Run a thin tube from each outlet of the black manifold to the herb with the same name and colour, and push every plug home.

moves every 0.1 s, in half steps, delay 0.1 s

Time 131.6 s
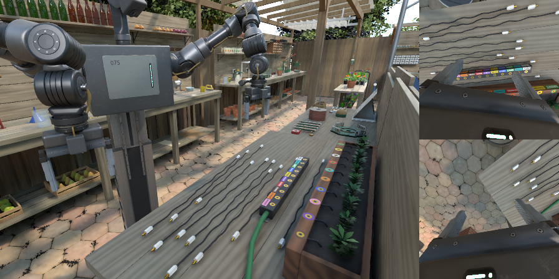C520 R423567368500600500584500555110e366479379 L551562494500600500584500555110e546455544

hold
B500500502
B500500507
B500500515
B500500523
L502500504 B500500531
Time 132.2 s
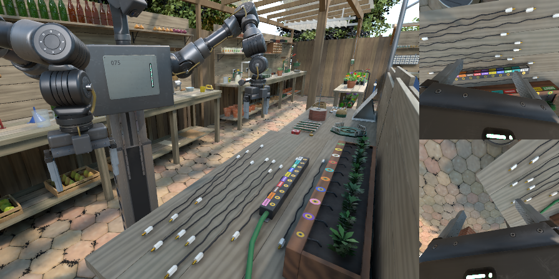C520 R429567369500600500582500558110e371479378 L552562499500600500582500558110e545455549

R503498503 B500500538
B500500546
R501500501 B500500552
R501500501 B500500558
B500500563
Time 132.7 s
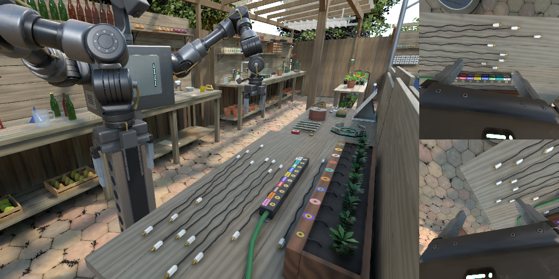C520 R451567375500600500572500569110e389478375 L553562521500600500572500569110e540455567

L500500503 B500500568
B500500573
B500500578
R501498501 B500500581
B500500584
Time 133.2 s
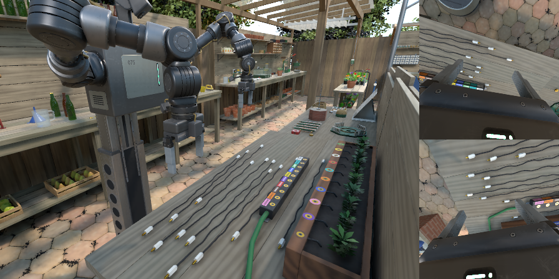C520 R486567392500600500552500585110e425479377 L548562560500600500552500585110e524455600

L499500501 B500500586
B500500587
B500500588
B500500589
B500500588
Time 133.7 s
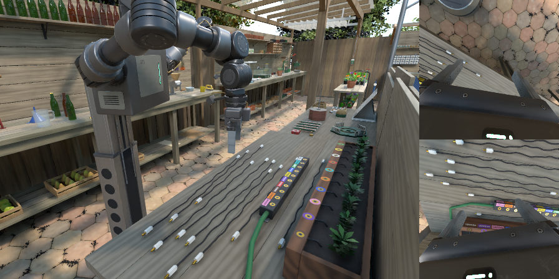C520 R522567424500600500524500597110e468478391 L528562603500600500524500597110e493455633

B500500586
B500500585
B500500583
B500500579
R499500499 B500500576
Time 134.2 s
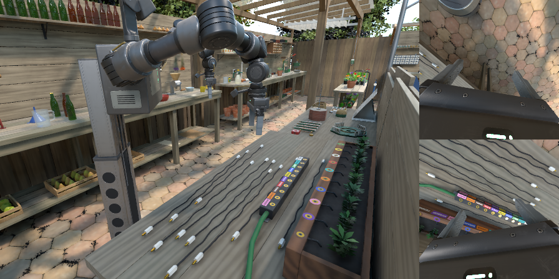C520 R546567469500600500490500600110e510478423 L494562640500600500490500600110e447455659

B500500571
B500500566
B500500560
R500500497 L501498499 B500500554
B500500548
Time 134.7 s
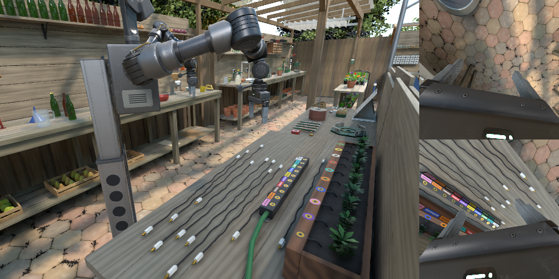C520 R554567501500600500470500595110e527479446 L466562657500600500470500595110e419455665

R500500497 B500500541
L501500499 B500500534
R500500497 L501500499 B500500527
B500500519
B500500512
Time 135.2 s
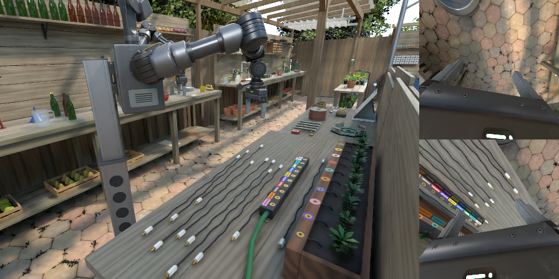C520 R555567520500600500458500591110e536479464 L448562664500600500458500591110e399455665

R500500497 L503498497 B501500505
B508500500
B519500499
L504502501 B532500499
B544500499
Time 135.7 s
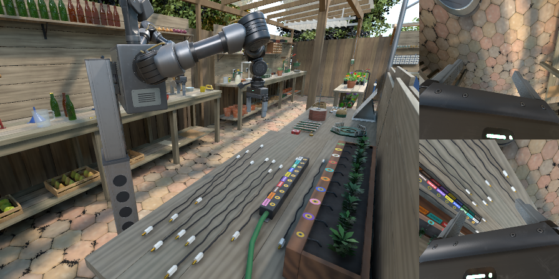C520 R560566524500600500456500590110e543479469 L452561667501600500456500590110e402455668

B553500499
B561500499
R503502500 B565500499
B568500499
B567500500
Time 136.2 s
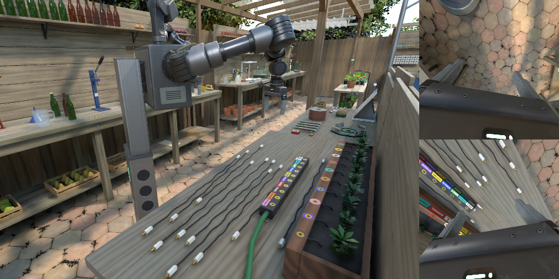C520 R586567536500600500457500590110e565479479 L478562679500600500457500590110e424455679

B565500500
B561500499
B554500499
B543500500
B532500500
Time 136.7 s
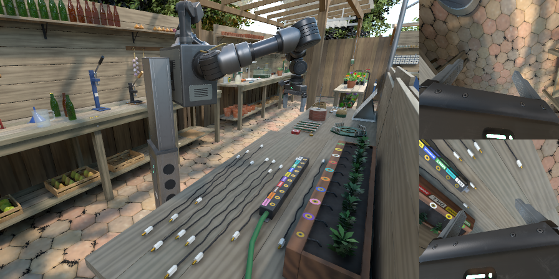C520 R617567551499600500457500590110e598479495 L509562694500600500457500590110e457455695

B521500500
B509500499
B501500495
B499500487
B499500478
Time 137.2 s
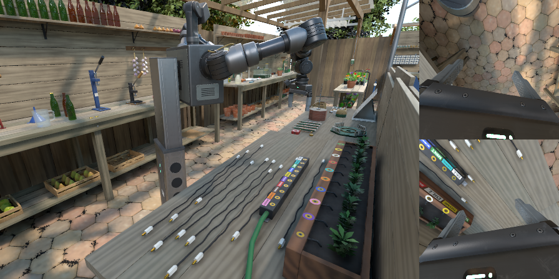C520 R621567551500600500457500590110e602479497 L514562696500600500457500590110e463455697

L504500498 B500500469
R506502497 L507500498 B500500461
R503502497 B500500452
B500500446
R497498497 L498498496 B500500438
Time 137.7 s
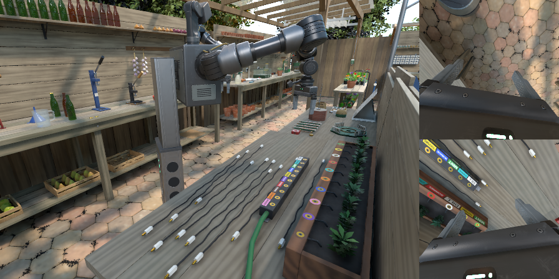C520 R619567528500600500472500596110e592479476 L536562687500600500472500596110e486455696

R498498496 L500498497 B500500433
R500500497 B500500427
B500500422
L501500499 B500500419
B500500416
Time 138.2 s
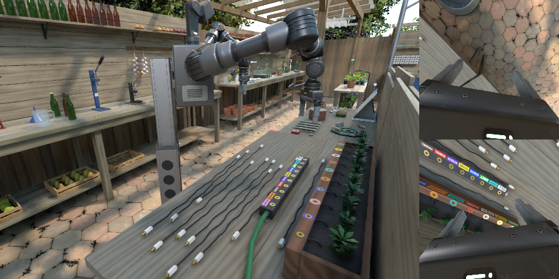C520 R607567489500600500498500600110e568479446 L569562664500600500498500600110e523455686

B500500413
B500500413
R499500499 B500500414
B500500414
B500500415
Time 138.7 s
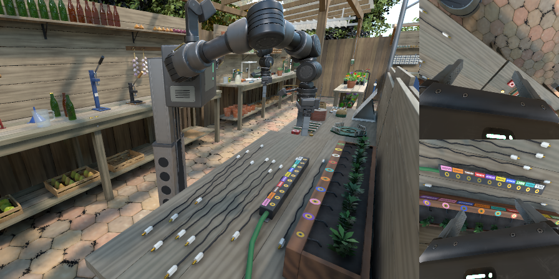C520 R584567452500600500526500597110e539479424 L596562631500600500526500597110e555455668

B500500418
B500500422
B500500426
B500500432
L499500501 B500500438
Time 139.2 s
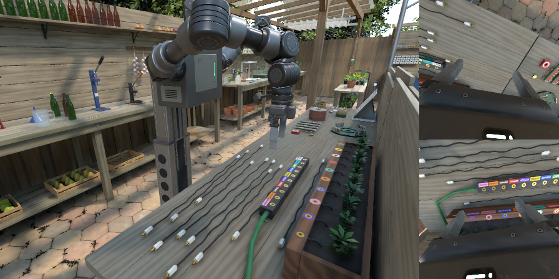C520 R549567422500600500554500584110e492479408 L614562589500600500554500584110e589455632

R501498501 B500500446
B500500453
L500500503 B500500461
B500500469
R501500501 L500500503 B500500477
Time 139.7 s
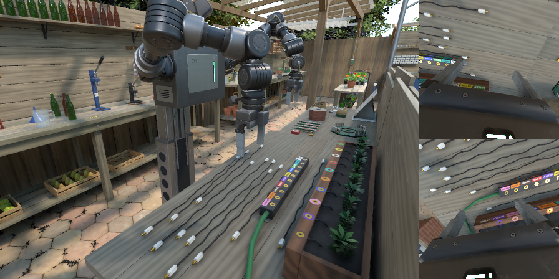C520 R529567411500600500566500575110e472479406 L618562566500600500566500575110e599455615

R503500503 L500500503 B500500486
hold
L500500503
hold
hold
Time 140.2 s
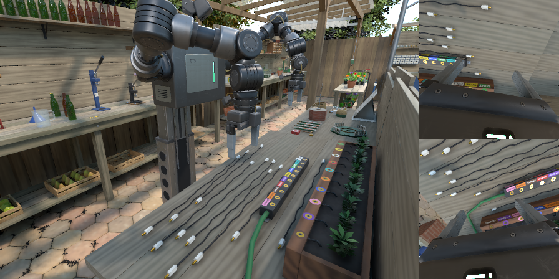C520 R524567409500600500568500573110e466479406 L619562561500600500568500573110e602455609

hold
hold
hold
L500500503
L502498507500502500500
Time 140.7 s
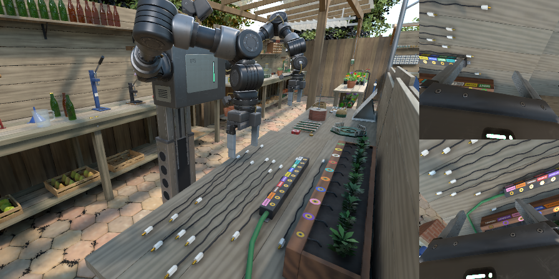C520 R524567409500600500568500573110e466479406 L619562562500600500568500573110e601455609

L503496511
L505494515497504500500
L505492521497506500500
L505492527496508499500
L505490530496510499500
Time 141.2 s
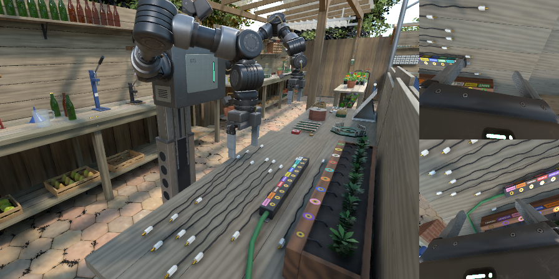C520 R524567409500600500568500573110e466479406 L620561565500600498571501571110e600455613

L504492534494510500500
L503492535493512502500
L500496535493516502500
L497498538492518503500
L493500537490520502500
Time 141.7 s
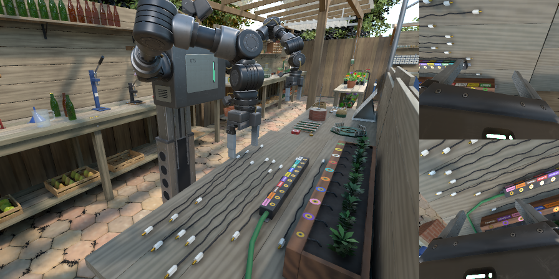C520 R524567409500600500568500573110e466479406 L620559573499600493578505562110e597458626

L490504534489522503500
L486508530486526503500
L483514525485528505500
L478518518482532505500e484552559
L473522508480536504500e487560556
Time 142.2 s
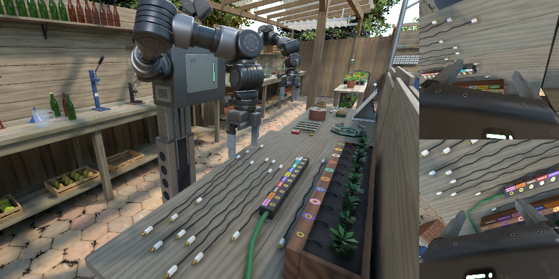C520 R524567409500600500568500573110e466479406 L617561581492598480590515540110e591469644

L469524498476540502500e489570550
L466526490475544501500e492572541
L464528477473550500500e500582533
L459528465472554498500e507586522
L456526454469558498500e513588512
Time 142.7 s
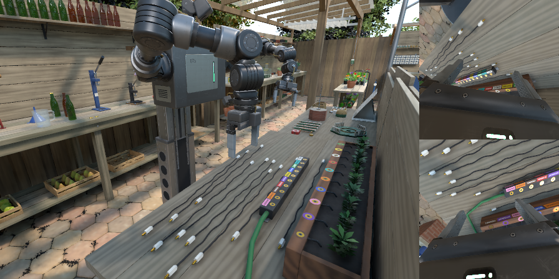C520 R524567409500600500568500573110e466479406 L609567579482592466598520503110e589483653

L455522445466560496500e516586501
L454518435464564494500e525584488
L451512430463568490500
L448508424463572487500e535578465
L448500421461574483500e542570452
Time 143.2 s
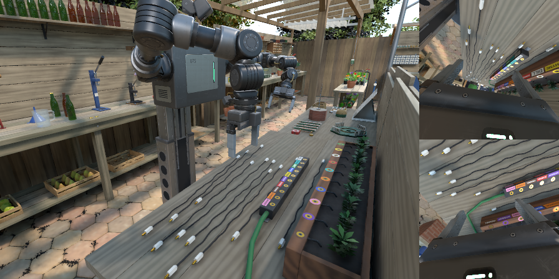C520 R524567409500600500568500573110e466479406 L598572564464582454585508447110e594504652

L449492420460578482500e547554437
L449488423460580479500e550540429
L451482427461580477500e547528423
L451478433462580476500e549514415
L454476438464582474500e546500409
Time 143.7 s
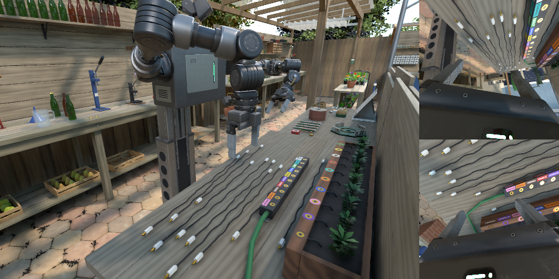C520 R524567409500600500568500573110e466479406 L585570545448574458532472409110e605517636

L457474446464584472500e546480406
L461472453466584472500e539468405
L467470462471582470500e535456404
L473470470473580470500e529448407
L482470478476578470500e522436414
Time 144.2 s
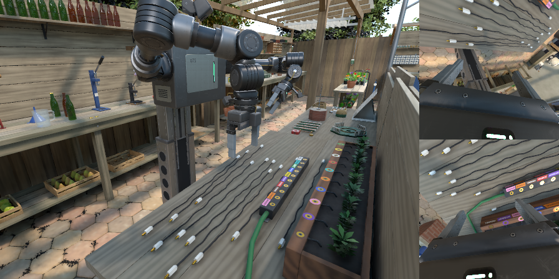C520 R524567409500600500568500573110e466479406 L575562532443580479453448429110e617509609

L490470485481578471500e514424415
L495472490485576469500e505414418
L503476494490572469500e498412422
L510480498493572469500e490406425
L520488502497572468500e480406421
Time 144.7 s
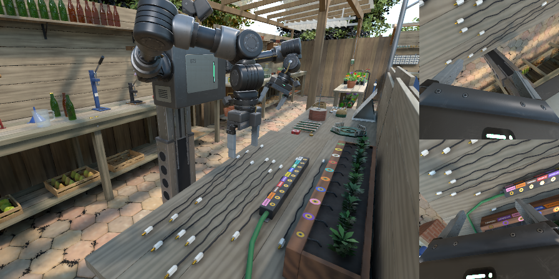C520 R524567409500600500568500573110e466479406 L574556530457590499413458475110e619493593

L531498504503570465500e473406420
L540504507507566466500e467414423
L546508510511560467500e463422425
L551508512513552471500e462432435
L553506514515546473500e461440442
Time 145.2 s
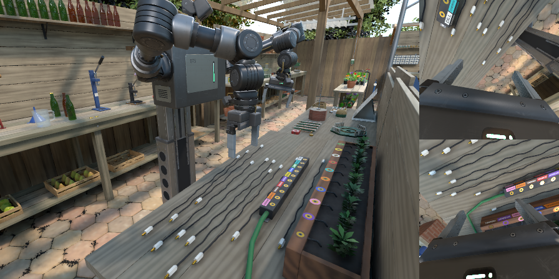C520 R524567409500600500568500573110e466479406 L583557531490597520405484527110e612472574

L554502515515542475500e461448448
L553498514515536475500e463456452
L551494512515532478500e464460459
L547490511513528480500e466464463
L541488511513524483500e469468469
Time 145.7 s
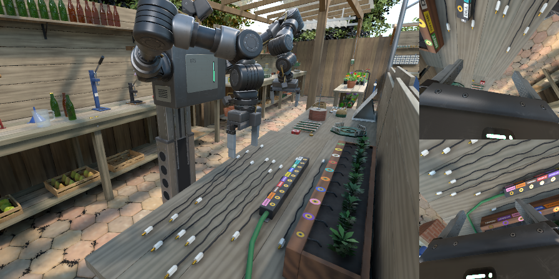C520 R524567409500600500568500573110e466479406 L597556535519593532418497557110e602458560

L537486510512522484500e472474474
L532488510511518488500e475480480
L526488508510514490500e481482485
L519490506507508493500e487488488
L510494504504506496500e491492492
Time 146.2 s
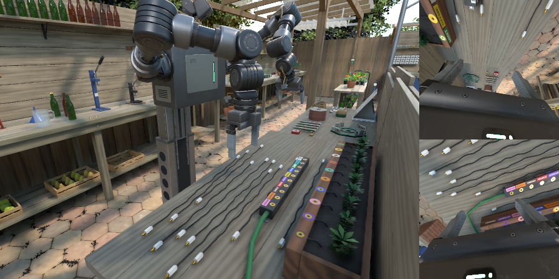C520 R524567409500600500568500573110e466479406 L604554537533587536426500568110e597453556

L506498503
hold
hold
hold
R504498501500486500460 L503500497500500500460
R509498503500470500460 L508502497500500500460
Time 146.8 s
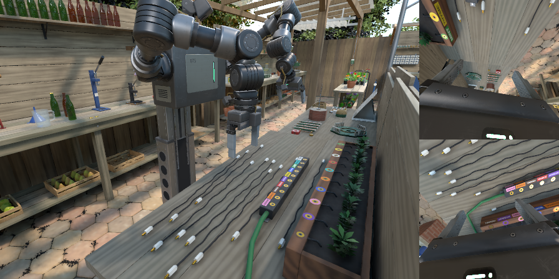C520 R524567409500600500568500573110e466479406 L606553537534587536428500569110e596452555

R517500505500446500460 L517506494500500500460
R523504505500428500470 L524512492500500500460
R527508503500412500500e532490516 L528518490
R527512500500406500500e532490516 L528522490
R527516498500402500500e533492517 L526524489
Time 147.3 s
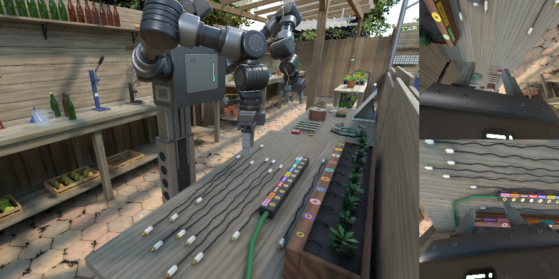C520 R529568410500600500519500598063e472477409 L610556535534587536428500569056e598456554

R527518495500402500500e530498514 L526526489
R527520495500402500500e530502514 L526526489
R525522493500402500500e524512509 L526526489
R524522495500402500500e523516508 L525526491
R522522493500402500500e519522504 L524528489
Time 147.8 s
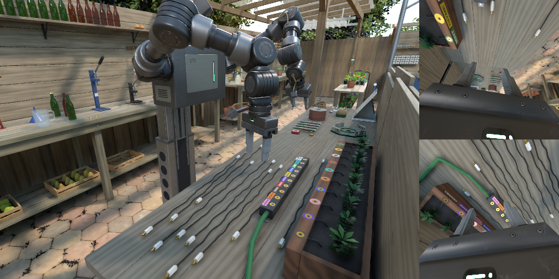C520 R535572409500600500446500584063e479477412 L617562533534587536428500569056e600460552

R521522492501402499500e520518505 L524528489
R521524492501402499500e517524502 L525528491
R519524491499402499500e521520506 L524528492
R519526491499402499500e521524506 L522530491
R519526491499402499500e521524506 L522530491
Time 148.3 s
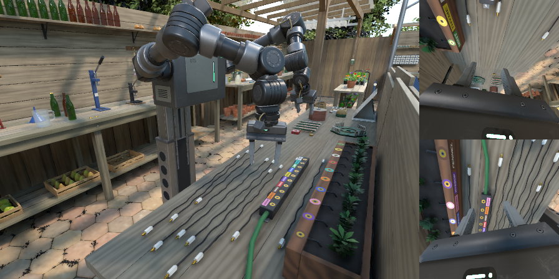C520 R541578407500600500400500509063e485484414 L623569531534587536428499569056e603468549

R518524489500402500500e521526506 L524530492
R518526489497402500500e521528506 L524528492
R517528488496402502500e522524509 L522530491
R517528488492402503500e523524510 L524530489
R515526487490402505500e523528510 L522534491
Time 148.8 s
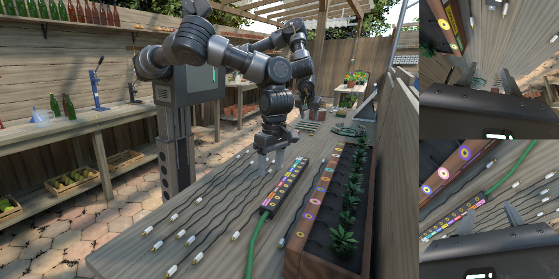C520 R545584405500600499421499439063e489489415 L628576529534587536428500569056e604473546

R514528485489404506500e522526512 L524532492e511536494
R512530484488404508500e522526512 L521534492e514544499
R512530484486404512500e522526512 L521532492e513542498
R511530485488404513500e523530513 L521534492
R511528483488404516500e520526513 L521534492
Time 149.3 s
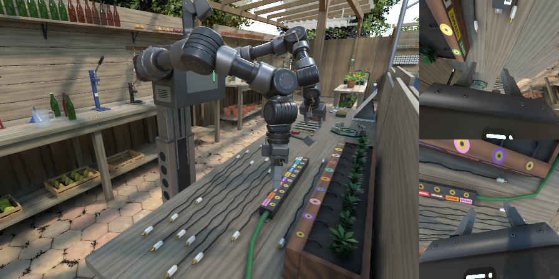C520 R549592401498599487499487401063e496497419 L635585526534587536428499569056e607484544

R506530481488404519500e519530512 L518536492
R506532484489404520500e522526518 L518536492e505540494
R508530483490406523500e522524518 L519534491e508546500
R505532483490406526500e519530515 L518538495
R504530481490410529500 L520538494
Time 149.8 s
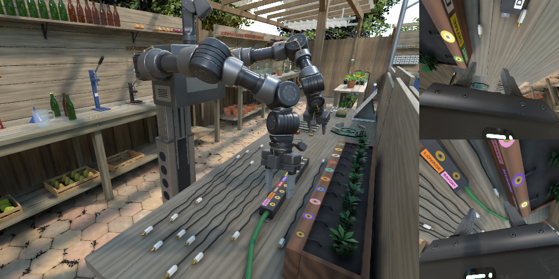C520 R551600396496597476574486434063e501504423 L639594524534587536428499569056e608494542

R501538476487422529500 L519548491e503552494
R497550470483438528500 L521562489e500568489
R493560463478464521500e524562530 L524578492e495584490
R490566461475488512500e519580529 L522588491e491598489
R486556465478502507500e507574522 L515578495e490588496
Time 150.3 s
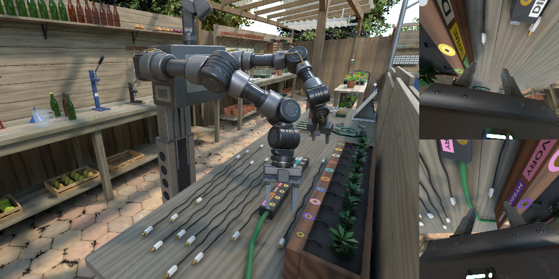C520 R551610390492592462598500480063e507512429 L644607522534587536428500569056e608506540

R488540475485504502500e505556518 L508556497e494560497
R491518486492504500500e500530508 L503526497
hold
hold
L500500503
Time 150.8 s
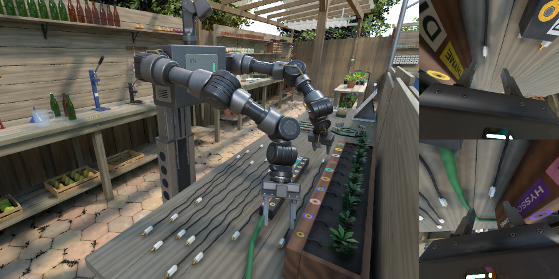C520 R548619385489587451598500478063e508524432 L646619521534587536428500569056e606519539

hold
hold
hold
hold
hold
R500512500 L499512499
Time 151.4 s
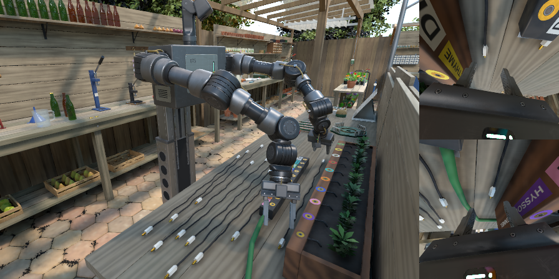C520 R548619385489587451598500478063e508524432 L646619522534587536428500569056e606519539

R499528501 L500528497499502499500
R497546503e499550516 L499546499500504500500e489546500
R497554500 L501554499500504500500e486552498
R497552500 L499552499500502500500e484556499
R500540500 L500540497e486542501
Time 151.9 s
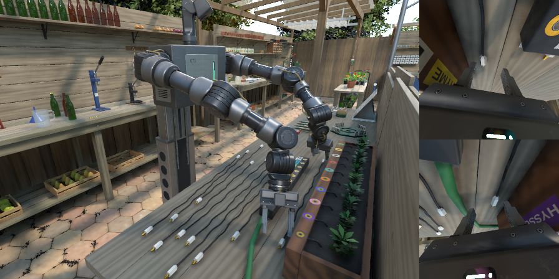C520 R548629385489587452598500478063e509535437 L647629521535587535429500571056e603529538

R501526501 L499526501
R501516501 L499516501
hold
L499504499
hold
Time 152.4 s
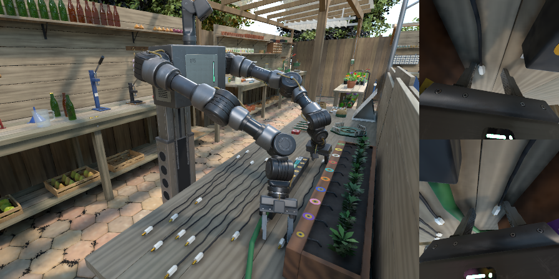C520 R548633385489587451598500478063e510540442 L646633521536587535429500571055e602533538

hold
hold
R500502500500500500460 L500502500500500500460
R500502500500500500460 L500502500500500500460
R499502499500500500460 L500502500500500500460
R499502499500500500460
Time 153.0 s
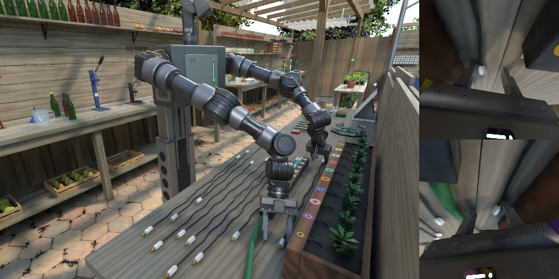C520 R548633385489587451598500478050e509540441 L646633521536586536429500571056e602533538

R501502499500500500460
R501502499500500500471 L501502499500500500460
L501502499500500500473
hold
hold
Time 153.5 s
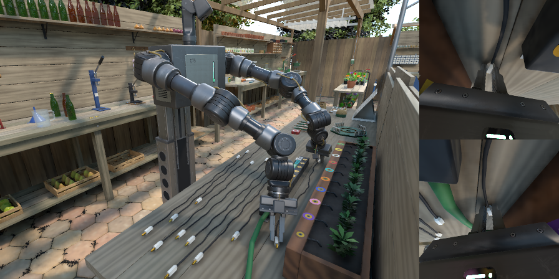C520 R548633385489586451598500478014e509539441 L646633521536586535429500571014e601533538

L501502501
hold
hold
L501502501500500500510
L501502501500500500509
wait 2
L499500499
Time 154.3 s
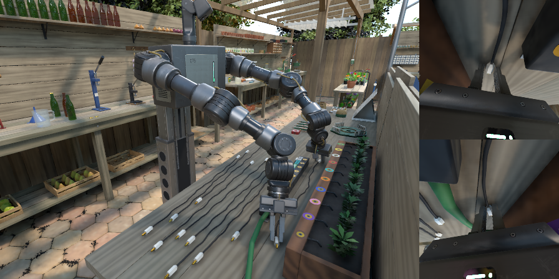C520 R548633385489587451598500478014e509539441 L646633521536586535429500571023e602533538

L494498495
L490498490
L490500488
L493504490
hold
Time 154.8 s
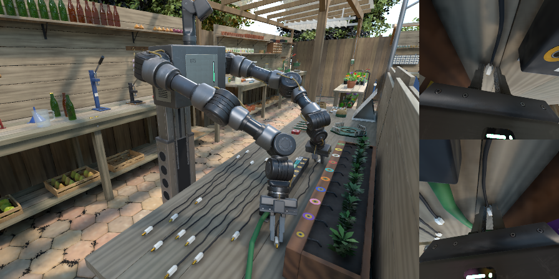C520 R548633385489586451598500478014e509539441 L645633519536586536429500571023e601534536

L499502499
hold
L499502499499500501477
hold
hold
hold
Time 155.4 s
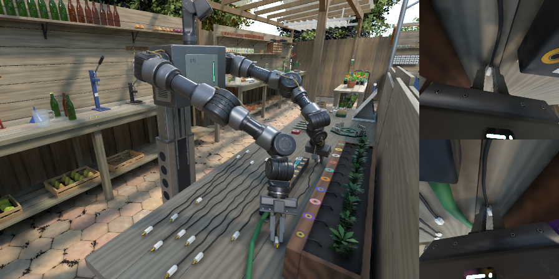C520 R548633385489586451598500478014e509539441 L644633519536587535429500571014e601533537

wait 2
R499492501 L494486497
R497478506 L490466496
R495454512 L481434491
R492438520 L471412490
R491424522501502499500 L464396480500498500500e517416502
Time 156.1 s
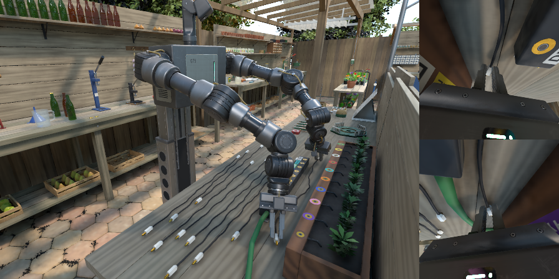C520 R548629386489587451598500478014e508533436 L643627518535587535430500571014e604528538

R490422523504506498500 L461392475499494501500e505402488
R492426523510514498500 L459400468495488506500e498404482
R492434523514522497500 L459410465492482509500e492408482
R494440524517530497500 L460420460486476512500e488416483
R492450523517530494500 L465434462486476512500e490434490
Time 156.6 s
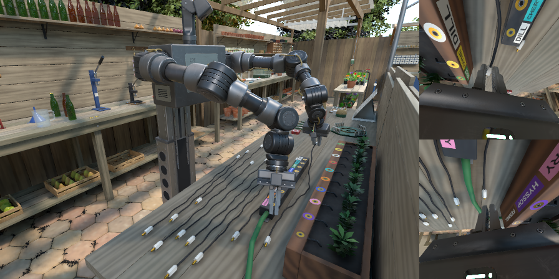C520 R546609392487590458595499468000e504514426 L632600511530590533424501565014e605502536

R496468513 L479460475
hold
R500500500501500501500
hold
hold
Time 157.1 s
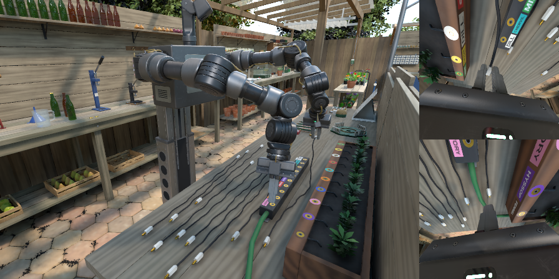C520 R545604395484593465591499458000e503512425 L629594507523592531418501558014e604497535

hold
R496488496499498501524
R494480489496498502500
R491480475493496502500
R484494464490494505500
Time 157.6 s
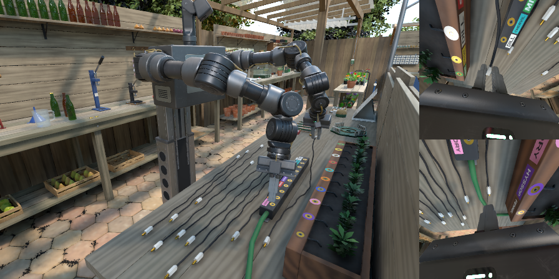C520 R544602394484592464591500459005e503510424 L629594507523592531418501558014e604497535

R482522461489494506500
R485550467489492506500
R489572479490494505500
R497574486492494503500
R498560496
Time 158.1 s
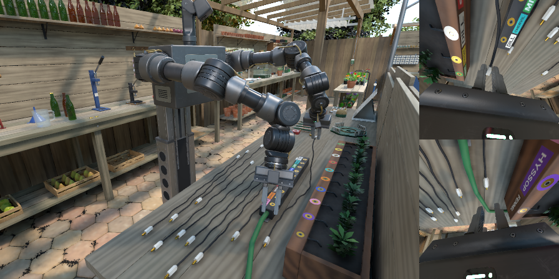C520 R541611385482588455593500464024e504519426 L629594507523592531418501558014e604497535

R499540499497498500500
R499518499
R500508500
hold
hold
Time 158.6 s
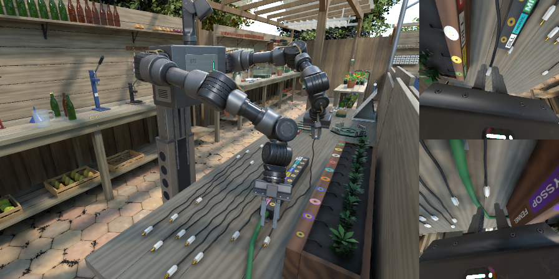C520 R541618385483587453594500465024e505524428 L629594507523592531418501558014e604497535

hold
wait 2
R497512500500504500500
R499528499500508500500
R500548500500508500500
R500554500497508500500
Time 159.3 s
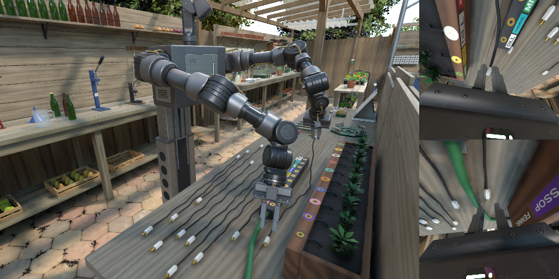C520 R541622385481587454592500462024e506527430 L629594507523592531418501558014e604497535

R499552501
R500540500
R500526500
R500516500
hold
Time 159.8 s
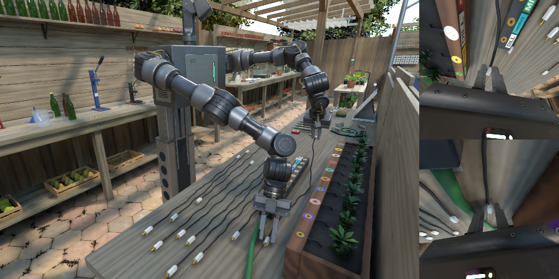C520 R541632385480586454591500459024e509540441 L629594507523592531418501558014e604497535

hold
hold
R500502500501500499476
hold
hold
R501502499500500500500
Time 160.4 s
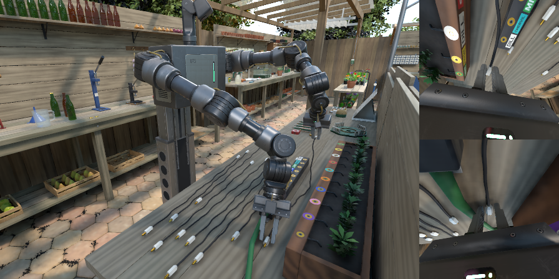C520 R541633385480587454591500459015e509541441 L629594507523592531418501558014e604497535

hold
R500502500
hold
hold
R497488503 L493484496e496484496
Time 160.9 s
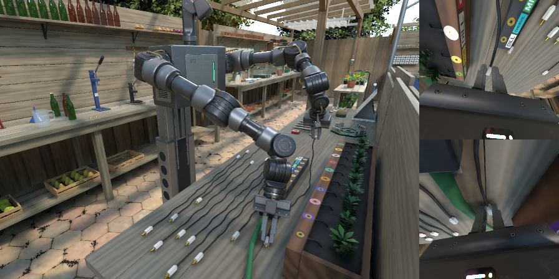C520 R541633385480586454591500459014e509541442 L629594507523592531418501558014e604497535

R497472509 L483468492e490462493
R495442514 L468442479e480444484
R492422523503502500500 L452424466499498501500e468432476
R492406526504506498500 L447418454497494503500e462434473
R493408529508514497500 L446424447493490505500e458438469
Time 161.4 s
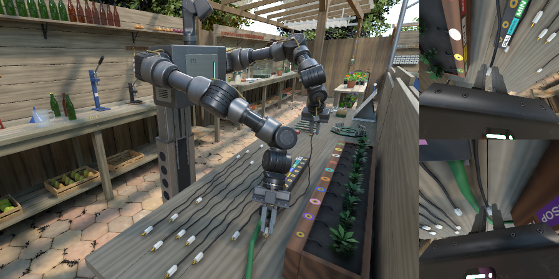C520 R540621388480587455591499459014e505524429 L622582502522593531418501557014e599484531

R495418528514522494500 L453438442490484507500e464452477
R498426528518530489500e486436476 L457448438485478510500e473464485
R500432527519534488500e488434481 L459458435481474512500
R500434527521534486500e484428479 L461464434479474511500
R500434527521534484500e478428480 L463468431478472509500
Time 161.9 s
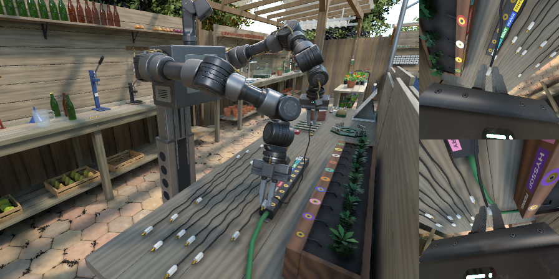C520 R539604394479592468582499443014e502511423 L612569489513596524411501545014e593477528

R500434527521534484500e471430478 L463472431479472508500e491500492
R502434527519536482500e465442476 L465474429478472507500
R502436527518536481500e457448473 L463482425478474507500
R505432527515534481500e449444472 L467478423476474505500
R504436528515534481500e451454474 L465486423477474504500
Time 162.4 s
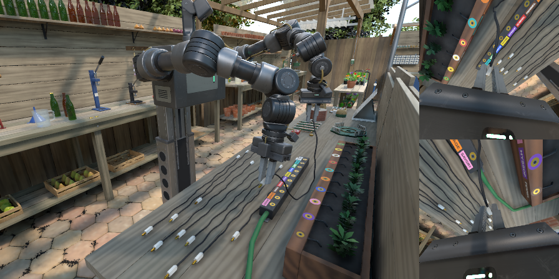C520 R540587401487598488562499421014e494495417 L603562471502600507403501522014e590477525

R508436529513534480500 L467488423477472504500
R510436531512534478500e442462474 L469492422477472501500
R510442534510534477500e443462477 L467498421477472501500
R511452538509534476500e444470478 L469500422476474499500
R512472543509534476500e445496474 L469506422476474499500
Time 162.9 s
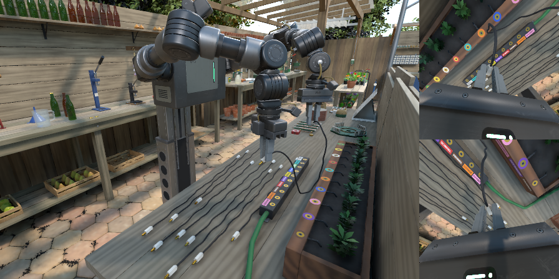C520 R542571409505600501533499406014e478483410 L594560450501599487400501497014e586481519

R510498542506534476500 L470508423476472497500
R507528537506534476500 L470514423476474497500
R504548528503532473500 L470520423474476495500
R501560523503524470500 L470526426473480494500
R502562518502516466500e441580470 L471530432470486491500
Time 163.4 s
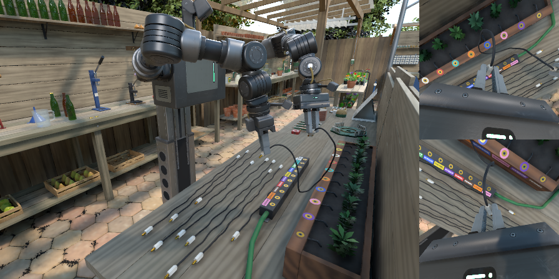C520 R544573418525597502508500400014e469489405 L587562433507595470403500477014e583486514

R502562515501510463500e428586472 L471534437466492490500
R501560514500504459500e423588475 L472540442464496489500
R501558514500500456500 L474546449461500489500
R499556513500500456500 L474548454461502489500
R498558511500500456500 L475556463461502489500
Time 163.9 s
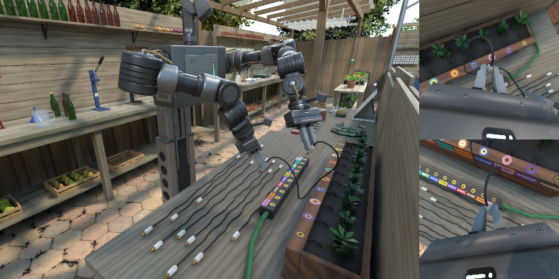C520 R544590422557582500500500400014e449514398 L580573416518580443405500469014e583500512

R499556510500500456500 L476558470463500487500
R496556510498498458500 L478562480463500487500
R495558509500498459500 L477564487464500489500
R492558509499500466500 L480564495470500491500
R493554507498500473500 L483560501477502492500
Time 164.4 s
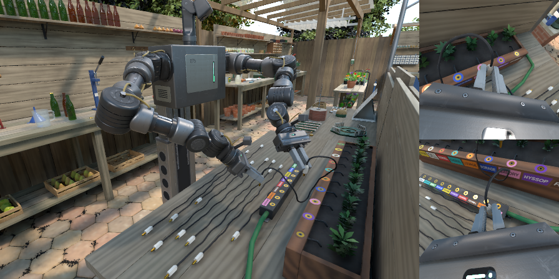C520 R543604425581558500500501400014e433537402 L574587409525557422405500469014e584518513

R495540506498500485500 L489546503487502496500
R496526504 L493532505
R497512503 L497514503499500499500
hold
hold
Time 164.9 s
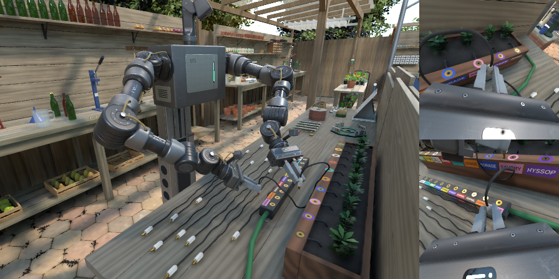C520 R542611425586551500499500400014e431544405 L572596409526550417405500470014e583524513

R500500500499500499500
hold
hold
hold
R514500494e517494497 L512502490
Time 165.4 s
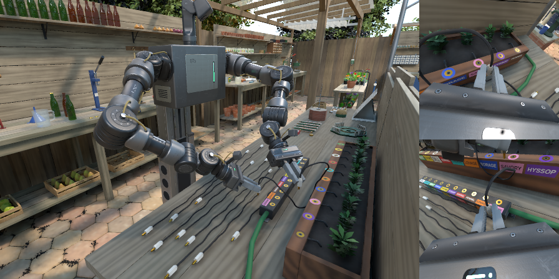C520 R542611425587550499499500400014e431544405 L572596410526550417405500470014e583524513

R529502483 L525504479
R544504476 L536506468
R547506473 L541508464
R543508477 L538508467
R532508480 L530508476
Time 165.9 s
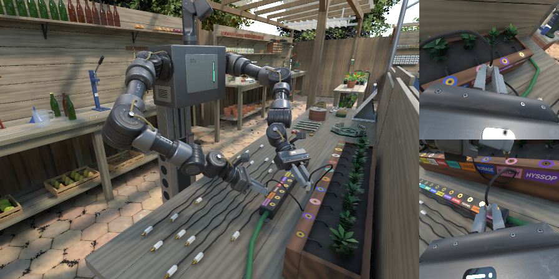C520 R549612422587550500499500400014e438544405 L578597404526550418405500470014e580526512

R521510489 L516510485
R508510494 L507512493
R503512500 L501512499
R500512500 L500512500
R500514500 L500514500e499522507
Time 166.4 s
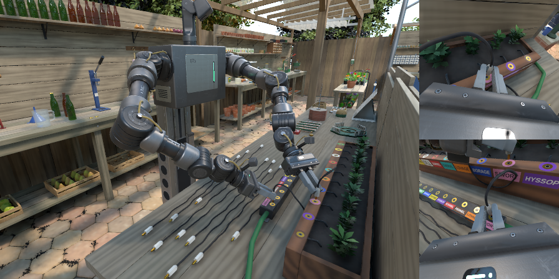C520 R554615419587550499499500400014e442546406 L582600400526550417405500470014e576530510

R500516500 L500514500e499526507
R500516500500500503500 L501516501
R499514501 L500514500501500501500
R499512499500500503500 L501512501
hold
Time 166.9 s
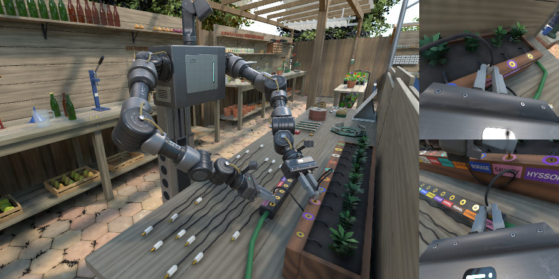C520 R554617419586550499499500400014e443548406 L582603400526550417405500470014e575535511

hold
hold
R500518500500500506500 L501520501504500501500
R500528500 L501530501507500501500
R500536500502500507500 L499540501
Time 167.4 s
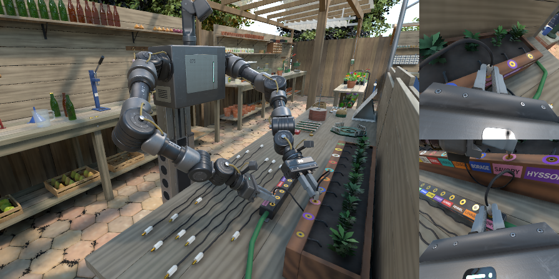C520 R554618419586550499499500400014e443548406 L582603400526550417405499470014e575535511

R500540500500500508500 L500544503510500501500
R499544501 L499552501511500502500
R499550501503498511500 L499556501514502505500
L499554501
hold
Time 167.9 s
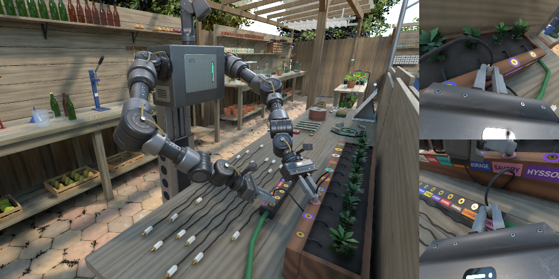C520 R554619419587550499499500400014e444549407 L582605400527550418405500469014e571538510

R499548501502498513500
hold
hold
hold
hold
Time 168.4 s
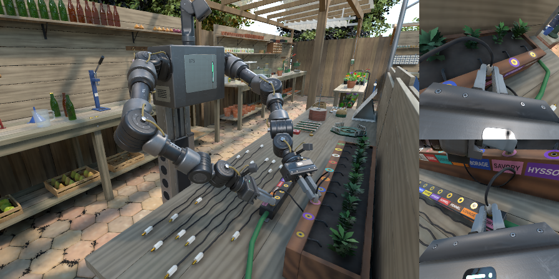C520 R554620419586551499499499400014e445549407 L582605400527549417405500469014e572538510

R499524501502498507500 L500530503510502504500
R500510500502498504500 L500514500506502503500
R500500500501498501500 L500502500501502501500
R500492500500500500500 L500494500
L500492500
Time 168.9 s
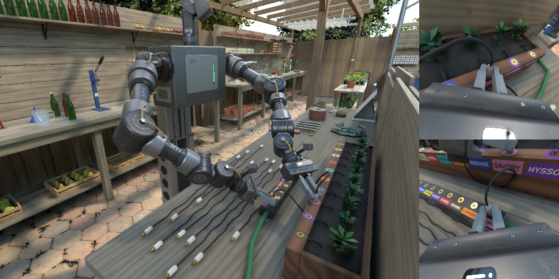C520 R554620419586551500500500400014e443549407 L582605400526550417405500469014e574537511

L500492500499500499500
hold
hold
L500492500497500500500
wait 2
R500490503500500497511 L500492500497500500511
hold
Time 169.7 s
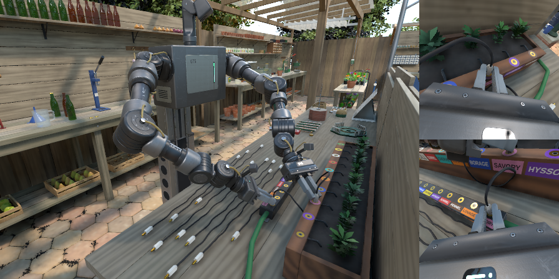C520 R554620419586551500500500400014e443549407 L582605400526551418405500470014e575536512

hold
L497500506499500499500
R493506502 L497500506
R493502499 L498492514
R484492499499500501500 L498480531
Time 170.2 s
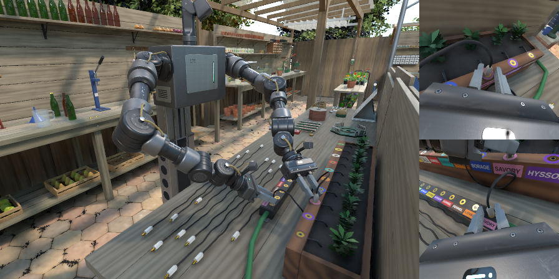C520 R554618419587550500500500400025e443548407 L582604401526549417405500470025e576535512

R476482499499498504500 L498466558504500501500
R469474501495496509500e478462482 L499456578510502501500
R466472501492492517500e485448478 L502458589517504502500
R463474499490488523500e489438476 L508468592524506503518
R464476494487484529500 L515476593530506506500e554430542
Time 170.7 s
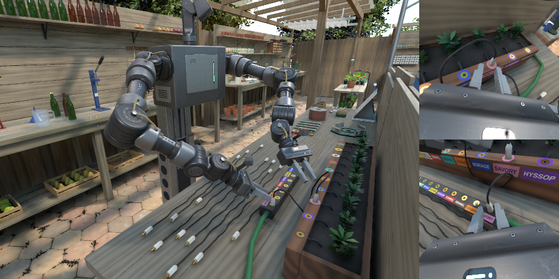C520 R549614419584555500502497400025e439542404 L581596415525554420404501471025e590525520

R464478491484484532500 L519482594534506504500e547434541
R464476491483484533500 L521486595534506504500e535442538
R464474489483482533500 L522490597536506506500
R464478489484482535500 L525494597536506506500
R465478484484484535500 L526498598537506504500
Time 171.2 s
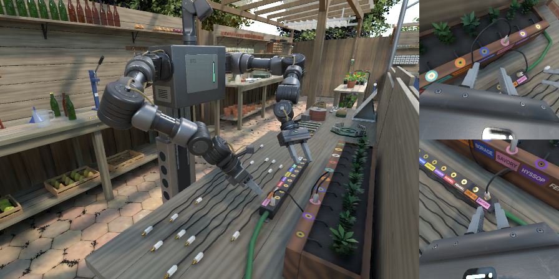C520 R540608417567574502518486403025e440526399 L585592438519574435403504476043e602510531

R464478480484484535500 L529500598537506504500
R465478479484484535500 L529504598536504506500
R465480476484484535500 L532504598536504506500
R468482473484482535500 L533506599537506504500e514466529
R469484469483482533500 L535508598537506504500e509468522
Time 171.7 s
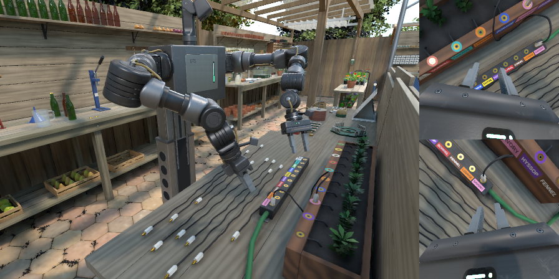C520 R531602412543590498536481408025e447512398 L592592462513590459402506482043e607501540

R469488466483484533500 L533512596536506506500e509476522
R470496461483484533500 L535514598536506506500
R474502460484484535500 L535516595536506506500
R479510461484484535500 L538518595536506506500
R480516463483484533500 L536520593534506504500
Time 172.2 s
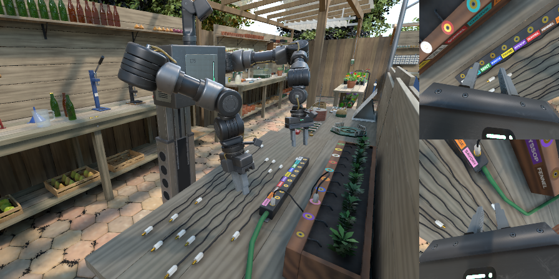C520 R523600402515598488555482419025e461502400 L601595488507599489401506490043e610495547

R483526465483484533500 L536524593534506504500
R486532471483484533500 L534528589534506504500
R489536476483484533500 L536532588534506504500
R492538479483482533500 L536538585535506503500
R492538482483482533500 L534544581535506503500e491530475
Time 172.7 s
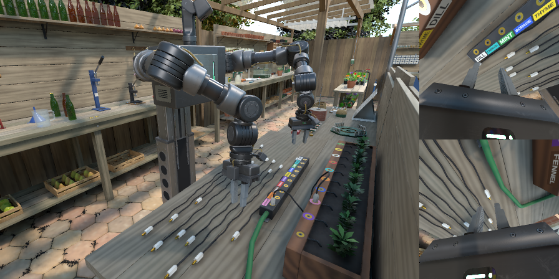C520 R519608394490596475570489430025e479506407 L610601510503598518400503497043e611498547

R492538488484484532500 L531552572534506504500e486538465
R494538489485486527500 L525560561530506503500
R495536493487488523500 L519560547524504503500
R496528496491492516500 L511554532517502502500
R499518499495496509500 L506538517510502501500
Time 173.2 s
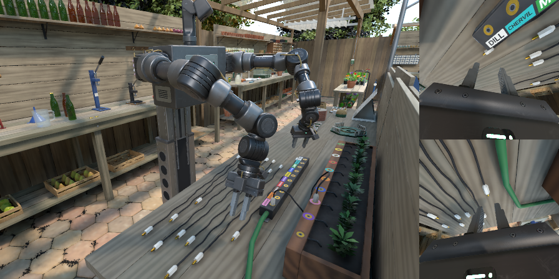C520 R518616391473589462579498439025e492514416 L616614525501592540400500502043e608507541

L502520507
hold
hold
hold
hold
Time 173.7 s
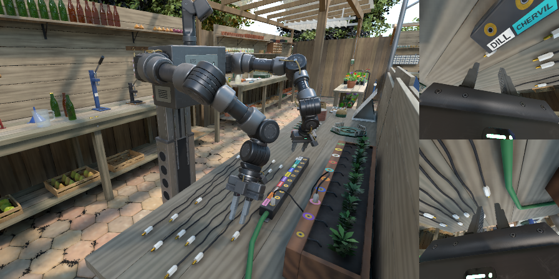C520 R518618391471587460580500441025e495516418 L617619527501590544400500503043e606513538

hold
hold
R500514500 L499510501494506500503
R500530500500502500500 L499524504492512500500e511510521
R500548503501504501500 L497542506489516500500e514528529
R500554503e505552515 L497552503492516500500e508546529
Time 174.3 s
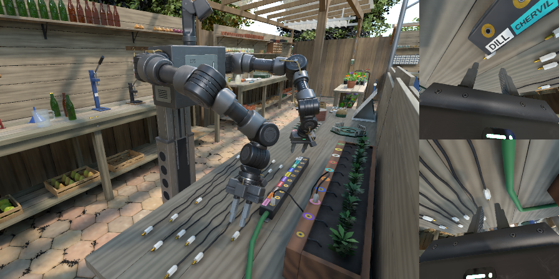C520 R518622391470587460580500440025e496519419 L617622527503591541400500508046e607513540

R500550503500502500500e501550514 L497554503494510500500e504552520
R500542500 L499546501e496544507
R501526499 L499530499
R499518499 L499520499
R500508500
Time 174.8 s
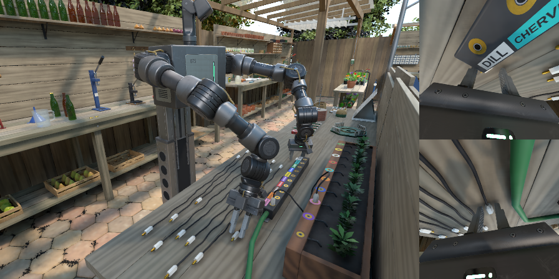C520 R518632391469587461579500439025e497529422 L616632528505593537401500513046e608523544

hold
hold
hold
R499504501500500500475 L501502501500500500460
L501502501500500500460
L501502501500500500460
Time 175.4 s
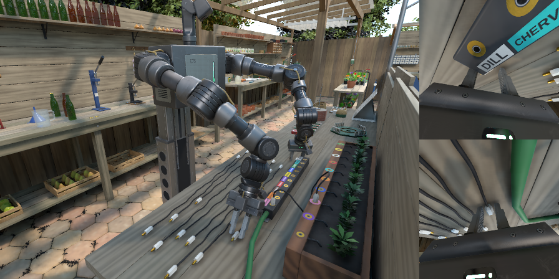C520 R518633391469586460579500439025e497530423 L616633528505593537401500514036e607524543

L500502500500500500471
hold
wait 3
L499502499500500500510
L499502499500500500509
hold
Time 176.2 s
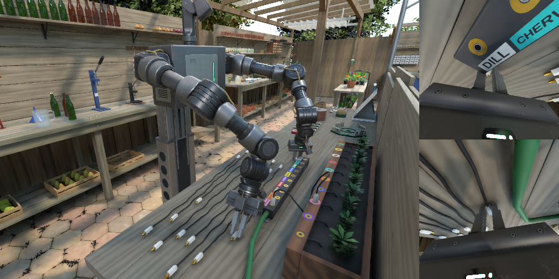C520 R517633392469586460579500439014e497530423 L617633528505593537401500513014e608524544

hold
hold
hold
L498500496
L498496493
L500498489
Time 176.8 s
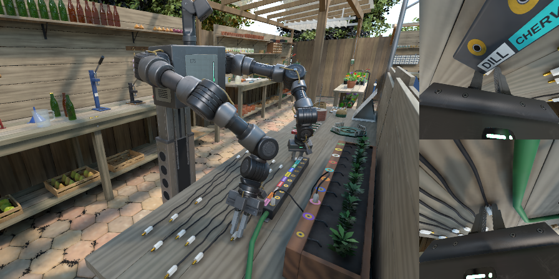C520 R517633392469586460579500439014e497530423 L616633528505593537401500513023e608524544

L498500485
R501504499 L498502485
L498502485
L498502485500502500477
hold
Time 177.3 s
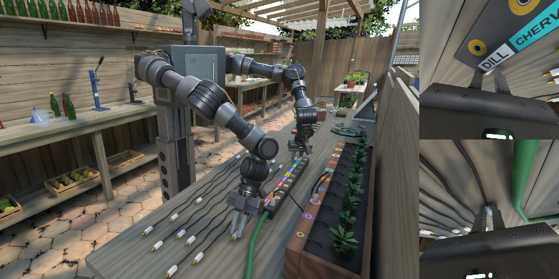C520 R518633392469586460579500439014e497530423 L616633528505593537401500513023e607524543

R500504497
hold
hold
R500504497
hold
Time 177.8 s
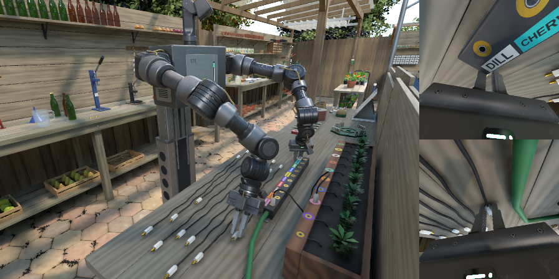C520 R518633392469586460579500439014e497530423 L618633528505593537401501513012e607524543

hold
L487504485499502501511
hold
hold
hold
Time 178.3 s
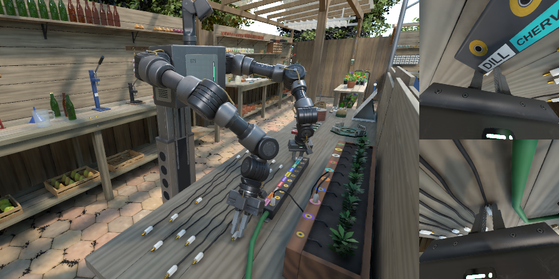C520 R518633392469586460579500439014e497530423 L617633528505593537401501513023e607524543

hold
L495500482
L495498479
L496500475
L495502470
hold
L493502472499502501477
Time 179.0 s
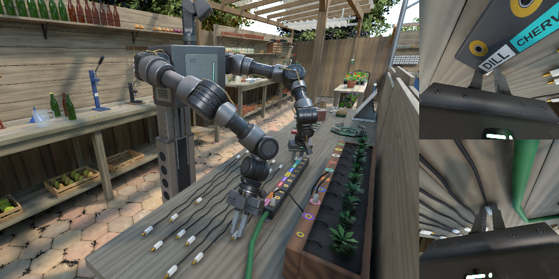C520 R518633392470586460579500439014e497530423 L617633528505593537401501512023e607525542

hold
R498504496 L493502472
R497504494
hold
hold
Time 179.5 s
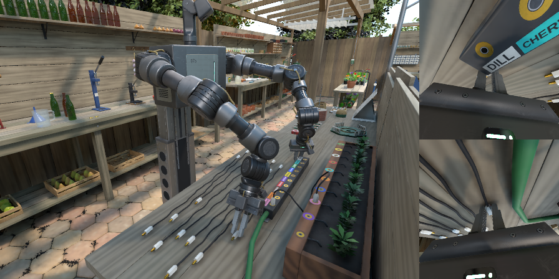C520 R518633392469586460579500439014e497530423 L618633527505593537401501511012e607524543

R500504494 L483502474
hold
hold
hold
R500488500501500499500e493492490 L491494489
R503468503504502498500 L497482500499502501500
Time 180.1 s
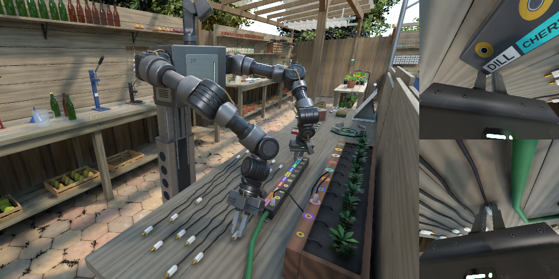C520 R518633392469586460579500439014e497530423 L618633527505593537401501511012e607524543

R510436512507506495500 L499460501494500500500
R515414522510510493500 L503442497487494499500
R530396539514514488500 L503436494482488502500
R539392547515516487500e495406485 L502434486479486502500
R546396553516518485500e504396496 L501432476476486502500
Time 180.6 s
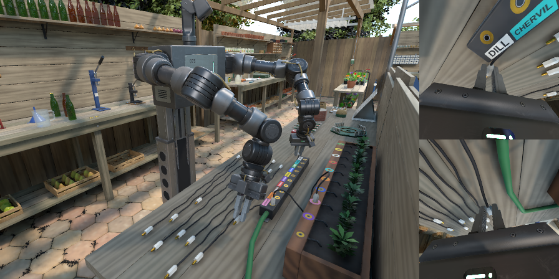C520 R522614397473591469574500433014e493513416 L618622526503596528400500508012e614513553

R547402555516518485500e504394504 L499432469477486501500
R550408560518520484500e503410508 L499430466477486501500
R553412566516520482500e500430508 L499432466477486501500
R559416571516518482500e502436513 L500430465476486499500
R561424576513518483500e508442518 L502434466476486499500
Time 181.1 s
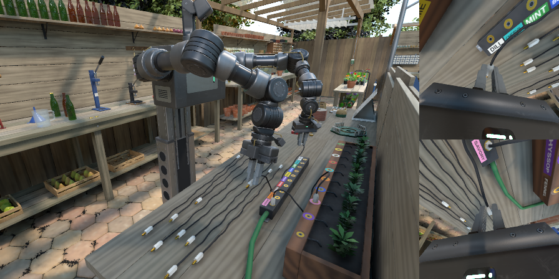C520 R535591412482597485563500422014e494492418 L618605519500600509400501496012e617502565

R568430580513518483500e511450521 L506432467477486498500
R571436582513518483500e512466519 L509432470477486498500
R574444585513518480500e515478519 L509434470477486498500
R575450586513518480500e518484522 L512432470477486498500
R576458589511518480500 L514434470479486497500
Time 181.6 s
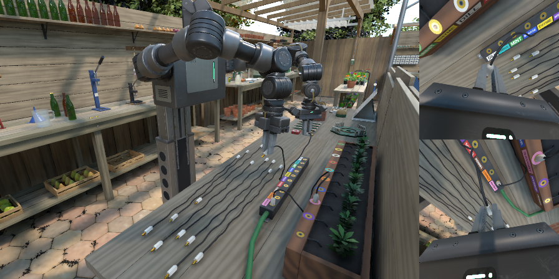C520 R552574432497600498550500414014e498483424 L619588511502599490401500484012e618495575

R578464592511518480500 L516434468477486495500
R581472595509518478500 L520436470477486495500
R580478593509518478500 L523438472477486495500
R580486596509518478500 L530438471479486494500
R580492596509518476500 L534444469477486492500
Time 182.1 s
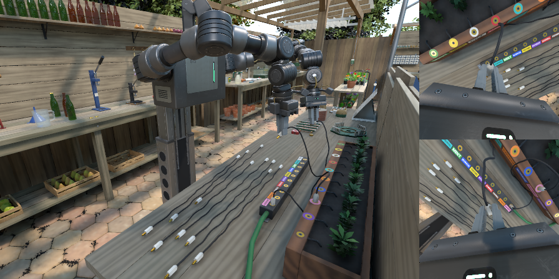C520 R571567455514599505536500407014e506484432 L624572504508596472404500472012e618490583

R579502598508516474500 L541456464476488491500e499492521
R579510598509512473500 L544474464473490491500
R577520596510508468500 L543502469470494488500
R576530598510504463500 L537528475466496487500
R572540596510502460500 L526546481461498486500
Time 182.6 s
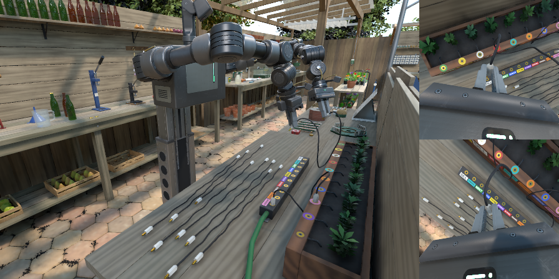C520 R590569479537592510526500403014e515493441 L634566496519586452407500464012e619494590

R564548592510500460500 L517556488460500485500
R556562584511500459500 L506562497460500485500
R548572580510500457500 L499562499460500485500
R538586571510500457500 L494562500460500485500
R528594564510500457500 L492562503460500485500
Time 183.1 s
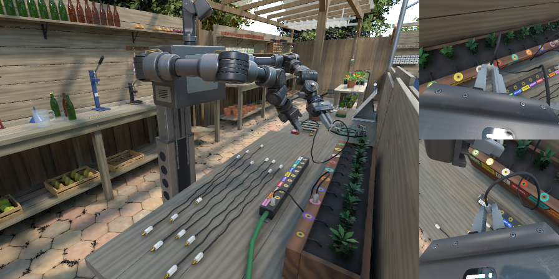C520 R604581499563576517525501403014e518510445 L638578493528566430407500463012e619510601

R516598550508500461500 L492560506463500484500
R506598541507500466500 L489558509467500486500e483578512
R497586527505498474500 L488548508476500491500
R492574517504498484500 L489540506484500494500
R492552509 L492528503
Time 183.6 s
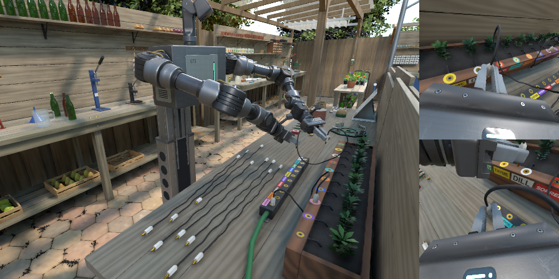C520 R608605512583552522525500403014e515541451 L636593495534539415407500463012e614531607

R495532506500500497500 L494518503
hold
hold
L499500499
hold
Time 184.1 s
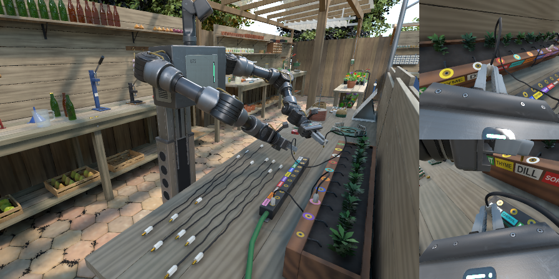C520 R607611514584550522525500403012e515544453 L635596495535537414407500463012e614533606

hold
hold
hold
R514504494 L512502490
R531506490 L526504481
R546506486e505512527 L540506469
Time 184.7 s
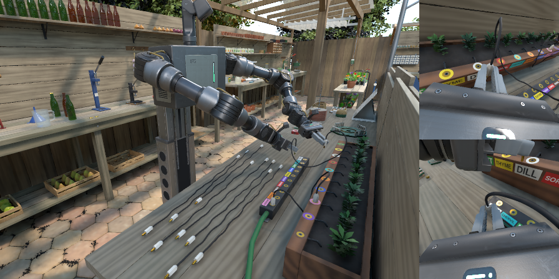C520 R609611513584550522525500403012e515544453 L636597494534537414407500463012e614533606

R550506484e504518531 L543508466499500501500
R546508486e505518532 L539510470
R535512489499500501500e507512531 L529512478499500499500
R522510493 L518510487
R511510497 L508510494
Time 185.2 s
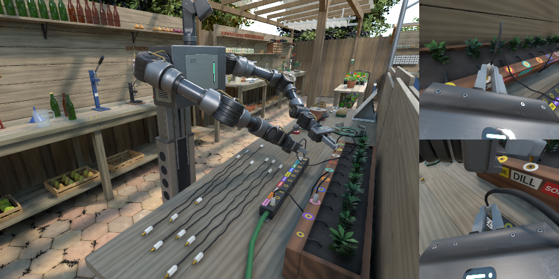C520 R620614510583551522526500403012e516548462 L646600487534536413407500463012e615536597

R503512500 L503512497
R500512500 L499512499
R499514499 L499514499
R499516499 L500516500
R499516499 L500516500501500501500
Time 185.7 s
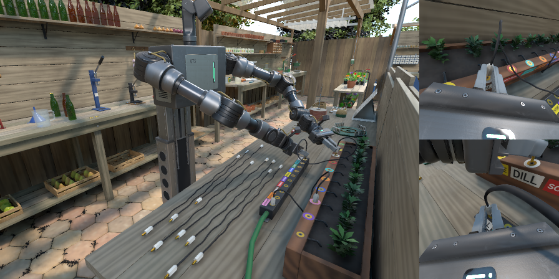C520 R621617509583551522526500403012e516549464 L646602487534536413407500463012e614537596

R499514501500500503500 L500514500
R499514501 L497512503504500501500
hold
hold
hold
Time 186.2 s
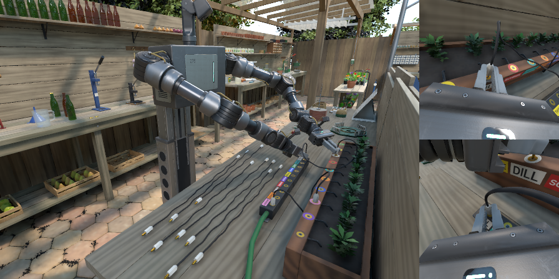C520 R621618509583551521525500403012e516551466 L646604486535536413407500463012e614539595

R499514501 L499520501504500504500
R499522501499500504500 L499530501506500505500
R497532500499500507500 L497540503507500504500
R497540500499498510500 L497546503510502504500
R497544500498498511500 L497552503512502505500
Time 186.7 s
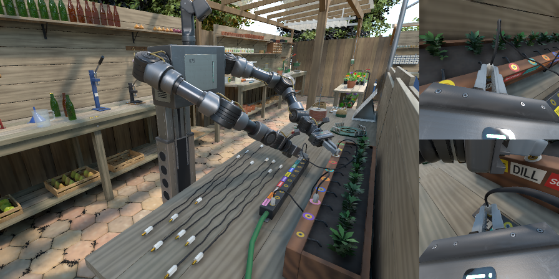C520 R620619509583551521525499403012e516552467 L646605486535536414407500462012e614540594

R497542500 L500556503
L500556503
L500556503
hold
hold
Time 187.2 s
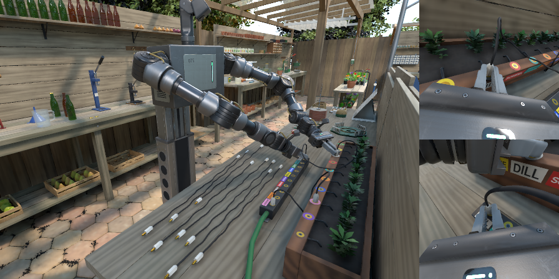C520 R621620509584551521525499403012e516552469 L646606486535536414407500462012e613541593

L499548501513502507500
hold
hold
R499528499500498508500 L499530501509502505500
R499512499500498506500 L499514501504502504500
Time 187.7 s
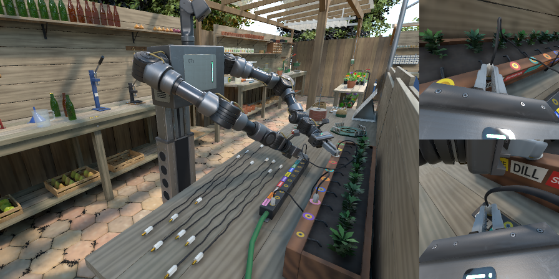C520 R621620509584551521525499403012e516553469 L646606486535536414407500462012e613541593

R499504499500498503500 L499504501503502503500
R499496499501498501500 L499494501500502500500
R499494499500500500500
L500492500
hold
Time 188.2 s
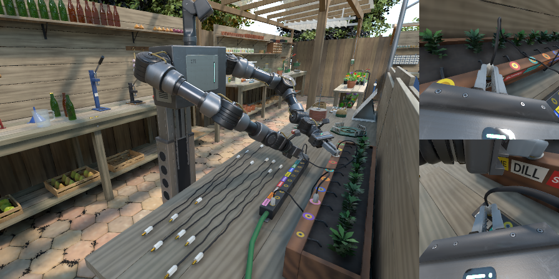C520 R621620509583552522526500403012e516552466 L646606486534536413407499463012e613540595

hold
R499494499500500497513 L499492501500498500513
hold
L497496503501500499500
hold
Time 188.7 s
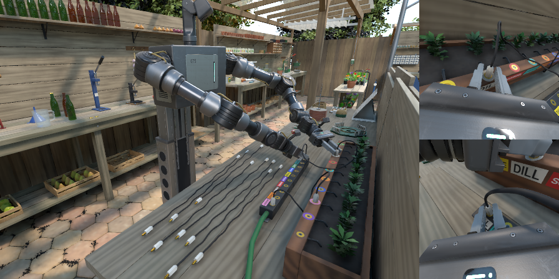C520 R621619509583551522526500403023e516551466 L646605486535536413407499463025e614540595

R496502499
R488494495 L497500503
R474482487 L493494510
R451466471 L487484520e505482518
R431456460500500503500 L483478528503500500500
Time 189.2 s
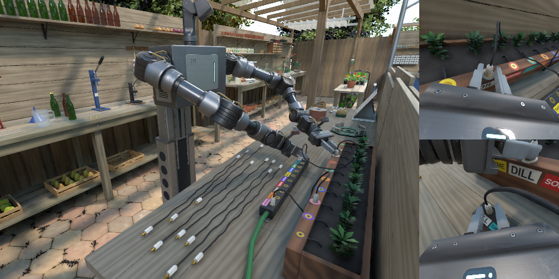C520 R617617508583551522526500403025e515550461 L645604488534537413407500463025e614539596

R420454445496498507500 L477476531508504500500
R414460437492494512500 L474476531515508498500
R412466430488492519500e465426405 L470480532525512496500
R411472423485490525500e467416415 L467480532531514496500
R412476418483488528500e468414426 L464482530535514494500
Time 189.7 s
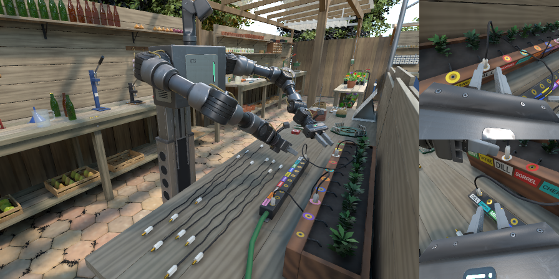C520 R595606491576562521530495405025e505533432 L638598496529549418405507470025e616527605

R411482417483488528500e465416435 L461484527537514496500
R412484416483490528500e465420446 L457488523537516496500
R412486413481490529500 L456488521537516496500
R413488411481488529500 L453492519537516496500
R413492411481488529500 L452494516537516496500
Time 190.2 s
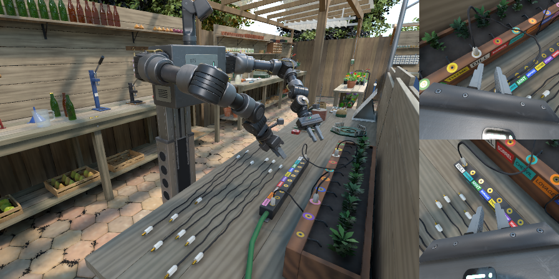C520 R576602472560578517539489409025e498518421 L629595502523569431403517485025e617517606

R412494407481490529500 L450496513537516496500
R413494406481490529500 L449496510537514496500
R413494406481490529500e464440477 L448500509537514496500
R413496406483488530500e465440481 L448504506538516494500
R413498406483490530500e468456484 L449508505537516496500
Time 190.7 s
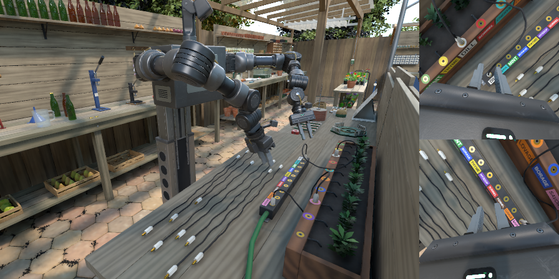C520 R555600450540591508550486415025e488503412 L617594505518586452403523503025e620507594

R414498404481490529500e460476479 L449508502537514496500
R416500403481490529500e461484480 L450510500537514496500
R416502403483490528500e464492483 L450514500538514494500
R416504403481490529500e464496483 L453518500538516494500
R417504404481488529500e463508482 L455520499537516496500
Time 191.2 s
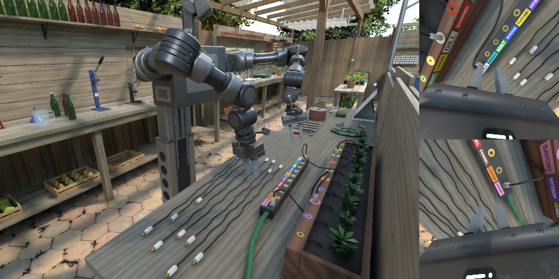C520 R534600426517598496561487422025e478496407 L605597506518596478405523523025e618499570

R419506405483488528500e470512486 L457522499537514496500
R417508404481490526500e465514484 L459524500537514496500
R417512404481490526500e471518487 L460528499537514496500
R419514405480490528500 L465532500537516496500
R420516404481490529500 L469536498535516494500
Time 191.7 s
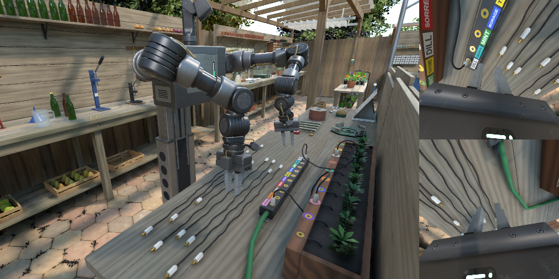C520 R514602403496598482571490430025e469499403 L595603505520598506410516541025e609499544

R424522405481490529500 L476538499535516494500
R426528407481490526500 L480540501535514494500
R427536411481488526500e497536497 L483542501535514494500e429534415
R435548420484490523500e497554497 L487542502531514496500e428528422
R447558434487492520500e501562501 L492538500525512496500
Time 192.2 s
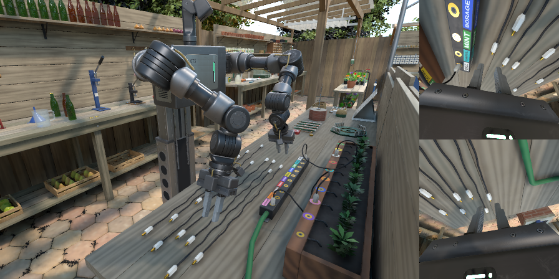C520 R496609380476591466578497438025e467504402 L589613505527591532417505556025e595507523

R463554455491496513500e500554503 L496530502517508497500
R482542475e496546502 L497524503
R495520490496498502500e494526500 L500510503503500500500
L500506503
L500498500500500500500
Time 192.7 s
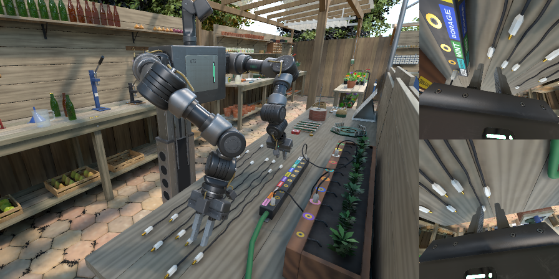C520 R489619371470587460580500441025e467516402 L588619506530587540420500559025e586514514

hold
hold
hold
hold
R499512501501502499500 L501514501
R500528503501504499500 L501528501
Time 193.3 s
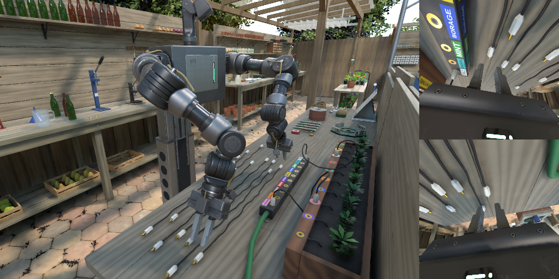C520 R489619371470586459580500441025e467516402 L588619506530587540420500560025e586513514

R500546503 L501548501
R503556500500504500500e510550512 L501556499
R503552500e503552511 L501554499
R500542500 L500540500
R499526501 L499526501
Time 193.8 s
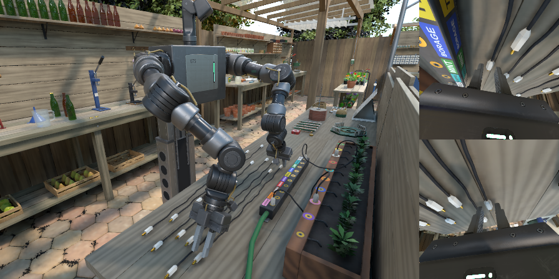C520 R489631371469587461579500438025e469527405 L589631506530587540420500559025e582524513

R499514501 L499516501
R501506501
hold
hold
R500502500500500500475 L501502499500502500475
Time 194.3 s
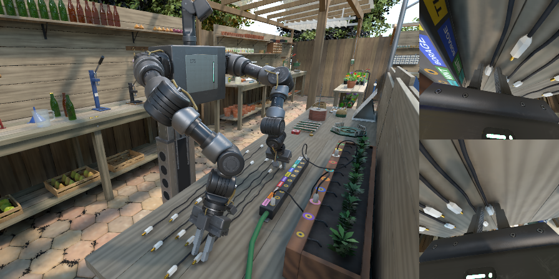C520 R489633372469587461579500438025e469528405 L589633506530587540420500560025e582525513

hold
hold
R501502499
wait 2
R504488501501502499500 L499490499499498501500
R506470505503506497500 L498476496496494502500
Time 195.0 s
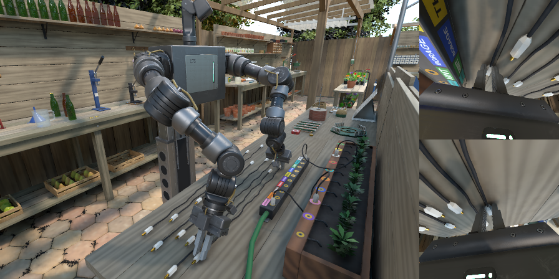C520 R489633372469587461579500438014e469528405 L589633506530587540420500560014e582525513

R510442512505512494500 L495452490493490505500
R514422521511520491500 L490436488488484508500
R519408526515528487500 L488424483485478510500
R521408528516532485500e480432487 L491422481481474512500
R527408530516534482500e484428488 L492422476481472512500
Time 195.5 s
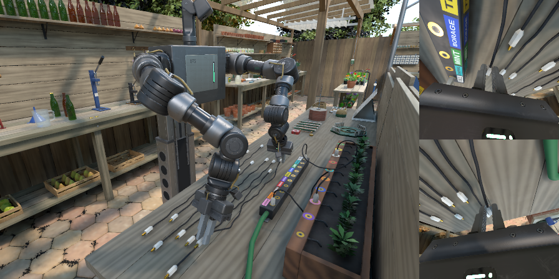C520 R492616376471592472568499427014e464515402 L587619503521591535413501550014e591511519

R531410531515534481500 L493424475479472511500
R535412535513536480500e484420496 L493424472478472509500
R537416537513534480500e489420500 L496424469478474509500
R543416539511534480500e489422503 L499424466476474508500
R545418542509534478500e483434503 L503426465478472507500
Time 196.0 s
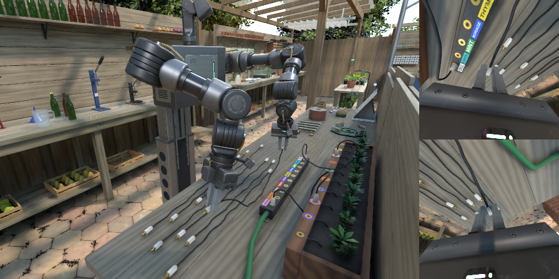C520 R499597383480597489547499412014e461500401 L585602496508597522405501530014e599500528

R550424543509534478500 L504428463476472505500
R556426546508534477500 L506428459476472505500
R558432549506534476500 L507430454476474502500
R561438551505534474500 L510432452477474501500
R566446556503534476500 L514434447476474499500e504464520
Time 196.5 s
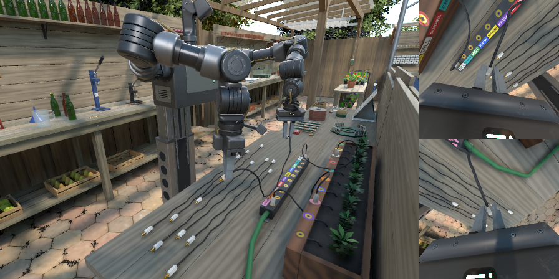C520 R512578394498600499519499402014e457488401 L587584487500600502400500507014e604490538

R570454557502534477500 L516438444476472499500
R574462561501534476500 L520442440476472499500
R575474564499534475500 L523448437476472497500
R576490565498532473500 L526454431474474495500
R573504565498530473500 L527464424473478494500
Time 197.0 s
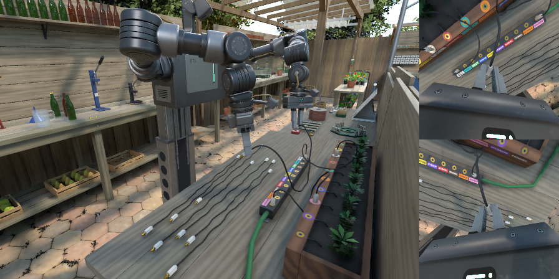C520 R529567409518598497490499401014e458486402 L591569473503598483401500483014e605483541

R570522565495522470500e538524506 L528480423469482493500
R565536563492516465500e534534504 L528496423467488491500
R557552559489508462500 L527516427463494490500
R549560553489502459500 L520534434460498487500
R539568547489500459500 L514552447458500486500
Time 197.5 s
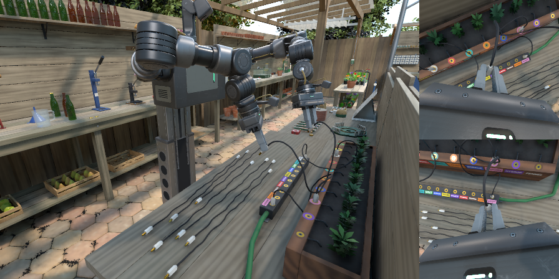C520 R546573424542590487472500404014e467493403 L598565454513590459405500470014e605486539

R528574540489500459500 L507562457458500486500
R520578535489498459500 L500568470459500489500e525588526
R512582531489498459500 L495570482459500489500
R504576525490500464500e414672510 L493566493464502489500
R496570516489500468500e406674528 L490560499468502490500
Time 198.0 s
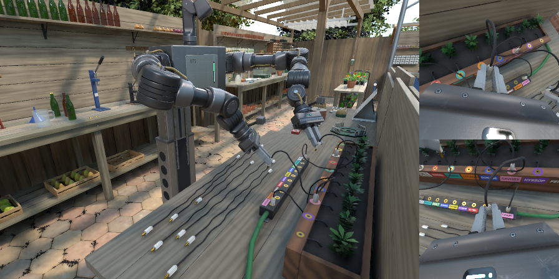C520 R554591435570569481473501404014e463521402 L600579444522569431405499469014e610506544

R492566509490500472500e418656541 L489556500473500491500
R490568505489500476500 L487556505477500492500
R493560505492500482500 L489550506483500495500
R493546505494500489500 L495538506490500496500
R494526503 L497522503
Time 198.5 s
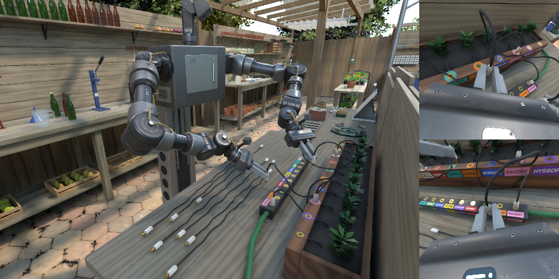C520 R553607438582552477472501404014e448553410 L597593444526552419405500470014e610524549

R497512500
R499504499
hold
L499500501
hold
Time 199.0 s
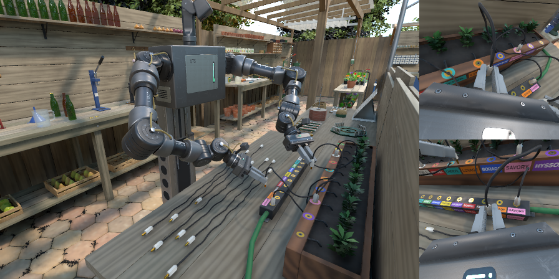C520 R552611439583550476472500404014e447557412 L597596444526550418405500469014e610527550

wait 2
R511502488 L512502490
R523504475 L526504478
R534506463 L538506467497500500500
R537506460 L541508464
R534508463499500501500 L536510468
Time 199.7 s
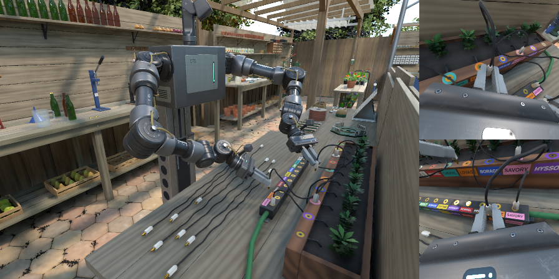C520 R556611435583550476472500404014e449555411 L601597441526550417405500469014e609528548

R527508471 L527510474
R515510484 L518512487
R507512493 L508512494
R501512499 L501512499
R500512500 L500512500
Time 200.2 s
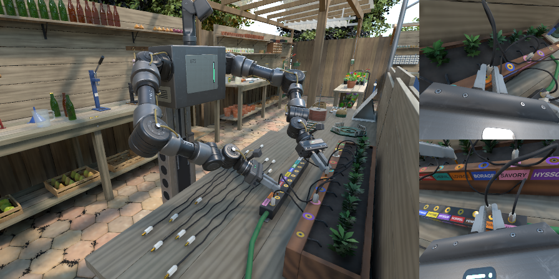C520 R562614429583550476472500404014e453554411 L607599435526549417405500469014e607530545

R499514501 L499514501
R499516501 L499514501e495504493
R500516500 L500516500
R500514500500500503500 L500514500501500501500
R500512500 L500512500
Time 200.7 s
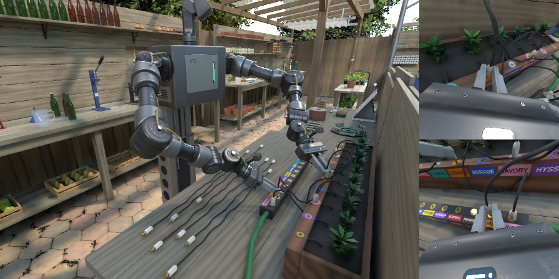C520 R562617429583550476472500404014e453556413 L607602435527549417405500469014e606532544

L500512500
R500510500501500501500
L500508500503502500500
hold
hold
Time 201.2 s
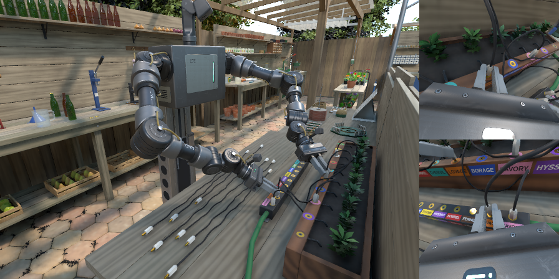C520 R562618429583550476472500404014e453557413 L607603435526549417405500470014e605532544

R499514499500500503500 L499516501504500501500
R499522499502500504500 L499526501506500503500
R499530499502500507500 L499536501509500503500
R499538499 L499544501
R497544500502500510500 L499550501510500504500
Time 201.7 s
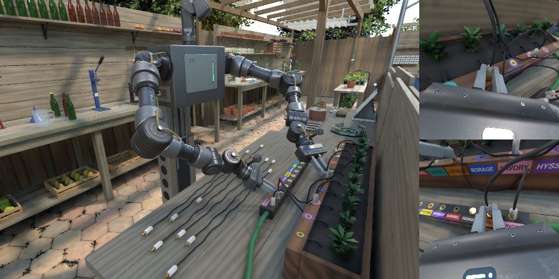C520 R562620429583550475472499404014e454558414 L607605435527550418405500469014e604534543

R497540500 L500548503512502505500
R499542501503498511500 L500550503
L500550503513502504500
hold
hold
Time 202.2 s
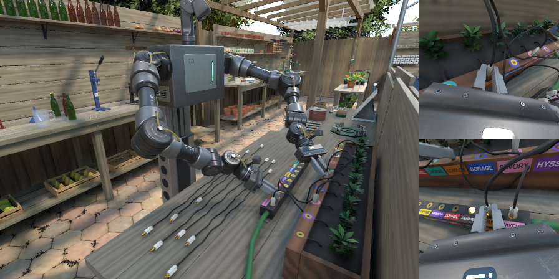C520 R562620429583549475471500404014e454558414 L607605435527549417405500469014e604535542

R500526500502498510500 L499532501509502503500
R500512500500498506500 L500516500504502501500
R500502500500498503500e498490493 L500504500501502501500
R500494500500498500500 L500494500500502500500
R500492500 L500492500
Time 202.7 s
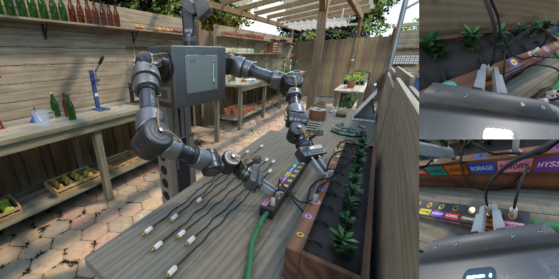C520 R562620429583550476472500404014e454557413 L607605435526549417405500470014e605534544

hold
hold
R500492500499502499511 L500492500499500499511
hold
hold
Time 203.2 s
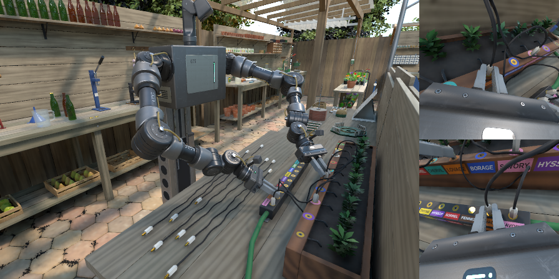C520 R562619428583550475472500404021e454557413 L607605435526550417405500470014e605533544

hold
R490498502 L496502507
R482488502 L496494513
R462472500499498501500 L491482524
R442458498497496506500 L486470539506502500500
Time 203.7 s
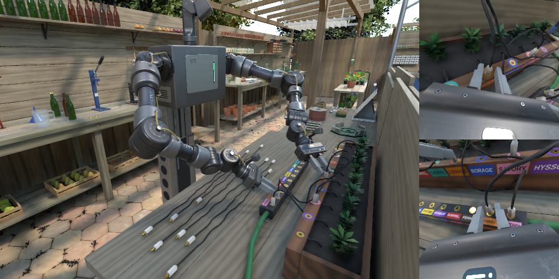C520 R558616429583550475472499404025e450555411 L607602437526549417405500470025e607532546

R429452491495490514500 L479468546514506497500
R426456483492486523500 L478468548524512495500e522434515
R428464474491482530500 L476476546531514496500
R429472467491480533500 L478478548535516494500
R429476464490480534500 L474484549535516494500
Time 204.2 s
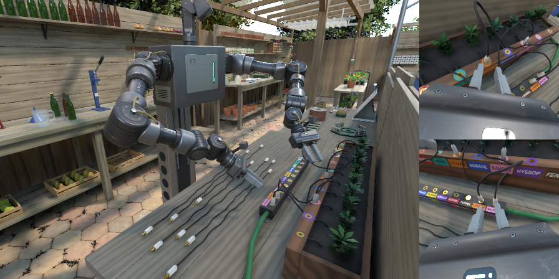C520 R542607425576562480483490402025e439542404 L602596447522562424403507478025e611520550

R428478460489480536500e478412477 L472484551537516493500
R429480456487478537500e485414481 L471486552538516494500
R430484452490480537500 L471488552538516494500
R430488449490480537500 L471494552538516494500
R430490446489480539500 L468496552538518494500
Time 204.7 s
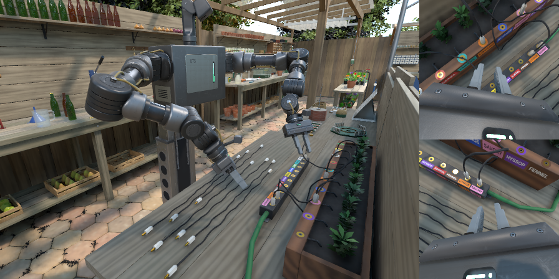C520 R525602415559580485504479402025e432522398 L595592460516581443401516495025e611505547

R431492445487478537500 L465500552538518494500
R433492443489480536500 L467502554538516494500
R433494440490480537500 L465506552537516493500e469462454
R433498440490480537500 L467508551537516493500
R435500437489480536500e511466497 L465514549538516494500
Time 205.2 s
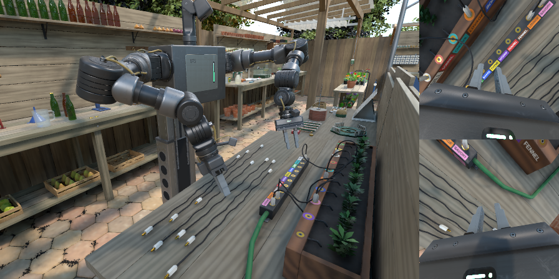C520 R507600399532593485532474409025e430509397 L586592474515594471404520517025e604493537

R435502437489480536500 L466516548538516494500
R438502437489480536500 L468522546537516493500
R438504437487480537500 L469526545537516493500
R438508437487480537500 L471532544537516493500
R441512437489480536500 L473534538535516494500
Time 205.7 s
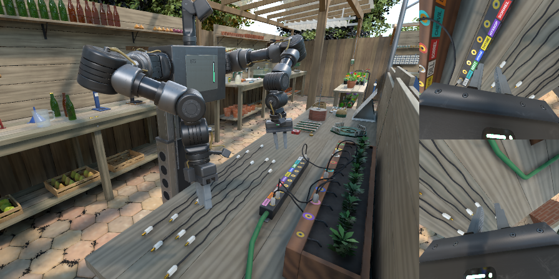C520 R493600385509597479552478418025e432505397 L579597484517598496408517534025e597492527

R441518437489480536500 L476538535535516494500
R444522437487480534500 L479542532535516494500
R445528438487478534500 L483546528537516493500
R448536441489478536500e545516501 L485548525537516493500
R454544447489480533500 L488548519534516493500
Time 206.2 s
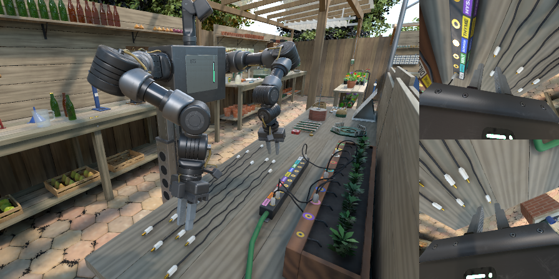C520 R477607368482593468573491432025e441506397 L573609493524594526415508552025e582502511

R464552456488482530500 L492548514530514495500
R473554470491486524500e536552506 L496544510524512495500
R485544484494492516500e524548506 L497534506515508498500
R491530492496496507500 L500522503507504498500
hold
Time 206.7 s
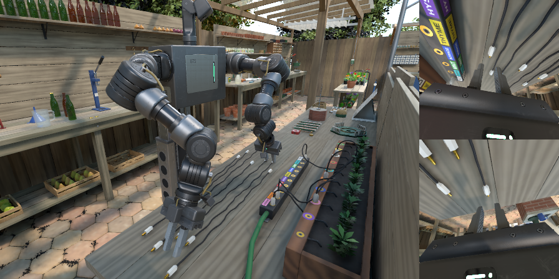C520 R472618361470587460580500440025e449515398 L572618495530587539420500560025e571512504

R499504501
L500498503500500500500
hold
L500500500
hold
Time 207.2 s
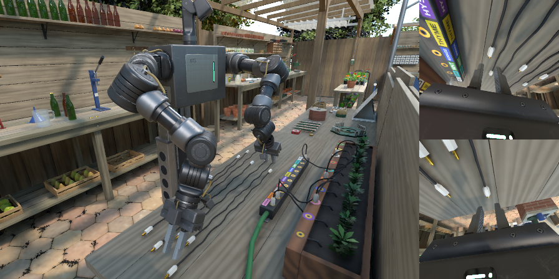C520 R471619361470587460580500440025e450516398 L572618495530587540420500560025e570513504

hold
hold
R500512500500502500500 L500514500
R500526500500504500500 L500528500
R501546501501504501500 L500548500e492548500
R501554501 L501554499e492558503
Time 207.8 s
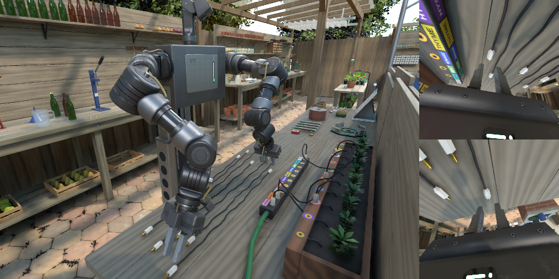C520 R471623361469587461579500439025e452520399 L572623495530587540420500560025e569518503

R500552503500502500500 L500552500
R500540503 L500540500
R500526503 L499528501
R500516500 L500516500
L500508500
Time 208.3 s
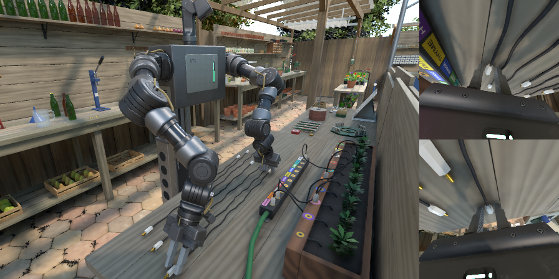C520 R471632361469587461578500438025e455527401 L572633495530587540420500560025e567527504

hold
hold
R501502501500500500475 L500502500500500500475
hold
hold
hold
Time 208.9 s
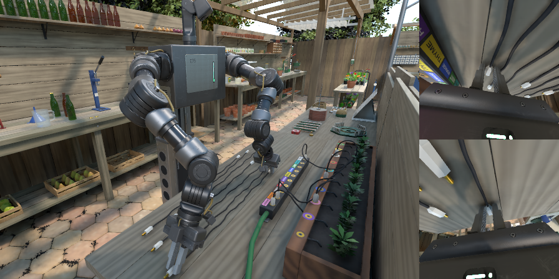C520 R471633361469586461578500438014e455527401 L572633495530587540420500560014e566527504

hold
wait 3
R503486503501502499500 L501492499500498500500
R506468505503504497500 L500478497499496501500
R512436514507510495500 L497456492493492505500
R518414525510518493500 L493438490489486506500
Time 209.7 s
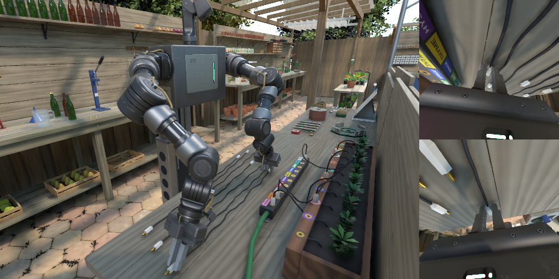C520 R472629362469587462577500436014e454525400 L572630494529587540419500559014e567525504

R527398533512526487500 L492426488485480510500
R533398538514530485500 L495424487483476512500
R541400544515532484500e491432495 L499422486481474512500
R547402546515534484500 L501422484479472511500
R553406552515534481500e506416503 L506422484479472511500
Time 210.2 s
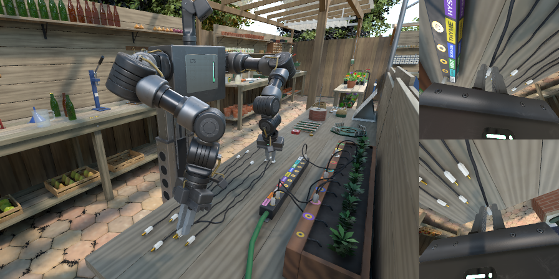C520 R480605371474594478561499421014e449510398 L570612491515594531410501543014e581510510

R559410557513534480500e510414507 L509422484479474508500
R566414561513534480500e515414511 L513422483479474508500
R567422563511534480500e509434511 L516426482478474507500
R575426564509532478500e505450510 L523424481478472507500
R576434568509532478500e502468507 L528428482476474505500
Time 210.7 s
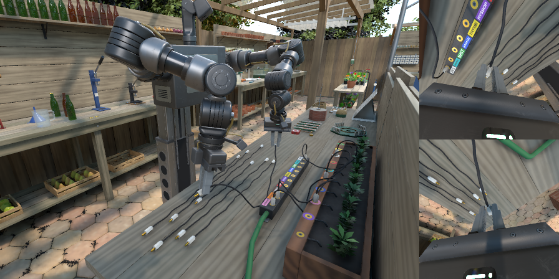C520 R497582387488599495533499406014e451488400 L574591486503599513402500519014e596493525

R578442569508532477500 L533430482477474504500
R582448571505534477500 L539430482476474502500
R585456573505534477500 L545434481477474501500
R586462575503534476500 L550438484477474501500
R589468577501532476500 L557444482477474498500
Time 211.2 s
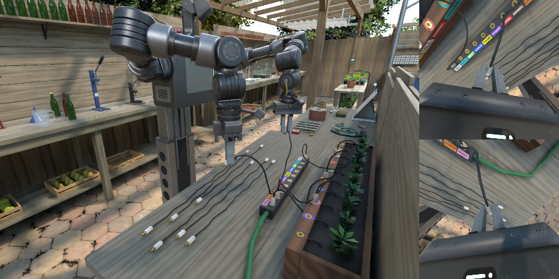C520 R517570404507600500505500400014e454485401 L584574481500600493400500496014e604485540

R589476577499532477500 L563448485477474498500
R591486579499532477500 L569456485476474497500
R591494579498532476500 L575464487476474497500
R591504579496528472500 L577476487474478495500
R588512579495522470500 L579486489471482493500e525508559
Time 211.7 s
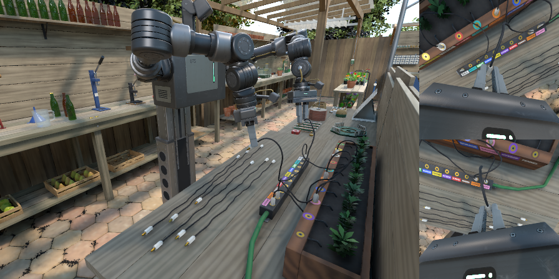C520 R539566424526596494479500402014e467486404 L601564478506596474403500475014e611483554

R582522576492514468500 L577504490468488490500
R579530576490508464500 L573516492464494489500
R574544574490504461500 L566534496461498489500
R566552570490500461500e556566519 L557544498460500487500
R558564564487500461500e549580524 L543556501460500487500
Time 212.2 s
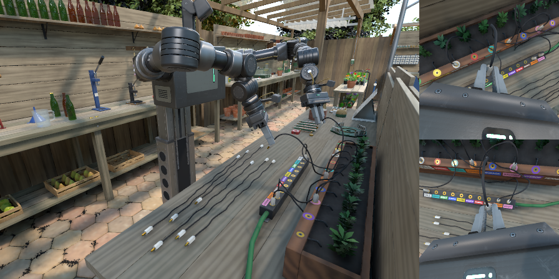C520 R558575442552584485472500404014e483497410 L619569476517584448405500470014e618493571

R549572559487498461500e537600518 L531562502460500487500
R537580551489498462500e515618511 L520564505461500489500
R526580543490498464500e485630505 L510560504464502489500
R514574532490500469500e467626500 L502554504470500491500
R504564520492502476500e475590504 L497546503476500491500
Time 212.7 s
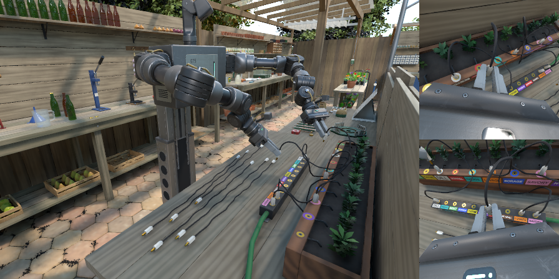C520 R567592455574565480473501404014e487518413 L624582477523565427405500470014e620511584

R499554513494500480500e500542511 L494538503480500492500
R499554510494500483500e529516524 L495538506483502495500
R497558509494500486500e534528531 L496540510484500496500
R497556509494500489500e521550533 L496538507489500498500
R493544507e504552523 L493532505
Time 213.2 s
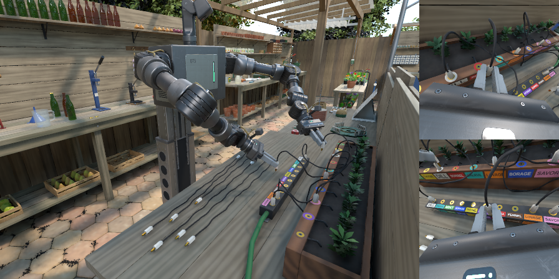C520 R567606458582553476472501404014e489532417 L623592479526552418405500469014e618525591

R494526503e501532514 L493516499
Re499512504 L494508500
hold
hold
hold
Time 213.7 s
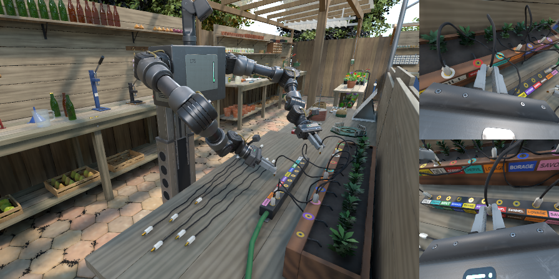C520 R567611459583550475472500404014e489539420 L622596479526550418405500470014e617529591

hold
hold
hold
hold
R501500499 L501500499
R511502488e481514494 L512502490499500499500
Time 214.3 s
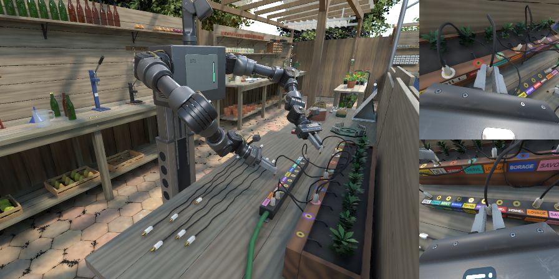C520 R567611459583550475472500404014e489539420 L622596479526550418405500470014e617529591

R522506477e468526490 L525504476
R531508463e463530490 L536506468499500499500
R535508459500498497500e469526493 L540508463
R533508462e481516496 L537508466499500499500
R526512472e494508500 L530510473
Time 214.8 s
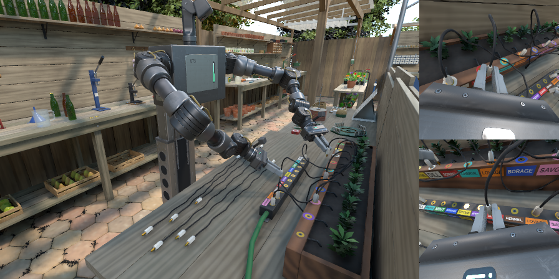C520 R573612453583550476472500404014e483544418 L629597473526549417405500470014e617530586

R518510484e500506503 L518510484
R507510493 L508512494
R501510499 L501514499
R499512499 L500514500
R499514501 L499514501
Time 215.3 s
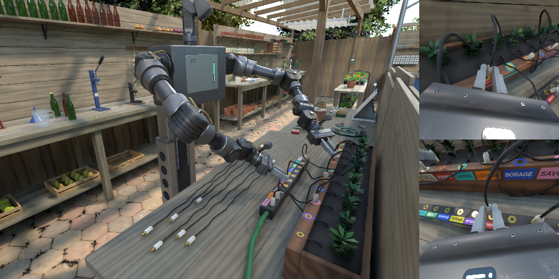C520 R576615449583549476472500404014e482546419 L633600469526549417405500470014e616532581

R500516500 L499514501
R499516501500500503500 L499516501501500501500
R499516501 L500516500
R500512500
hold
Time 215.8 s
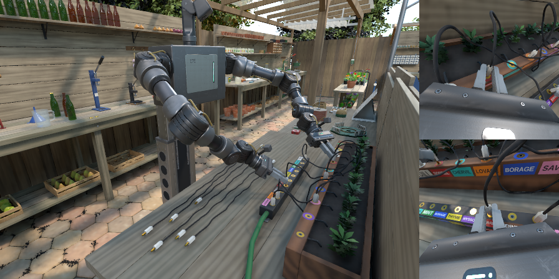C520 R576618449583550476472500404013e482548420 L633602470527549417405500470014e616534581

hold
R500518500502500504500 L500522500506500503500
R500526500502500507500 L500532500
R500534500 L499540501507500504500
R500538500502498507500 L499546501510500504500
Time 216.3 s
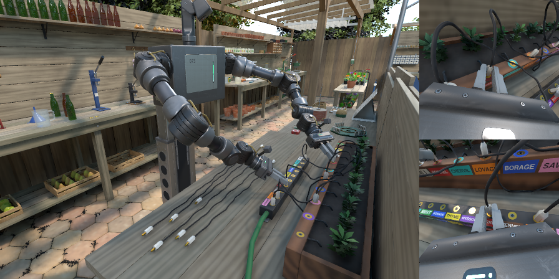C520 R576619449583550475471500404013e482549421 L633604470527549417405500469014e615535580

R499544501502498510500 L499552501512502505500
R500546500 L499556501513502507500
R500546500 L499554501
hold
R499538501503498511500
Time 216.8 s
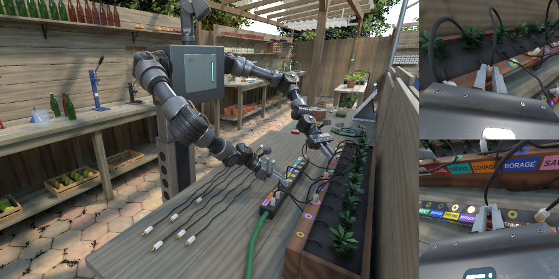C520 R576620449583550475471499404012e483550422 L633605470527549417405500469014e615536579

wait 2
R500524500503498508500 L499532501507502504500
R500512500502498504500 L500516500504502501500
R500502500501498501500 L500504500501502501500
R500496500500500500500 L500494500
R500494500 L500492500500500500500
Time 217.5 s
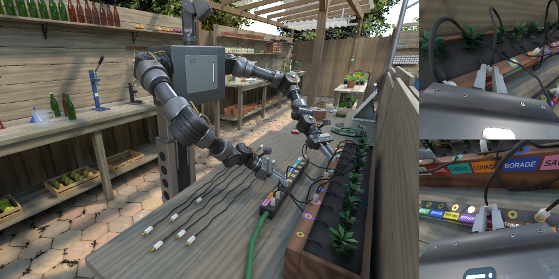C520 R576620449583550475472500404012e482550421 L633605470527548417405500469014e615536580

hold
R500494500500500497500
hold
L499492499499500499500
hold
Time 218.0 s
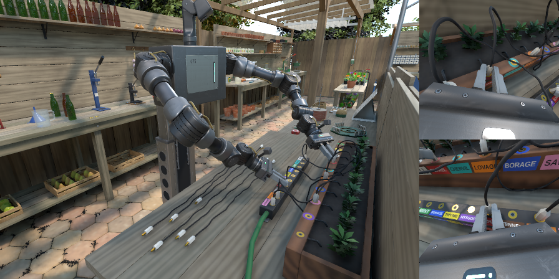C520 R576620449583550476472500404012e482550421 L633605470526549417405500469014e615535581

R500494500499500499513 L500492500499500499511
hold
hold
hold
hold
L499506501
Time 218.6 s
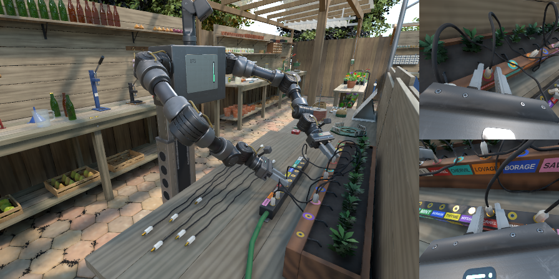C520 R576619449583550475472500404025e482549421 L633603469527548417405500469025e615535581

R493496502 L497500506
R480484504 L493490513
R460470501500498503500 L488478525503502500500e508476524
R442458498497496506500e456474462 L482470537507504498500e511462535
R429454491496492513500e439466451 L476466546515506498500e514450538
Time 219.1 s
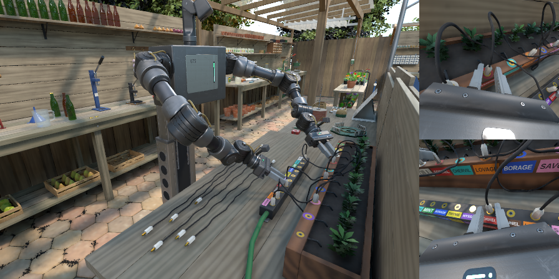C520 R573617449583550476472499404025e480548418 L632602472526549417405500470025e616533583

R425458487494486521500e437452447 L471468549523510496500e513442533
R427462479490482529500 L468472546530514495500
R427468473489480533500 L468480546535516494500
R428474469489480536500 L466482545538518494500
R428480463490480537500 L463486545538518494500
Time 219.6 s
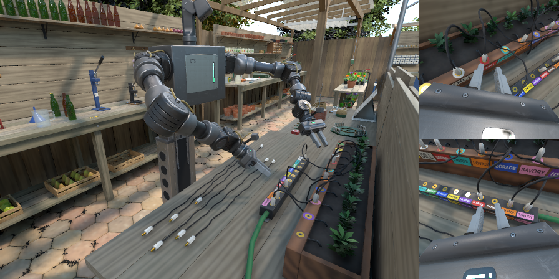C520 R555607445575563481485489402025e467534406 L625595483522563426403509479025e619519590

R428482457489480539500 L461488545535518494500
R426484456489480539500e494410483 L458490545535516494500
R426486453487480537500e492416488 L458494545538516494500
R427490452489480536500e487426491 L456498544538516494500
R426492448490480537500 L455500543538516494500
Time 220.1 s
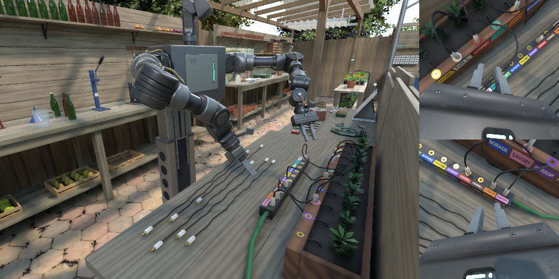C520 R536602435554583486509477403025e461511400 L614592496516584448402518500025e620504585

R429492445489480539500 L451502541538516494500
R429494445487480537500 L451506541538516494500
R430496443487480537500 L452512540538516494500e487462425
R430498443489480536500 L453516539538516494500
R431500442489480536500e486486498 L453518536537518493500
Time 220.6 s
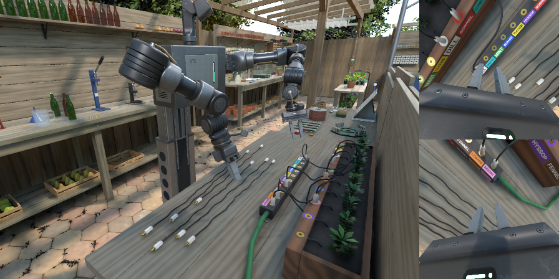C520 R518600422530594484534474409025e457499399 L603593506514595473404520519025e618495569

R431504442489480536500e489496498 L453522536537518493500
R431506442489480536500e497496500 L455524534537516493500
R435508440489480536500e500504500 L457530531537516493500
R437512442489480536500e503514500 L460534528537516493500
R437516442489480536500 L464536527537516493500
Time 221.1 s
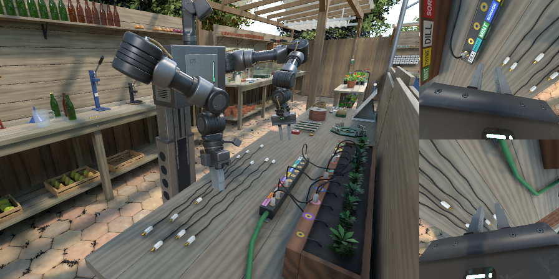C520 R503601409507597479554478418025e454499399 L593598513518598498409517536025e613494552

R437520442489480536500 L467540524537516493500
R440526441489480536500 L471544522538516494500
R444534445489480536500 L477548519537516496500
R453544454489480533500 L482548516532516495500
R460554460488482530500 L486552515530514495500
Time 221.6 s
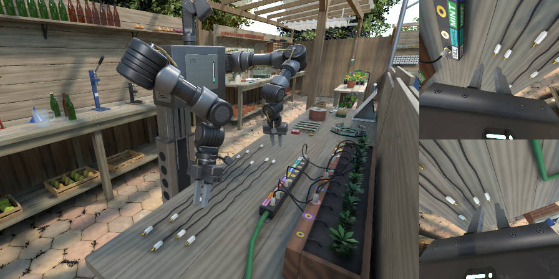C520 R488607394482593469572490431025e458503399 L585608519524594525415508553025e602503531

R472554471491486524500 L492546509524510495500
R484544482494490516500 L496536504517506497500
R494528492 L499522504
R497514497497498503500 L500510503503502500500
L499502501
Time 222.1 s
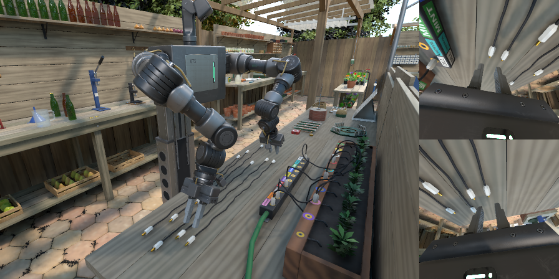C520 R482618387470587460580500440025e466512402 L583618521530587540420500560025e593514521

R500498503500500500500
R500498500
hold
hold
hold
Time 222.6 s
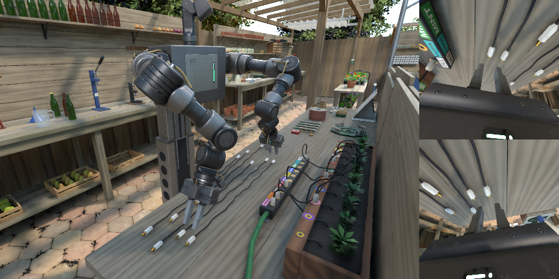C520 R482619387470587460580500440025e466513402 L583618521530587540420500560025e593514521

R500512503 L500514500
R501528501 L500530500
R501546501 L500548500
R501554499e502550507 L501554499499500499500
R500552500e499552507 L500550500
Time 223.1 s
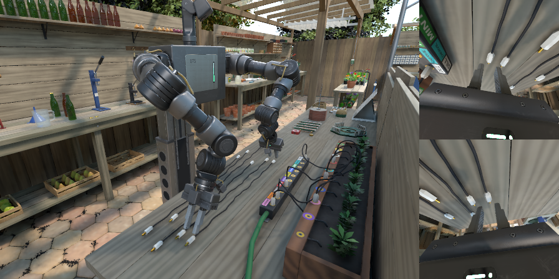C520 R482626388470587460580500440025e467519403 L583626521530587540420500560025e591521520

R500542500 L499540501
R500528503 L499526501
R501516501 L501516501
L500508500
R500502500 L500504500
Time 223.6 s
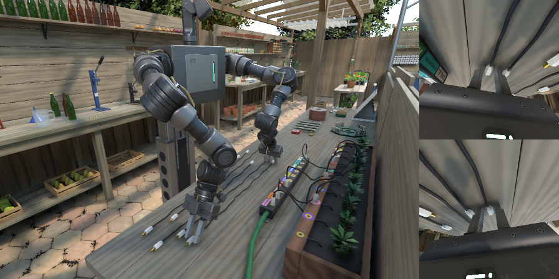C520 R482633388470587460580500440025e468525404 L583633521530587539420501560025e590526520

hold
R500502500500500500475 L500502500500500500475
hold
hold
hold
hold
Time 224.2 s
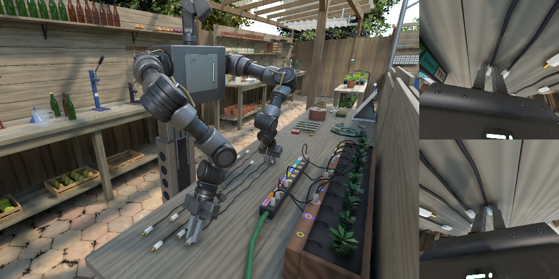C520 R482633388470586460580500440014e468525404 L583633521531587540420500560014e589526520

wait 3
R503488503501502499500 L500492497
R506468505503504497500 L498480496499498501500
R515436514505510494500 L494460492493492505500
R521414522510518493500 L491442492490486507500
R531400529512526490500 L491432489485480510500
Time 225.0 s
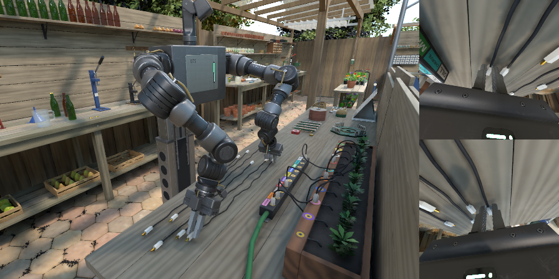C520 R484627389470588462578499437014e466520403 L583629520529588539419501559014e591523521

R541396532515532487500e494418492 L492428488482476511500
R551398536515534484500 L494426486481472512500
R557404539515534484500e503418503 L494428486481472512500e543434551
R562408542513534483500e509418508 L497428486479474511500
R571412544513532480500e513426512 L498426485479474508500
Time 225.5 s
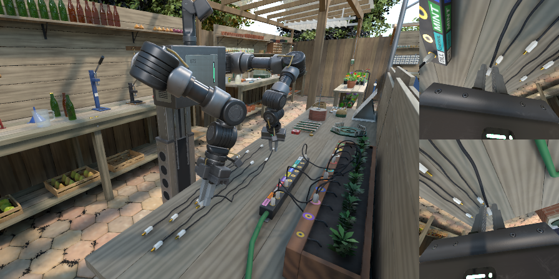C520 R494602397474595480559499420014e464502401 L581611517514595529409500541014e602507531

R578420545512532478500e513432515 L501426484479474508500
R585424546511534480500e519440518 L505426483478474507500
R588430546509534478500e522454518 L506428484478474507500
R592434547509534478500 L509428484479472505500
R597442549508532477500 L513428483477472504500
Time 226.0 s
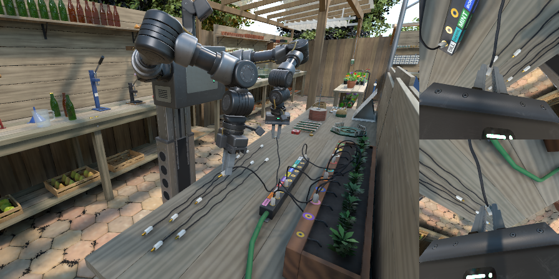C520 R516581409489599496531499405014e469484406 L582591513502599511402501518014e611491549

R598448547505532477500 L518428484476474502500
R602452549503534476500 L523428484476474502500
R604456550502534477500 L529432483477474501500
R608462551501534476500 L538436483479474499500
R608470551499532477500 L545446484477474498500
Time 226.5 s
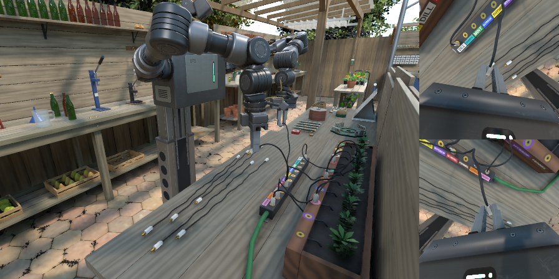C520 R538569420506600500506500400014e476482409 L586576509501600493400500497014e614484562

R608476548498532476500 L552466488477474498500
R609480550498532476500e559500539 L556490489477474495500e514504559
R611486551495528473500 L554518495476478494500
R611490551495522470500 L547540497471482493500
R608498551492514468500 L533558500467488491500
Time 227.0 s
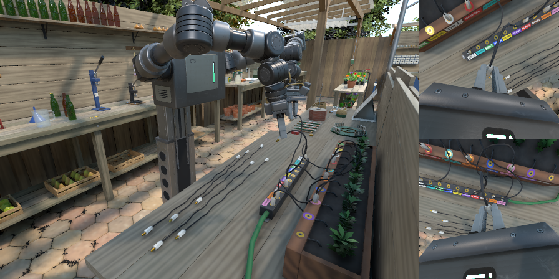C520 R567563434528596493477500403014e494483420 L600570506508596473403500474014e617486580

R608506551490508464500 L523566499463494490500
R608514554489502459500 L513570501461498489500
R603524554489500459500 L507568501460500487500
R598534553487500458500 L501568501460500487500
R591546552487500458500 L499566501459500489500
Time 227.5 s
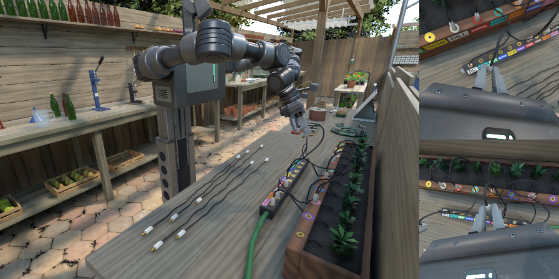C520 R591565446552584485472500404014e504490427 L604585506516584448405500470014e620504594

R578560551486498459500 L497566503459500489500
R565572547487498461500 L497566506458500486500e465612576
R545580542489500462500 L496564507461500486500e465600552
R528584534490500466500 L495558506466500487500
R511582526491498475500 L492552506476500491500
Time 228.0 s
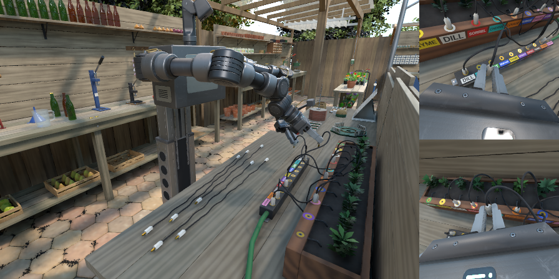C520 R610580458576561478471501404014e513509436 L604601507524561425405499469014e613530612

R501570517492498485500 L490544505484500494500
R495552512 L492530503
R495532506500500497500 L493520502
hold
R497506500
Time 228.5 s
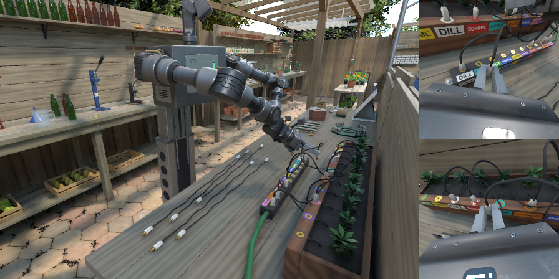C520 R611595463583550476472500404014e515522440 L603611508526550418405500469014e609542614

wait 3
L500500500
hold
hold
R508500494
R521502486
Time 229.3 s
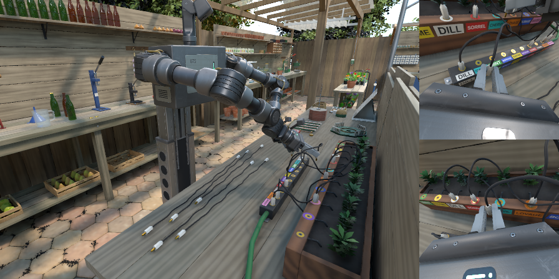C520 R611596463583550476472500404014e515522441 L602611508526550418405500470014e609542613

R536506479
R543508474
R543510474
R533512479e502530515
R516518482
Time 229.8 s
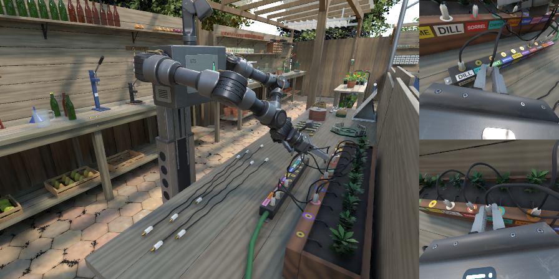C520 R620598458583550476472500404014e517526445 L602611508526550418405500470014e609542613

R502518486
R495512485
R492506482
R491502478
R491500475
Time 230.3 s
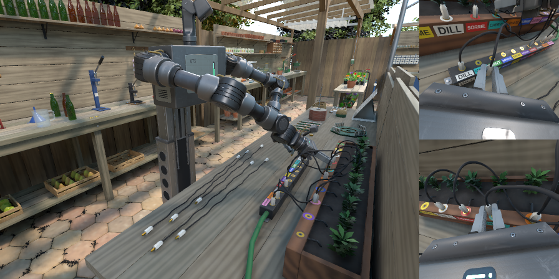C520 R621601454583550476472500404014e515529444 L602611508526550418405500470014e609542613

R491500475
R491498478
R494494480
R495490487
R496482502
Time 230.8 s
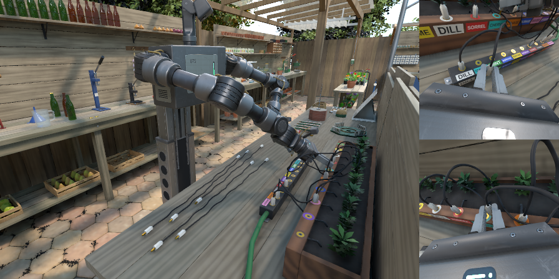C520 R619600449583550476472500404014e513528441 L602611508526550418405500470014e609542613

R492478517
R486480533
R478488545
R474494552
R474496552
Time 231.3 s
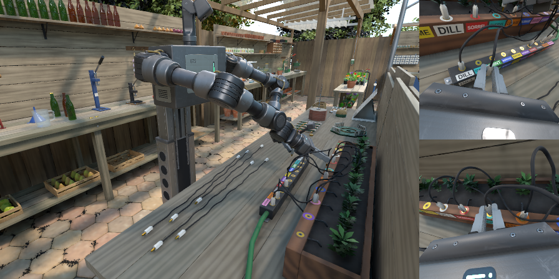C520 R616596454583550476472500404014e513525439 L602611508526550418405500470014e609542613

R476496543
R484496532
R491498516
R497500506
hold
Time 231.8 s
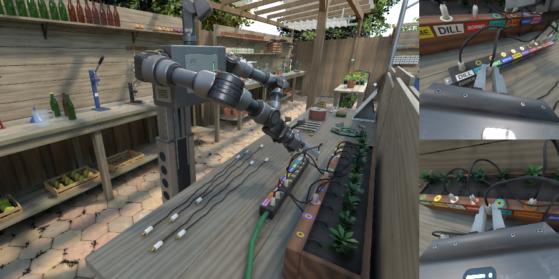C520 R611595463583550476472500404014e513525439 L602611508526550418405500470014e609542613

hold
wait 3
R510502490 L511502488499500499500
R522504477 L525504476
R533508465 L537506466497500500500
R537510460 L541506464497500500500
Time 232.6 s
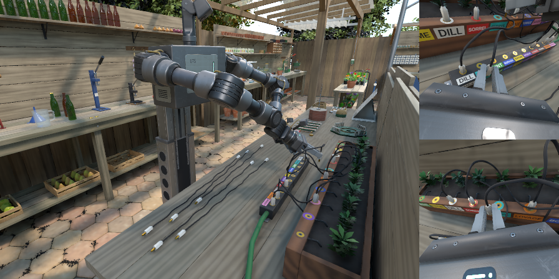C520 R614596460583550476472500404014e513525440 L605612505527550417405500470014e609542612

R534510463499500499500 L538508467
R526508472 L530508473499500499500
R515510484 L518510484
R505512491 L507512493
R501512499 L501512499
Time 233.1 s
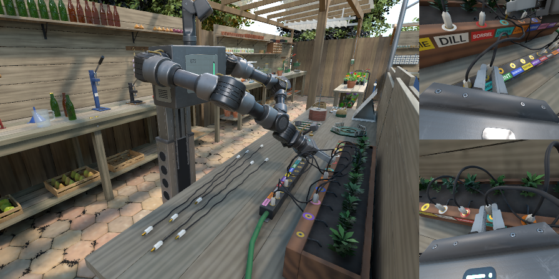C520 R621599453583550476472500404014e515528443 L613614499527548417405500470014e610543606

R500512500 L500512500
R500512500 L500514500
R499516501 L500516500
R499516501500500503500 L499516501
R500516500 L499516501501500501500
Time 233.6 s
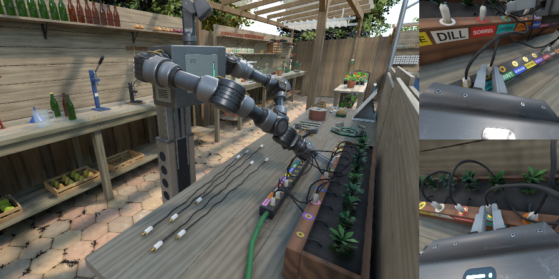C520 R620602453583549475472500404014e515531445 L613618499527548417405500470014e610546605

R499514501
L500512500
hold
hold
R499522501502498507500 L500520500504500501500
R499532501503498508500 L500528500506500503500
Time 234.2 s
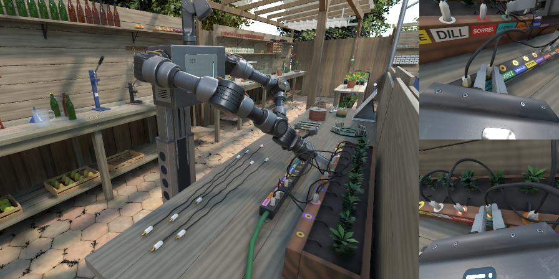C520 R620603453583549475472499404014e515532445 L613618499527548416405500469014e609546605

R499540501502500510500 L500536500509500503500e502504483
R497546503503500511500e496530513 L500540500509502503500
R497554503 L499546501510502504500
R497558503506498514500 L499550501
L499550501
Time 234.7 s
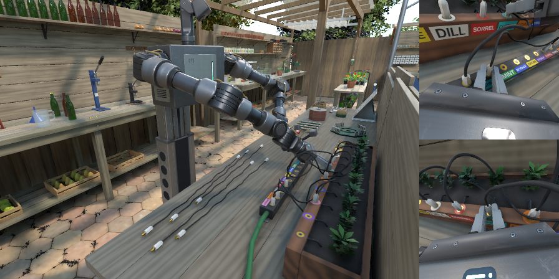C520 R620605453583550474471499404014e515535447 L613619499527547416405500469014e609547603

L499550501513502507500
hold
R499552501
hold
hold
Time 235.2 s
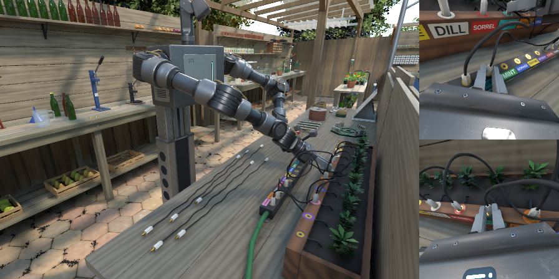C520 R620605453583550474471500404014e515536447 L613620499528548417405500469014e609547602

R499532501502496510500 L500526500507502504500
R499516501500496506500 L500512500506502503500
R500504503500498503500 L500502500501502501500
R500496503500498500500 L500494500
R500494503 L500492500
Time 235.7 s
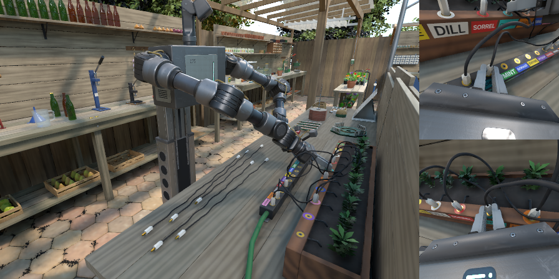C520 R620605453583550475471499404014e514534445 L613620499527548416405500470014e609547604

hold
L499492499499500499500
R499494501
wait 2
R499494501500500497511 L500492500499500499511
hold
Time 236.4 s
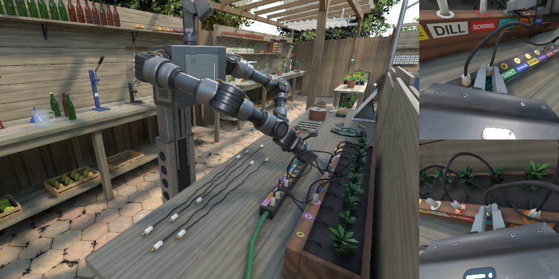C520 R620605453583551475472499404014e514534444 L613620499526549417405500470014e609546604

hold
L496502504
R493498505 L495504506500500500500
R485490510 L496500507
R464474521 L495490514
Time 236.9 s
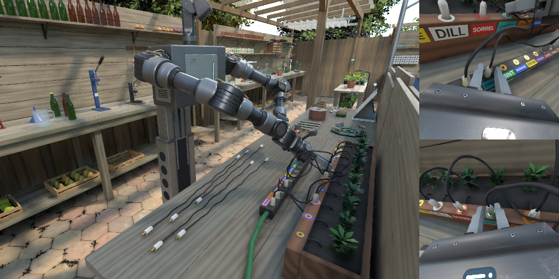C520 R620604454583550475472499404025e514533444 L613619499526548416405500470025e610546604

R439458533 L490480523501502499500
R419444537500498503500 L487474529507504498500
R405444535499496507500 L484474532517508497500
R396450524495492514500 L483474533525510496500
R392460514492488523500e460460443 L480476530530514495500
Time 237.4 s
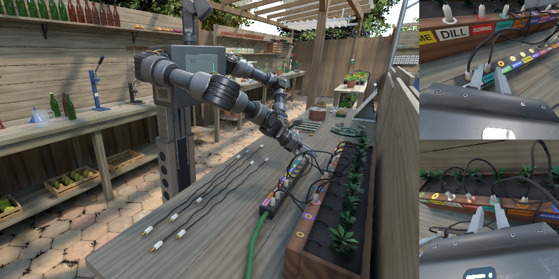C520 R605594461582551476473499404025e508525432 L611614504525552418404502472025e610541610

R388466500491482530500e458454448 L478478529532516495500
R388472489490480534500e463446455 L477480531535516494500
R386480479489480536500e466438460 L477478531535516494500
R384488472489480536500 L476478529537516493500
R385494465487480537500 L474478528537516493500
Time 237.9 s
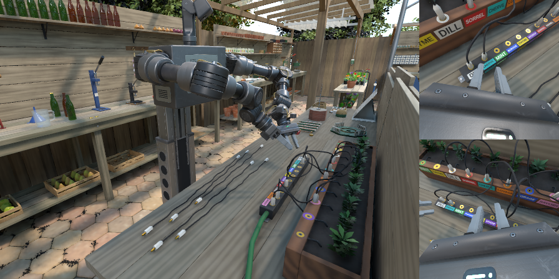C520 R578585461572568483489486402025e498513420 L605609512518571432402513487025e614528612

R387498458489480539500 L471480528538516494500
R386500452489480539500 L470480527537516496500e520442434
R386504446489480539500 L468482525535516494500
R389508443487480537500 L465482523535516494500
R389512440489480539500 L463484523537516493500
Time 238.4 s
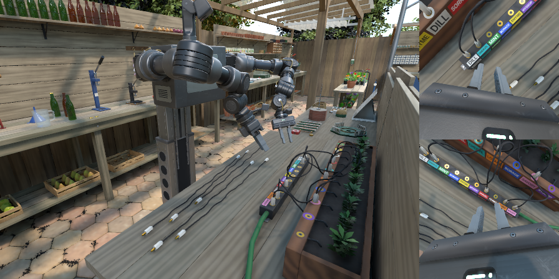C520 R550584451551585486512477404025e486501411 L598603519515587453402519505025e619515600

R392516438490480537500e442474474 L463488520538516494500
R396518436490480537500 L460492517538516494500
R397520435489480536500 L459496514537516493500
R397520432487480537500 L458500513537516493500
R398524430487480537500 L459508511537516493500
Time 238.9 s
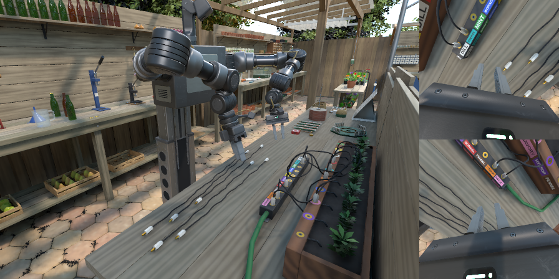C520 R524588436527595484536475410025e472495404 L589600523515597479405520525025e619504574

R404526430489480536500e458498486 L459514509537514493500
R407530430489480536500e468502490 L463520507535514494500
R408532428489480536500e473508491 L468526505535516494500
R410536430489480536500e477516492 L473530505535516494500e448512397
R411540428489480536500e484524494 L479536505535516494500e440508400
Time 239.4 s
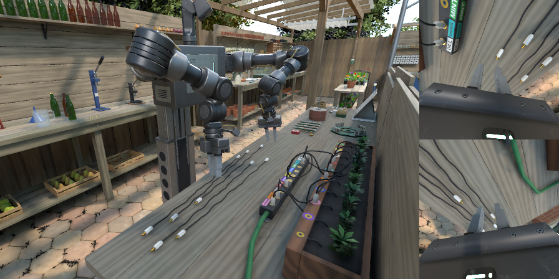C520 R500595418501597476558481421025e462496401 L580604525519598506411515542025e610503545

R414548428489480536500e493530496 L485536505535516494500e439514407
R420554431489480536500 L489538506534516493500
R430562438489480533500 L493538507532514495500
R443568447490482529500 L496538504527512495500
R457564461492488523500 L499532504521510495500
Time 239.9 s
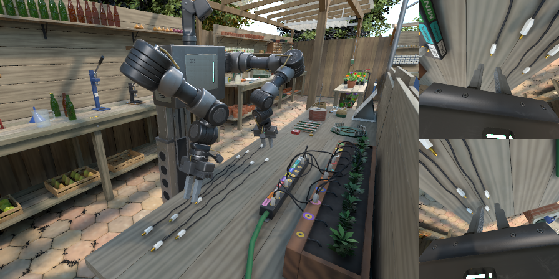C520 R480607401477591466575494434025e459504400 L576613527527591531418505557025e597509524

R474554476495492514500 L497524503513506498500
R487534488 L500514500506504500500
hold
L500502503
hold
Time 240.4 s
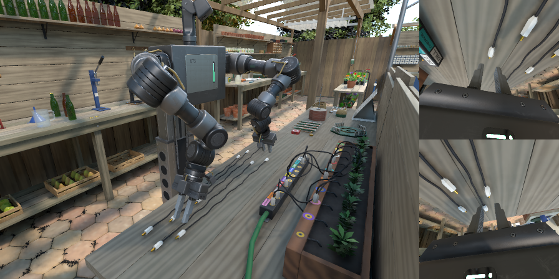C520 R474619394469587460579500439025e462513401 L576619527530587539421500561025e591515519

hold
hold
R500500500
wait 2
R501512501 L500514500
R501528501 L500530500501498499500
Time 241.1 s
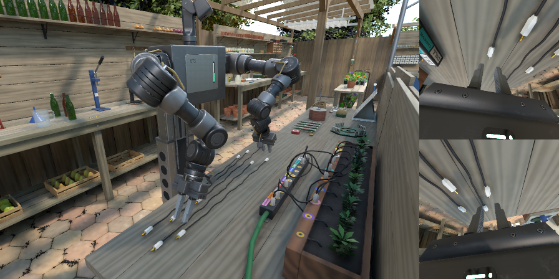C520 R474619395470587460579500439025e462513401 L576619527530587539421500561025e591515520

R501546501 L500546500
R503554500 L501554499
R501552501 L501552499
R501542501 L500542500
R500526500e492530503 L499526501
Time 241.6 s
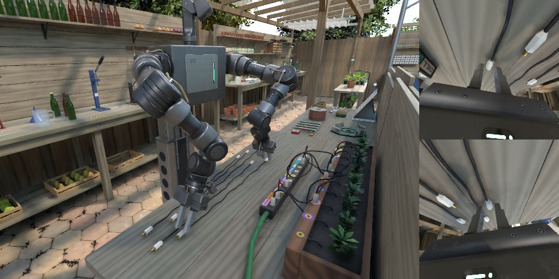C520 R474630395469587461579500439025e464521402 L576630527530586540420500561025e589524519

R500516500e490524502 L499516501499500499500
Re492514500
R499504501 L500502500
R499502501500500500475 L500502500500500500475
hold
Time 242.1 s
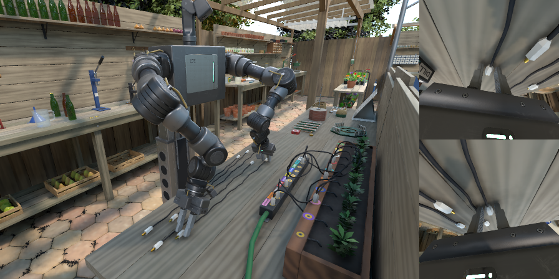C520 R474633395470587460579500439025e463526403 L576633527531586540421500561023e588527519

hold
hold
hold
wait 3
R504488501501502499500 L501490499499498501500
R507468504503506497500 L500476494496496502500
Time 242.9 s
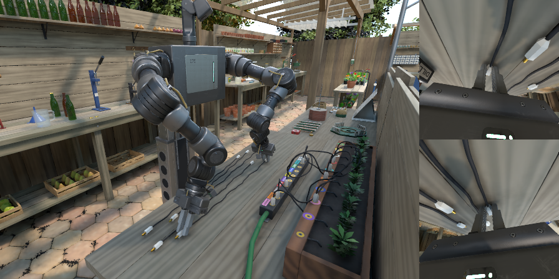C520 R474633395469587460579500439014e463526403 L576633527531586540421500561014e588527519

R513438509505512494500 L495454490493490505500
R518418519511520491500 L490438488488484508500
R528404523515528487500 L490424485485478510500e545426534
R532404524516532485500e483412489 L490422485481474512500e545420539
R542406522515534484500e486412495 L492422482481472512500e546424545
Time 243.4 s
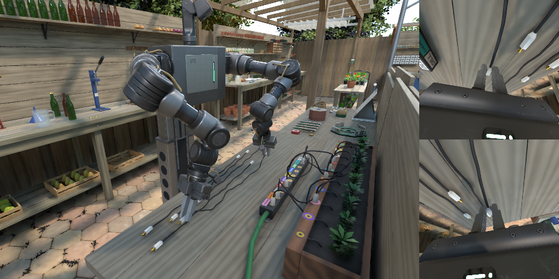C520 R478618398471591470571499430014e458514400 L574621525523590536415501552014e595516523

R548408522513534483500e481422496 L494424480479472511500
R555410523513536480500e483430501 L496424477478474509500
R559414522513536480500e492426506 L496424475478474509500
R566420523512534478500 L500424473478472509500
R574422523509534478500 L503424470478472507500
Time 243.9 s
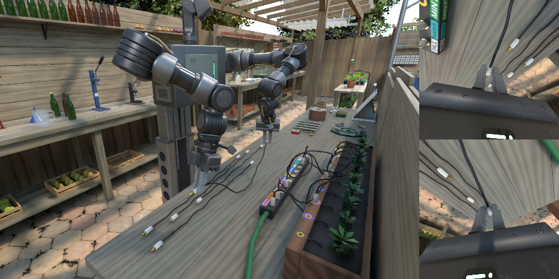C520 R491593404481598490544500410014e455492400 L573600519507598520404501529014e606496539

R579426521509534478500 L506424470476472505500
R583430520508534477500 L507426469477472504500
R588438519506534476500 L513426466477472504500
R593440521503534476500 L517428461476472502500
R597448519503534476500 L520432458475472501500
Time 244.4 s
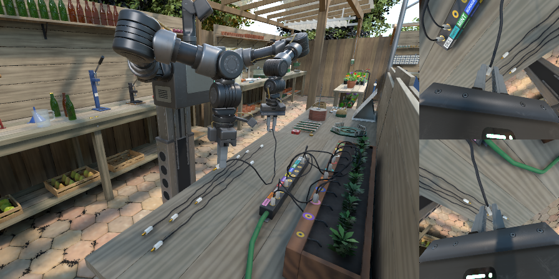C520 R512576409499600500516500401014e456485402 L575581511501600501400500505014e610484552

R601452520502534474500 L525436455476472499500
R603460519501534476500 L532444451477474498500e500470527
R604466517498534476500 L539458443476474497500e501478523
R608474516496534475500 L540484442474474495500
R610482517495530473500 L543510445473476494500
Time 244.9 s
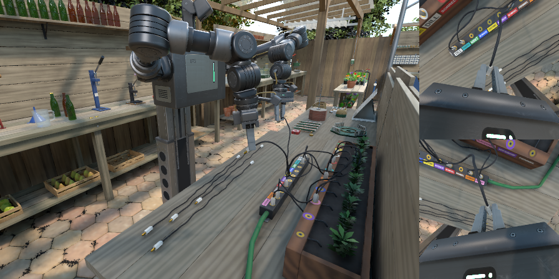C520 R537565414519598497487500401014e467483405 L582568499504598481402500482014e611478559

R614490518493522469500 L536538452469482493500
R614498518490516464500 L530558462464488491500
R608510521490508461500 L517570472461494489500
R604518523489502459500 L509572481460498487500
R597532522487500458500 L502572486458500486500
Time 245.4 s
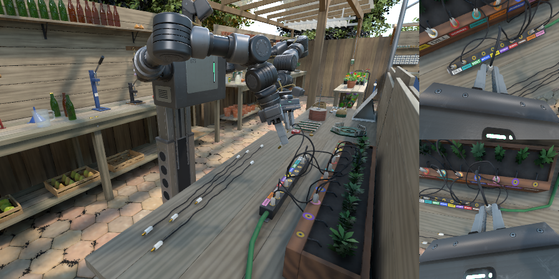C520 R564564419544589487472500404014e478490408 L590579489514589456405500470014e616495564

R590544521486500457500 L498574490457500487500e521630571
R576556521487500458500 L494572495459500489500e510644589
R562566522487498461500 L493568499460502490500e493662611
R540574521489498462500 L492564500461502489500e472678619
R526578519489498462500 L494562503464500489500e449678611
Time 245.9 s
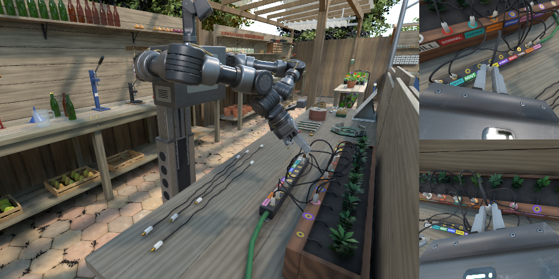C520 R583575424569570480472500404014e482506409 L589595486520570432405499470014e618522579

R509580517490500469500 L496560507470498488500e441650581
R499576513492500476500 L496556507476498491500
R493560510494500486500 L495544506483500492500
R493542507 L493530505
R496520504 L496514504
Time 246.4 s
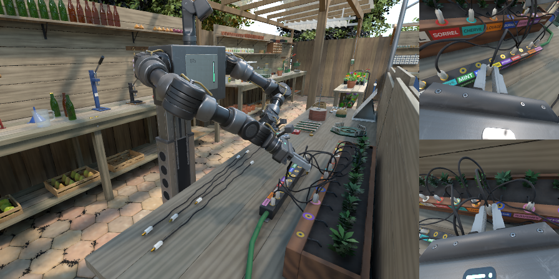C520 R586593428583551476472500404014e480527410 L588609487526552418405499470014e607553595

R499508501
L497502500
hold
hold
hold
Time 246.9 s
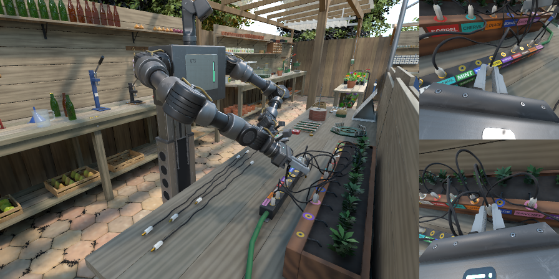C520 R586596428583550476472500404014e480529411 L588611488526551418405500470014e606555596

hold
R511502488 L512502490
R520504475 L526504478
R531506463 L538506467
R537508460 L541506462
R534510463 L537510466
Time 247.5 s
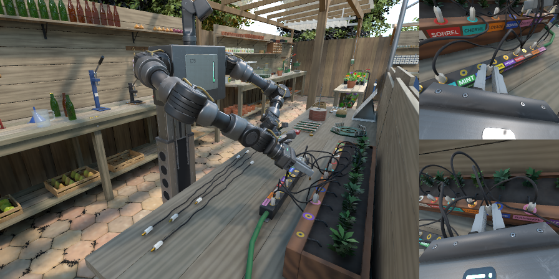C520 R590597423583550476472500404014e483530412 L593612483526550418405500470014e607553592

R526510472 L529510475499500499500
R515510484 L516510485
R507510493 L508510494
R500512497 L503512500
R500512500 L500512500
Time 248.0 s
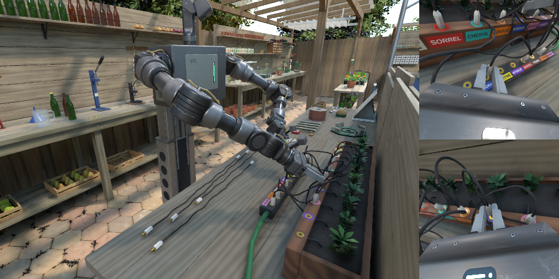C520 R595599418583550476472500404014e485531414 L598614478526550417405500470014e607554589

R499514501 L499514499
R499516501 L500516500
R500516500 L499516501501500501500
R499518501501500501500 L499516501
R499514501502500504500
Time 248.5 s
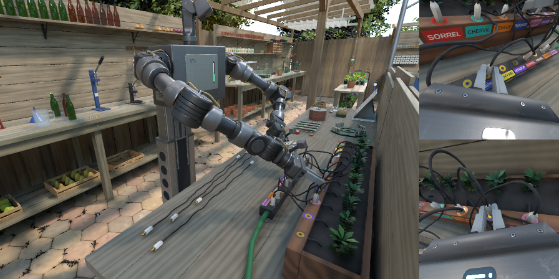C520 R595602418583550475472500404014e485534415 L598617478526550417405500470014e606556589

L500512500
L500512500504500501500
hold
hold
hold
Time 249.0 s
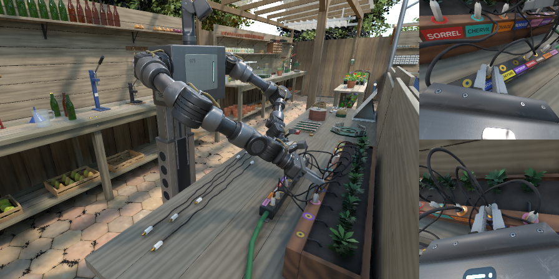C520 R595602418583550475472500404014e486534416 L598618478526550417405500470014e606556589

R497522500503498506500 L500518500504500501500
R497532500503498508500 L500528500506500503500e500500489
R497542500 L500538500507500504500
R496546502503500511500 L499540501509500503500
R496554502 L499546501
R496560502 L499550501512502505500
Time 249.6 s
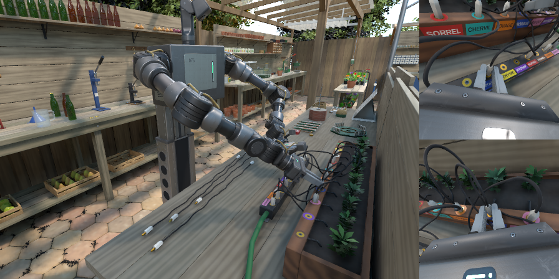C520 R595604418583550475471500404014e487536417 L598619478528549417405500469014e605556587

R496560502505498515500e510508510 L499550501
hold
hold
hold
R499532501503498508500 L500526500509502503500
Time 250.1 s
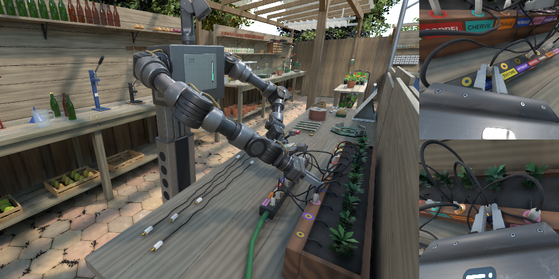C520 R595605418583550475471500404014e487535417 L598620478527550417405500469014e605557587

R499516501502498504500 L500512500504502501500
R499504501500498503500 L500502500503502500500
R500494500500498500500 L500494500500500500500
L500492500
R500492500 L500492500500500500500
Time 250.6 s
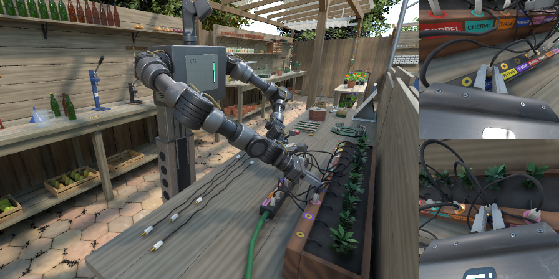C520 R595605418583551476472500404014e486535416 L598620478526550417405500470014e606557588

R499492501499500499500
hold
hold
R499492501500500497511 L500492500499500499511
hold
hold
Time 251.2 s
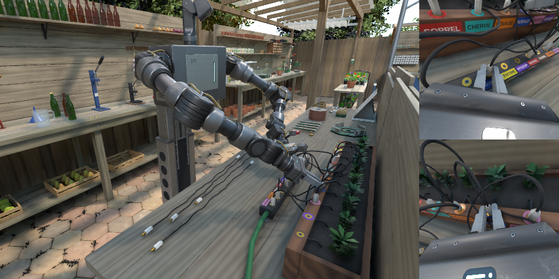C520 R595605418583551476472500404014e486534416 L598620478526551418405500470014e606556588

R496500502
hold
hold
R493498505 L497500503
R482488513 L495494509
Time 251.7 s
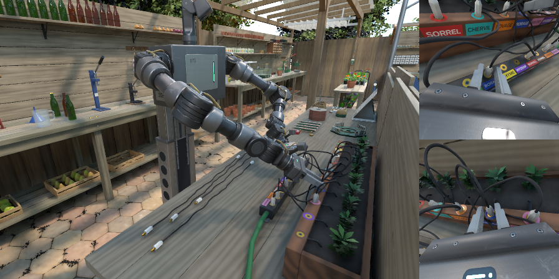C520 R595604418583550476472501404025e485534416 L598619478526550417405500470025e606556588

R463472525 L491484519
R442456536 L488476527503502500500
R422448540497498503500e452456461 L484470535510504498500
R411448537496494510500 L482468537520508496500
R405454532495490517500 L477470536525512496500
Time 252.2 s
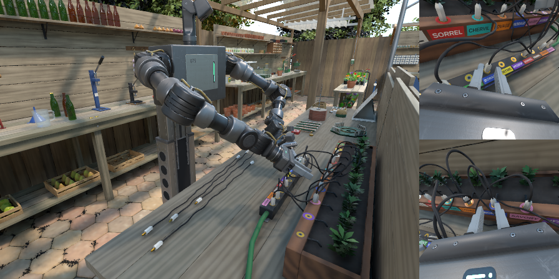C520 R582595426583551476473499404025e476526408 L596614484525553419404502471025e609551594

R402460524492484526500 L474474536531516496500
R399468515490480532500 L474476536534516496500
R397474505489480533500e460416479 L474476536535516494500e531422463
R395482498489480536500 L473478535535516494500e528422447
R394486491489478536500 L470478535535516494500e522424433
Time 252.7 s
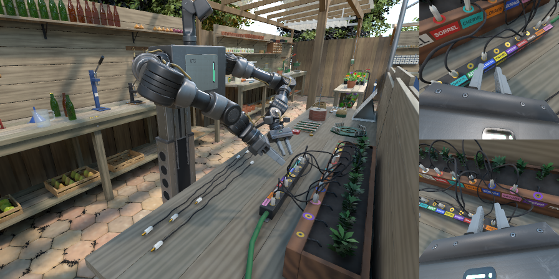C520 R560587430574565482486488402025e466512402 L590608492519570431402510484025e614538592

R393492483489478539500 L469480534535514494500e515432422
R390496477489480539500 L469480534537514493500
R393498474487480537500 L466484534538514494500
R393502469489480536500 L466484534538516494500
R395508463489478536500 L464486532537516496500
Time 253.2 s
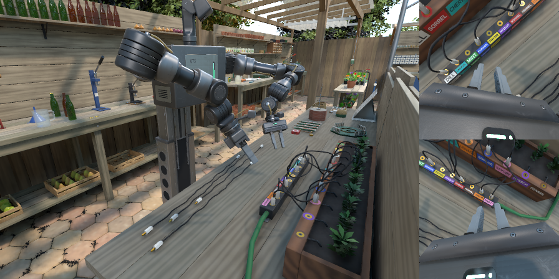C520 R535584426555582486509477403025e455495399 L582603501515586451402518501025e618521573

R395512460489478539500e447486495 L463488531535514494500
R397512459487480537500 L459490530535514494500
R398516457489480536500 L456492530537514493500e460450390
R401518451489480536500e457508496 L457496528537514493500e449446393
R402522450489480536500 L457500526535516494500e445446397
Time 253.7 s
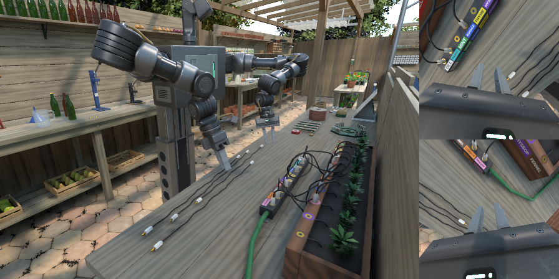C520 R509587416532594484533474410025e442491398 L573600509514596476404519519025e612509550

R402528450487480537500 L457508526535516494500e437454400
R407526447489478536500 L457508523535514494500e436466408
R410530447489478536500 L461516524535514494500e433492416
R412532445489480536500 L461520521535514494500e439514427
R414538445487480534500 L465528520534516496500e438520434
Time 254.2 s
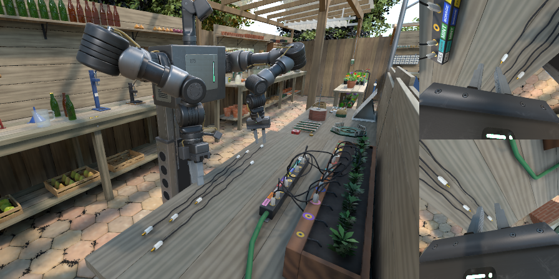C520 R484594402504597478559480422025e434494398 L561603515518598505409515538025e595501523

R416542444486478536500 L469532515534516496500e431514433
R420550448487478534500 L476538514532516495500e433524440
R426556448487480534500e508520497 L481542512534514493500e434538447
R436562451489482533500e525552496 L488542510532514495500e442548457
R448568460488482530500e524568498 L493542507528512496500e449546467
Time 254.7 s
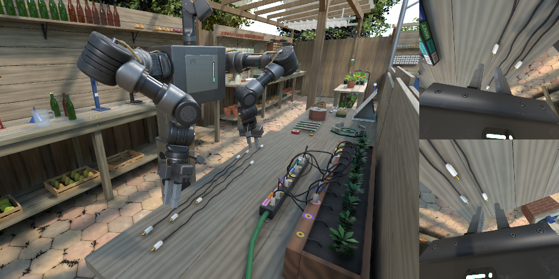C520 R466604390483593467574490434025e435499397 L555610518524593528415507551025e582506511

R461568472491486524500e523572502 L496538507521510498500
R477554481495492514500e513552501 L497528503513506498500
R490532490497496506500e506532503 L499516501
R496514499e499516501
L501502501500500500500
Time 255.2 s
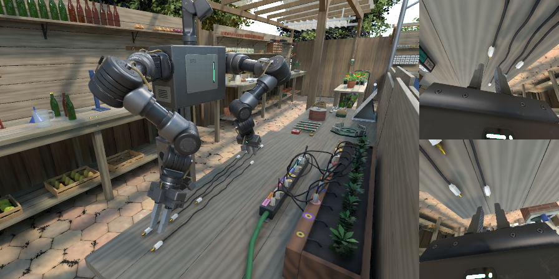C520 R457619383471587460582500442025e439513397 L554618519529587541419500558025e573514505

hold
L500500500
hold
hold
hold
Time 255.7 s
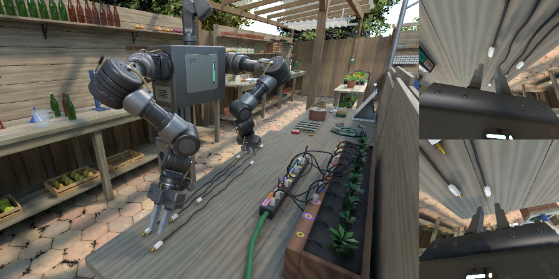C520 R457619383471587459582500442025e439513397 L554619520529587541419500558025e573515505

R501512501500502500500 L500514500500502500500
R503526503500504500500 L500528500500504500500
R503544503500504500500e512540505 L500546500500504500500
R504554501500504500500e503550506 L500554500499504499500
R501552501e502550507 L500552500
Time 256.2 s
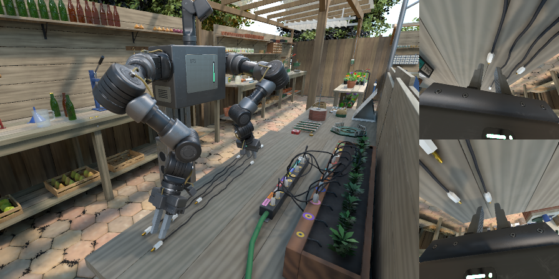C520 R458626383470587460580500440025e441520398 L554626520530587540420500560025e571521505

R500540500e499540507 L499540501
R500526500e495530506 L500526500
R500516500e493522505 L500516500e502524507
R501508501 L499508501
hold
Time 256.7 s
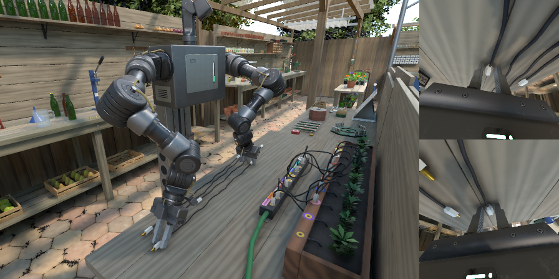C520 R458633383470587460580500440025e440526399 L554633520531587540420501560025e570528506

hold
R500502500500500500475 L500502500500500500475
hold
hold
R500502500 L503502500500500500500
hold
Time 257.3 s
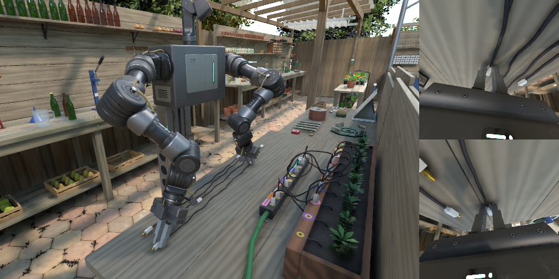C520 R457633383470587460580500440014e440527399 L554633520530587540420500560014e570528506

hold
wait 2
R504486501501502499500 L500490497499498501500
R506468505503506497500 L498474493496496502500
R512442511505512494500 L495450490493490505500
R516422515511520491500 L492432488489484506500
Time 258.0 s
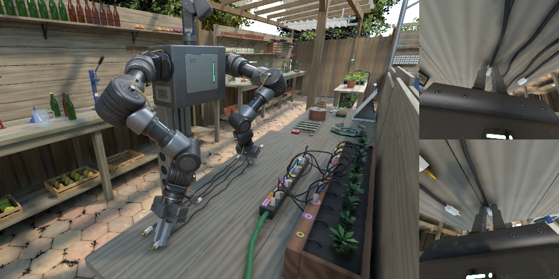C520 R458629384470587462578500438014e439523398 L554630519529588539419501559014e573524507

R525408517514528488500e481434491 L491420483485478510500
R529408519516532485500e487426493 L491420481481474512500
R537410518516534482500e491420495 L493418478481472512500
R542412517515536481500 L496420475479472511500
R547412514513536480500e487434502 L499420472479474511500
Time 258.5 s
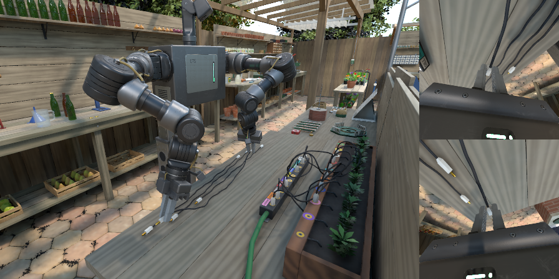C520 R465607388474594480561499421014e434506397 L552610514514594530409501542014e586506514

R551414512513536480500e496430504 L500420470478472509500
R561418510512534478500e500436506 L503420467478472507500
R565422509511534480500e500452506 L507424466478472507500
R570428507509534478500e505452507 L513424463476474505500
R574430506508534477500e509454508 L514426458476474505500
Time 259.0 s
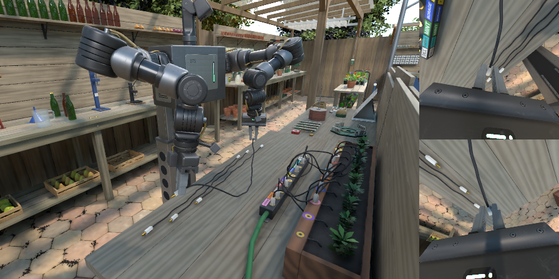C520 R478589391486599494537500407014e433494398 L552592507504599514402501521014e594492523

R581434504505534477500 L518426454476474502500
R585438502503534476500 L522432452477472501500
R589444501503534476500 L528434447477472501500
R591452499501534476500 L532442442476472499500
R598458498501534476500 L539450438474472498500
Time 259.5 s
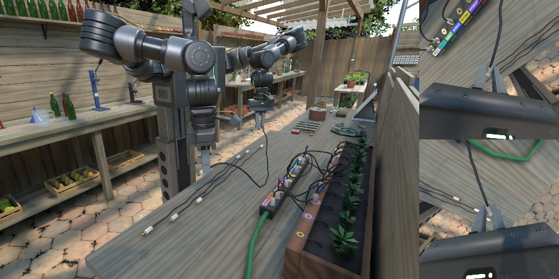C520 R500571392507600500505500400014e438485399 L558573494501600493400500496014e600479536

R599462496498534476500 L543464436476474497500e506482520
R602470496498534473500 L547482432474474495500e507500510
R603478495495530473500 L547504432474476495500e507516501
R607488493493524469500 L543528436469482493500
R609496494492516465500 L539548443466488490500
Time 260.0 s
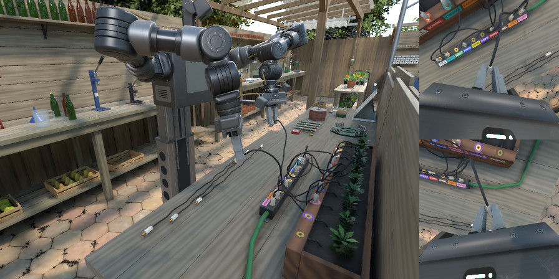C520 R522564391525597495479500402014e445485400 L568568480506597475403500475014e601478538

R605508496490508461500 L529564456461494489500
R600518498489504459500 L521570465460498487500
R591534499487500458500 L512574475460500487500
R584546501487500458500 L505576480459500489500e528614529
R568560503487500458500 L500578489459500489500e529628546
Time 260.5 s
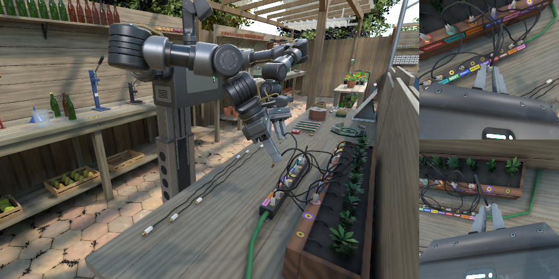C520 R548567390553583485472500404014e451495399 L575582468517583447405500470014e607496540

R555566505487500461500 L494574492459502489500e524650571
R534566507489500465500 L493566499466502490500e519652586
R517558508490498472500 L496554504473500491500e506636582
R509554508492498476500 L495546506476500491500e492618564
R503556508492500479500 L493548505477500492500e480602539
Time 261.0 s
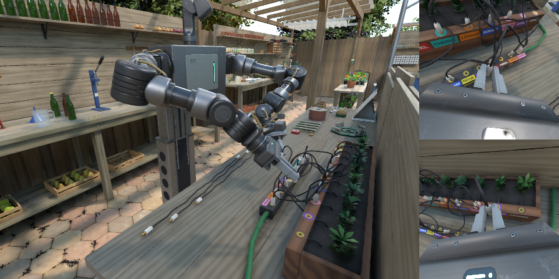C520 R560581392575562478472501404014e449514398 L574599466523563426405499470014e611529555

R497562509494500480500 L492552503479500494500e471592519
R495558509495500485500 L493548505484500494500e467584515
R495544506 L493536505e474564517
R497520506 L496518504496500499500
R497508503
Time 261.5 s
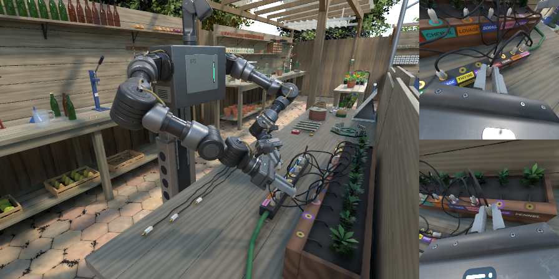C520 R560595393583551476472501404014e447529400 L573610467526551418405500470014e606550561

hold
hold
hold
hold
hold
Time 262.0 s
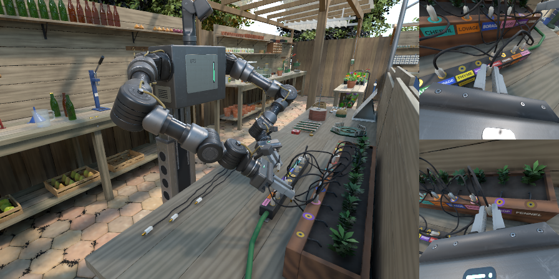C520 R560596394583551476472500404014e447529400 L573611467526550417405500470014e605551562

hold
R512500490 L512502490
R523504475 L525506476499500499500
R535506465 L538508467
R538508459 L541510464
R534508463497500500500 L537508469
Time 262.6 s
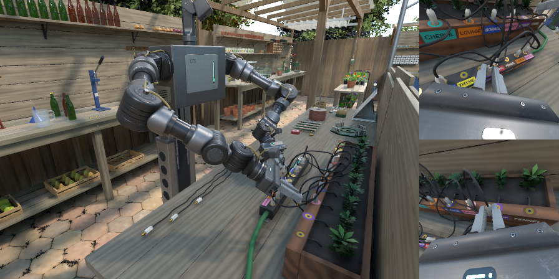C520 R566597388583550476472500404014e453530401 L579612462526549417405500470014e606549561

R526508472 L529510475
R515510484 L516512485
R507510493 L507512493499500499500
R501512496 L501512499
R500512500 L500512500
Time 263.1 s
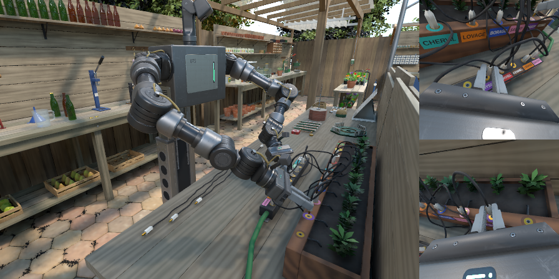C520 R570599384583550475472499404014e457532403 L583615458527549417405500470014e605549559

R500514500 L499514501
R499516501 L499514501
R499516501501500501500 L500516500501500501500
R499514501 L500514500503500500500
R500514500502500504500 L500514500
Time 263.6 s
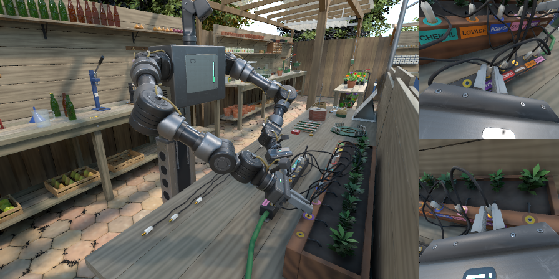C520 R570602384583550475472499404014e458534404 L583618458527549417405500470014e604552559

hold
hold
hold
hold
R500520500 L500516500504500501500
R499530501503500506500 L500524500506500503500
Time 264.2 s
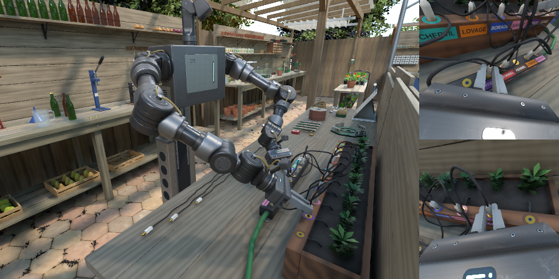C520 R570602384583550475472499404014e458535404 L583618458527549417405501469014e604552559

R499540501503500508500 L500532500
R499546501505500510500 L499540501509500503500
R499552501506498511500 L499546501510502504500
R499558501 L499544501
L499544501
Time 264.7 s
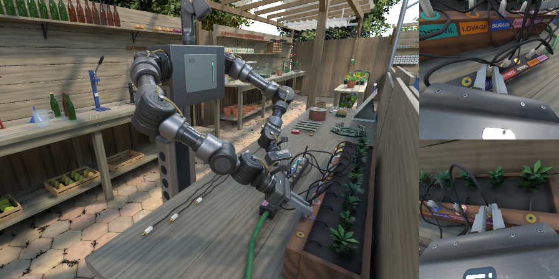C520 R570604384582551475471500404014e460536405 L583620458527549417405500469014e602553558

R499552501505498513500
hold
hold
R499532501503498508500 L499528501510502501500e501496496
R500514503503498506500 L500512500506502500500e504492498
R501502501503498503500 L500502500503502500500e506492500
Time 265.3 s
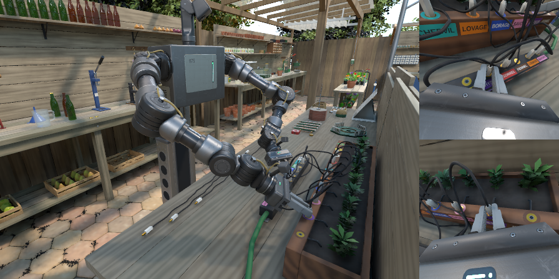C520 R570605384583550475471499404014e459536405 L583620458527549417405500469014e603553558

R501494501500498500500 L500496500
R501492501 L500494500500500500500
hold
hold
hold
hold
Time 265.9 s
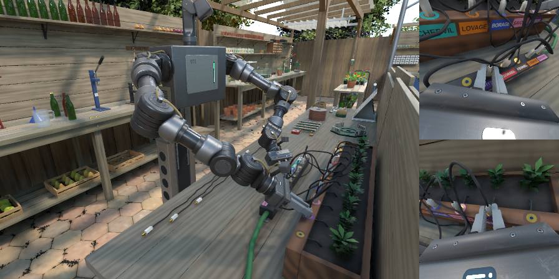C520 R570605384583551476472500404014e458536404 L583620458527550417405500470014e604552559

R501492501499500499511 L499494501499500499511
hold
hold
hold
R496504502 L500504503
hold
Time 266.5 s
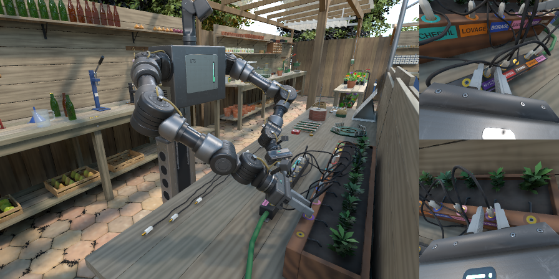C520 R570603384583550476472499404025e458535404 L583619458527549417405500469025e604552559

R492498503 L499498504
R481488509 L494488516
R462474517 L489476533503502500500
R446462523 L485464549506504500500
R433458528499498504500e434458480 L481462556513506498500
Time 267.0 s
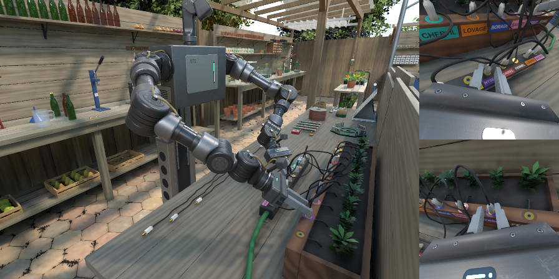C520 R565600386583550475472499404025e451532401 L582616462526550417405501470025e606549563

R432462529497494509500 L478466559523510496500
R433466528494488516500 L478472559531512496500
R437474526492484523500 L481478559535514497500
R436474525490482529500 L481480559537516496500e523416481
R436478525490480532500 L481482562538516494500
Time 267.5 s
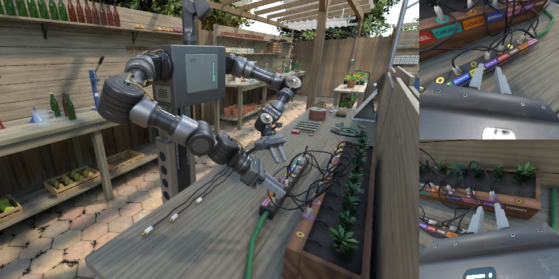C520 R549591393578559479480492402025e437520398 L577608477520566428402509480025e613534566

R433478525489480533500 L480482563539516496500
R430482525489480533500 L483484563541514494500
R427484525489480533500e483442498 L484486564541514494500
R429486524489478533500 L485486566541514494500
R429488524489480533500 L486488568541514494500
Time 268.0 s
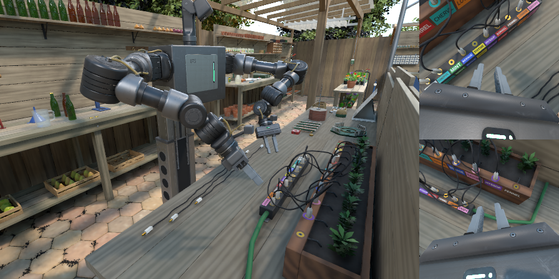C520 R533587398565574484498480402025e432509397 L572604491515583447401516496025e614517554

R429492524489480533500 L486490568541516494500
R424494523489480533500 L483492569541516494500
R424496523490480534500 L483490569541514494500
R423500521490480534500 L481492567539514493500
R424504520489480533500 L481494570538514494500
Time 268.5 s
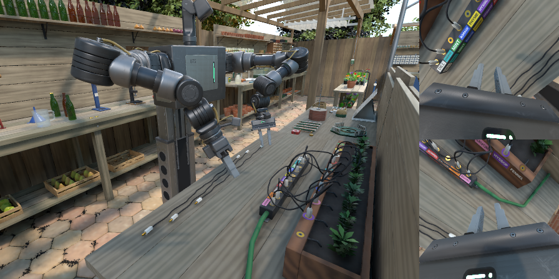C520 R514584405544589486524473407025e429498398 L567601509514596477403518516025e607501539

R426508518489480533500e511470502 L481496570539516496500
R424512520489480533500 L483496569539516496500
R426514518487480534500 L483498569539516496500
R426520518487480534500 L483500571538514494500e461492451
R428526515489480533500 L483502569538514494500e457504449
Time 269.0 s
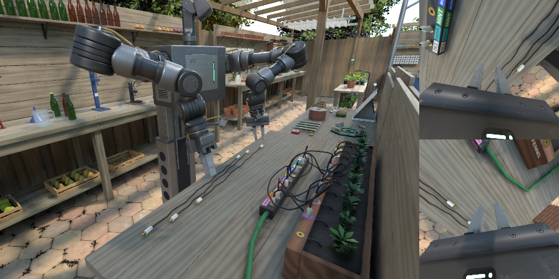C520 R495587409522596481547473416025e432493398 L563600526517598506407513535025e599498528

R428530515489480533500 L483504569538516494500e459514451
R433534514489480533500 L483508566538516494500
R437540512489480533500 L483510566537514496500e456526454
R441546511489480533500 L484516564534512496500e452526452
R445550509489480533500 L484522561525510496500e453532456
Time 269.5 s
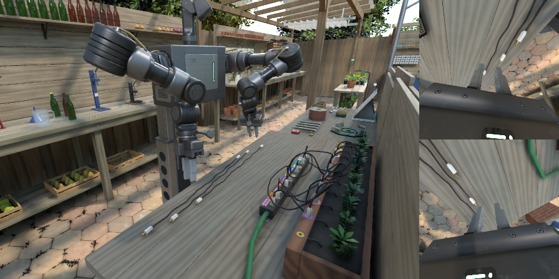C520 R480594412501597474565480427025e440494398 L559602541523592531412506548025e591502519

R449556508487480532500 L485530554517508497500
R456560506487480532500 L486538547508504500500
R465564506488480530500 L489548539
R473566502490482529500 L491554530
R480560501492486523500 L494552521
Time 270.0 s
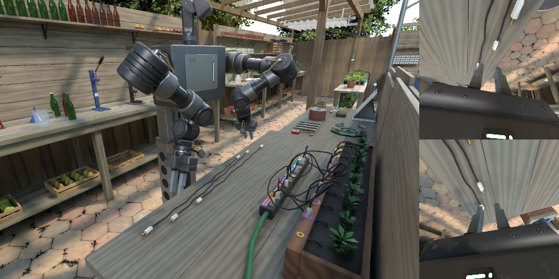C520 R467610414480590462581494442025e463510401 L555611554527587542415500553025e583517513

R487548502495492514500e543546515 L495540512
R494530500497496506500 L497526506
R497514500
hold
R499500501500500500500 L500500500
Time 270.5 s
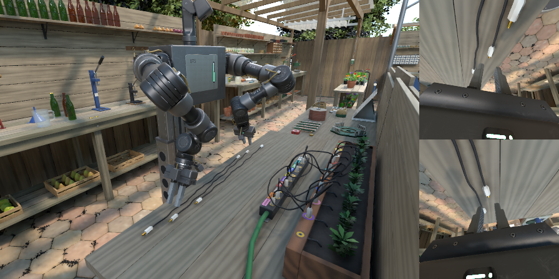C520 R465619414474587458585500447025e469517403 L554619557527587542415500553025e583524514

hold
hold
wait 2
R501510501500502500500 L500514500
R503526503 L499530499
R503544506500504500500 L499546499
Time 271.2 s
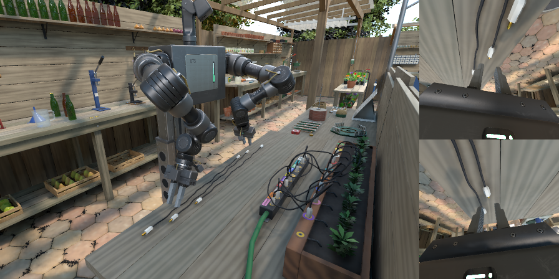C520 R465620414473587458584500446025e469517403 L554620557527587542415500553025e583524514

R502552504500504500500 L500552497
R500550503 L500550500e492536506
R501542501 L500540500
R500528500 L499528499500500500500
R500518500 L500518500
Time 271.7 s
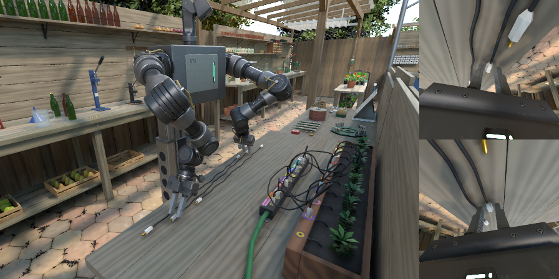C520 R465632415472587458583500445025e470528405 L554632556527587542415500553025e582534516

hold
hold
R500502500500500500475 L500502500500500500475
hold
hold
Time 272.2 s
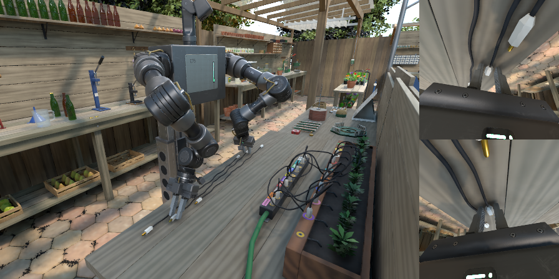C520 R465633415472587458583500445015e470528406 L554633556527586543415500553023e581535516

hold
R500502500
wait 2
R503486503501502499500 L501490496499498501500
R507468507504504498500 L503474491497496503500
R512438514507512495500 L508448483493492505500
R519416521510518493500 L510428477489488506500
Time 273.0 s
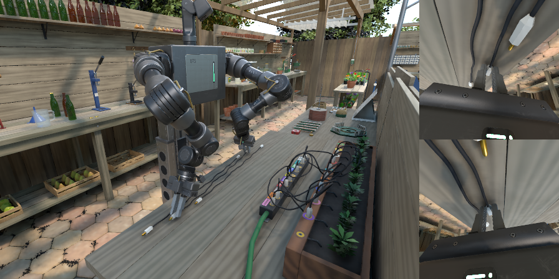C520 R466629416472587460582500443014e469523404 L554629555525587542414500552014e584530516

R528402526512526490500e487408485 L516416471485482508500
R535400530515532487500 L519414468483478509500
R542402534516536485500 L526414466481476509500e573400568
R551406536515536484500 L528416466479476508500
R558410537515534484500 L534420466479476508500e567414595
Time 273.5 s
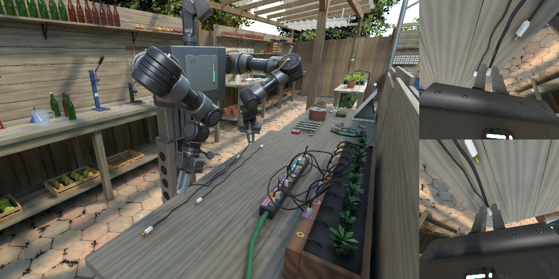C520 R473607422474593475568499427014e464505401 L558611548514593534408500539014e597510525

R565414539513534483500 L540422466479476508500e558414603
R571418538512534481500 L547424464478476507500e549414609
R577424541511534480500 L550426464477478504500
R582428541511534480500 L554428463477478504500
R586436542509534478500 L558432464477476504500
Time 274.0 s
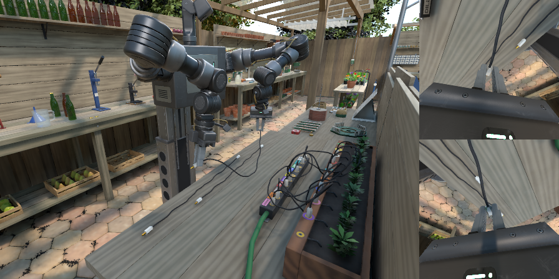C520 R489586431484598492544499410014e461488402 L569591539504598517402500519014e610488549

R592442542508534477500 L564436464477476504500
R596448543506536479500e529464519 L568440465477476501500
R598454544505536477500 L574444465479476499500
R601460544502534477500 L578446463477476498500
R602468543502534477500 L581452466477478498500e502488578
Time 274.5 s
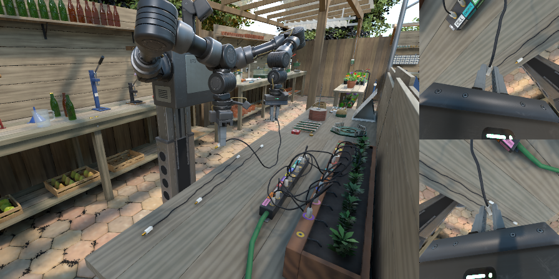C520 R512572442501600500515500401014e468479407 L585576531500600499400500499014e614477576

R606474544501534476500 L584458466477478498500e500492568
R606482544499534477500 L588464467477476498500
R608488545498534476500 L591470467477476495500
R608498545496530475500 L594476470476478494500
R608508545495526470500 L597484469473482491500
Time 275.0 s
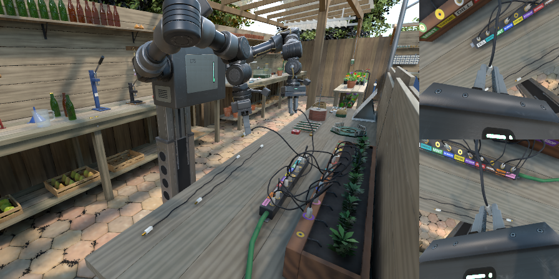C520 R540566454522597496483500401014e487477417 L608565522505597478403500477014e615477595

R606520547492518468500e578524551 L599492469467488491500
R604528547490510464500e574530552 L599500469464492489500
R598540544487504461500 L597512472461496489500
R592550545487500458500 L591526475460500487500e502560554
R579564541487500458500 L581540480458500486500
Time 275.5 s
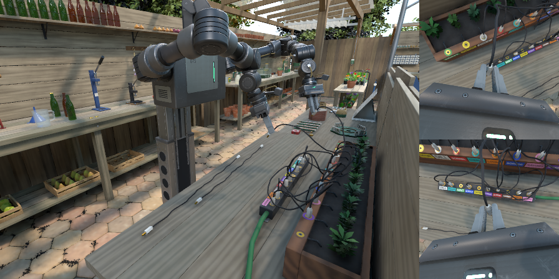C520 R564571465545588487472500404014e502484428 L630564515514588455405499469014e616486605

R569574540487498458500 L573552483458500486500
R555584535489498459500 L559566489458500486500
R542592534487498461500e528612531 L544576494460500487500
R526596527489500462500e521600533 L527582500461500489500
R512596522489500465500e518584539 L513580504464500489500
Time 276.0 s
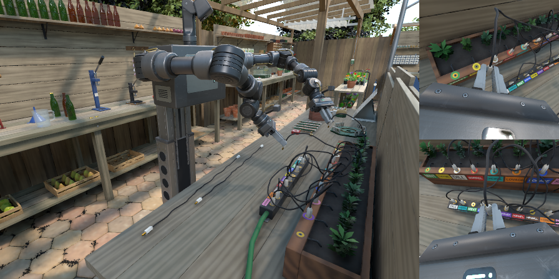C520 R581590475572567480472501404014e514507437 L647578512522567429405500470014e615504615

R499588516491500475500e511572532 L499574507473500491500
R493572510494500483500e508556527 L490562507483500495500
R492550506e502538513 L489542503491500497500
R493532502e500524508 L490528502
R496514502e499510501
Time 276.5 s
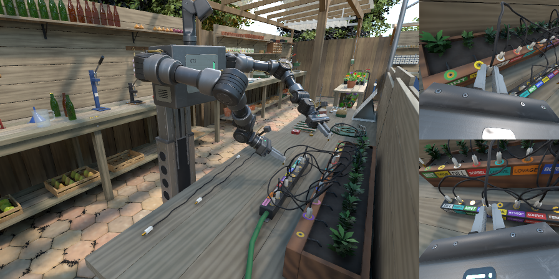C520 R582609479583550476471501404014e517524445 L649594513526551418405500469014e614518616

Re500504503 L497506500
hold
hold
hold
hold
hold
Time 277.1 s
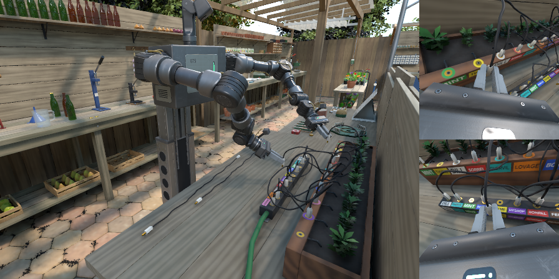C520 R582611479583550476472500404014e517525445 L648596513526550418405500469014e614519616

R509502487499500499500e497502494 L510500490
R522504474e492502488 L523504478
R533506462e490504485 L537506466
R538508459499498499500e488504483 L541508462
R533510462e488514486 L537508466499500499500
R524510471e488522489 L529508475
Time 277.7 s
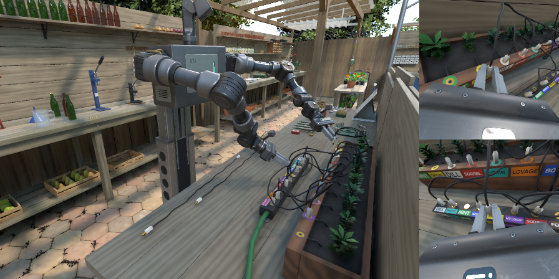C520 R587612473583550475472500404014e515526443 L654597508526550418405500470014e616521609

R515510484e490522493 L516510485
R507510493e491520495 L507510493
R501512499e494522500 L501512499
R500512500e493520499 L500512500
R500512500e493520499 L500514500
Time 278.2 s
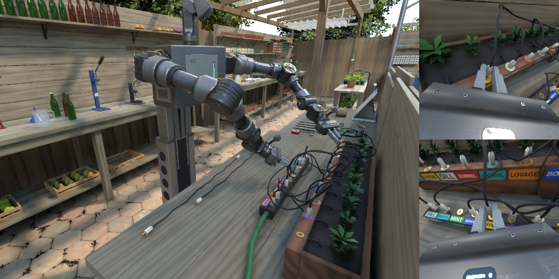C520 R591615469583549475472499404014e512531440 L658600504526550417405500470014e617524604

R497516500e493522499 L499516499
R497516500e493520499 L499516501503500500500
R500514500e490520499 L499514501
R500514500500500503500e493516499
hold
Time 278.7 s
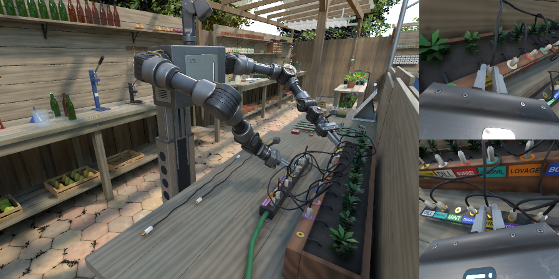C520 R591617469584548475472499404014e510535440 L658602504527550418405501469014e617525602

L500510500
hold
hold
R499516499502500504500 L499518501504500504500
R499524499e490520499 L499528501
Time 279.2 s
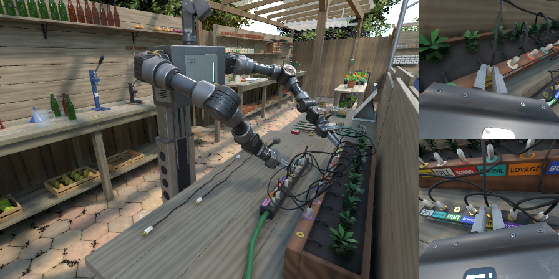C520 R591618469584549475472499404014e510537440 L658603504527550418405501469014e617526602

R499532499502500507500e484530499 L499536501507500504500
R497540500e483536501 L499544501509500505500
R499546499503498511500e484534499 L499550501512502508500
R499550499502498513500e484534499 L499554501512502508500
L497550503
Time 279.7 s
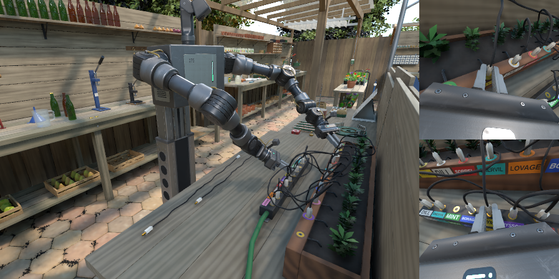C520 R591620469584548475471499404014e508541440 L658605504527550418405500469014e617528600

R497542500502498513500
hold
hold
R499526499502498510500e488516495 L499532501509502505500
R500512500500498506500e484514488 L499514501506502503500
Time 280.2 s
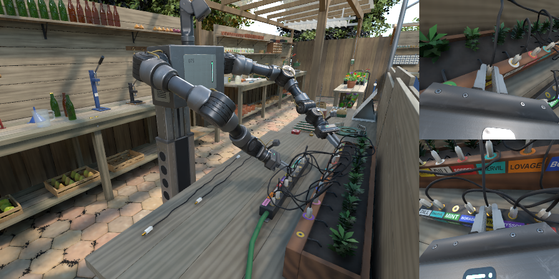C520 R591620469584548474471500404014e507542440 L658605504527550418405500469014e616528600

R500502500500498503500e487508488 L499502501503502503500
R499494499500498500500 L497494500500502500500
R499492499 L497492500
hold
hold
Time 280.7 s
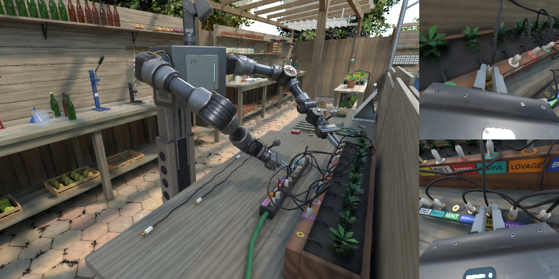C520 R591620469583549476472499404014e505543437 L658605504526550418405500470014e617527602

R499492499500502497511 L497492500499500499511
hold
hold
R497494500499500499500 L497500503
hold
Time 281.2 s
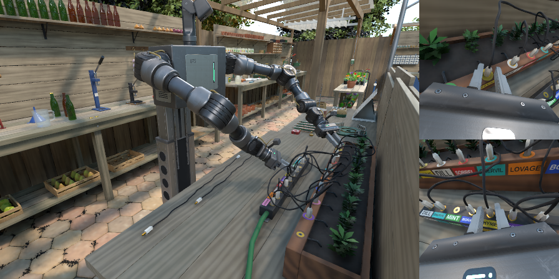C520 R591618469584549475472500404025e505542437 L658603504526549417405500470025e617526602

hold
R493498502 L497498506
R480486504 L491486519
R459472506499498501500 L480474536503500500500
R442458506496494507500 L468464552508502500500
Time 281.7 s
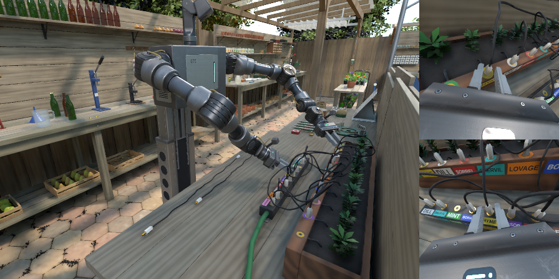C520 R589617469584549475472499404025e505542436 L657602506526550417405500470025e616526604

R429458505495490514500 L461464562517506499500
R425460501492486523500 L454468564524510498500
R425468499491482530500 L453478560530512497503
R426472494490480534500 L448486559534514499500
R425476490489478536500 L447490557537514499500
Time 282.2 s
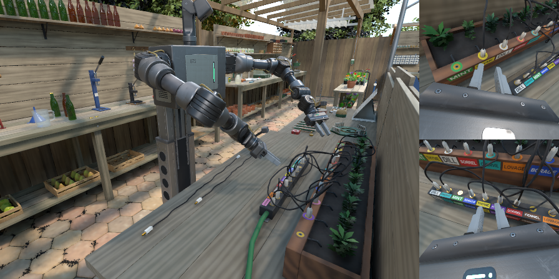C520 R570607470575563481485489402025e493537422 L646595522522565427403507478028e613512621

R423480486486478536500 L444494557537514499500
R421482482486478536500e504466490 L444498557535514497500
R423484480487480537500 L443502556537514499500e495486517
R423486477487480537500e524424492 L443504556537514499500e495492512
R423488475487480537500e524410495 L441508555537512499500
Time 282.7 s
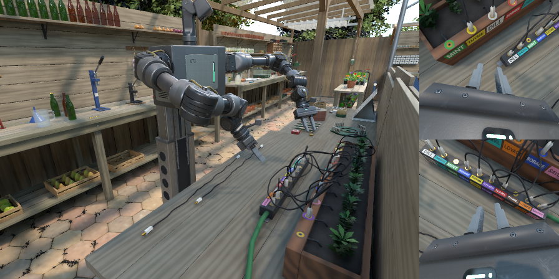C520 R553602466559579486507478403025e490532418 L633594535516582445401513491028e611507627

R420490472487480537500e523398496 L438510555538512497500
R418492473487480537500e518406501 L438510552538514497500
R417496472487480537500e514414502 L440512550537514499500
R418496471487478537500e507428501 L440514550535514497500
R418498468487478537500 L438516552535512497500
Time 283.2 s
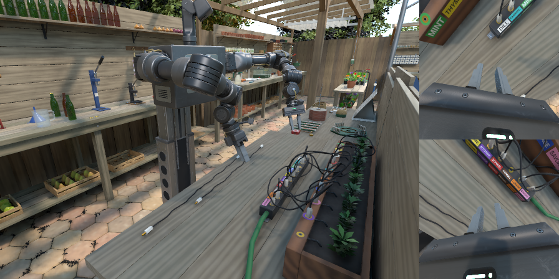C520 R533600460537592485531473409025e494511417 L618596548513595471401516506028e612504625

R418500468487480537500 L440516550538512497500e520496443
R418504468487480537500e509458508 L440520548538512497500e520504431
R419506466487480537500e513458515 L438522546538514497500
R422508466486478536500 L441524546537514499500e523500401
R422512466487478537500 L441524549537514499500e520498390
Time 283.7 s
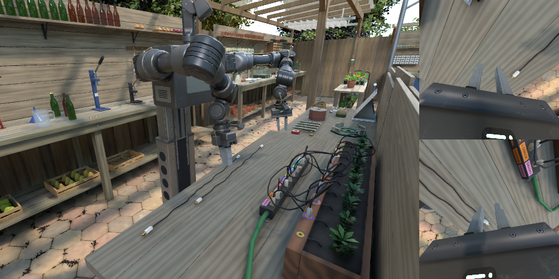C520 R512601451508597478557477421025e495499418 L602602561514599502404514524028e618504606

R425516466489480536500 L442524545535512497500
R425524466489480536500 L441528543535512497500
R429530467487480534500e529514524 L443530540535512497500e497526356
R437536468487478534500e537520531 L448534542537514499500e484532346
R447544472489480533500e537538531 L453540539535512497500
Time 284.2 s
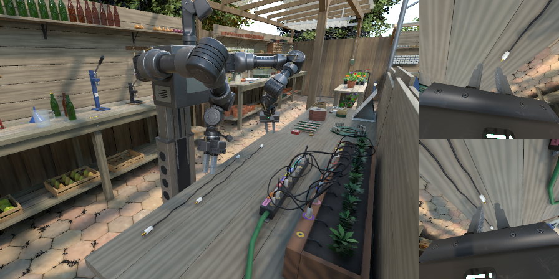C520 R495606444487594468574488433025e498501420 L589608571518595526407508536028e620507581

R455552478490482532500 L456546533532510497500e469568378
R467554483491486524500 L463544525524508498500e468564408
R480544489494490516500 L477538516517506499500
R490530496 L488526510
R497512500 L495512506
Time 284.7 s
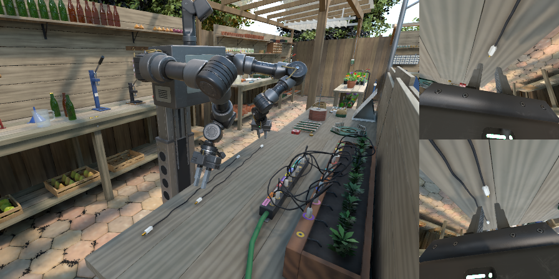C520 R487618439472587459583500444025e505514427 L580618577522587545410500543028e613522554

hold
R500500500500500500500
hold
hold
hold
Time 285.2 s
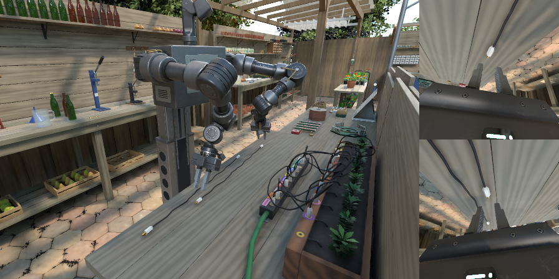C520 R487619439472587459583500444025e505515427 L580619578522587545410500543028e613523554

L500500500
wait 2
R499512501 L501514499500502500500
R499526501 L501528499500504500500
R497544500499498501500 L500546500501506499500
R499554499 L501554499
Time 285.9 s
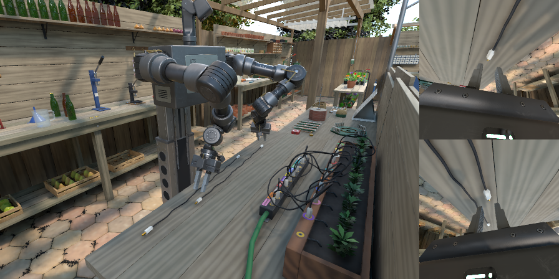C520 R487622439472587459583500444025e505517427 L580622578522587545411500545028e612525554

R499554501 L500552500
R499542501 L500540500
R499526501 L500526500
R499516501 L500516500
R500508500 L500508500
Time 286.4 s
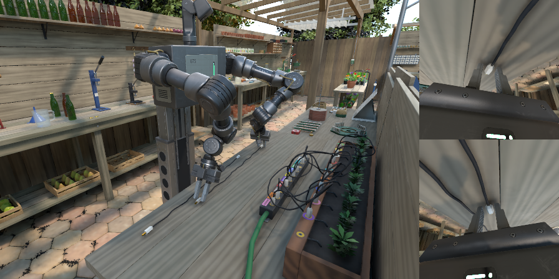C520 R486632439472586458583500445025e504527429 L581632577524586545411500546028e610534554

hold
R500502500500500500475 L500502500499500501472
hold
hold
L499502501
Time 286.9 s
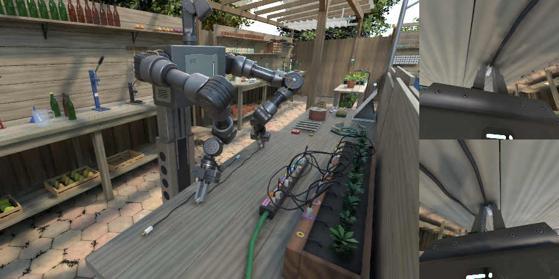C520 R486633439472586458583500445014e504527429 L581633577523587544411500546015e610534555

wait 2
R503488503501502499500 L501490496
R506468505503506497500 L503474491499498501500
R510438512507512495500 L506450481494494503500
R518418519510520493500 L509432476489488506500
R525404526514526488500 L514420470483484506500e534400545
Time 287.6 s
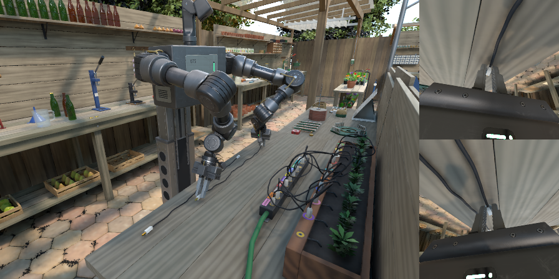C520 R487627440472588461581500442014e504522427 L581628576522587543411500545014e612530556

R532402530515532487500 L517418470480480506500
R539404531516534485500e469398474 L520420467479478508500
R545410531515534484500 L523422467479478508500
R554410533515534484500 L527422465479478508500
R559414536513534483500 L533422465478478507500
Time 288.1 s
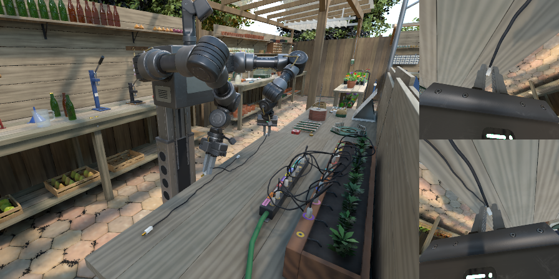C520 R497601448476595480561499421014e496494419 L586606567509595529404501528014e619502576

R566418537512534481500 L537424463478478507500
R572424537511536480500 L541426462477478504500
R579428538511536480500 L547428461479478502500e489448582
R582436538509534478500 L548432463479480502500e486456574
R586440539508534477500 L552436461477480501500e484466570
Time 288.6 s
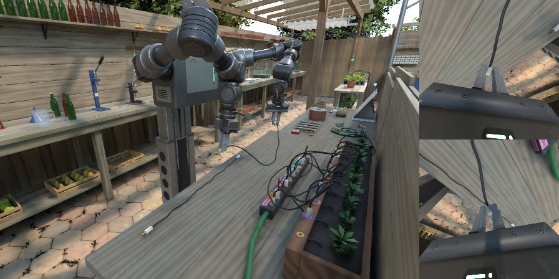C520 R514582457488599495535500406013e491480419 L596588558501599512400500509014e617487598

R589446542505534477500 L557438462477478501500
R594452540505534477500 L562442462477478501500
R598458542503534479500e530476536 L566444461477478498500
R599466540502534477500 L569450461477480498500
R602472543501534476500 L575452460479478497500
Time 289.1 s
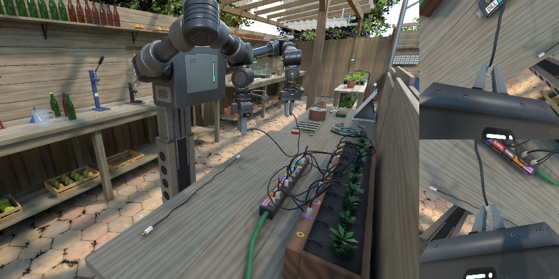C520 R537570468506600500506500400013e497473427 L611573548501600493400500491014e614484612

R601482542498534476500 L578460463479478497500
R605488543498534476500 L581464463477478495500
R605500543496530475500 L584474463474482492500e495504520
R605508543495524470500 L588482464473484491500
R604520544492518468500 L589490463468488490500
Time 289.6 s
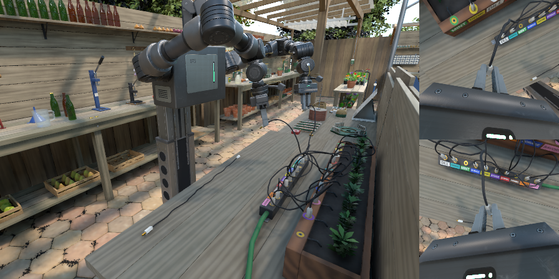C520 R560566477524597495481500402013e507475438 L629565540506597476403500475014e613484615

R602530543490512464500 L591500464463492490500
R594544543487504461500e550546563 L588516467461498489500
R586552542487500458500e546558559 L584530471460500487500
R575564540487498458500e543582551 L573544477458500486500
R565576536489500459500e534620531 L562556481458498486500
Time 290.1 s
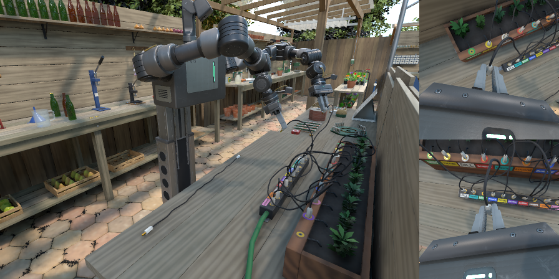C520 R586576489553583484472500404013e522489456 L653567531516583447405499470014e612496622

R549584532489500459500e522646515 L546566488458498486500
R536590528487498461500e506660503 L532576492460500487500
R522596526487498461500e493652502 L517582499463500487500
R511596521489500465500e486628509 L504580504466500487500
R499586516490500472500e485596510 L495570509473500491500
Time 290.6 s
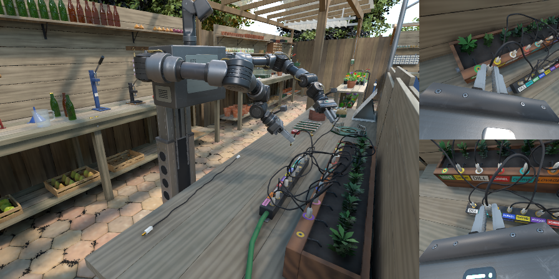C520 R597597497577560478472501404013e524524459 L662584529524560423405500470014e612511625

R493572513492498482500e488568510 L489562509483500495500
R490552507e490544507 L487544505491500497500
R492532503e493526505 L492528500
R494516500500500500500e496514499
L497504500
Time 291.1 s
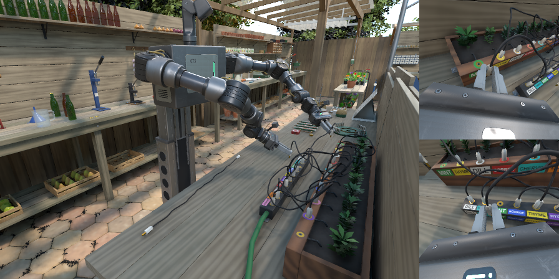C520 R597610499583551476472500404013e522534461 L661596531526550417405500470014e611518624

hold
hold
hold
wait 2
R511502488e497502494 L512502490
R523504475e494504489 L525504479497500500500
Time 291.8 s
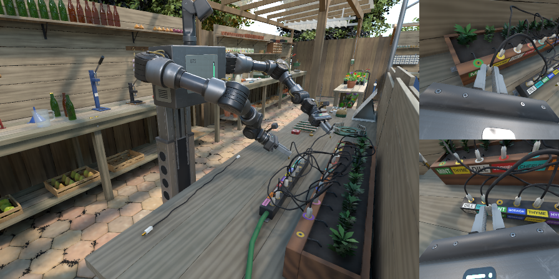C520 R596611499583551476472500404013e521535461 L661596531526550418405500470014e611519624

R534506463499500499500e492504485 L537506466
R537508460e492508488 L538508462499500499500
R531510463500500497500e491512489 L535508465499500499500
R524510471e490516490 L529510475
R515510484e491518495 L518510487
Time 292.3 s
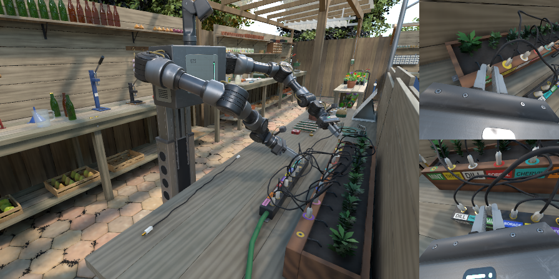C520 R605613490583549475472500404013e519538458 L670598522526548416405500470014e615523613

R507512493e493518499 L507512495
R501512499e493518499 L501512499
R499512499e493516499 L500512500
R499514499e493518502 L499514499
R499516499e493518502 L499514499
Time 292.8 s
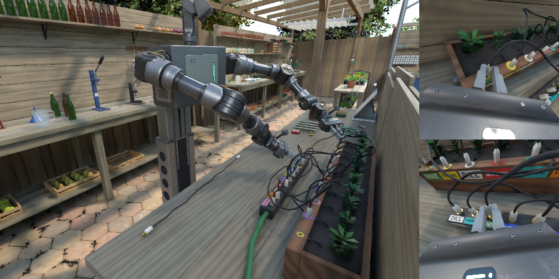C520 R606616489583549475472500404013e518541458 L671601522526548417405500470014e615525610

R500516500e492518503 L499514499
R499516501500498503500e493518502 L500514500501500501500
Re494512500 L500514500
hold
hold
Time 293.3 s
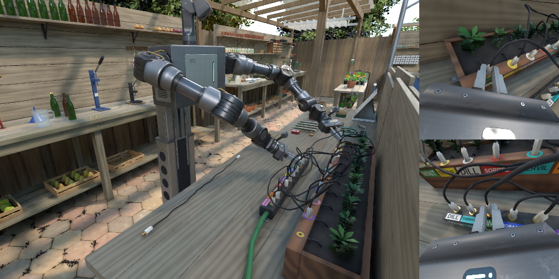C520 R606618489583549475472500404012e516545458 L671603522526548416405500470014e615527609

hold
hold
R499514501502500504500 L500518500504500501500
R499522501500500506500e493520505 L500528500506500503500
R499532501502500507500e489528506 L500536500507500504500
R500540500502498510500e488530508 L499546501509500505500
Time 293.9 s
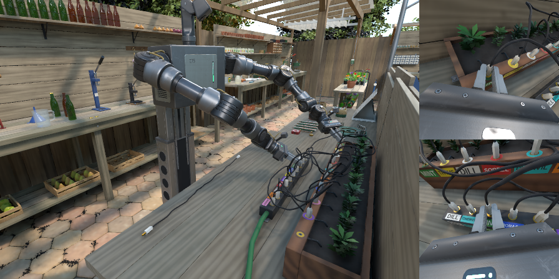C520 R606619489584549475471499404012e516546459 L671604522527549417405500469014e615528608

R500542500e489528506 L499552501510500507500
R500540500502498513500e489526503 L499556501
R500542500 L499550501
L500550503512502508500
hold
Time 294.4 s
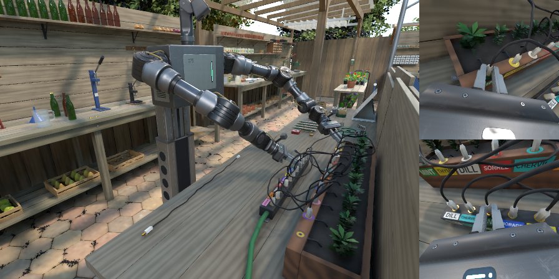C520 R605620489584548475471500404012e514550459 L671605522527548417405501469014e615530606

hold
R501542499
R501544499
R501546499
hold
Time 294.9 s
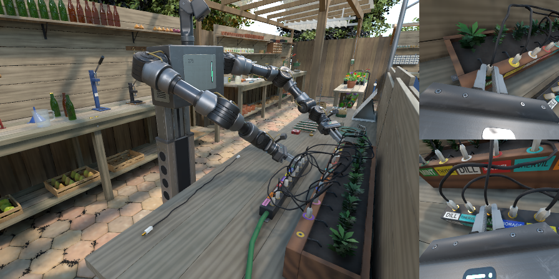C520 R605620489584548475471500404012e514550459 L671605522527548417405501469014e615530607

R501546499502498518500
R501546499504498520500
R501546499505498515500
R501546499505498510500
R501546499502498507500
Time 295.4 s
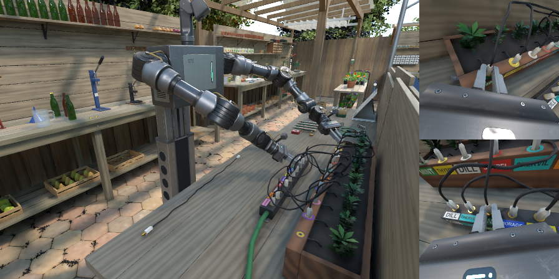C520 R605620489583549475471501404012e514550459 L671605522527549417405501469014e615530606

R501546499497498509500e490524510
R501546499498498514500e489526509
R501546499496498519500e488526508
R501546499501498520500
R501546499503498517500
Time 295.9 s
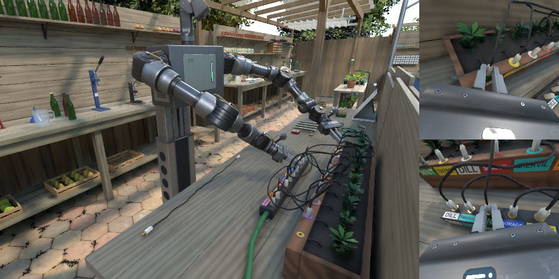C520 R605620489584548474471499404012e513552459 L671605522527549417405501469014e615530606

hold
R501544499503498514500
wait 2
R503528500502498510500 L499532501507500507500
R503514500502498507500 L500514500504500504500
R503502500502498504500 L500502500500502503500
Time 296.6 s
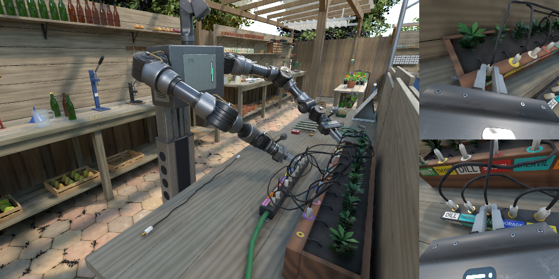C520 R605620489584548475471500404012e513552458 L671605522527549417405500469014e615529608

R503494500501498501500 L500494500499502501500
L500492500
R503492500
L500492500499500499500
hold
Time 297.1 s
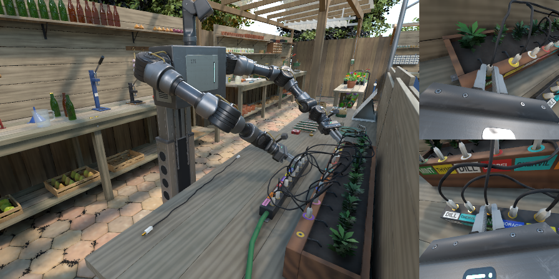C520 R605620489583550476472500404012e512551456 L671605522526549417405499470014e615528609

R501492499498500496500
hold
hold
hold
R503494500500502497513 L500492500497500497511
hold
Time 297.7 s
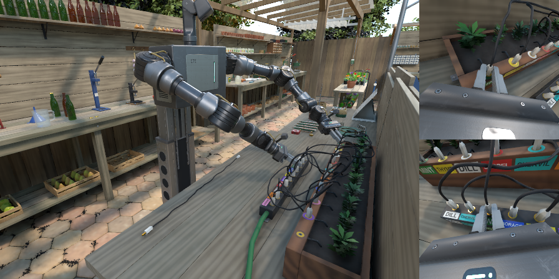C520 R605620489583550476472500404012e512551456 L671605522526549417405499470014e615528609

hold
hold
hold
R500500500
R493494499 L496498504
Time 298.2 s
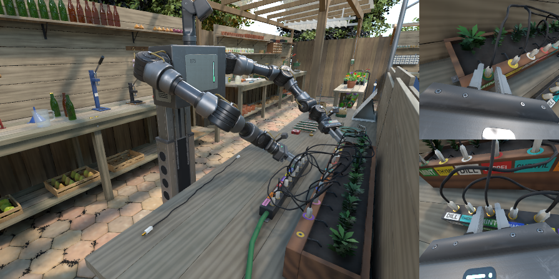C520 R606619489583549475472500404025e513551457 L671604522527548416405500470025e615528609

R479486499 L491490513
R456472497 L477478525
R430458493499498501500 L460466537503500500500
R410452485497496506500 L446462543508502500500
R400456475495492512500 L432464541515506498500
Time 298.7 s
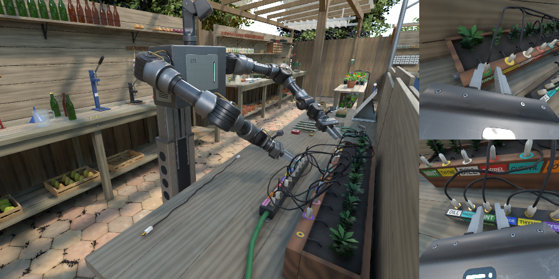C520 R596613488583550476472499404025e509546445 L666599527527549417405501470025e613521620

R397464467494488519500 L422474534524512498500
R397470459492484526500 L418482530531516496500
R404478460491482527500 L420492524534516496500
R414482461490484526500 L427496517534514496500
R425486466490486523500 L434498512531512496500
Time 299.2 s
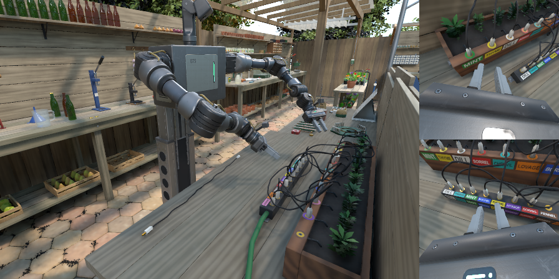C520 R574606481577561481483491402025e494548429 L649594535521564426403508479025e609512630

R429490464492486523500e435574508 L440502512528512496500
R431492463492486523500e475530504 L442504512527512498500
R433492460491488522500e509476484 L441504511527512498500
R426492456490488523500e528418458 L434502510530512497500
R412494445490486529500e523380440 L423504510534514496500
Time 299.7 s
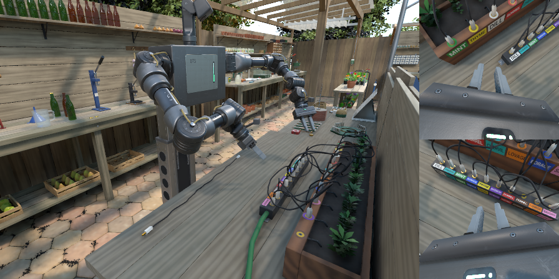C520 R556602473567573485498482402025e482558426 L634594538517579441401515492025e609508631

R400494437489484533500e507366433 L415506509537516496500
R394494435487482534500e491370437 L410508509539518496500
R393494436487480534500e478374444 L410508506541518494500e533482408
R396496436489480536500e468382452 L412510506541516494500e537490390
R396498436489482536500e464388459 L411512505539516496500
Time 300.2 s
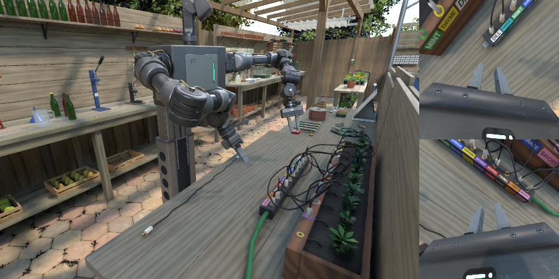C520 R533600459550585486518474405025e482529411 L614596540514593466402519510025e614503618

R396498436490482534500e458394466 L412512506539516496500
R396500433489480533500e448418471 L411514505541516494500
R397500432489480533500e437448474 L412514503541516494500
R396502433490480534500e433470476 L412514503539516496500e475486294
R398502433489482533500 L415514503539516496500
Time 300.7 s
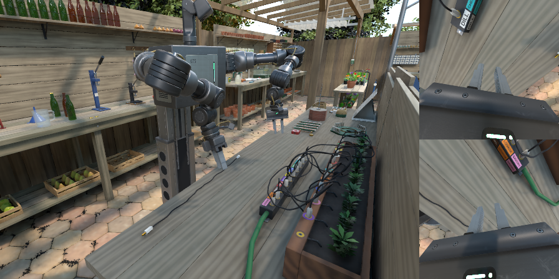C520 R508600443528595483541473413025e470507403 L592599541516599496406517530025e619499579

R398504433489482533500 L415514503541516494500
R401506433489482533500 L412516503541516494500e415508309
R400510432489480533500e439490487 L414516502539516496500e399510327
R400512432490480532500e450482492 L415518500538516494500
R398514430487480532500e453484495 L414520499534514496500e393536374
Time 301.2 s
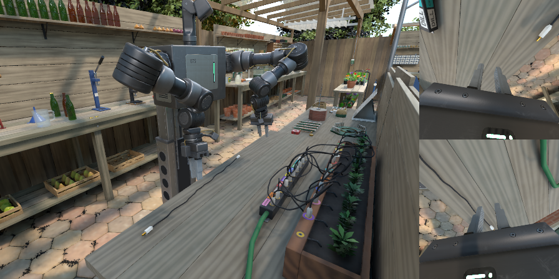C520 R484601426504597477561479424025e453504398 L572602542522594525412508547025e603500533

R401516430487482532500e456502495 L415524498525510496500e396544398
R401522430487480534500e455514496 L415528495517508499500e406548421
R401532427487480534500e459526497 L412534492508504500500e414554440
R408544434489480533500 L419540490
R421556441488482527500 L427546490
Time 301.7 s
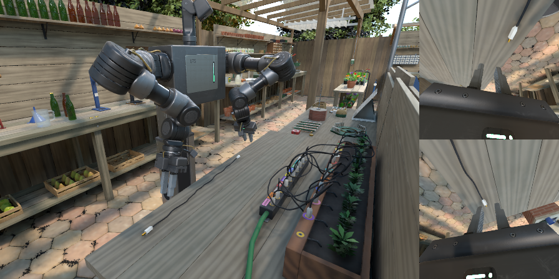C520 R459607409483592466577491437025e440505397 L550609541528587541417500555025e578511508

R443556458492488520500 L446546494
R465546473495494512500e482544502 L466538496
R484528488e487526502 L484522499
L494510500
hold
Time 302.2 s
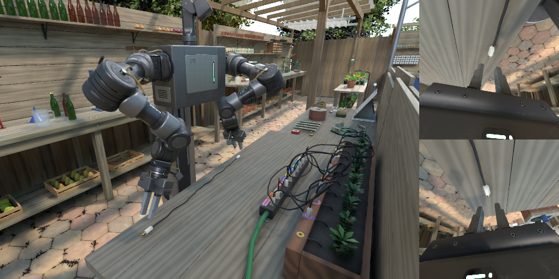C520 R446618399472587459583500445025e435515397 L538618539528587542416500555025e567522503

hold
hold
R501500499
L500500500
hold
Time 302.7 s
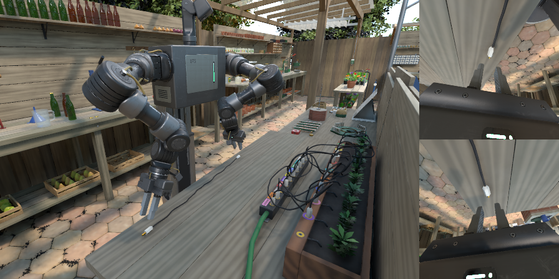C520 R446619399473587458583500445025e435515397 L538618539528587541416500555025e567523503

hold
R500512503 L500514500
R502526504500502500500 L500530500501500501500
R503544506 L501546501
R504552504500504500500 L503554500
R501552501e506544508 L500552500
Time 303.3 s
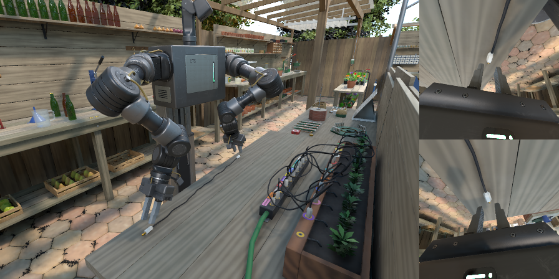C520 R446625399472587459583500444025e437518398 L538625539527587542416499555025e567527504

R501542501e493540507 L500540500
R499528501e492528506 L500526500
R499516501e497518506 L500516500
R500508500 L499508501
L500504500
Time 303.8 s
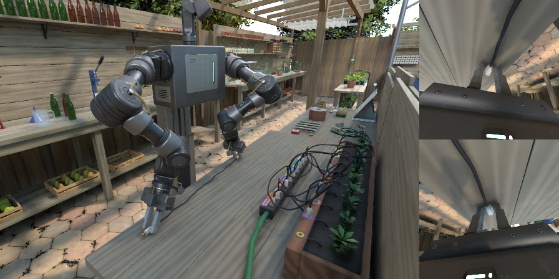C520 R446633399472587459582500443025e437526399 L538633539527587542416500555025e565534505

hold
hold
R501502501500500500475 L500502500500500500475
hold
hold
hold
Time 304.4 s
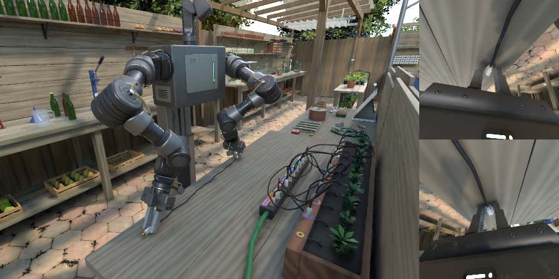C520 R446633399471586458582500443016e437527399 L538633539528586542416500555017e565534505

R501502499
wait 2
R504486501501502499500 L499488499
R507468504504504498500 L497470494497496503500
R512442508507512495500 L494442486493490505500
R517422513511522491500 L491422481488484508500
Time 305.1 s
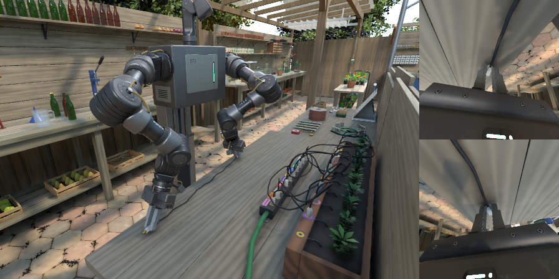C520 R447630400472587460582500442014e437525399 L538630538527587542416500554014e566532505

R522408515514530488500 L491410475483480509500e544408505
R529406513516532485500 L495408470481476509500
R536408509515534484500 L497408462479474511500
R541412506516536482500e473420502 L498410458479474511500e536446520
R547414502515536481500e479424505 L502414453479476508500e548406534
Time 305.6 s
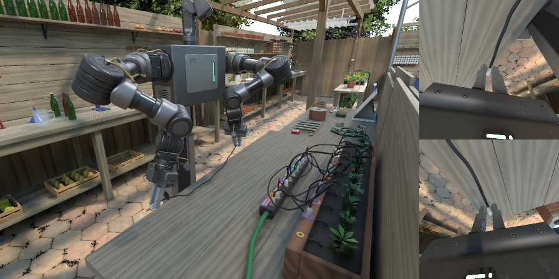C520 R453609403474594477566499425014e428509397 L536609531514594532408500539014e577511508

R555414499513536480500 L507416449478474509500e543396539
R561418496512536481500 L511416442476474508500
R563422491511536480500e490452507 L509420440478474507500
R569428488509534478500e500450508 L515426434477476504500
R576432483508534477500e499456507 L517430429477474504500
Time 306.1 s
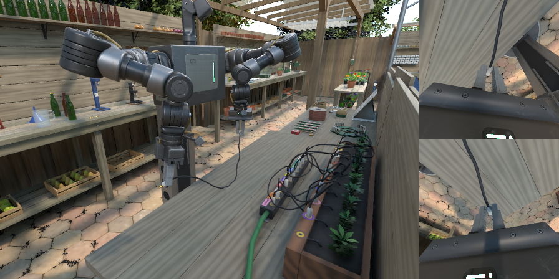C520 R468586402487599495536500407014e423491399 L538586517502599513401500516014e588485520

R580436481505536477500 L523436423476474502500
R583440478505536477500 L525440420476474502500
R585446476503536476500 L527448416476476499500
R589452471502536474500 L531454411476474499500
R594458467501536476500 L532462407476474497500
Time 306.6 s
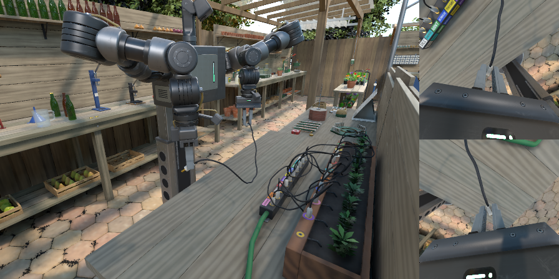C520 R486572397504600501510500401014e425486400 L543572500500600496400500497014e592476527

R595464465498534476500 L536472405476474497500
R596472464496534475500e537494499 L537486404474476495500e493498493
R599478464495532473500e535504497 L537498401473478494500
R602488461495526470500e532518495 L537512401470482491500
R603496459490518466500 L535528404466488490500
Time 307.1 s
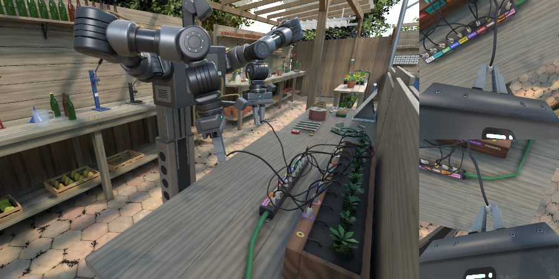C520 R512564388527596494478500402014e435486399 L553567473507596474403500474014e591475526

R600508459489510462500 L532544410461494489500
R599518461487504458500 L525558420459498489500
R592532465487500458500 L519570433457500487500
R584544469487500458500 L512578446457500487500
R573558475486500457500 L504586457458500486500e508610491
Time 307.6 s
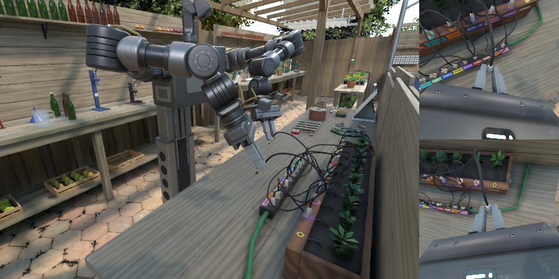C520 R536567379555582484472501404014e439498397 L560579453517582445405500470014e593494522

R559572481486500457500 L500590467458500486500e508616500
R538578489487500461500 L494586480460502487500e507604507
R522576493489500465500 L493582490464500489500e496584499
R510574501490500469500 L490576499470500491500e480566487
R499574507492500476500 L487574505477500492500e470564480
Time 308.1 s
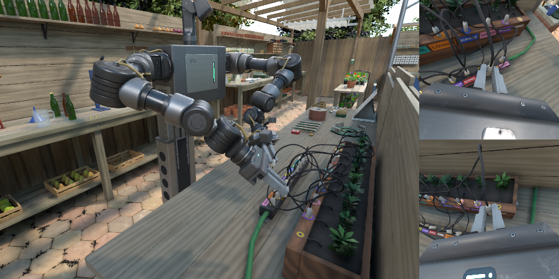C520 R548584375578559477472501404014e437519398 L560600446525558423405500469014e592517521

R493562507494500483500 L489560506486502495500e472554483
R493542507 L492542506491502497500e480540489
R497522506 L494522503
R499508504
hold
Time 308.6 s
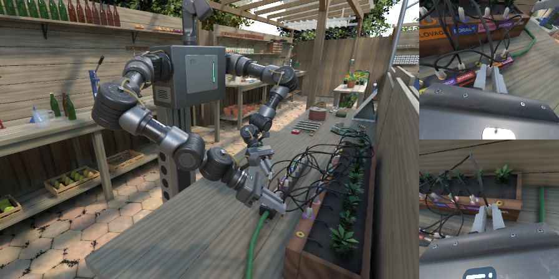C520 R547595376583550476472500404014e436528399 L558611447526550417405500470014e588525518

hold
hold
hold
hold
hold
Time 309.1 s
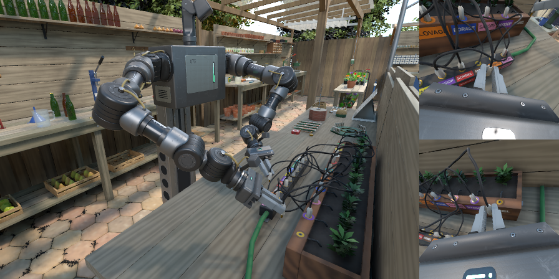C520 R547596377583550476472500404014e436528399 L558611447526550417405500470014e588525518

L508502494e506508508
L518504484e510516515
L527506474e512522517
L534510469499500499500e512526519
L527514474e508532518
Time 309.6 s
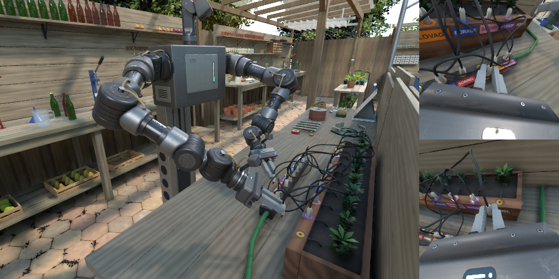C520 R547596377583550476472500404014e436528399 L562612443526550417405500470014e590527521

L522518482e503530514
L514518488e499526510
L512514490e500522508
L515508490e503518511
R500500500 L518504489e506516514
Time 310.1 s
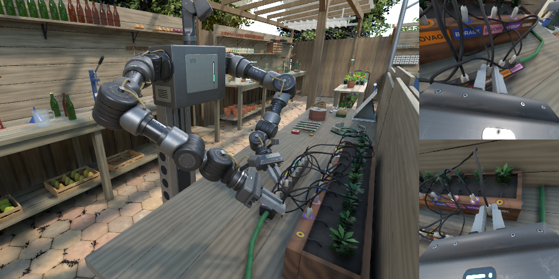C520 R547596377583550476472500404014e436528399 L567616439526549417405500470014e591534524

L521500486e508514515
L518500487e506512511
L521498486e505512510
L518496487e505510510
L512490492e508506512
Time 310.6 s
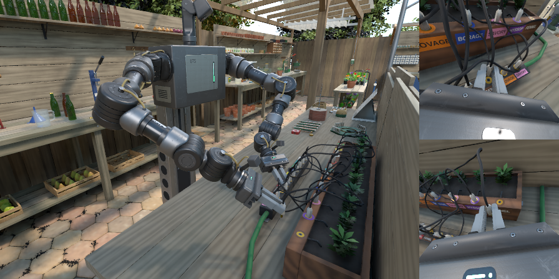C520 R547596376583550476472500404014e436528399 L571616436526549417405500470014e592537527

L500484500e510506515
L488478510e512506517
L475480521
L464486530
L459492536e502512510
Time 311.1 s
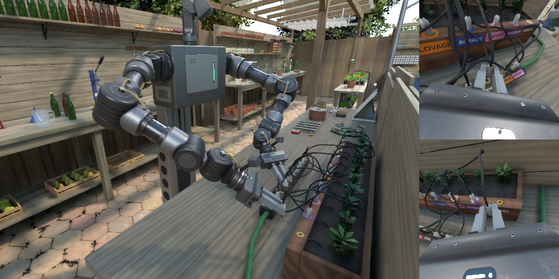C520 R547596377583550476472500404014e436528399 L569612438526549417405500470014e595539531

L458496537e501524514
L456498538e498524511
L464498530e494512500
L473498524e494510500
L483498512
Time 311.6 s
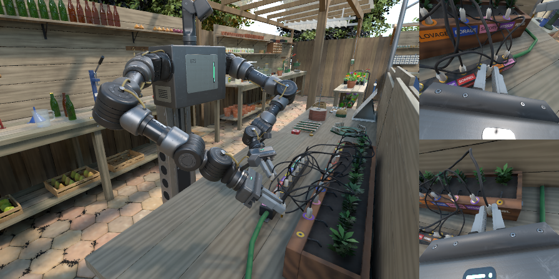C520 R547596377583550476472500404014e436528399 L559611447526549417405500470014e595542533

hold
L500500500
hold
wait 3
L510500493
L519502485
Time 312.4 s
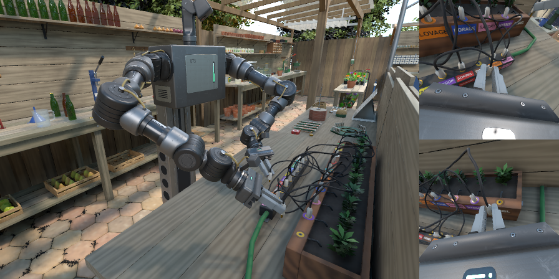C520 R547596376583550476472500404014e436528399 L558611447526549417405500470014e594543533

L533504476
L541504470499500501500
L548504466
L547506467
L540508472499500499500
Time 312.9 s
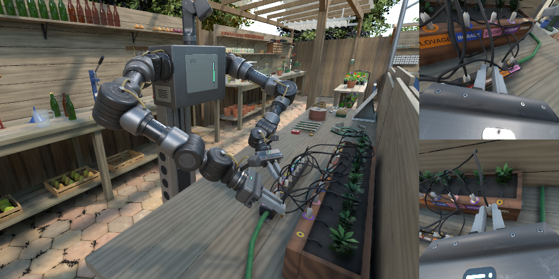C520 R547596377583550476472500404014e436528399 L567612440526549417405499470014e596543535

L530512479
L514516488
L500518497
L486514503
L476506505
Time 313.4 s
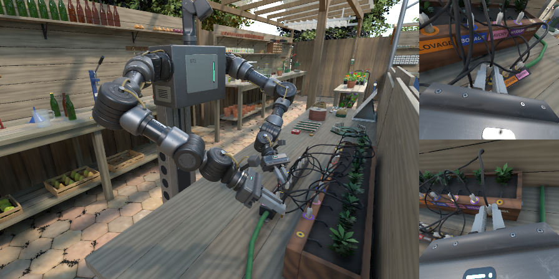C520 R547596376583550476472500404014e436528399 L572615437526548417405500470014e595545535

L470502505
L470500505
L472500507
L472500507
L473500505
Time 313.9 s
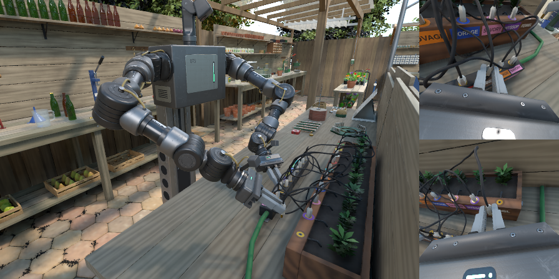C520 R547596376583550476472500404014e436528399 L565616438526548417405500470014e592547533

L476500505
L489498503
L503500500
L514500497
L518498498
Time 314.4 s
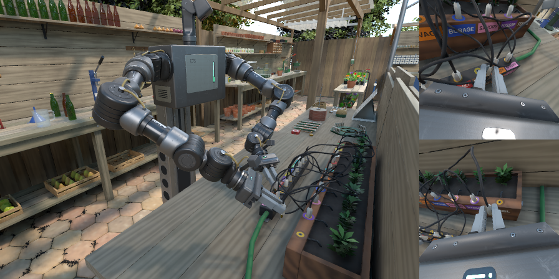C520 R547596376583550476472500404014e436528399 L563616438526548417405500470014e591547532

L517492499
L513486501
L500480508
L491478519
L477482531
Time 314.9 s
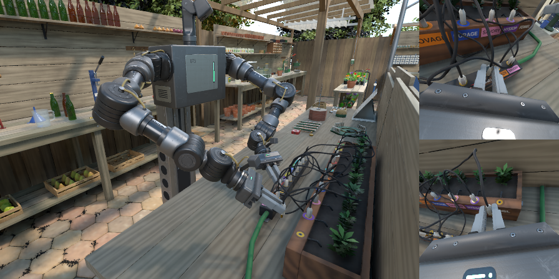C520 R547596376583550476472500404014e436528399 L565613439526548417405500470014e593545534

L467490538
L467494535
L476496526
L488496513
hold
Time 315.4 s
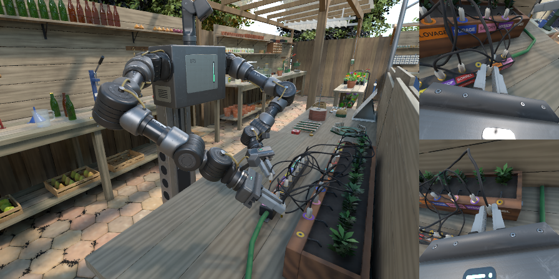C520 R547596376583550476472500404014e436528399 L558611447526548417405500470014e594544534

hold
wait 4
R511502488 L511502491
R523504475 L525506479
R535506465 L537508469
R540506460499500499500 L541510467
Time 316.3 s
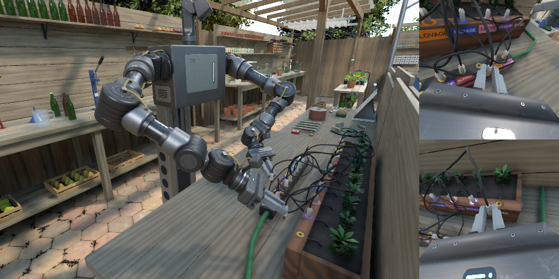C520 R549596374583550476472500404014e438528399 L560611445526548417405500470014e595544534

R534508463 L537510469
R526510472 L529510478
R515510484 L516510485
R508512491 L508512494
R503512497 L501512499
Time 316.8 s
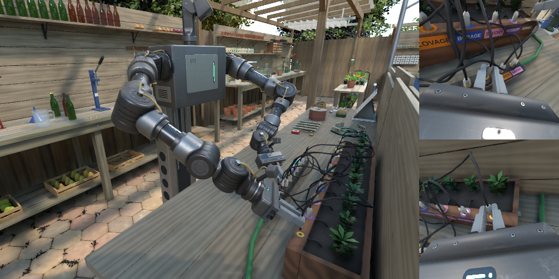C520 R557598367583550476472500404014e447531401 L568614439526548417405500470014e594545535

R500514500 L500512500
R499514501 L500512500
R499514501 L500514500e494502495
R500514500501500501500 L499516501503500500500
R500514500 L500516500
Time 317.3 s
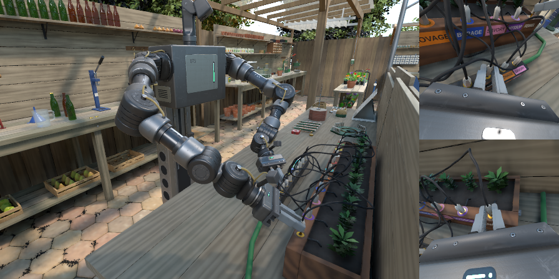C520 R557602366583550476472500404014e449534402 L568617438526548416405500470014e593547534

R500514500
R500514500500500503500
L500512500504500501500
hold
hold
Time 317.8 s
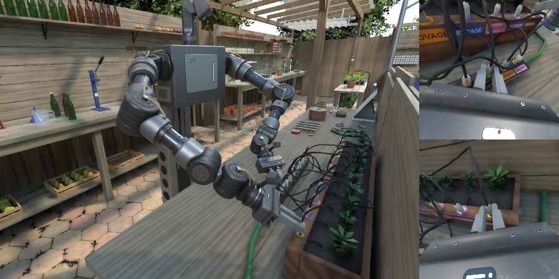C520 R557602366583550475472500404014e449534402 L568618438527549417405500469014e592547534

hold
R500520500502500504500 L501516501
R500530500503500506500 L501524501506500503500
R500540500505500507500 L500534503
R499546501505500510500 L500542503510500501500
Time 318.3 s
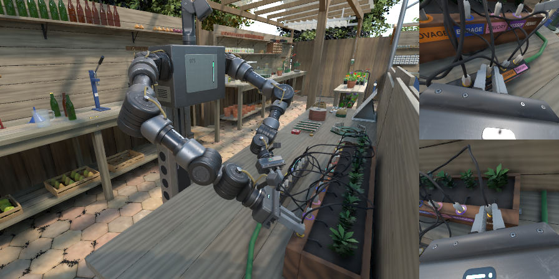C520 R557603366583550475472500404014e450535402 L568619438527549417405500469014e592548534

R499552501506500511500 L499548501
R499556501 L499550501513502504500
R499550501506498511500
hold
hold
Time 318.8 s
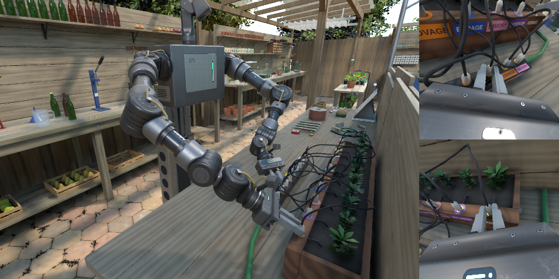C520 R557605366583550475471500404014e452537403 L568620438528548417405500468014e591549533

R499532501503498508500e506494497 L499528501509504503500
R500516500502498504500 L499514501506504500500
R500504500501498501500 L499504501503502500500
R500494500500498500500 L499496501500502500500
R500492500 L499494501
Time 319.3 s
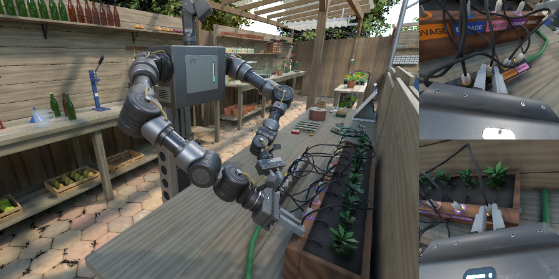C520 R557605366583550476472500404014e450535402 L568620438527549417405500469014e592549534

hold
hold
R501492501499500499511 L499494501500500500511
hold
hold
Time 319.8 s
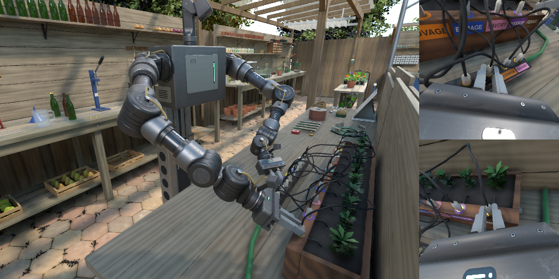C520 R557604366583550476472500404021e450534402 L568620438526549417405500470014e592548534

hold
R492500503 L500500508
R483494503 L498492517
R466480504 L494478536
R448464509 L489464556e531486531
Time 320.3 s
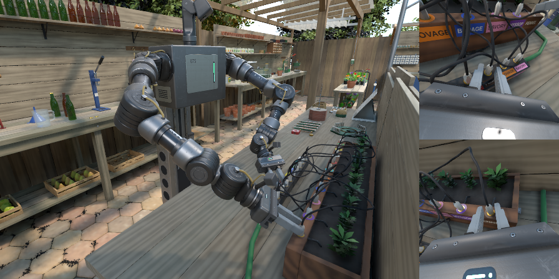C520 R554602367583550476472500404025e446532401 L568617441526549417405500470025e594546536

R432450505 L491454571e537490548
R427446503 L494448577e539498561
R428442493 L500444579e538504571
R427444487 L506442579e535508577
R430440479 L511442579e533510582
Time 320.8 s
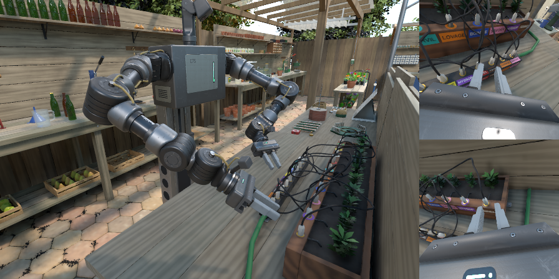C520 R539590366583550475472500404025e431524399 L567606458526549417405500470025e602545547

R431440474 L517442579e530502580
R432442467 L523444578e527502585
R435444461 L528444575e525502594
R437450456 L532448574e523494593
R444452451 L537452569e525476588
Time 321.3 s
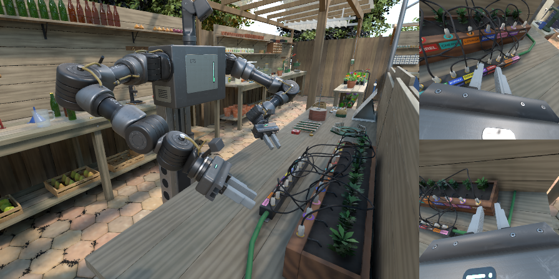C520 R522576359583550476472500404025e413515400 L571592477526549417405500470025e609546568

R453462454 L535462560e523466573
R468476464 L526476543e516470553
R482486478 L518486525e510480531
R492496488 Le503492514
L503500503
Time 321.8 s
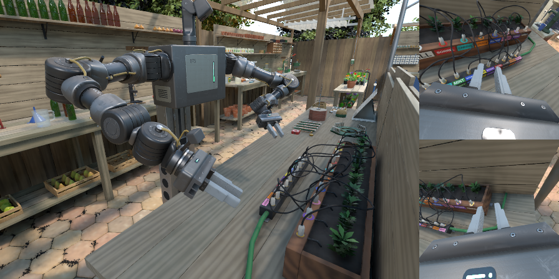C520 R513569350583550476472500404025e407511402 L578584489526549417405500470025e614539584

hold
hold
hold
hold
hold
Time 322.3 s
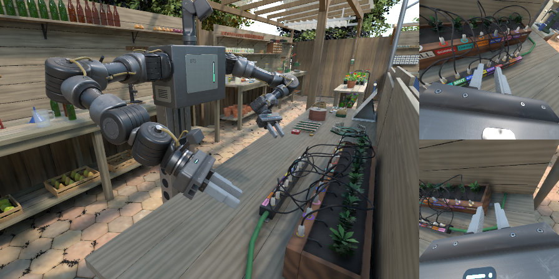C520 R513569350583550476472500404025e407511402 L578584489526549417405500470025e614539584

hold
hold
hold
hold
hold
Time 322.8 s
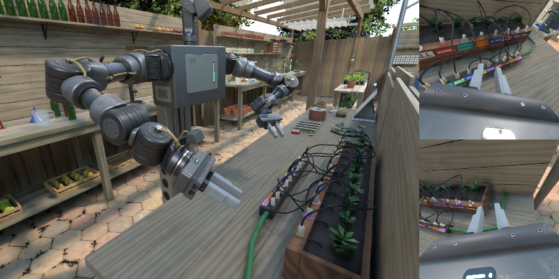C520 R513569350583550476472500404025e407511402 L578584489526549417405500470025e614539584

done
